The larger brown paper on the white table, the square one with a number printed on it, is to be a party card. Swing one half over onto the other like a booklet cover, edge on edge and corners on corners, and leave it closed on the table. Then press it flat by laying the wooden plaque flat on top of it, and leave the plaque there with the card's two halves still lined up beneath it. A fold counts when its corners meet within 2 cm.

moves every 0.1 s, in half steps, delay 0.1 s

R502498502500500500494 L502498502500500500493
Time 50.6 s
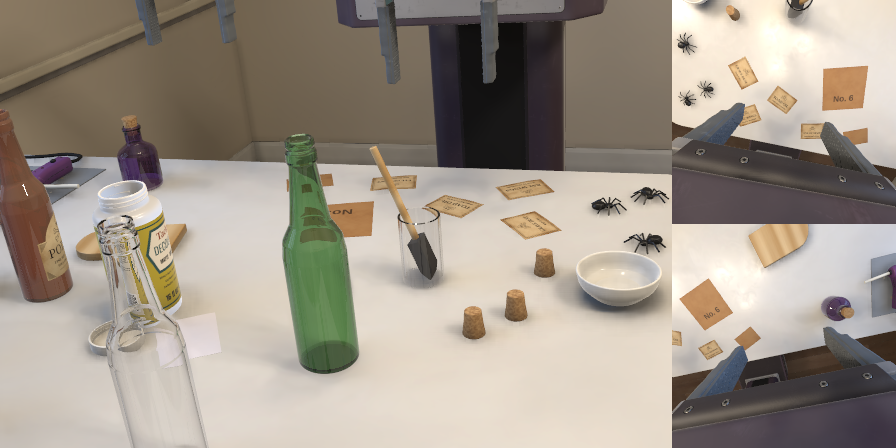C525 R445562539500600500407500536110e481469585 L527574500500600500407500536110e563477544

R506508495500488500500 L496506500498508506500
R512522481500470500490 L486520499491522513483
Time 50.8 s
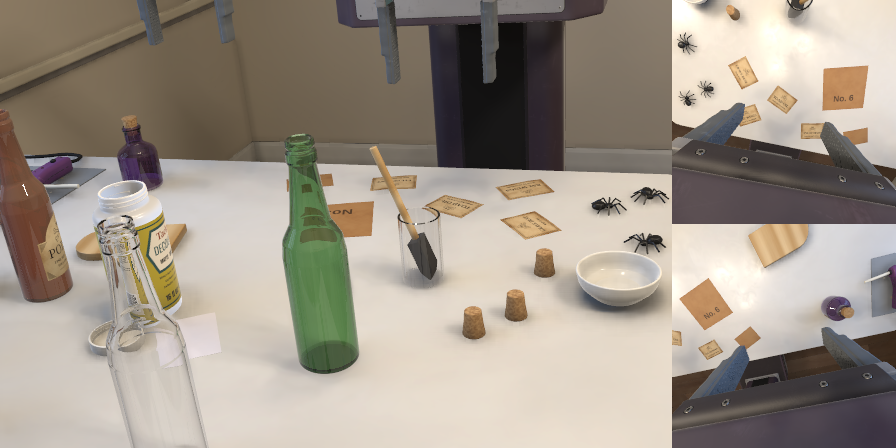C525 R445563539500600500405500533104e481469585 L527575500499600499407499538103e563477544

R516534471500454500500 L478530498488534519500
R519540465500444500491 L470536500486542523490
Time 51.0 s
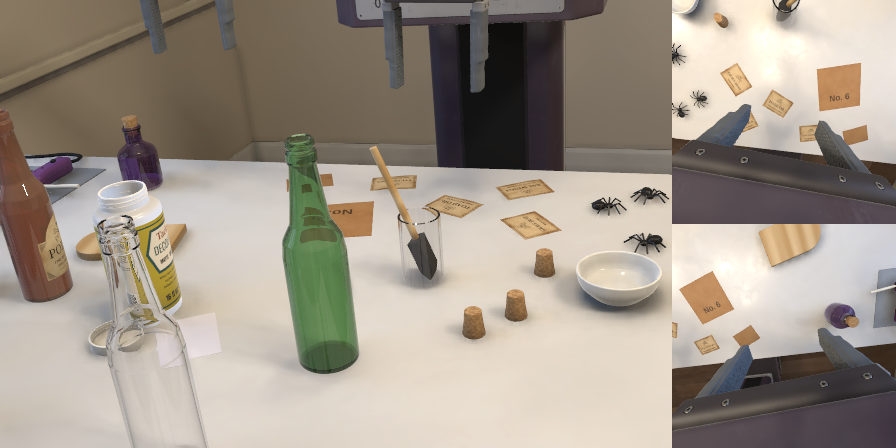C525 R446565537500600501402500522095e481470583 L525577500494600497411496545093e563476545

R521546462498438500500 L468538501484544525500
R523546462498436500491 L468538501484546527490
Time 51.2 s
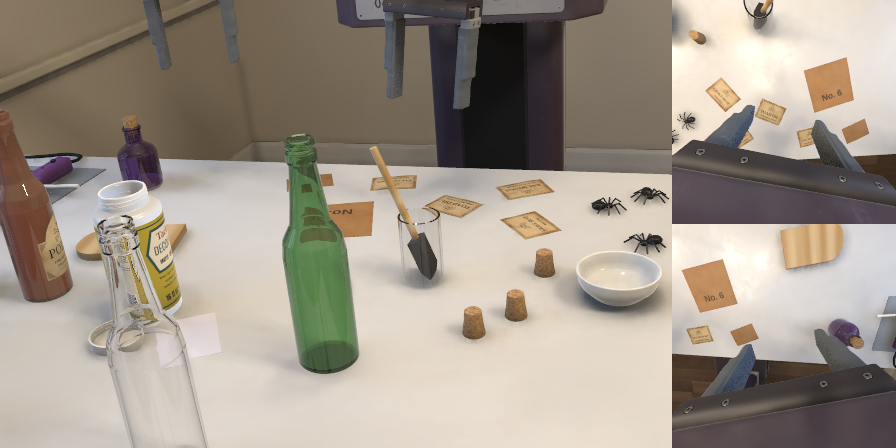C525 R448570533501600501400501500086e480472580 L521582500485599493420492559083e563476545

R523544462498438502500 L468538501484546527500
R521544462498440502500 L470538502484544527500
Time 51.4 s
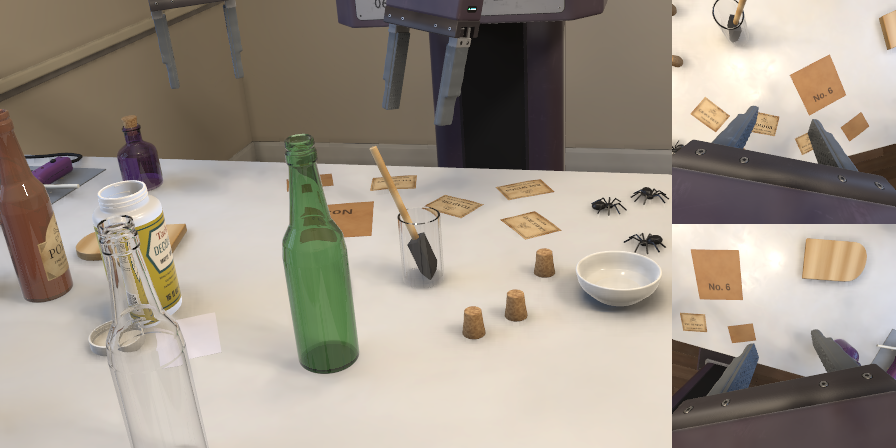C525 R450575529501600501403501476077e480475576 L518586500474596491432488572073e564477544

R521544464498442500492 L472536502484544525491
R519542465498442500500 L472534502484544525500
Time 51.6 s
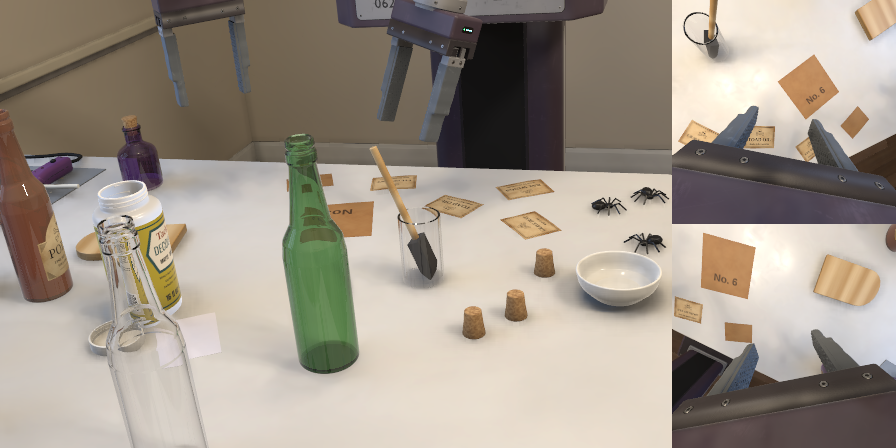C525 R453581523500600500413500451069e480480571 L514591500462592491449487585064e563480540

R519542465498442500491 L470534502484542525490
R521544464500440500500 L470536504484544527500
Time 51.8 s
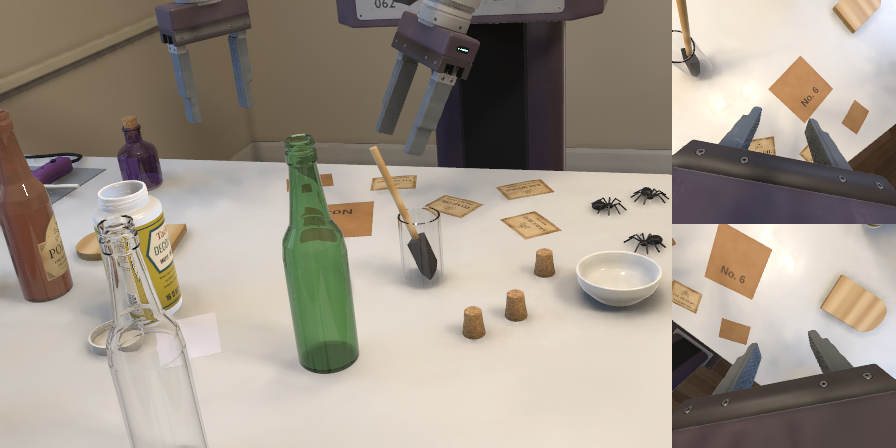C525 R454585521500600500422500437060e480482569 L511594500456589492461488591054e563481538

R523546462500440500491 L468538503484544527491
R521548462498438500500 L466540501484544527500
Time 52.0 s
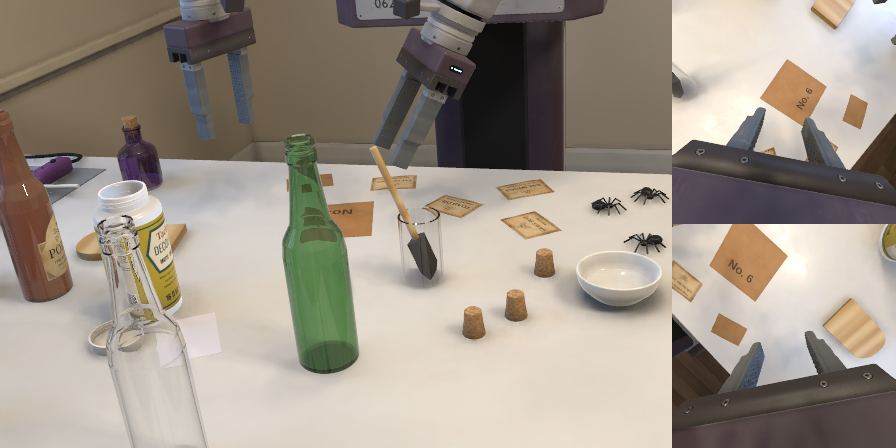C525 R457591515500600501442501418051e480488563 L507600501445583496481492598045e563489532

R523552464498442500495 L464544503486540525495
R525558468498450500500 L465546505488532521500
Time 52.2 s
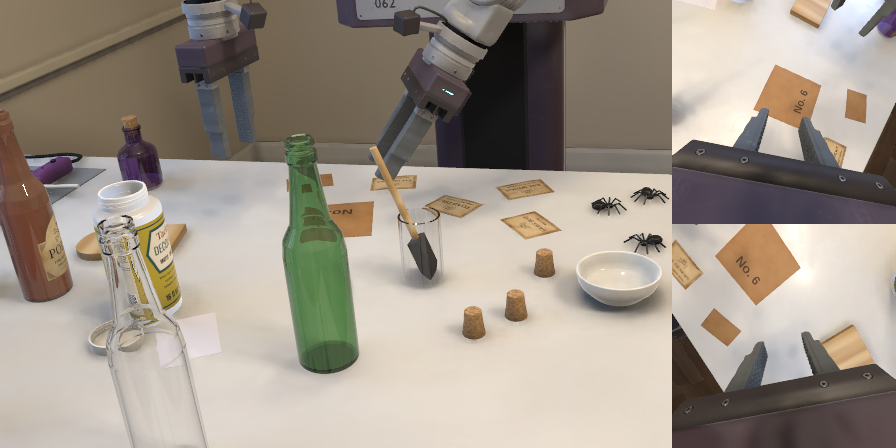C525 R459597511501600501462501408046e481493559 L503605501438578501496496600040e562496528

R526558474498464500500 L467546505491522515500
R523550486498482502500 L474540504
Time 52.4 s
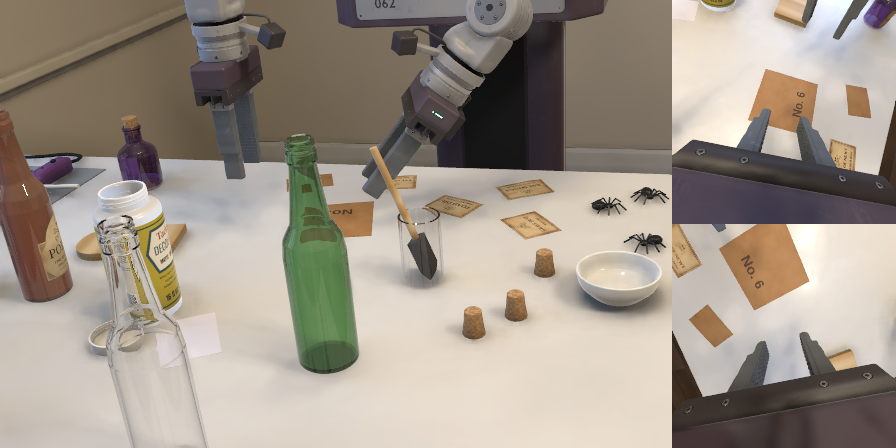C525 R461602509501600501473501404046e481496558 L501609501435576504504498600040e561499526

R516536495 L482528503
R508516501498500500500 L492514503
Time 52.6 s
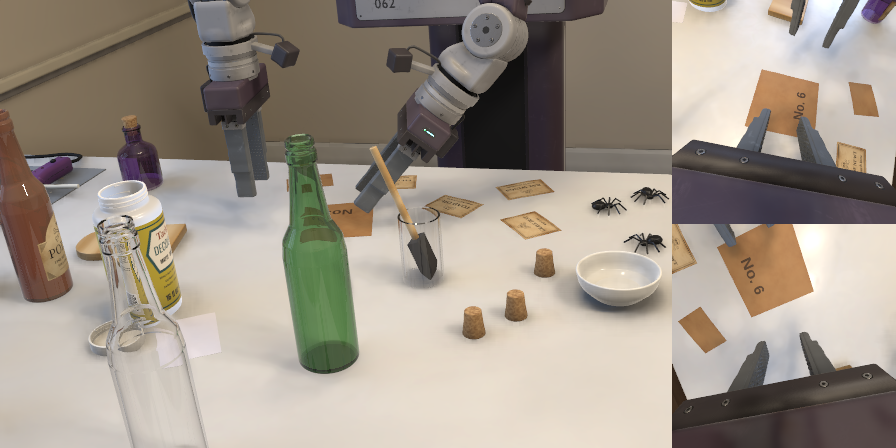C525 R464608507500600501478501402046e482501555 L498613501433574505507499600040e559506525

L498502502
hold
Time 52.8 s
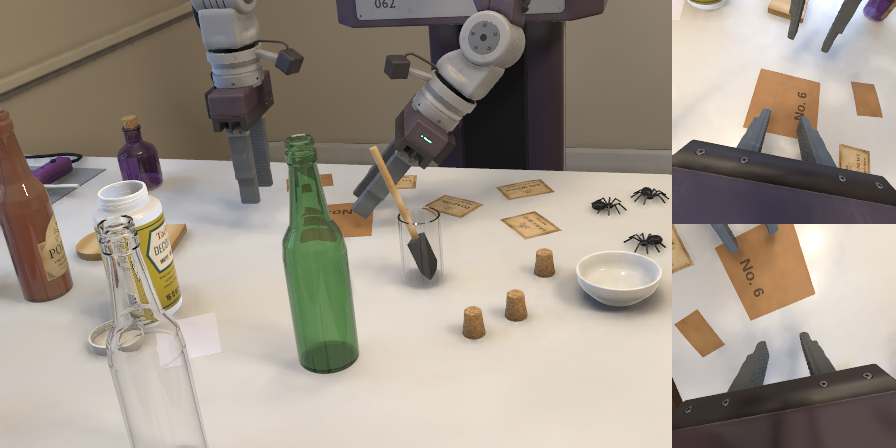C525 R464608507500600500478500402046e482501555 L497614502433574505506500600040e559507525

R502498502
hold
hold
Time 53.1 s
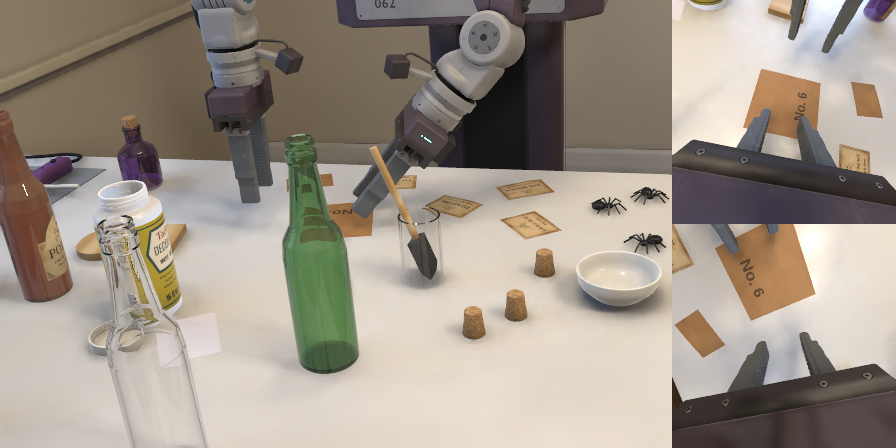C525 R464608508500600500478500403046e482501555 L497614501433574504506500600040e559507525

L502498502
R502496504
L502496502
hold
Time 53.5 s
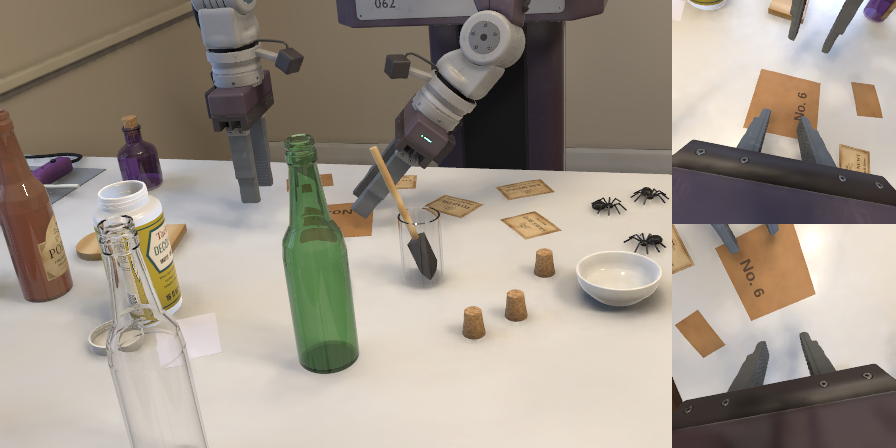C525 R464608508500600500478500403046e482501555 L497614501433574504506500600040e559507525

hold
L502500502500502500500
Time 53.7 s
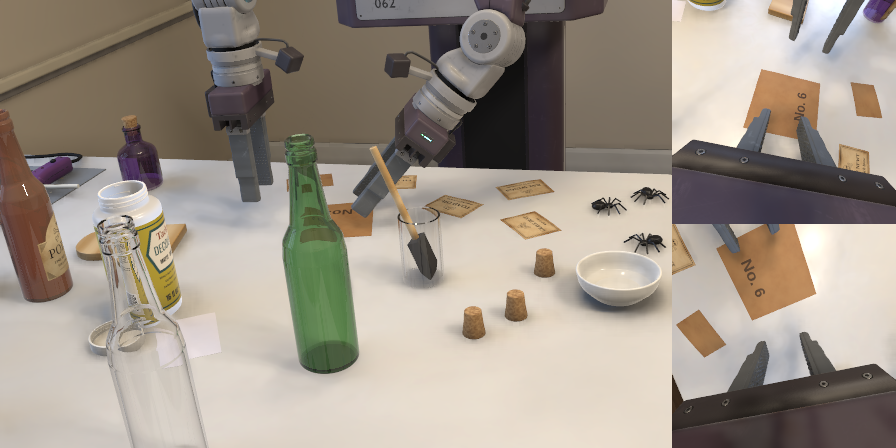C525 R464608508500600500478500403046e482501555 L498614501433574504506500600040e559507525

hold
L502502502
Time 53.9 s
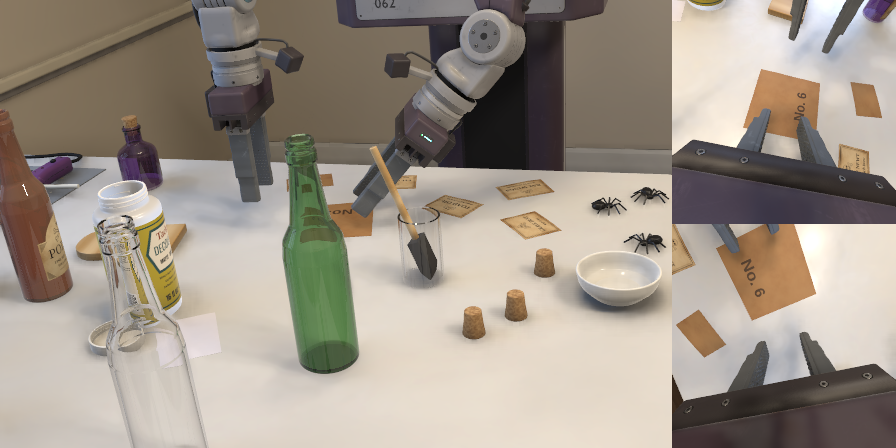C525 R464608508500600500478500403046e482501555 L498614502433574505507500600040e559507525

L500506502
L500510502
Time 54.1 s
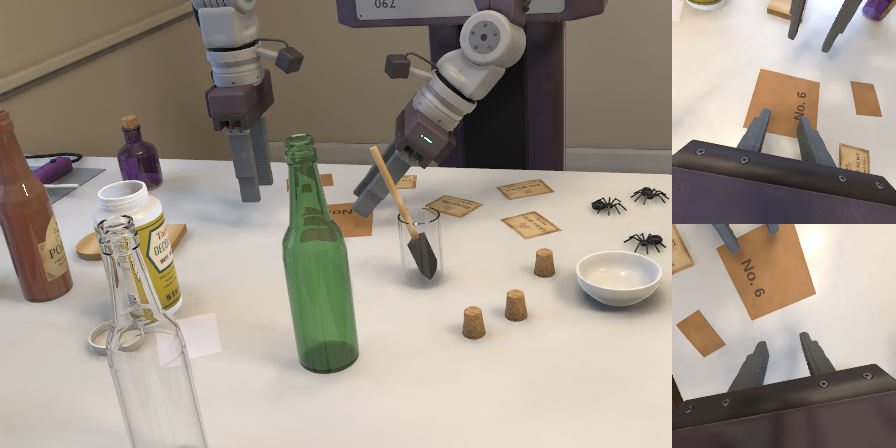C525 R464608508500600500478500403046e482501555 L498614502433574505507500600040e559508524

L502510500
L502508500
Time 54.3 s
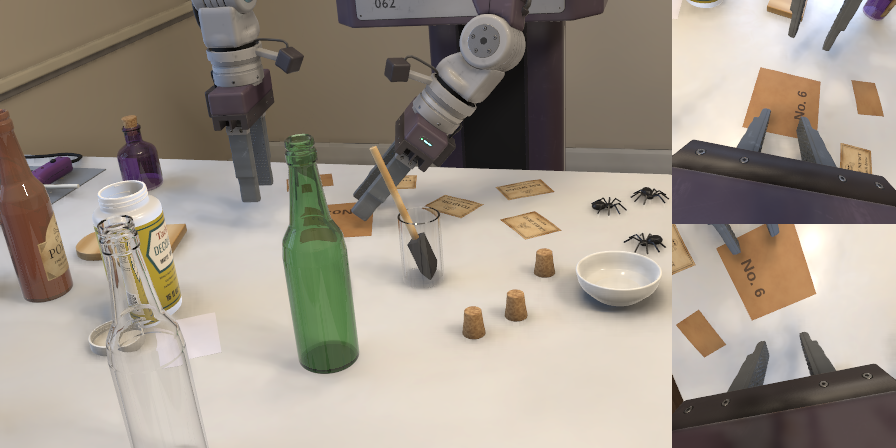C525 R464608508500600500478500403046e482501555 L497615502433574505507500600040e559508524

L502506502
L502506502
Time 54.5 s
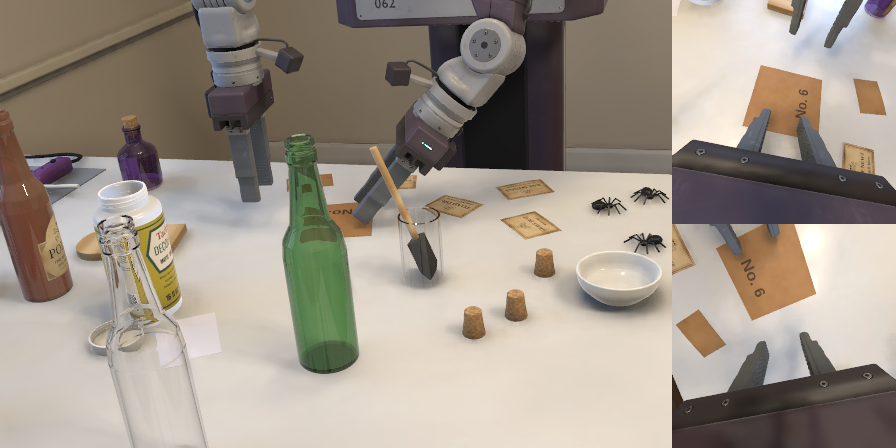C525 R464608508500600500478500403046e482501555 L498617501433574505507499600040e559510524

L502506502
L500498502
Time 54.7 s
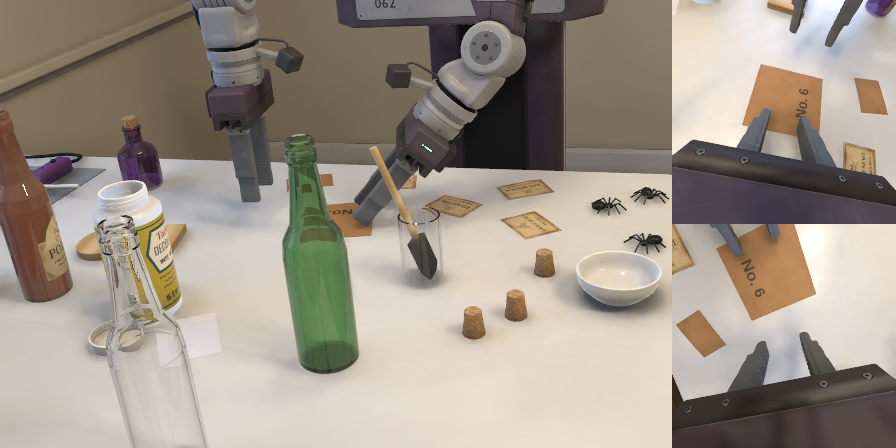C525 R464608508500600500478500403046e482501555 L498617502433574505507500600040e559510524

hold
hold
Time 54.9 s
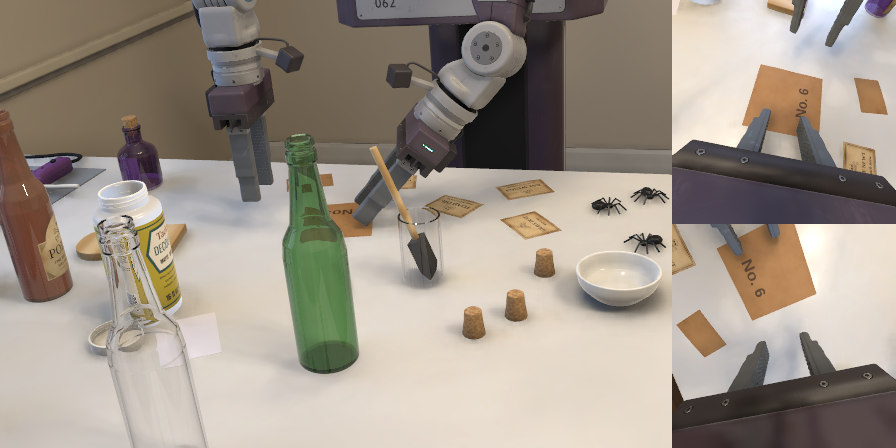C525 R464608508500600500478500403046e482501555 L498617502433574505507500600040e559510524

hold
hold
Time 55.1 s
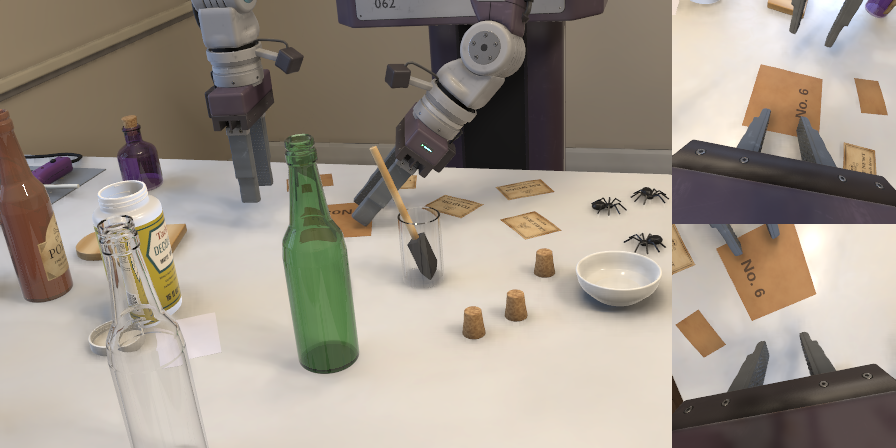C525 R464608508500600500478500403046e482501555 L497617502433574505507500600040e558510524

hold
R506506500 L500500500500506500500
R510516499 L500502498500512500500
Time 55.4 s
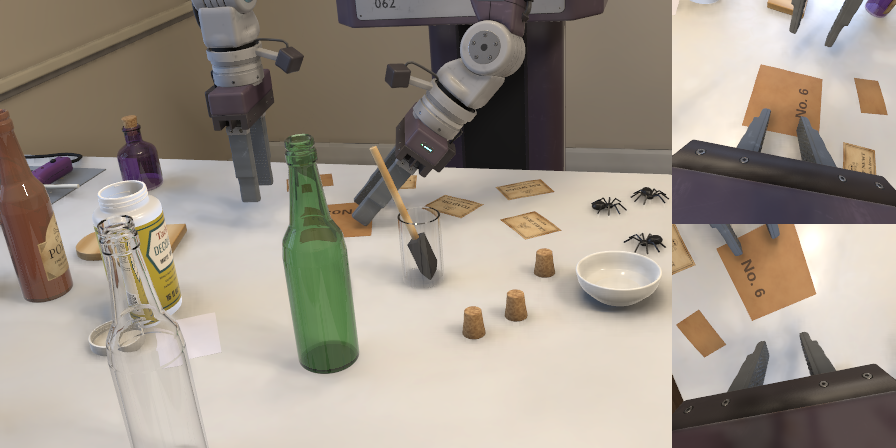C525 R464608508500600500478500403046e482501555 L497617502433574505508500600040e559510524

R514522497 L500502496500514500500
R514524495 L500502496500514500500
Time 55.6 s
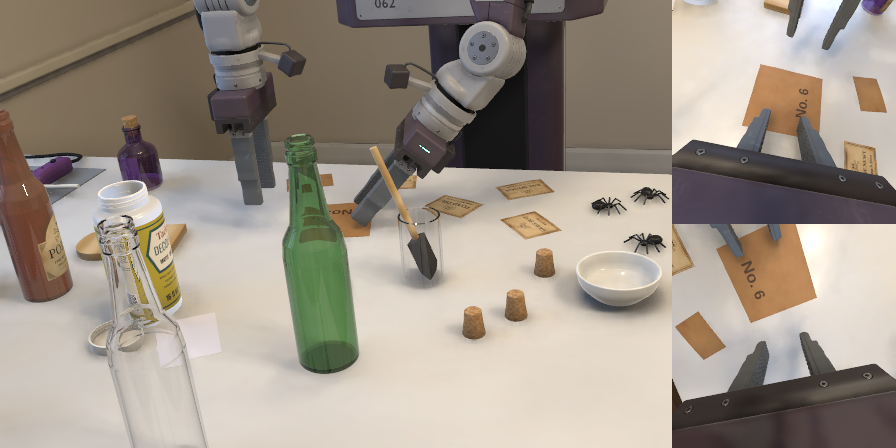C525 R465610508500600500478500403046e483502554 L497617501433574508511500599040e559511523

R514526497 L500502496500514500500
R512524497 L500502496500514500500
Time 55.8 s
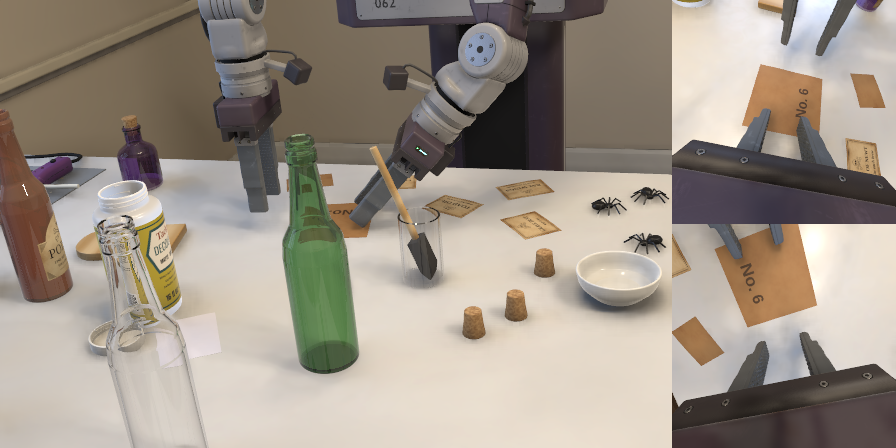C525 R466613507500600500478500403046e483504553 L497617501434574511517500599040e559512523

R510520499
R508516499
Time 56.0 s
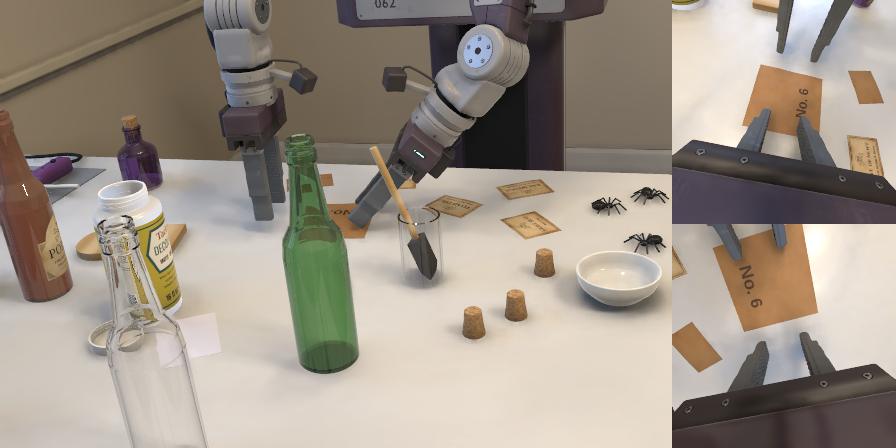C525 R468615507500600500478500403046e484506552 L497617500434574515522500598040e560514522

R510512499
R512508499
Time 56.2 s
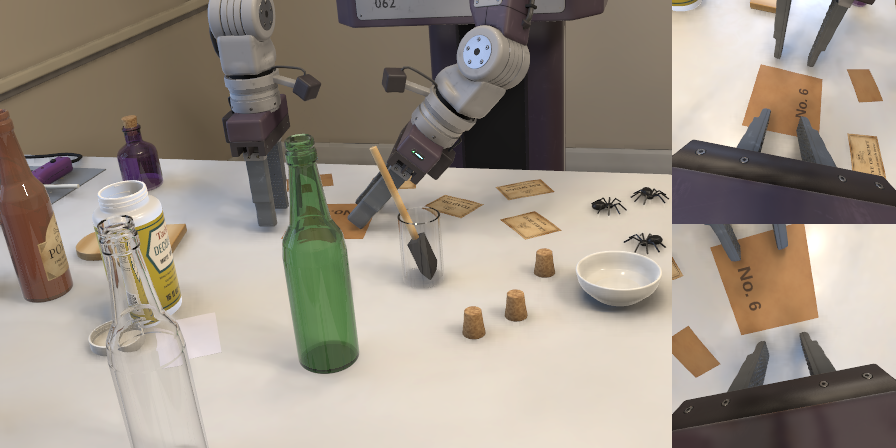C525 R468617507500600500478500403046e484507552 L497617500435574516523500597040e560514522

R514506499
R516504497
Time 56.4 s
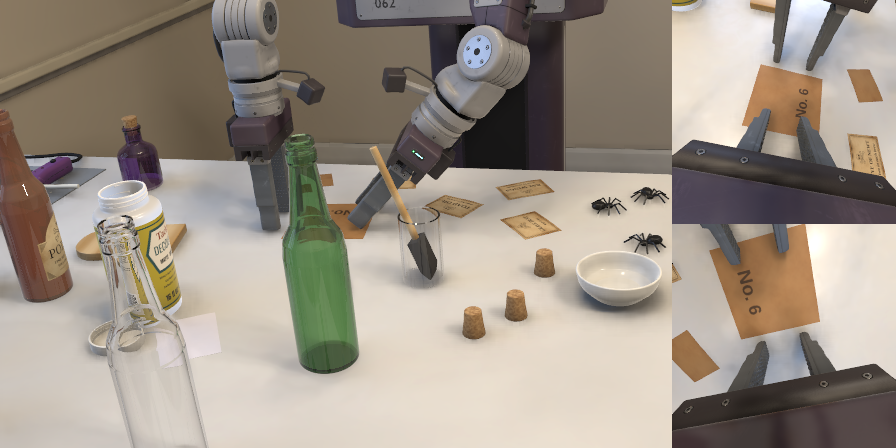C525 R470618506500600500478500403046e485508551 L497617500435574516523500597040e560514522

R516500497
R518500497
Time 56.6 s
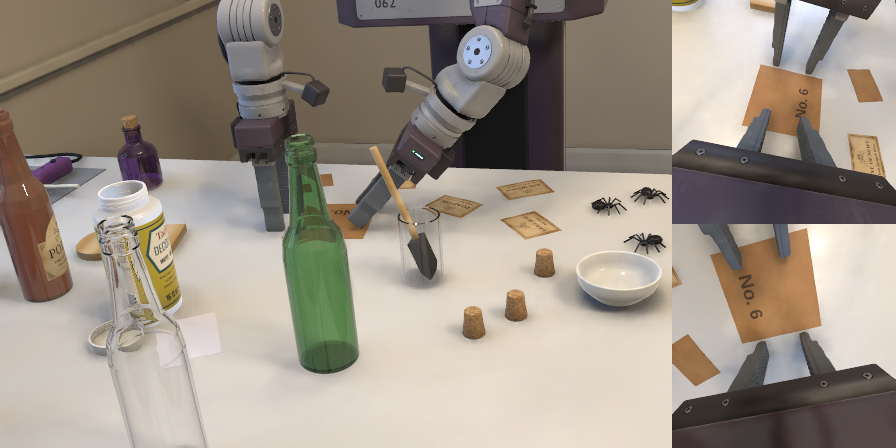C525 R471619506500600500478500403046e486508551 L497617500435574515523500597040e560514522

R514494497498500494500
R508486499497500488500
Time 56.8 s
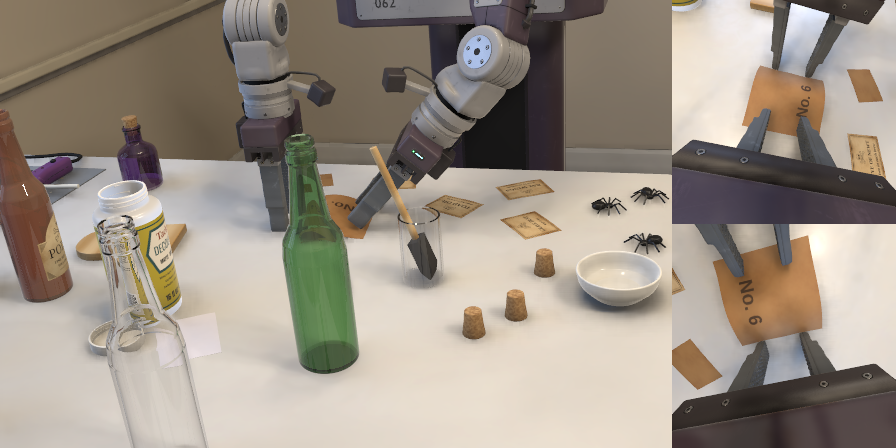C525 R473619506501600500478500403046e486508551 L497617500435574515523500597040e560514522

R502482500495500482500
R502484502494500473500
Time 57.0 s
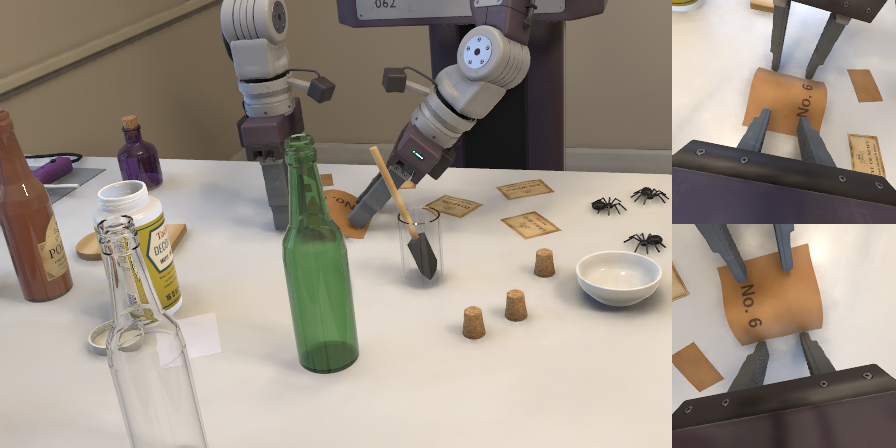C525 R474618505504600499478500403046e486507551 L497617500434574516523500597040e560514522

R502486500493500467500
R504486500493500465500
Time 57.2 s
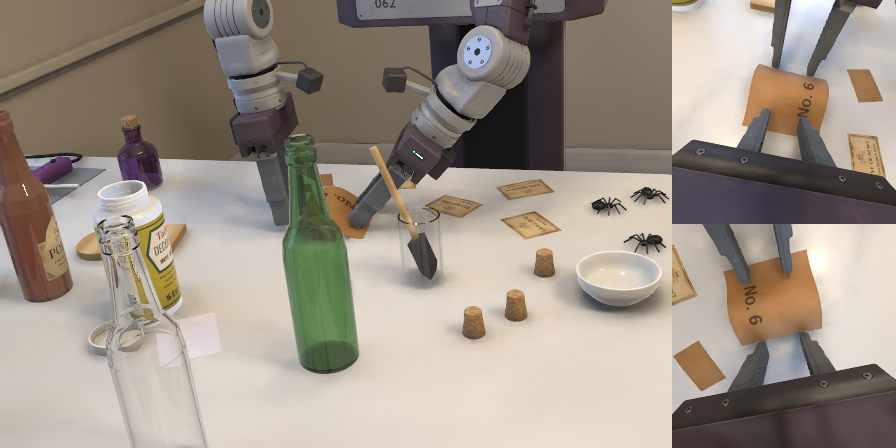C525 R474616505513599497478500403046e482507552 L497617500434574516523500597040e560514522

R506486500491500463500
R508486501491500463500
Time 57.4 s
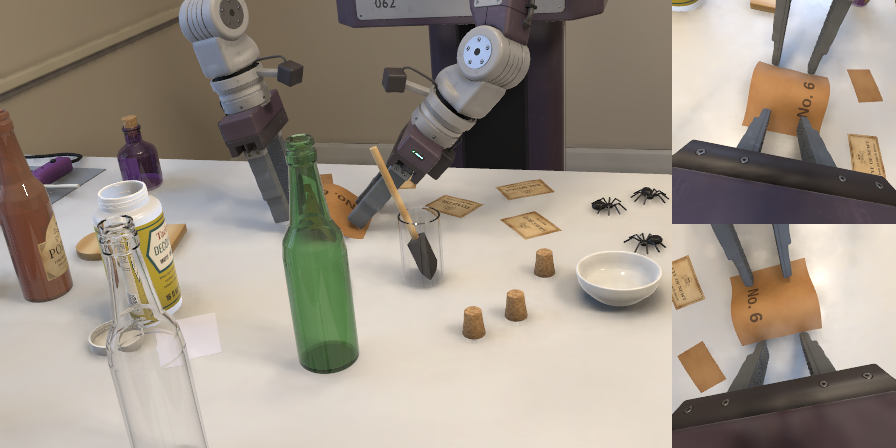C525 R474615505525597495478501403046e478509554 L497617500435574516523500597040e560514522

R508486499491500461500
R510486499491500461500
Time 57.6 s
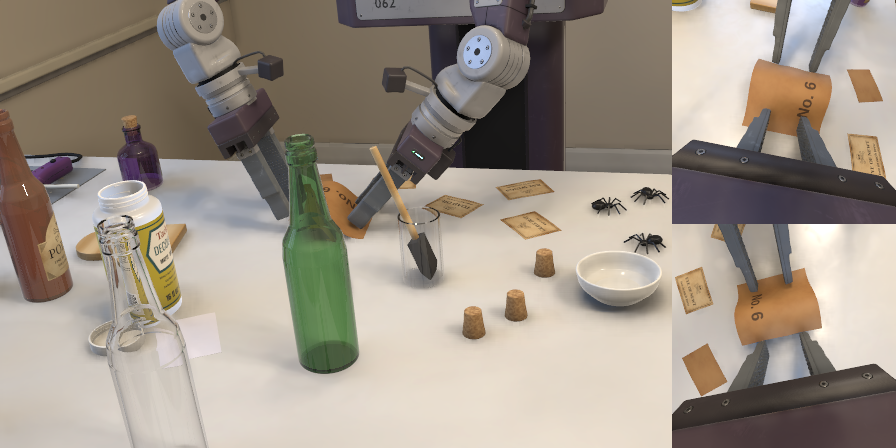C525 R475613505538592492478500403046e473511555 L497617500435574515523500597040e560514522

R512486499491500463500
R516486497491500463500
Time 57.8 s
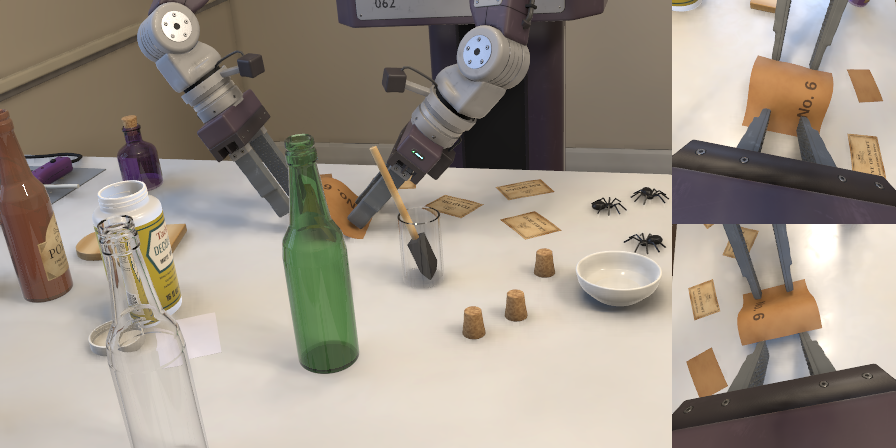C525 R476612505550586489478501402046e469517556 L497617500435574515523500597040e560514522

R520484498493500467500
R522484498494500475500
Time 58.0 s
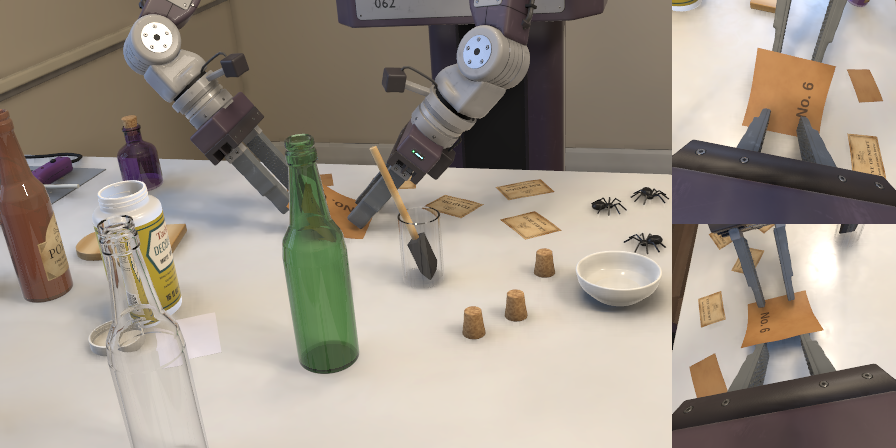C525 R477611504561578487478500402046e466523558 L497617500435574515523500597040e560514522

R516488499495502486500
hold
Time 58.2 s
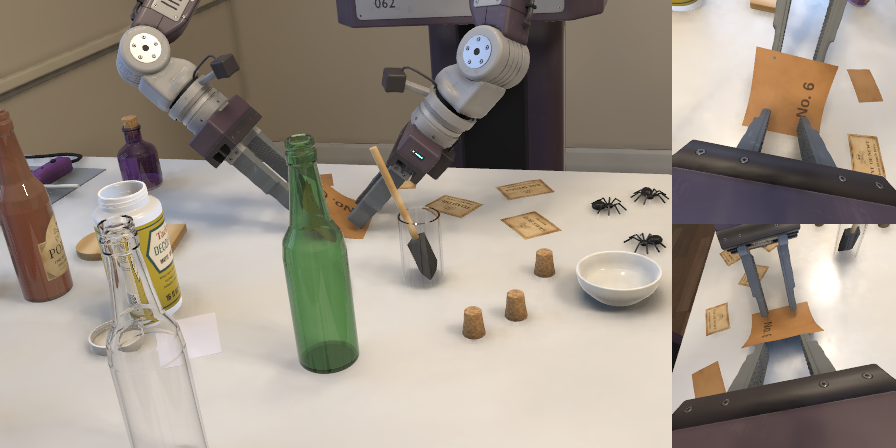C525 R479609504568571485478500402046e465526558 L497617500435574515523500597040e560514522

R502498502500500498500
hold
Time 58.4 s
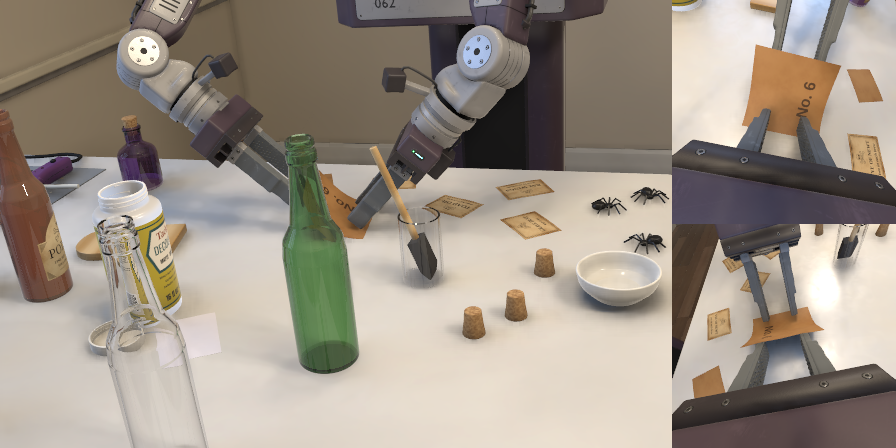C525 R480608504570570484477500403046e464527559 L497617500435574515523500597040e560514522

hold
hold
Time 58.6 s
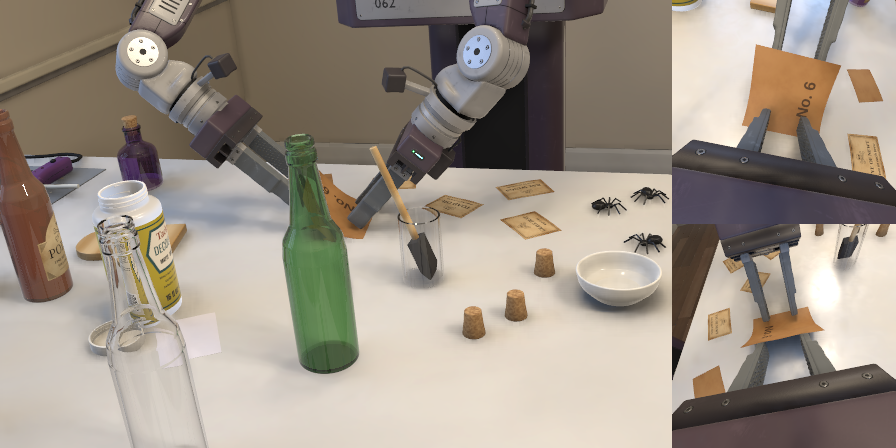C525 R480608504570569484478500402046e464528559 L497617500435574515523500597040e560514522

R518488495500500504500
R535480491501500510500
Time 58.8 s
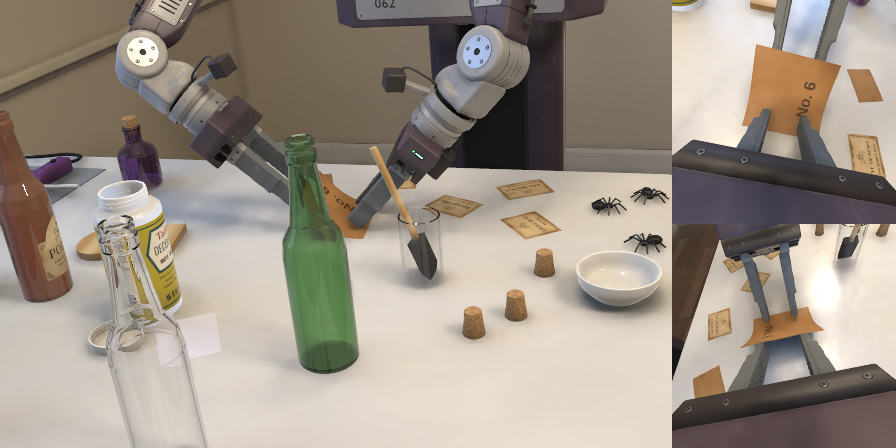C525 R480608504570569484478500402046e464528559 L497617500435574515523500597040e560514522

R547476490503500514500
R549476492505500516500
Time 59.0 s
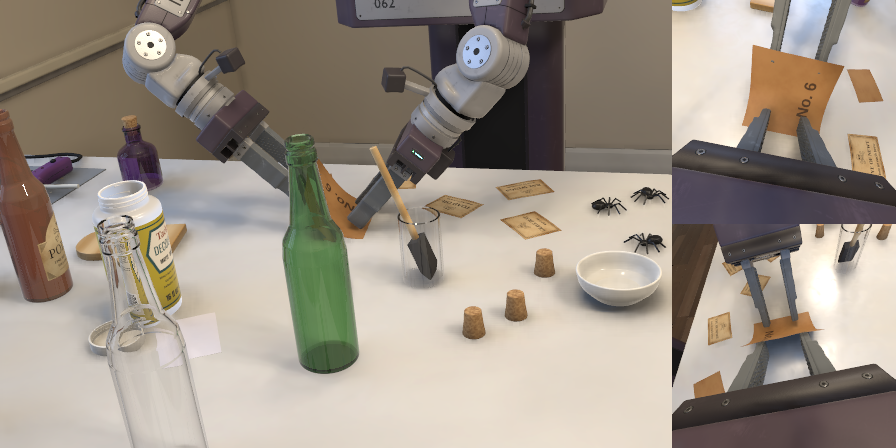C525 R483607503568571484478500403046e467522557 L497617500435574515523500597040e560514522

R545488492505500516500
R537502493503500514500 L502502502
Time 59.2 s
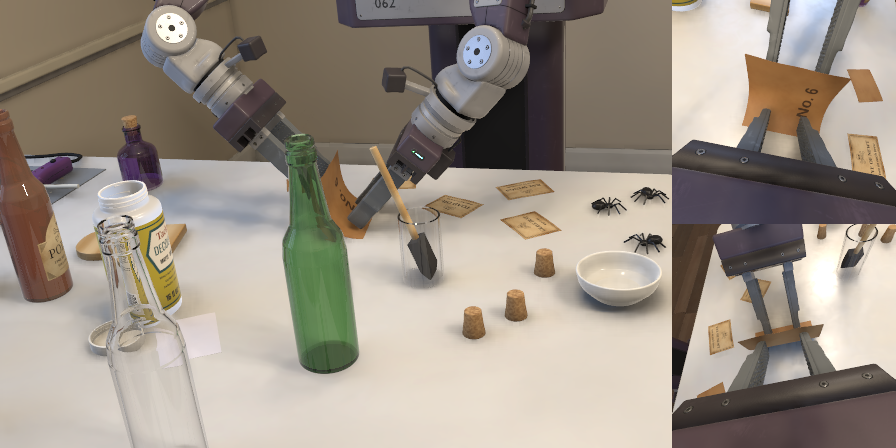C525 R489604502564576485478500403046e471514556 L497617500435574516523500597040e560514522

R526508496503500514500
R518506497503500514500
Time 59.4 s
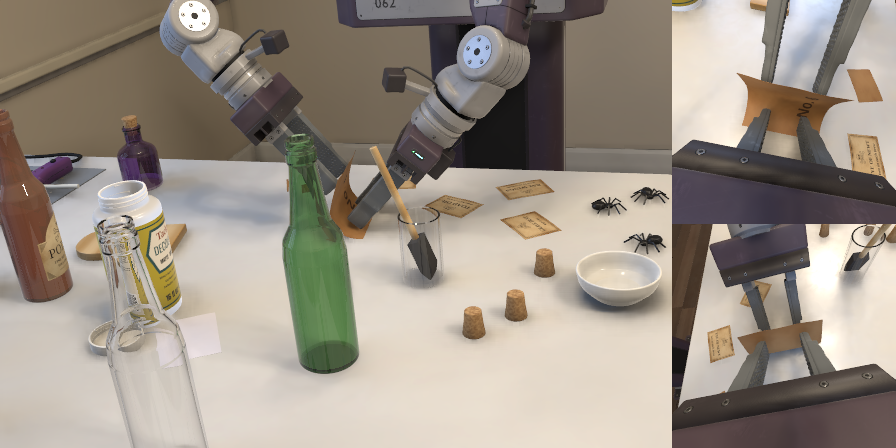C525 R493605501560579486477500403046e475511555 L497617500435574515523500597040e560514522

R512506499503500516500 L502498502
R506508500505500518500 L502492502
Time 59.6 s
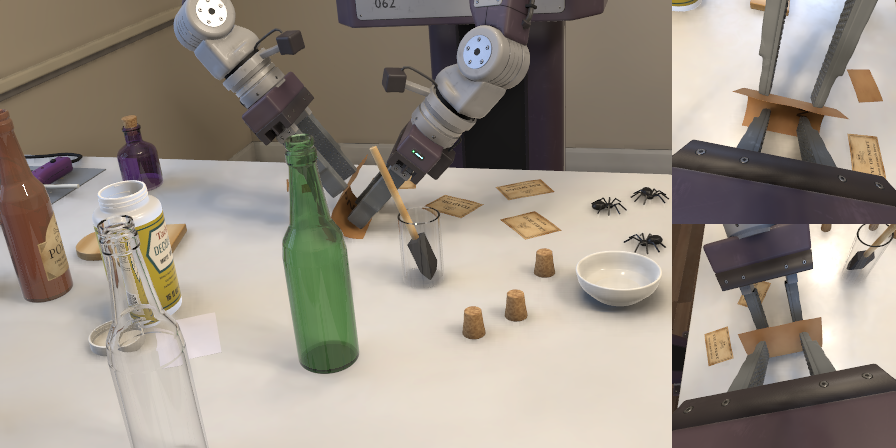C525 R495605500555582487477500403046e477508554 L497617500435574515523500597040e560514522

R500516502505500518500 L510486499
R494526503505500518500 L524480496
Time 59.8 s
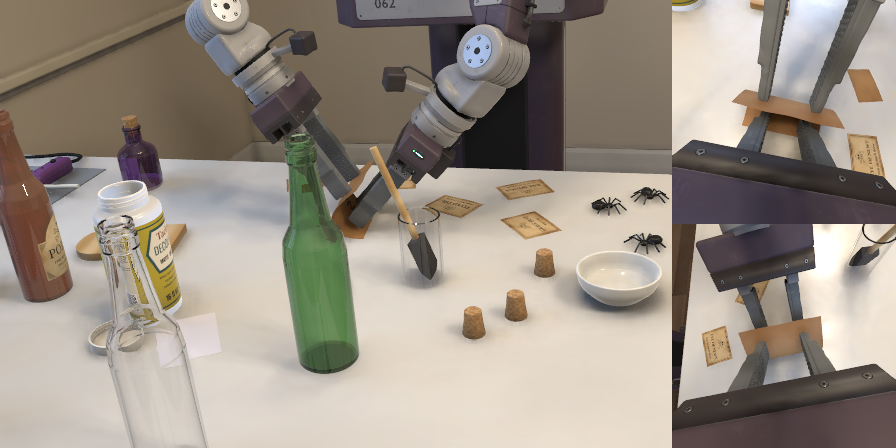C525 R495607500548587489477500403046e481506553 L497616500435574515523500597040e560513522

R486530505505500516500 L543472493
R481528506503500516500 L553466490
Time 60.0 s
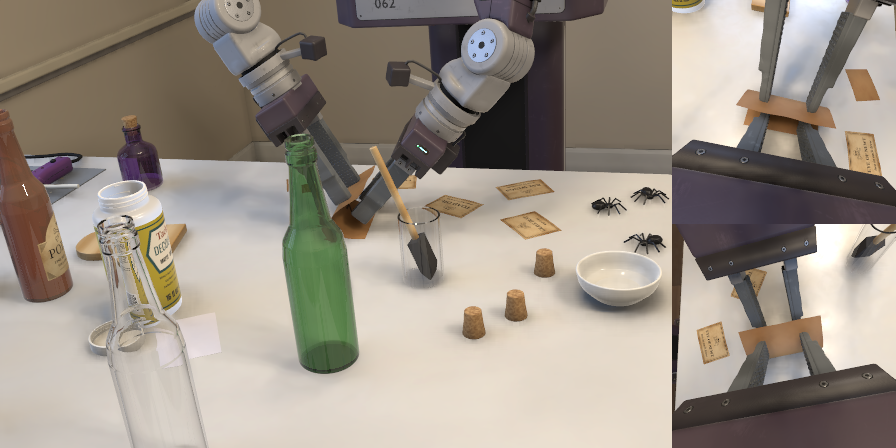C525 R494610501543590490478500403046e482507552 L500614499435574515523500597040e563510521

R481520506503500514500 L555462488
R484514505503500514500 L553458490500502500500
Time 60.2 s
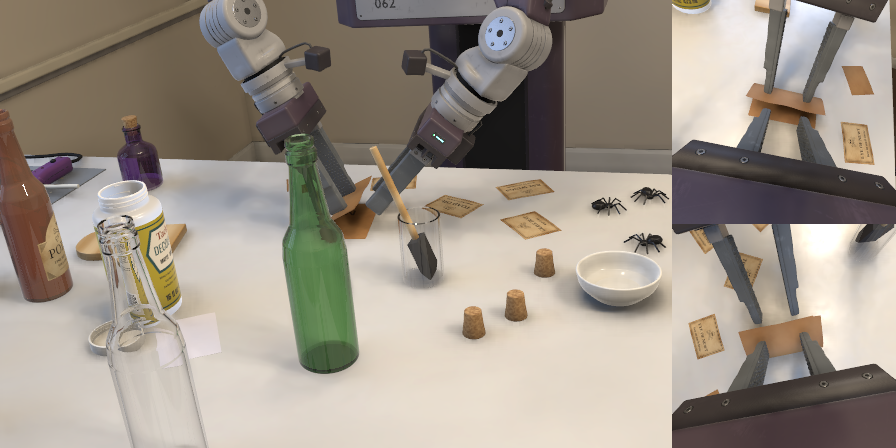C525 R492613501539592491478500403046e482508552 L505611498435574515522500598040e565508521

R490510503503500512500 L547460492
R498506502501500510500 L535466495
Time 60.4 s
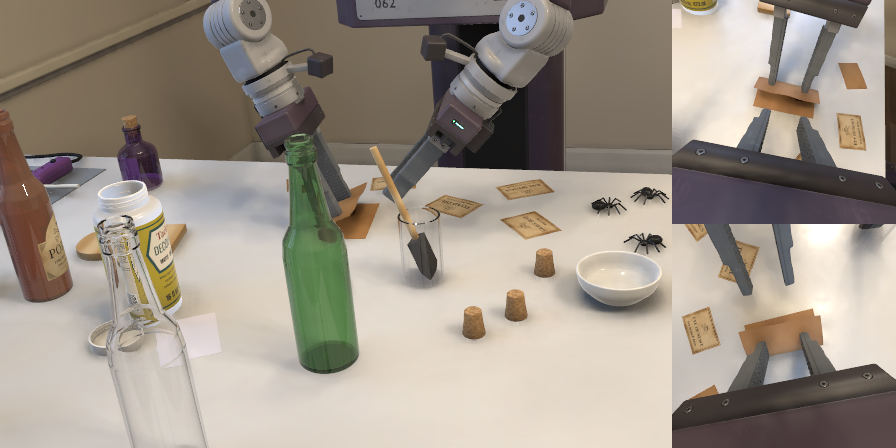C525 R490615501534594492478500403046e484508552 L512606497435574515523500597040e571502521

R508504501 L520480498
R514506499500500504500
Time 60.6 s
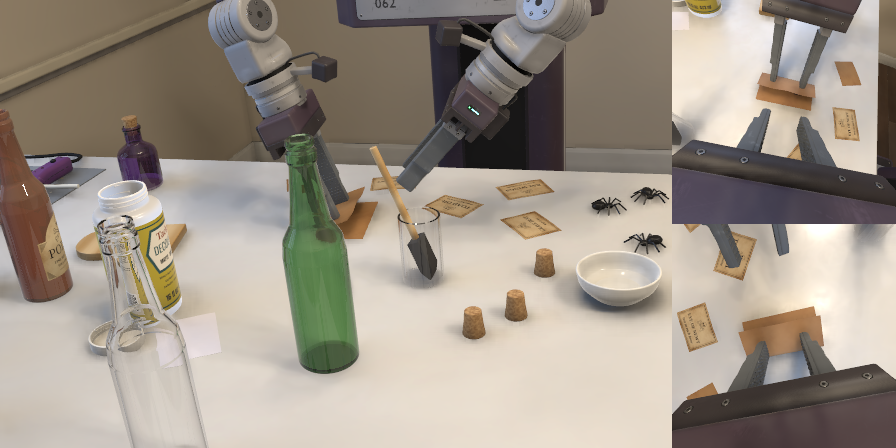C525 R490615501531595493478500403046e484508551 L514603496435574515523500597040e572501521

R516510499
R514512499
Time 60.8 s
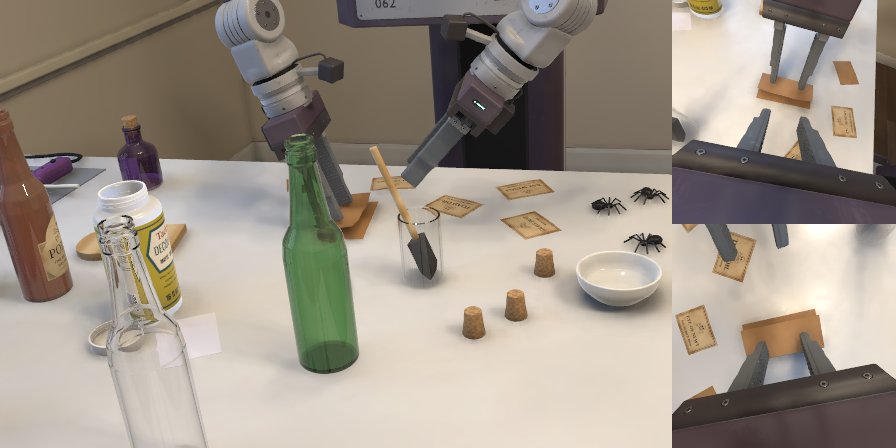C525 R492616501530595493478500403046e485508551 L515602496435574515523500597040e572500521

R508510499
R502502500
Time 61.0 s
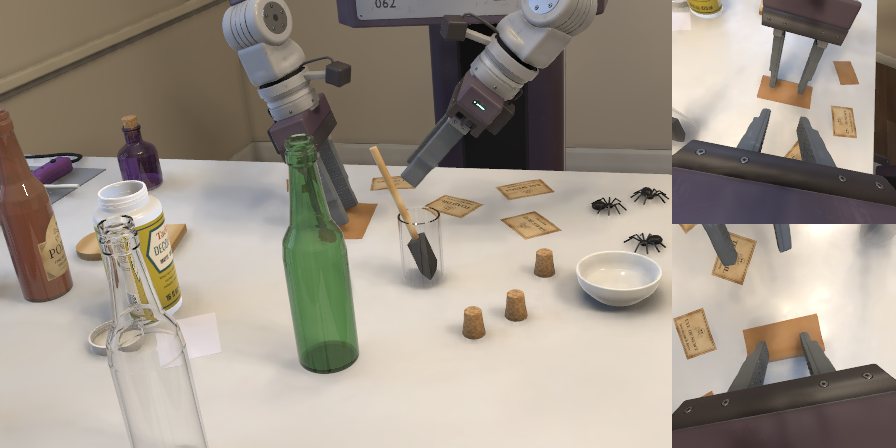C525 R493617501530595493478500403046e486509551 L515602496435574515523500597040e572500521

R500486502
R496472504
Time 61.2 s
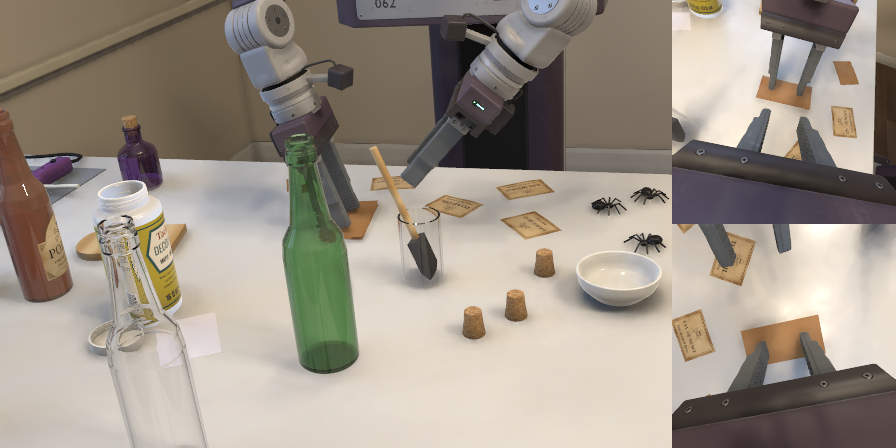C525 R493617501530595493478500403046e487508551 L515602496435574516523500597040e572500521

R483454507
R473444508
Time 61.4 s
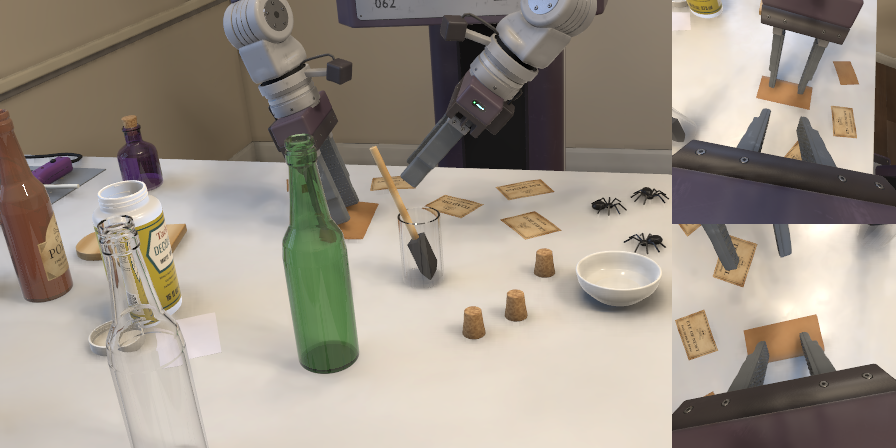C525 R492614501530595493478499403046e486505552 L515602496435574516523500597040e572500521

R471448510
R471462508
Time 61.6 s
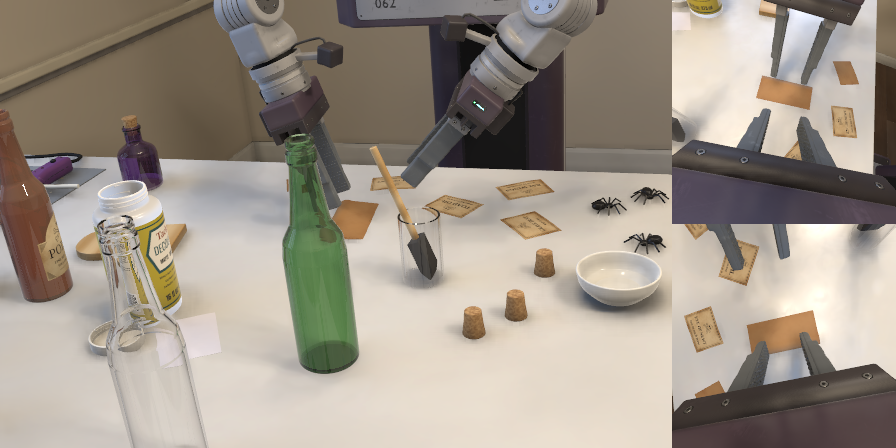C525 R490609501530595493478499403046e485503553 L515602496435574516523500597040e572500521

R483480507
R494492503
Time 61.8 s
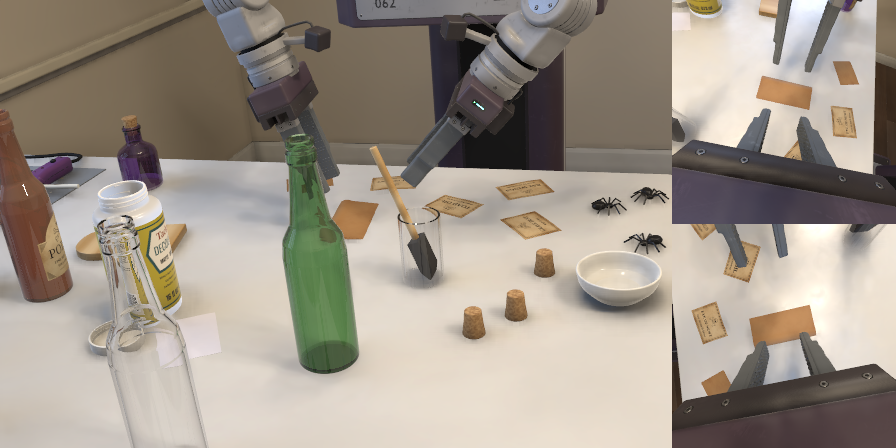C525 R487605502530595492478499403046e484500554 L515602496435574516523500597040e572500521

hold
hold
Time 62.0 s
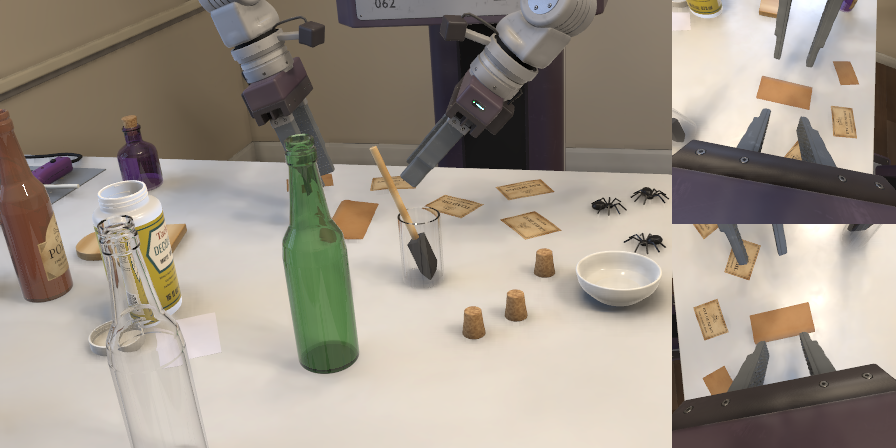C525 R486604502530595493478500403046e483500555 L515602496435574516523500597040e572500521

hold
R476498500500492506500 L517484509
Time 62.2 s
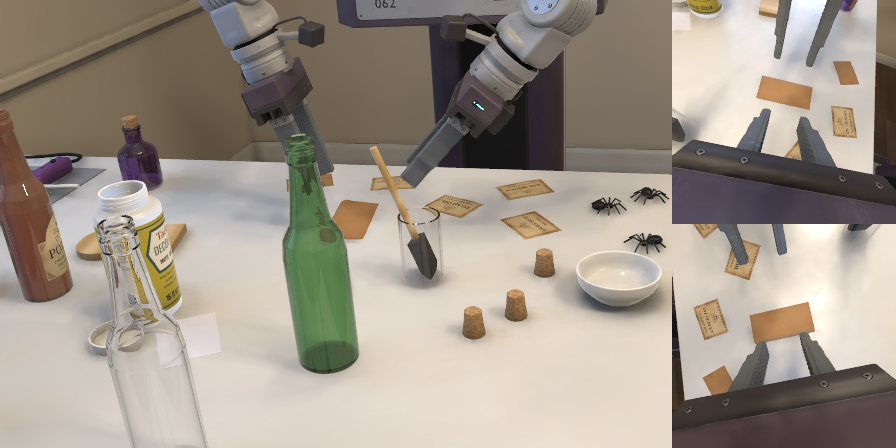C525 R486604502530595493478500403046e483500555 L515602496435574516523500597040e572500521

R448496500497482514495 L537470517
R418494499496472524500 L556458523
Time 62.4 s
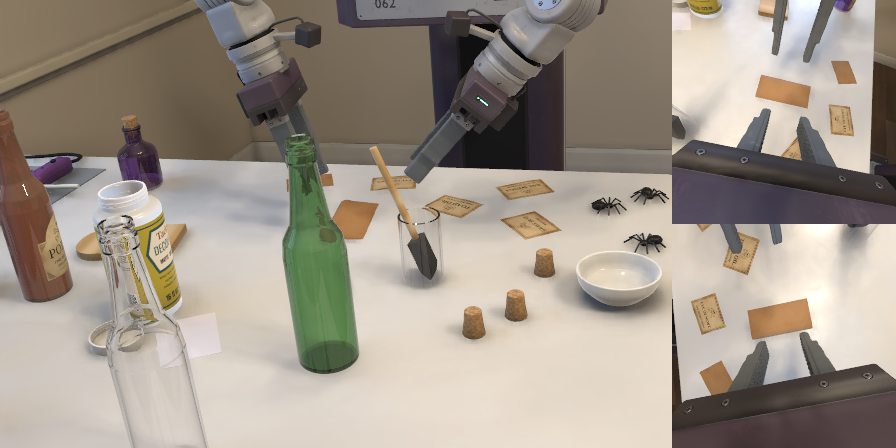C525 R481604502526596494484498401045e482501555 L519600497435574515523500597040e575496522

R394492497495464532494 L566454527500498500500
R382492496493460536500 L558458525
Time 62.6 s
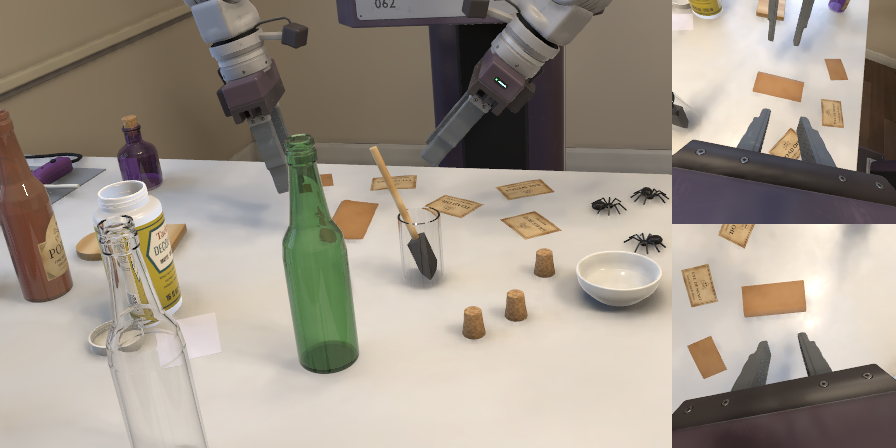C525 R470603502516599495497495400039e480502555 L526595500434574514522500598040e579491524

R380492496493460538497 L545468520
R376492494493460538500 L525482512
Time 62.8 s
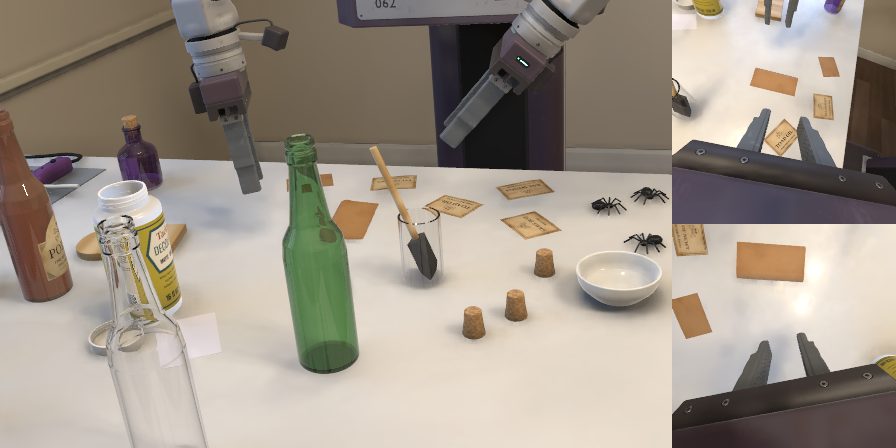C525 R457603501505600494512493401036e478503556 L531591502434574514521501598040e582487526

R376490492493460538497
R378490492493460538500 L500498504
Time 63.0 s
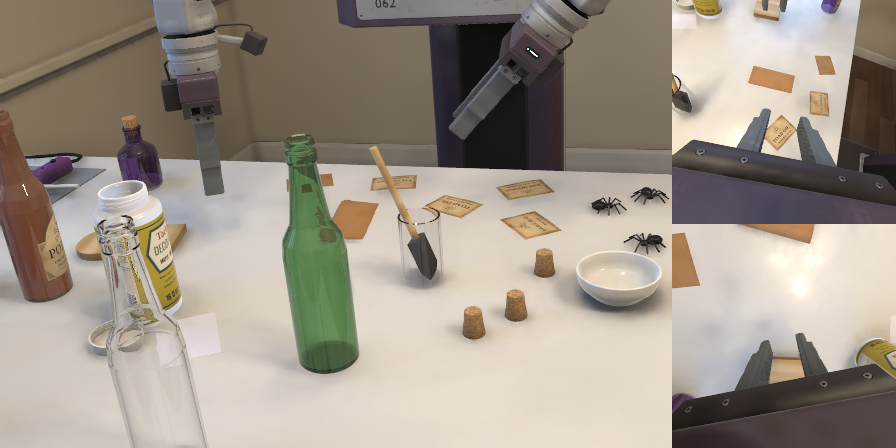C525 R444602500493599491528494404033e475505556 L532591502434574514522500598040e583486526

R380492492493460538500
R392508493493464534500
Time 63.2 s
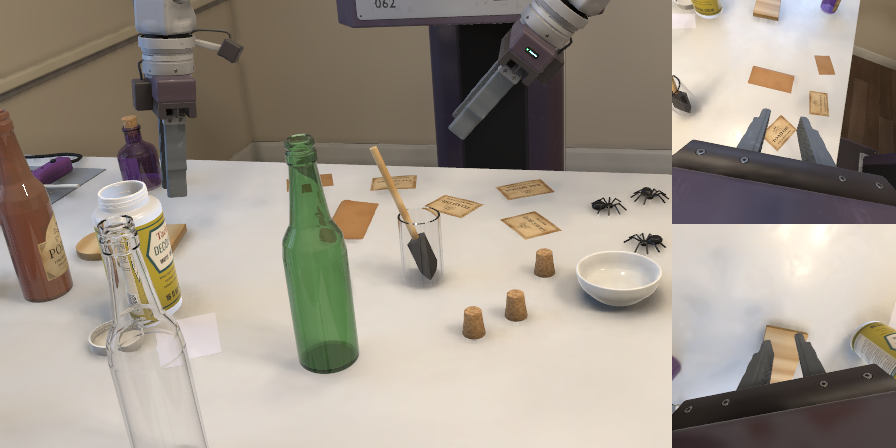C525 R432601499482598487542496409033e472506558 L531591502435574515522500598040e583486526

R410528495496470528500
R446542496497482518500
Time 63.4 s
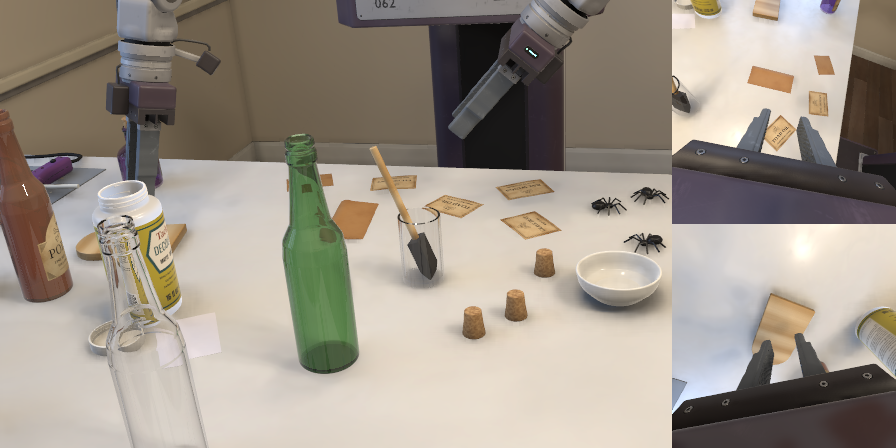C525 R424603499476596484550498414033e471507558 L532590503435574515522500598040e583486526

R480544498497492508497
R498526500498498504500
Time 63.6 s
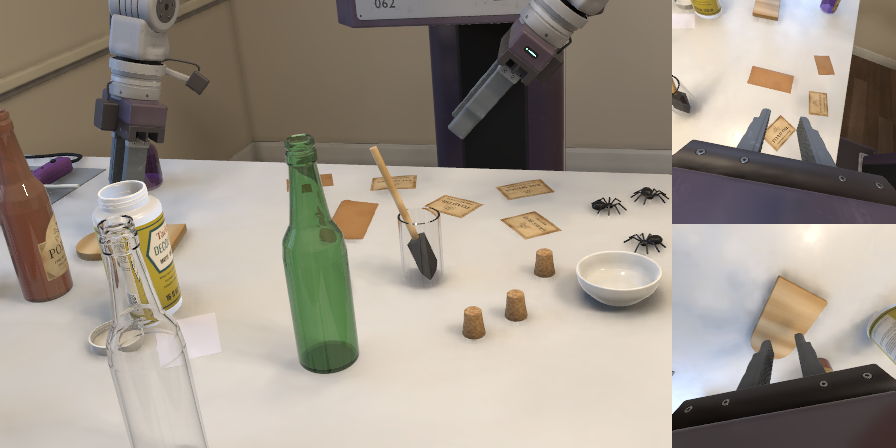C525 R419608498473595482555500417033e469512558 L531590502435574515522500598040e583486526

R502508502
hold
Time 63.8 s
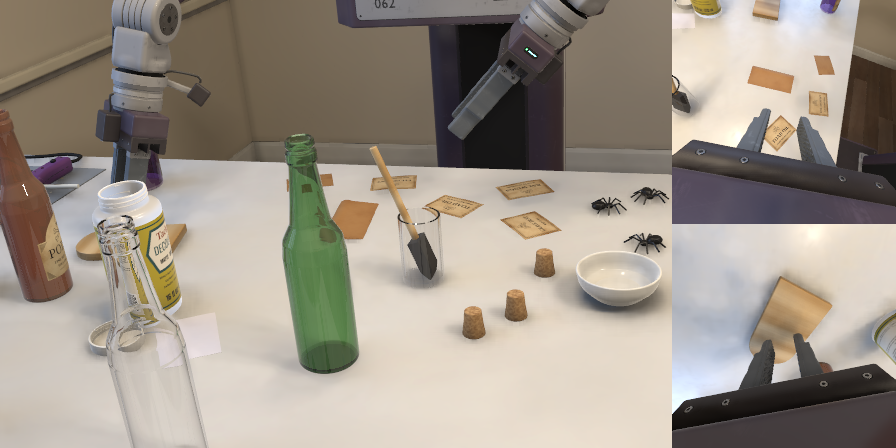C525 R419611498472594481555500417030e468514558 L531591502435574515522500598040e583486526

hold
hold
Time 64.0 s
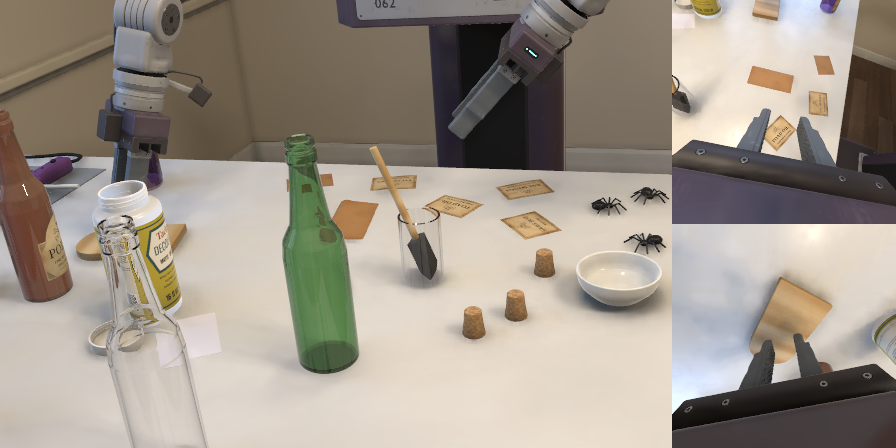C525 R419610498472594481555500417030e468514558 L531590502435574515522500598040e583486526

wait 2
R502510500
R502520500
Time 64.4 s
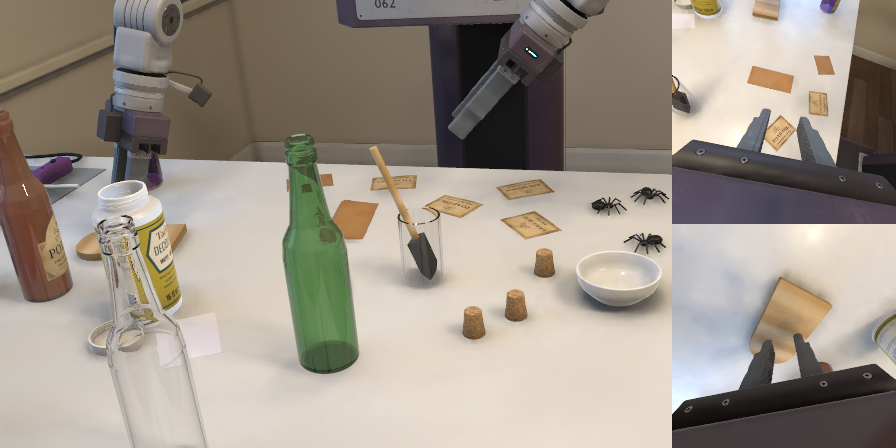C525 R419611498472594481555500417030e468514558 L531590502435574515522500598040e583486526

R502522502
R506516502
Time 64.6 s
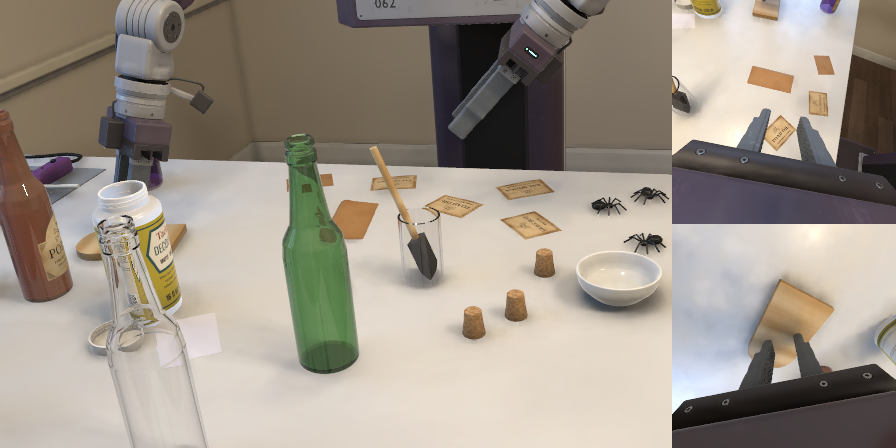C525 R419613498472594481555500417030e468516557 L532590502435574515522500598040e583486526

R524508506
R545502512
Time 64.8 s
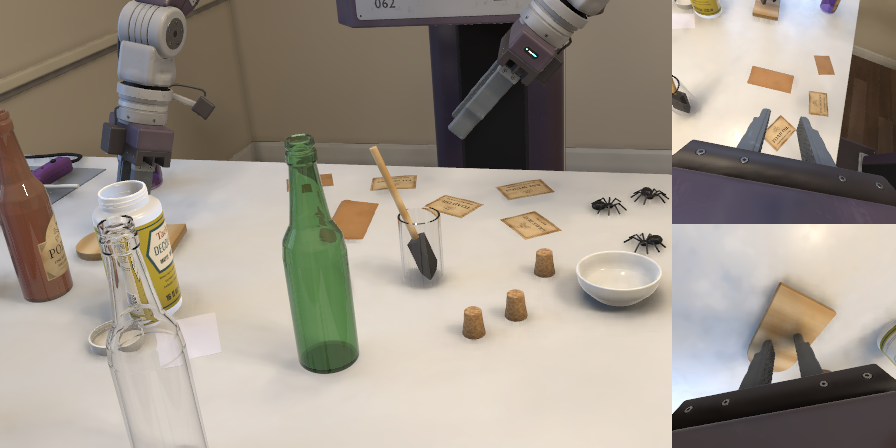C525 R420615498472594481555500417029e468517557 L531591502435574515522500598040e583486526

R565500515
R575500516
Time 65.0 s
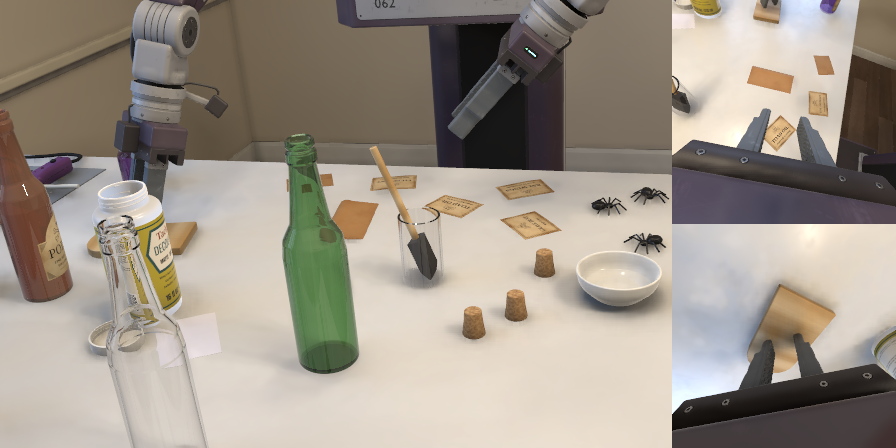C525 R425615499471594481555500417030e470514557 L531590503435574515522500598040e583486526

R579500517
R577500518
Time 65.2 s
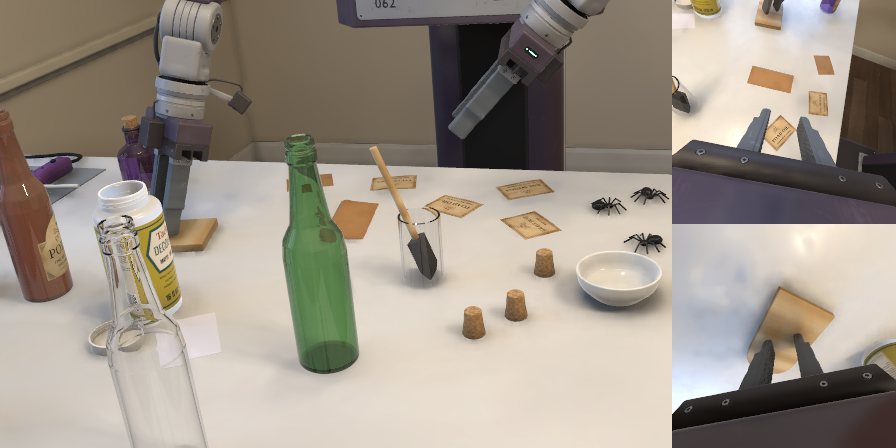C525 R435615501471594481555500417030e476507555 L532591502435574515522500598040e583486526

R567500518
R553500514
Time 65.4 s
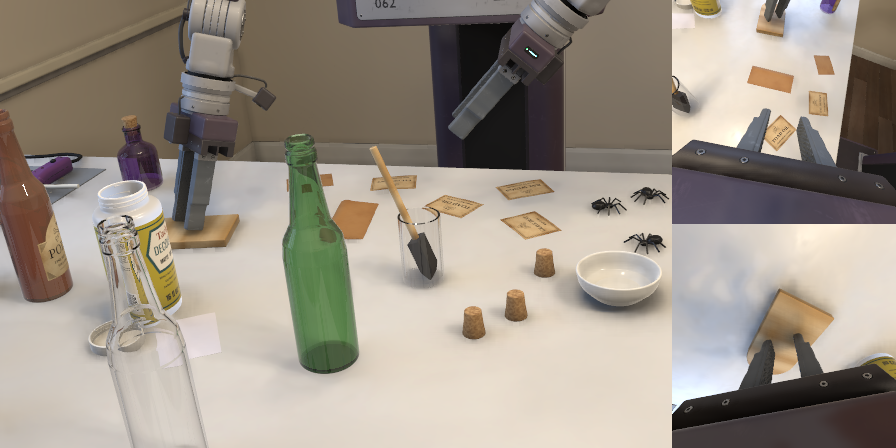C525 R441615502471594481555500417030e478505555 L532591502435574515522500598040e583486526

R531492509
R512486505500504498516
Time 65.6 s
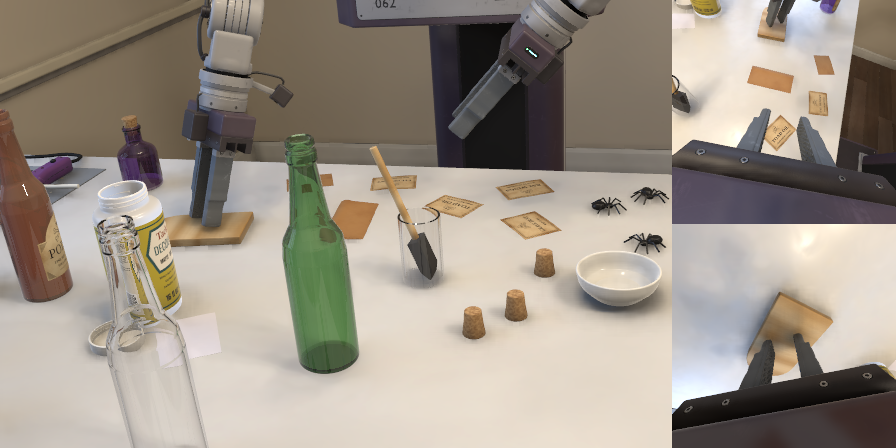C525 R446615504471594481555500417030e481502555 L532591502435574515522500598040e583486526

R502486504503516492500
R498490504505530484540
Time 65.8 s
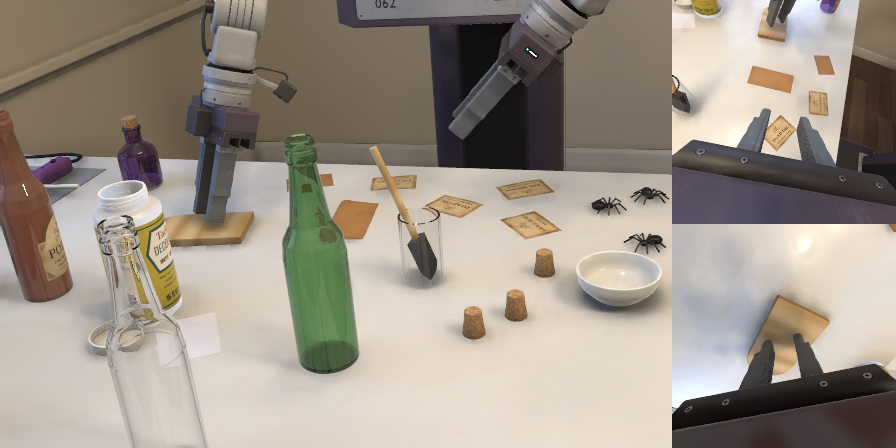C525 R446613504472594482553500415032e481501555 L532591502435574515522500598040e583486526

R500494502506544476525
R502494502506554472526
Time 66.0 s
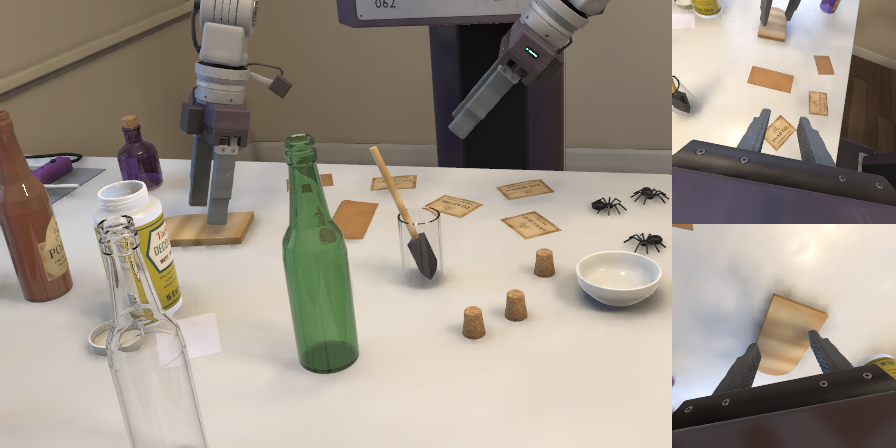C525 R446612504478597489537498407071e480503555 L532590502435574515522500598040e583486526

R502492502506558470500
R502492502506558470514
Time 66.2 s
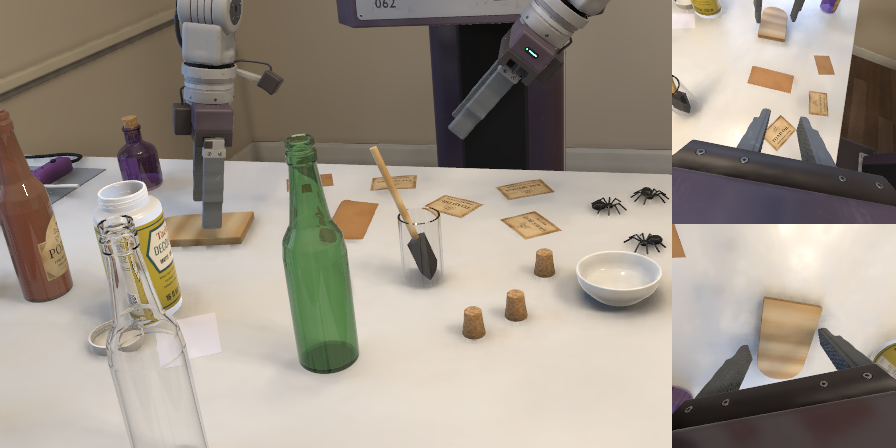C525 R446612504484599494521497402096e479505555 L532590502435574515522500598040e583486526

R502492500504548474500
R502494500503536482500
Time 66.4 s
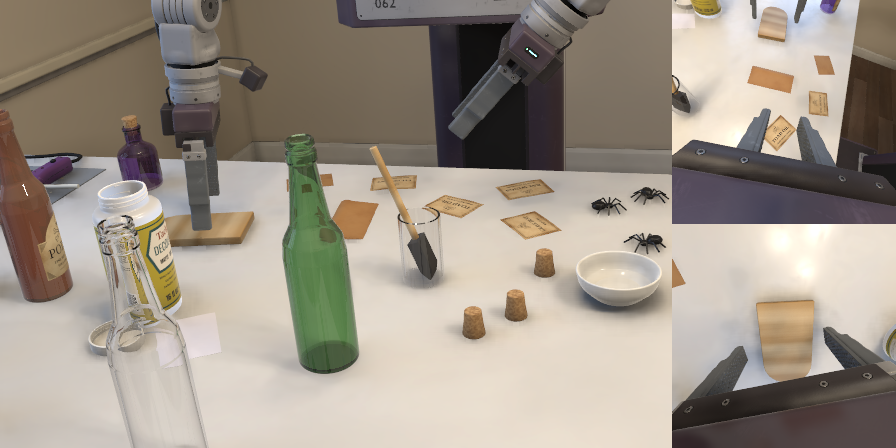C525 R446611504496600499497499400110e475512554 L532590502435574515522500598040e583486526

R502496502503520490500
hold
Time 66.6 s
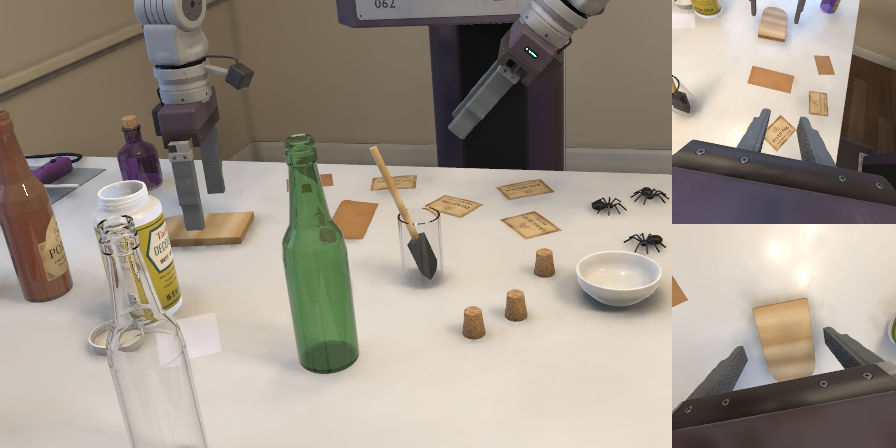C525 R447611504499600500489500401110e474513554 L531590502435574515522500598040e583486526

R500498502
hold
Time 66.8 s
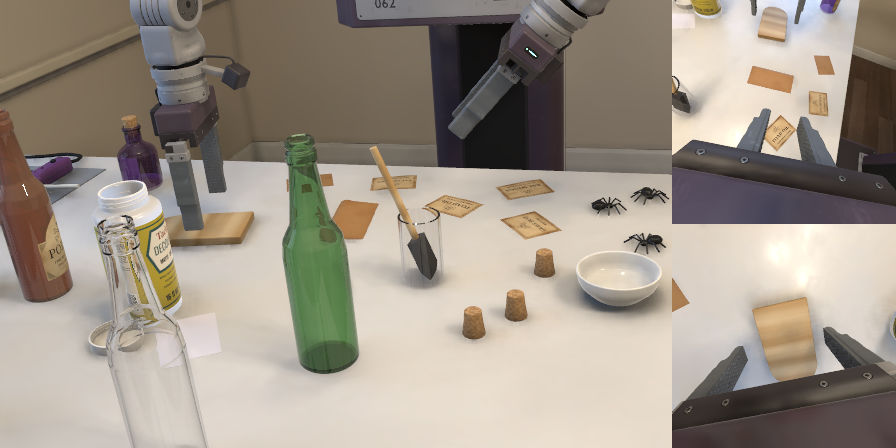C525 R446611504500600500488500401110e473515554 L532590502435574515522500598040e583486526

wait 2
R488502499
R478506498498502500500
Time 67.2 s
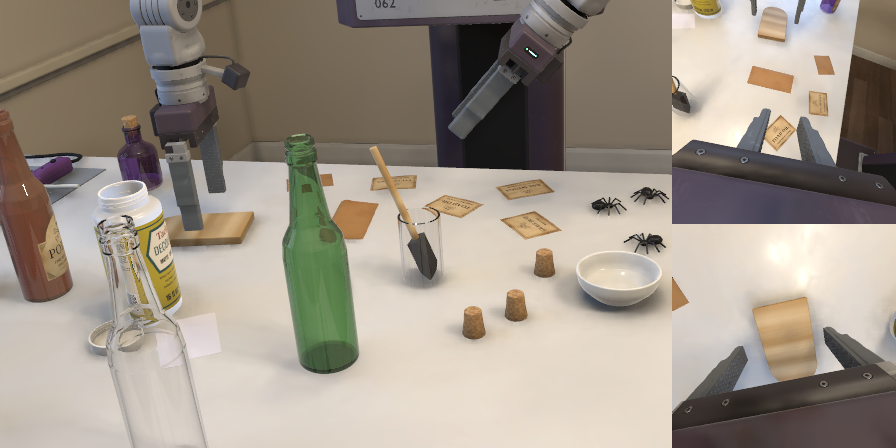C525 R446611503500600500488500401110e473516554 L532590502435574515522500598040e583486526

R478522500
R486534501
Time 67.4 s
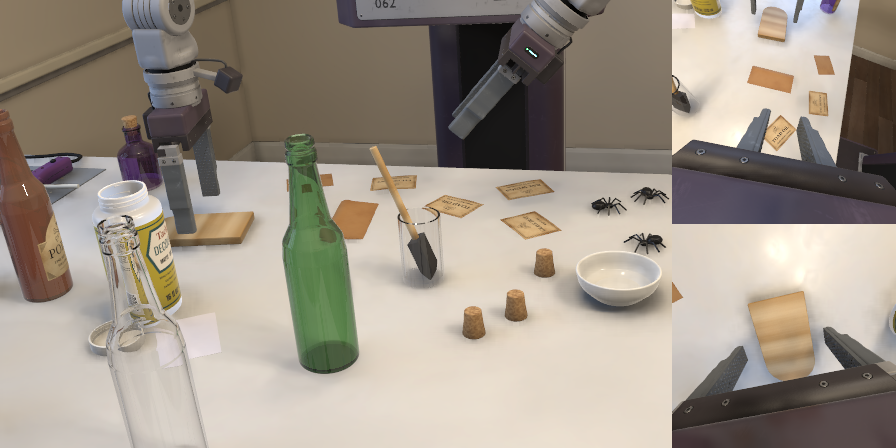C525 R443612503500600500487500401110e472517555 L532590502435574515522500598040e583486526

R494532502500502502500
R500522500500502502460
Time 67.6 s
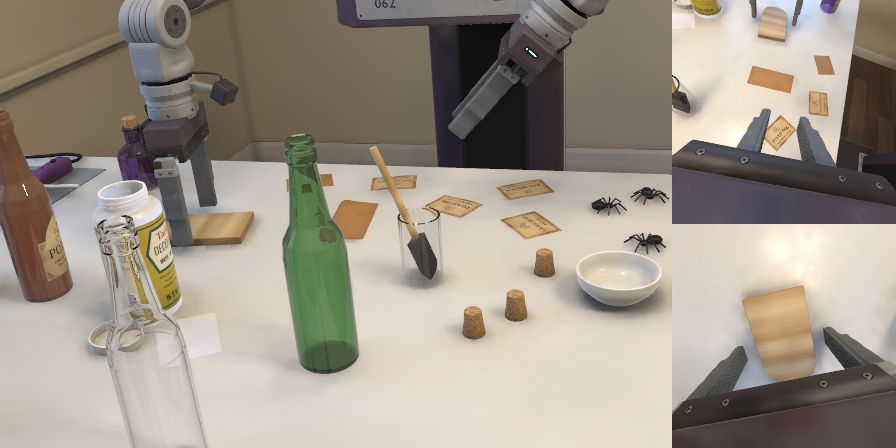C525 R442616503501600500487500401110e471522554 L531590502435574515522500598040e583486526

R502508500500500500460
R502502502500500500460
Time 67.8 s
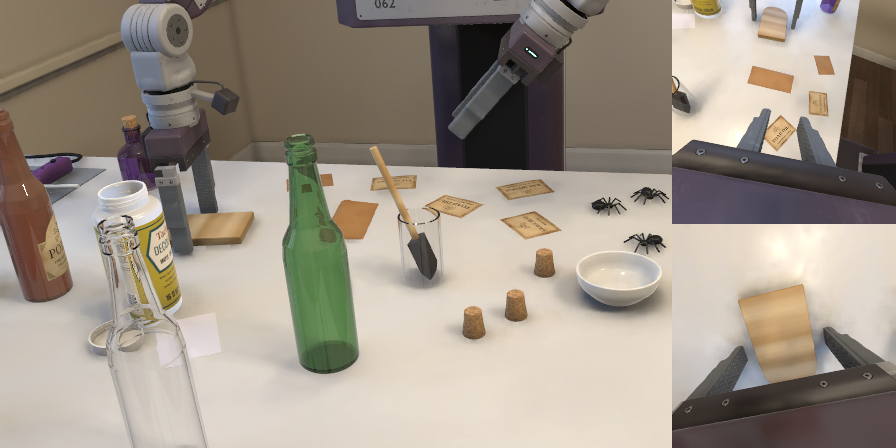C525 R442618503500600500486500401096e471524554 L531590502435574515522500598040e583486526

R500498502498500502488
hold
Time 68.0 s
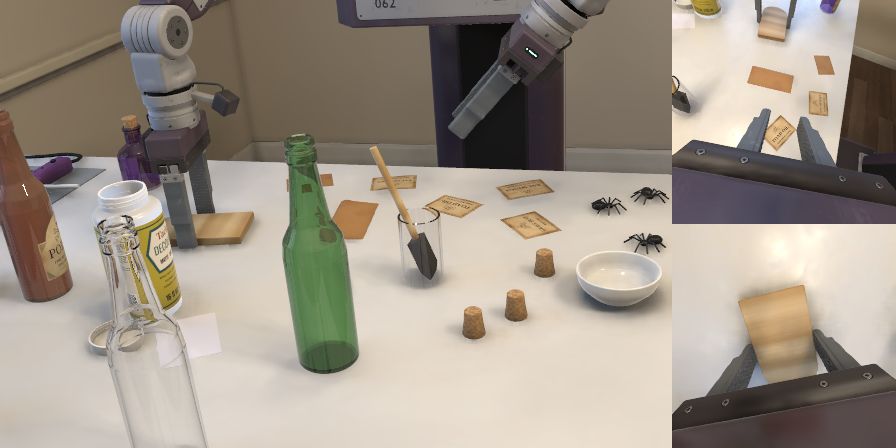C525 R442618503500600500487500401079e471525554 L532590502435574515522500598040e583486526

R500498502500500500500
hold
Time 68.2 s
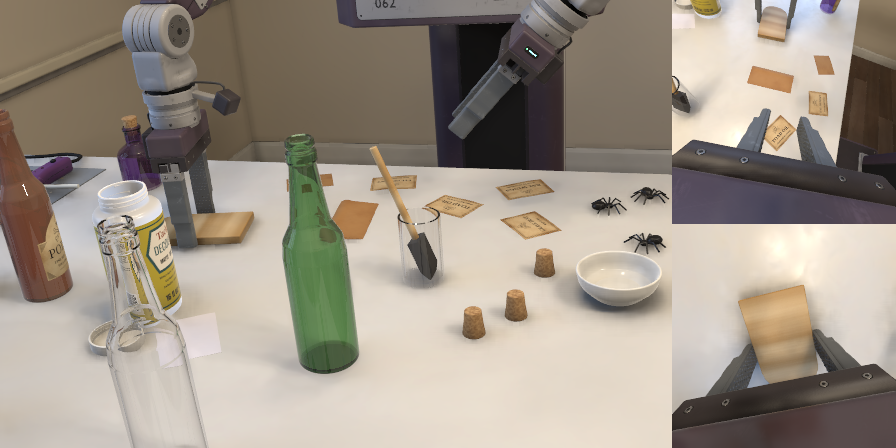C525 R442618503500600500487500401079e471524554 L532590502435574515522500598040e583486526

hold
R502498502
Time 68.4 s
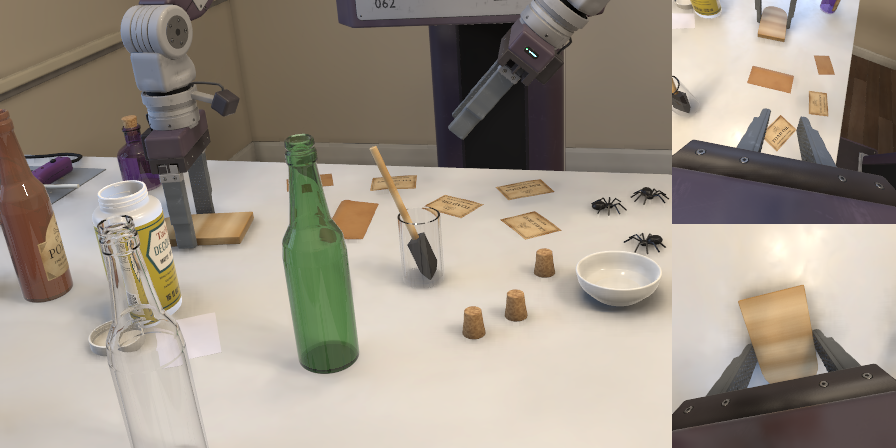C525 R442618503500600500486500401079e471525554 L531590502435574515522500598040e583486526

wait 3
R502478502
R506458502500502500500
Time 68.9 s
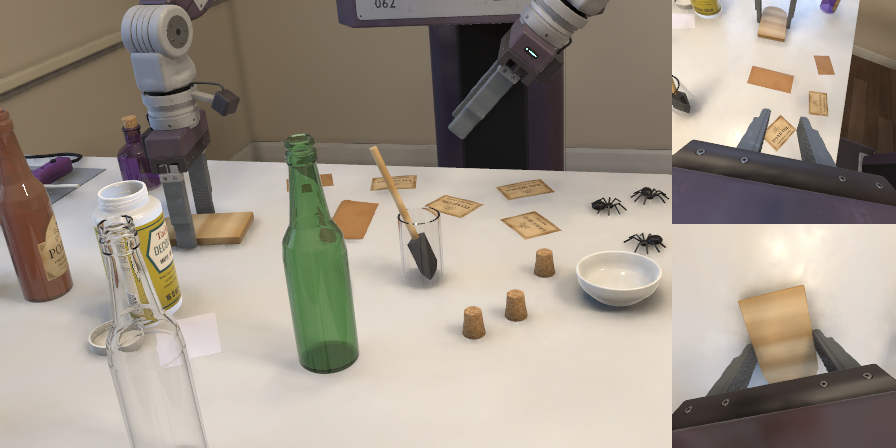C525 R442618503500600500487500401079e471525554 L531591502435574515522500598040e583486526

R524444502500518500500
R544444502500538500500
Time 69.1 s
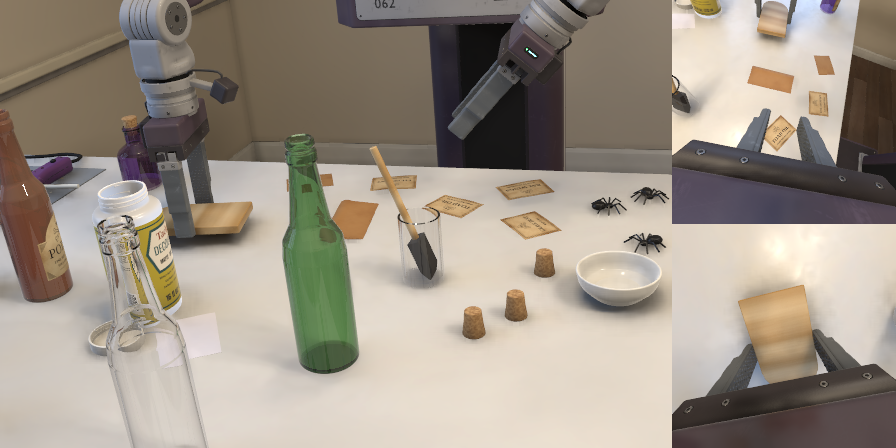C525 R443613503500600500484500401079e471521554 L531591502435574515522500598040e583486526

R560462499500552500500
R568482498502560500500
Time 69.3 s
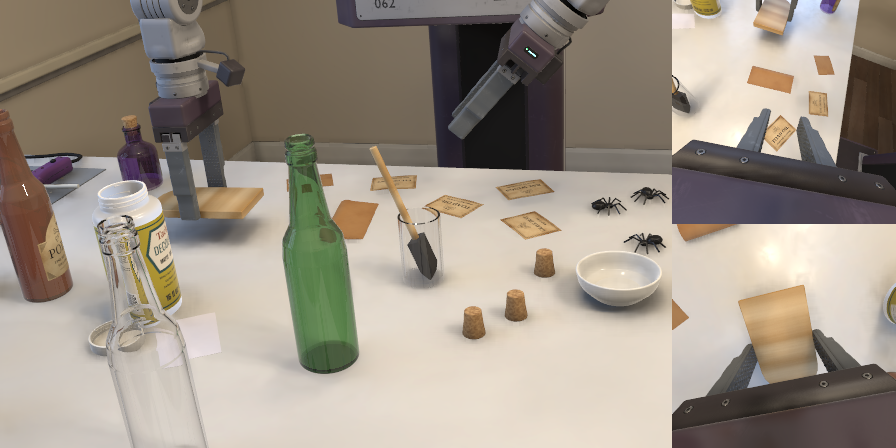C525 R450607503499600499463499407079e476510554 L532590503435574515522500598040e583486526

R572496498502564498500
R572500498500566498500
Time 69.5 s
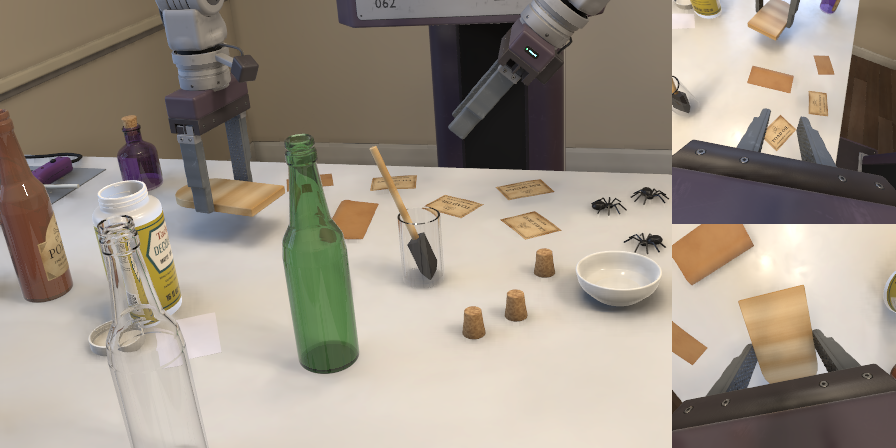C525 R455607502499600500448500415079e478508554 L532590502435574515522500598040e583486526

R572500500500566498500
R572500500500564500500
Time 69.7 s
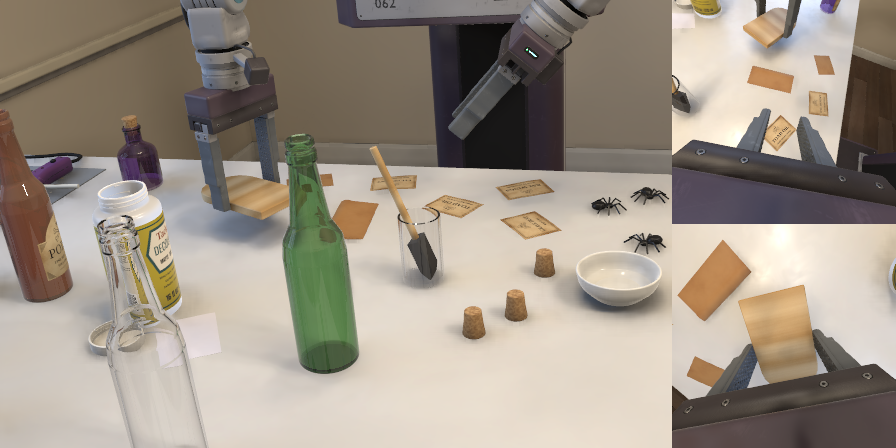C525 R463607502499600500428500430079e482506553 L531591502435574515522500598040e583486526

R572500500500564500500
R572500498500566498500
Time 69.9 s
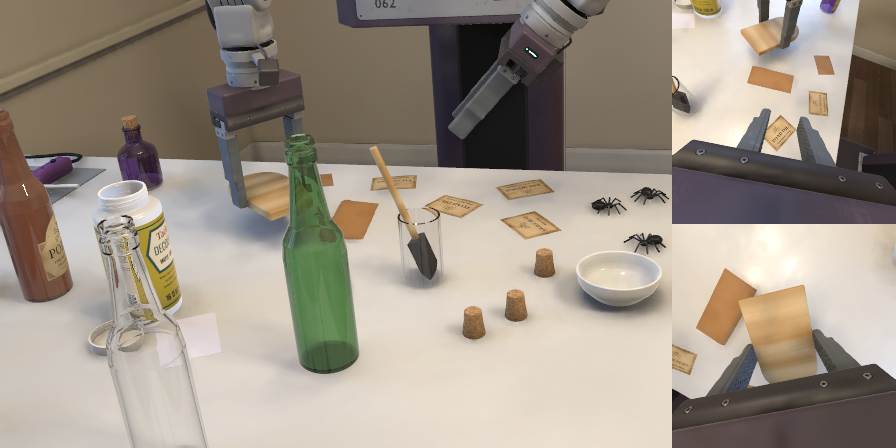C525 R471607502499600500414499449079e486504552 L532590502435574515522500598040e583486526

R570498498500566498500
R570500498500566498500
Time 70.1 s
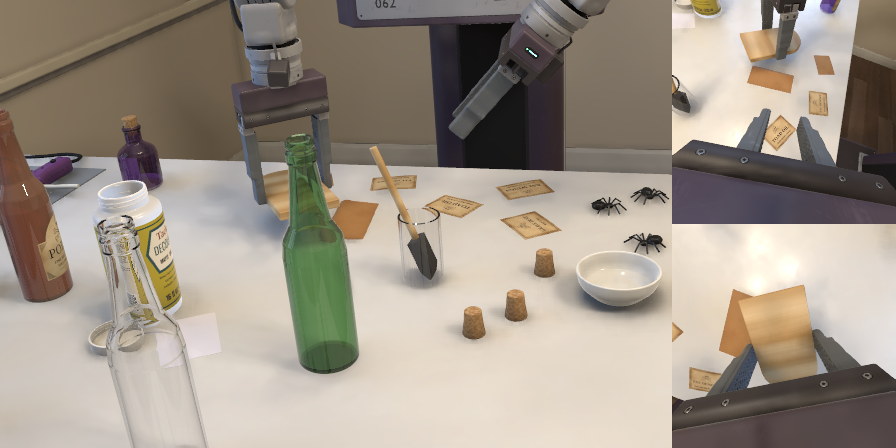C525 R478607501499600501404500471079e490502552 L532590502435574515522500598040e583486526

R570502500498566500500
R568506500498562500500
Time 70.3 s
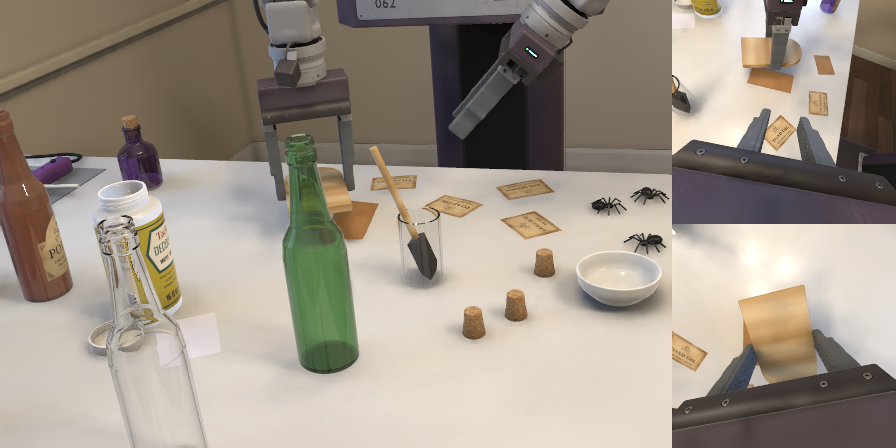C525 R488608501499600501400499501079e496501551 L532591502435574515522500598040e583486526

R548518500500544498500
R526528500500524498500
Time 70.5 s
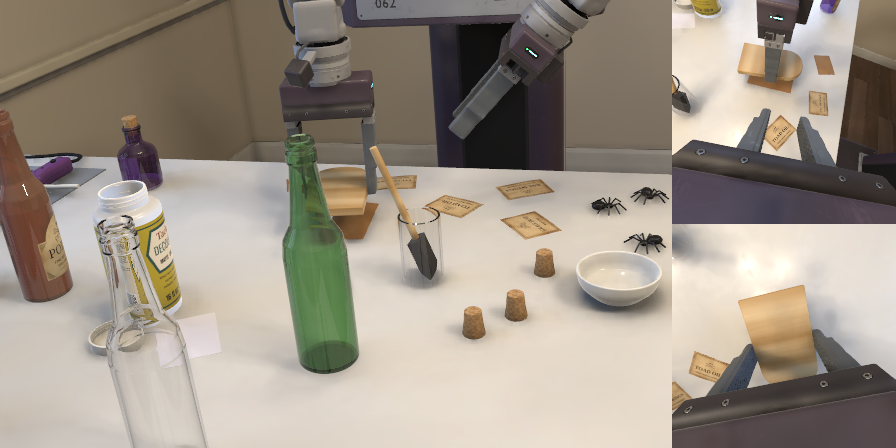C525 R493609501499600500401499516079e498501551 L532590502435574515522500598040e583486526

R510520501
hold
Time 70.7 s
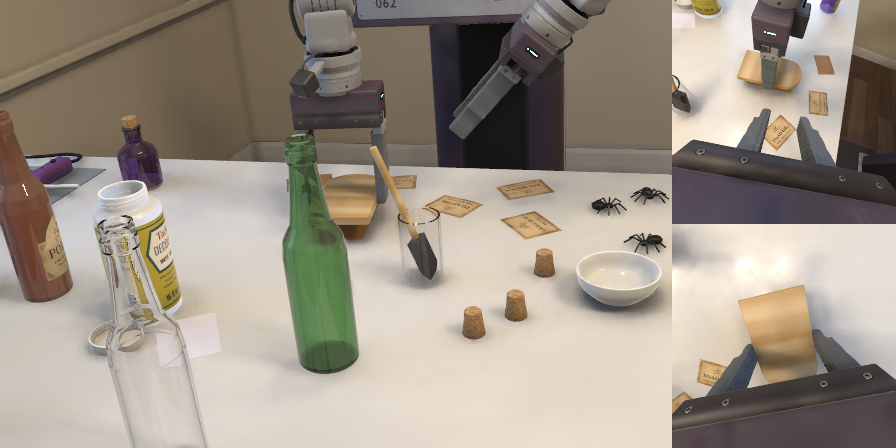C525 R495612500500600501403500523079e500504549 L532591502435574515522500598040e583486526

L500498502
hold
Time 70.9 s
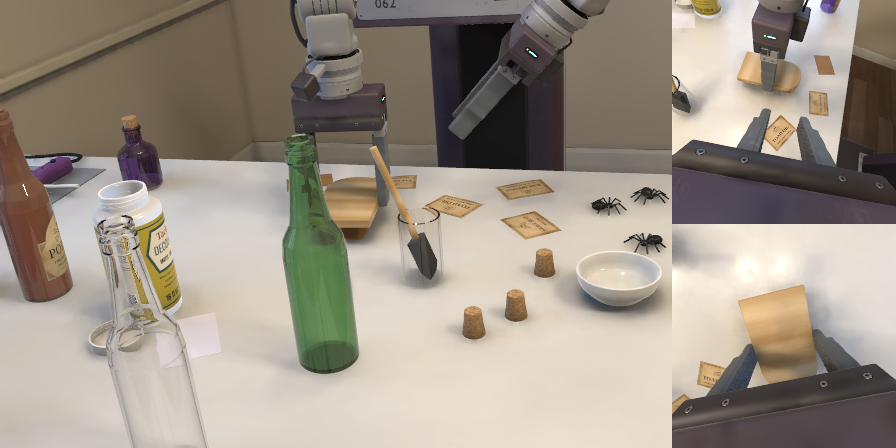C525 R495612500500600500403500523079e500504549 L532591502435574515522500598040e583486526

hold
hold
hold
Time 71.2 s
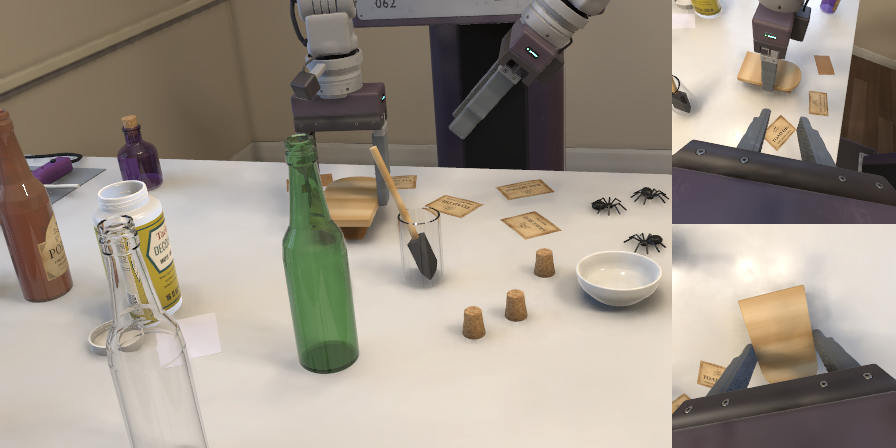C525 R495612500500600500403500522079e500503549 L532591502435574515522500598040e583486526

R498498502
hold
hold
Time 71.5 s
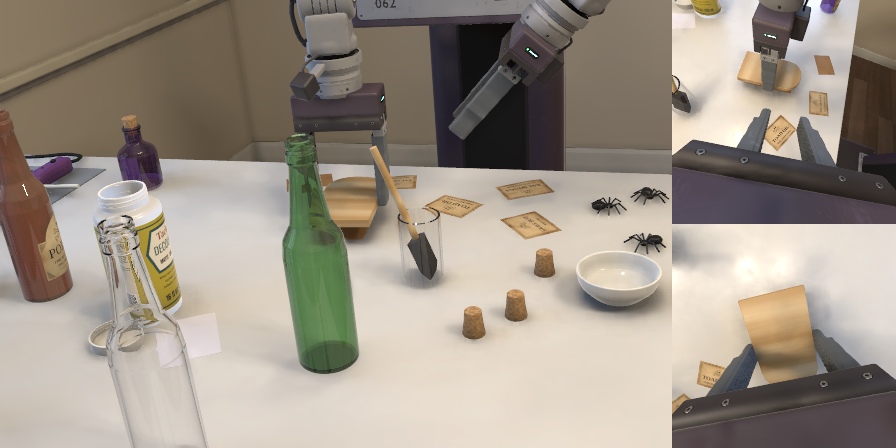C525 R495612500500600500403500522079e500504549 L532591502435574515522500598040e583486526

hold
R498514502
R498530502
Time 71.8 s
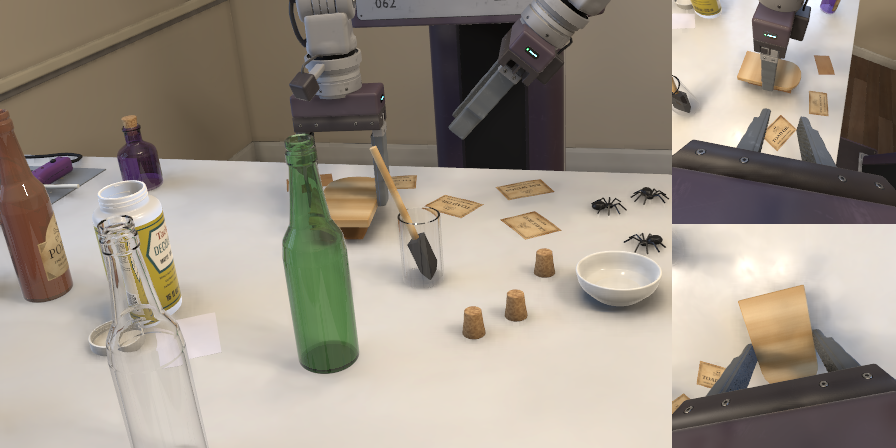C525 R495613500500600500403500522079e500504549 L532590502435574515522500598040e583486526

R500530502498502500500
R500520502
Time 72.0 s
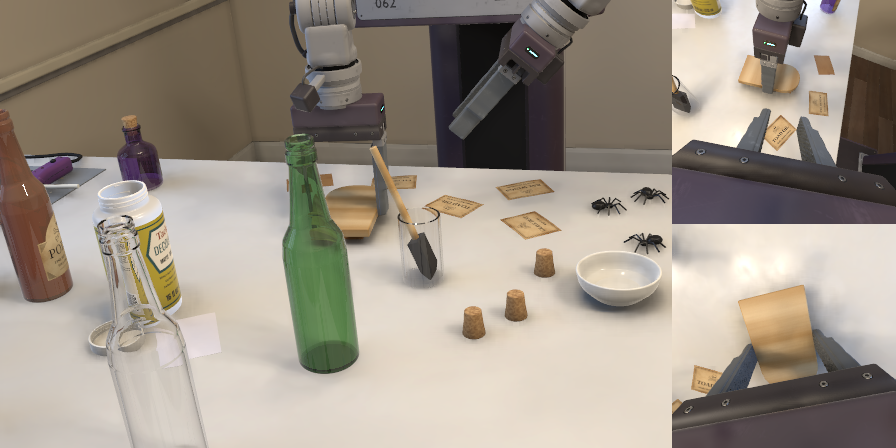C525 R494616500500600501403500523079e499506549 L532591502435574515522500598040e583486526

R500510502
R500502502500500500523
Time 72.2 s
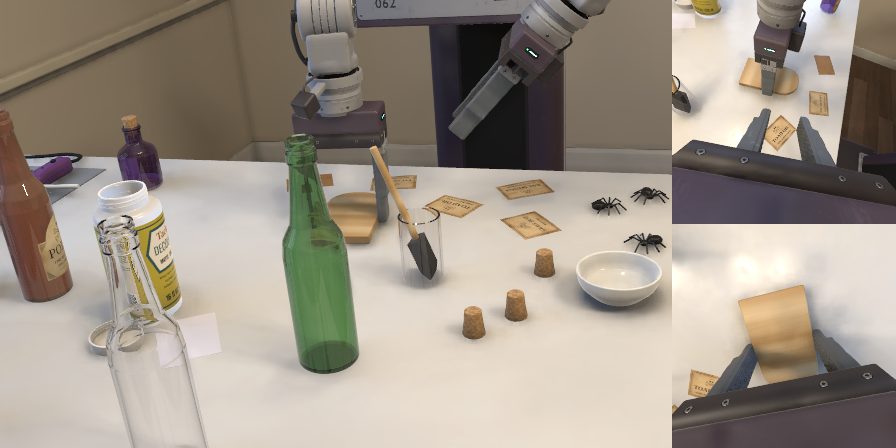C525 R494618500500600500403500523079e499507548 L532591502435574515522500598040e583486526

hold
hold
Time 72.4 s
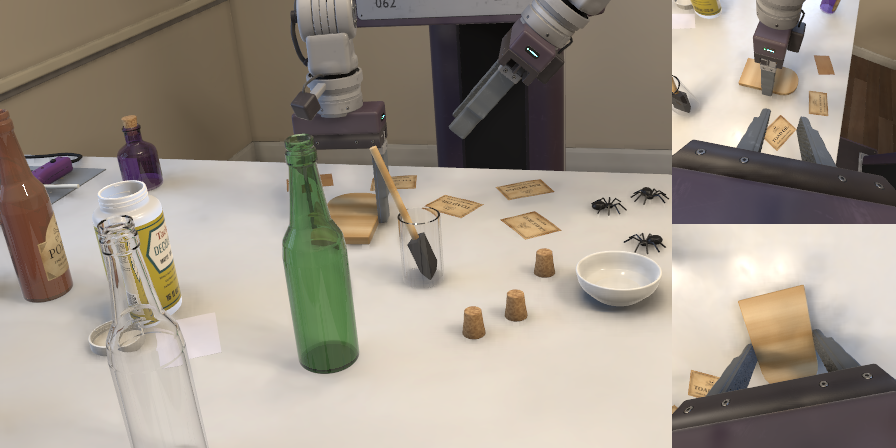C525 R494619500500600500403500523103e499508548 L532590502435574515522500598040e583486526

hold
hold
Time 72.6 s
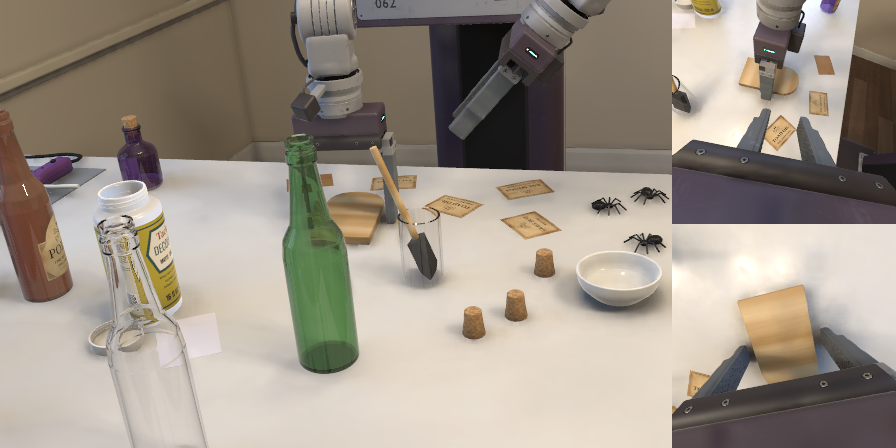C525 R494619500500600500403500523102e499508548 L532591502435574515522500598040e583486526

hold
R500476502
R500452504
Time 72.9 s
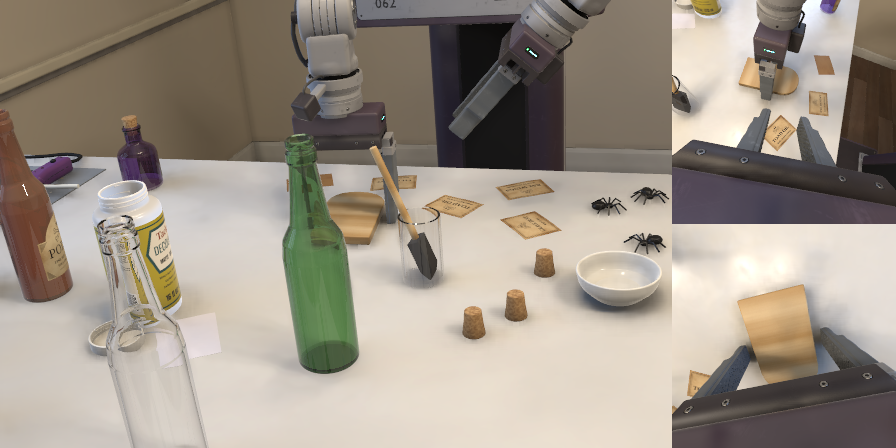C525 R494618500500600500403500523102e499507548 L532591502435574515522500598040e583486526

R493430511
R484418523
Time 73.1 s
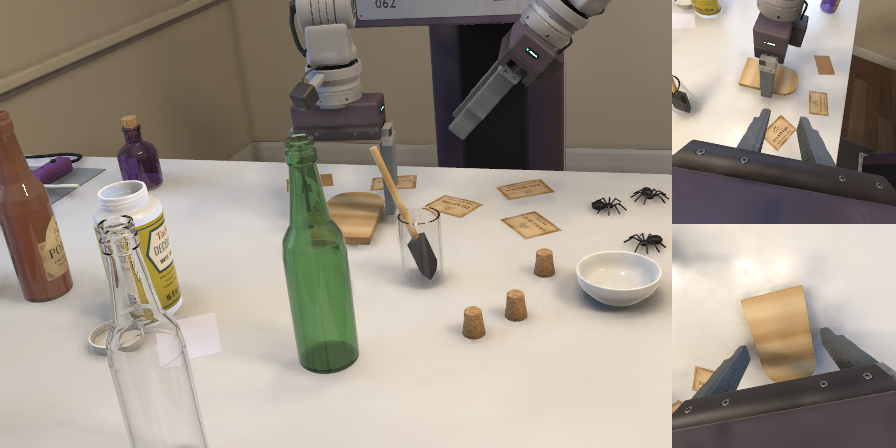C525 R494614500500600500403500523102e499504549 L532591502435574515522500598040e583486526

R468420542
R453428558
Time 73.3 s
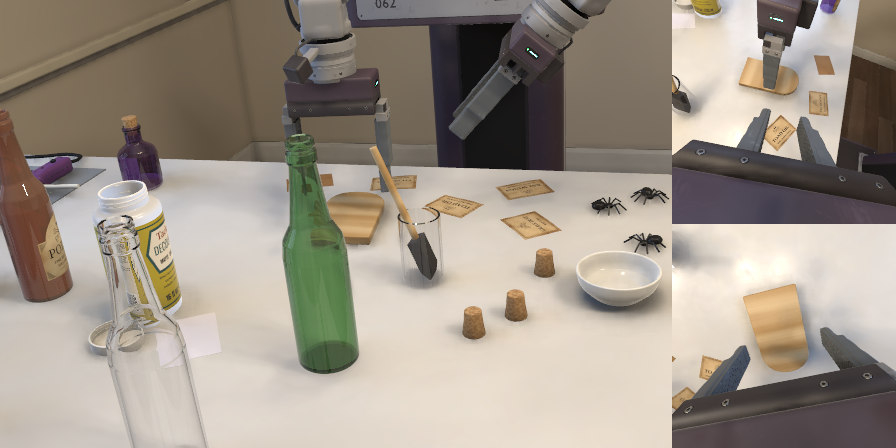C525 R493605502500600499403500523102e499497552 L532591502435574515522500598040e583486526

R444434568
R444440568
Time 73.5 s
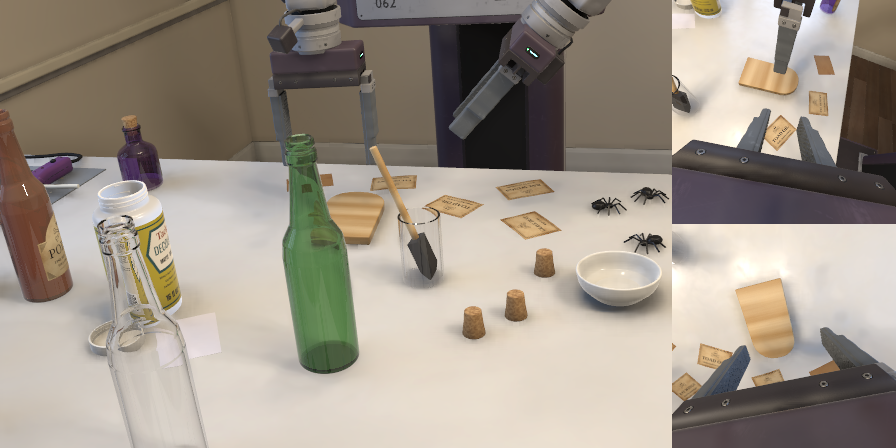C525 R487596510500600499403500523102e495485560 L532590502434574515522500598040e583486526

R455452557
R468466542
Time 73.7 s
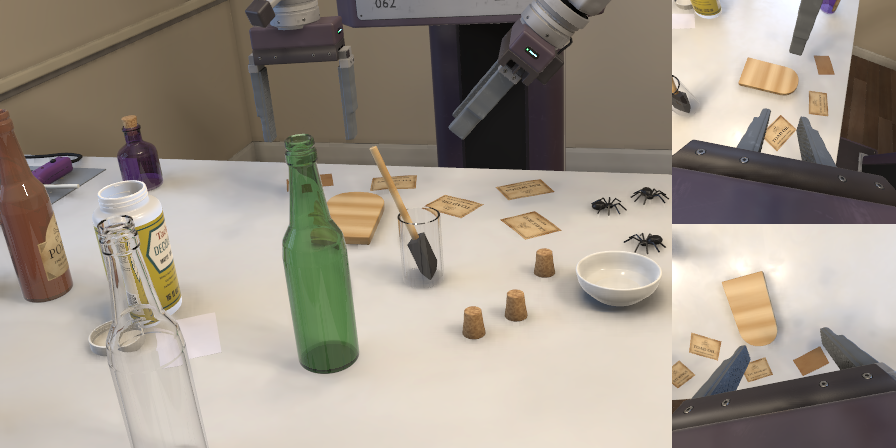C525 R482591515500600499403500523102e494482563 L532590502435574515522500598040e583486526

R482482523
hold
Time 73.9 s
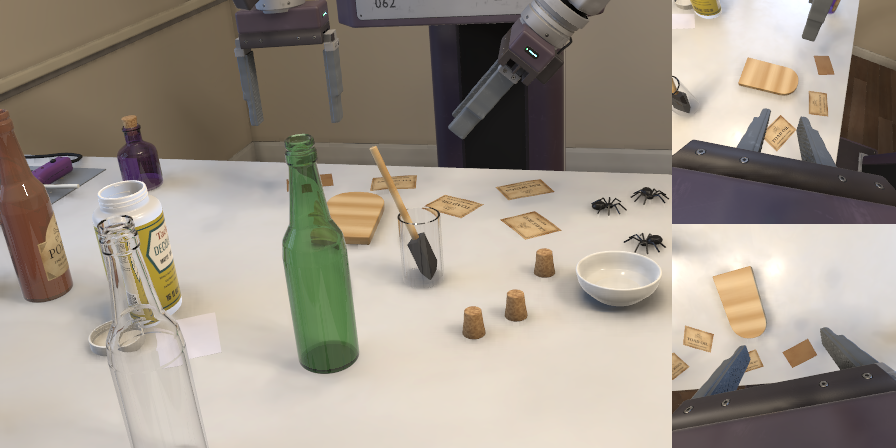C525 R479588519500600499403501523102e492478567 L532590502435574515522500598040e583486526

hold
hold
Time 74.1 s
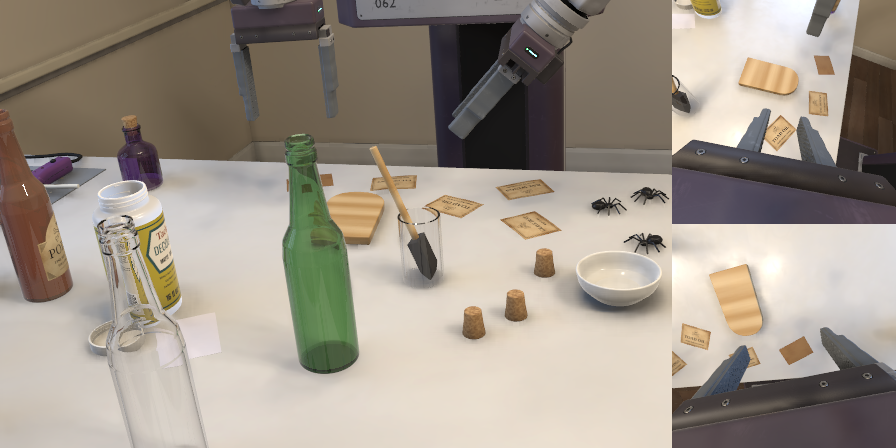C525 R478587520500600499403500523102e492478568 L532590502435574515522500598040e583486526

hold
hold
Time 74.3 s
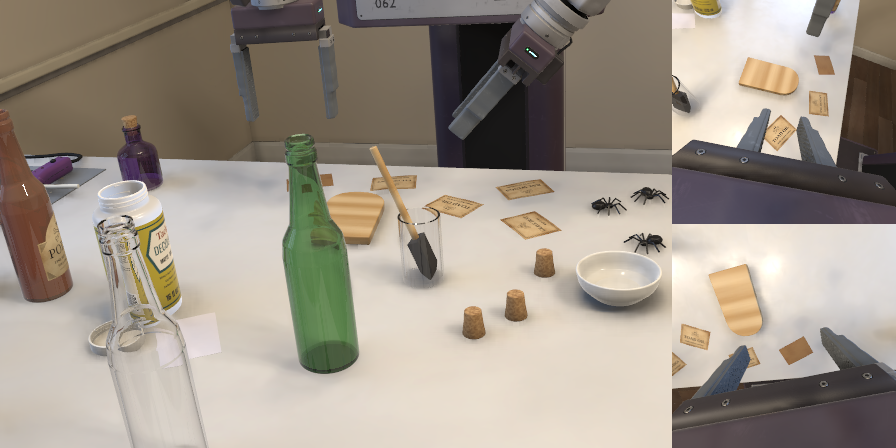C525 R478587520500600500403500523102e492478567 L532591502435574515522500598040e583486526

hold
hold
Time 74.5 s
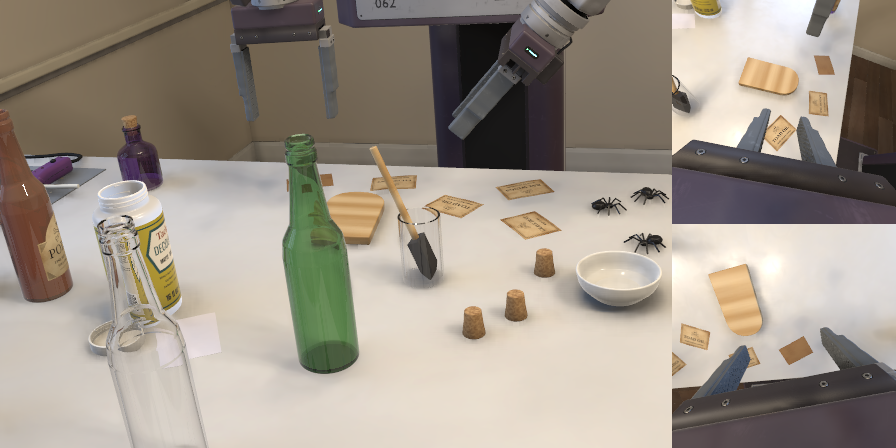C525 R478587520500600500403500523102e492478567 L532590502435574515522500598040e583486526

hold
hold
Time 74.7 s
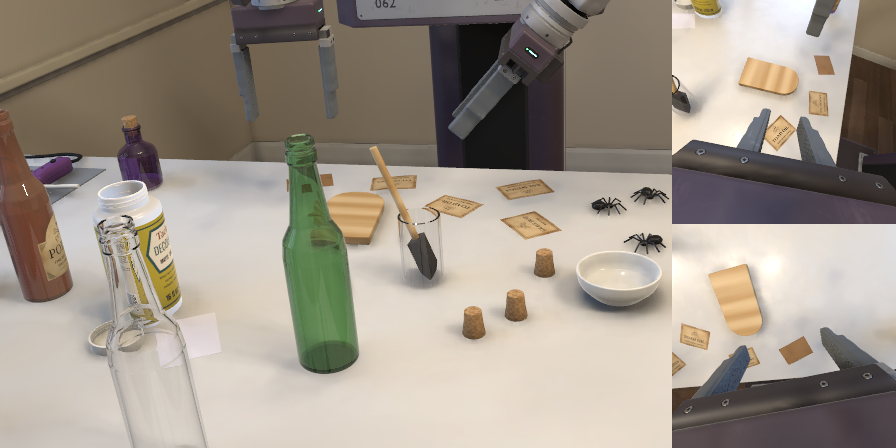C525 R478587520500600500403500523102e492478567 L532590502435574515522500598040e583486526

hold
hold
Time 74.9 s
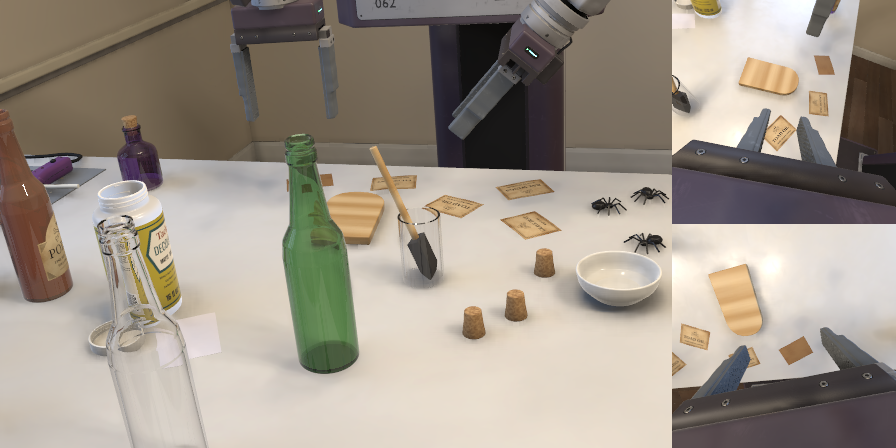C525 R478587520500600500403500523102e492478567 L532590502435574515522500598040e583486526

done
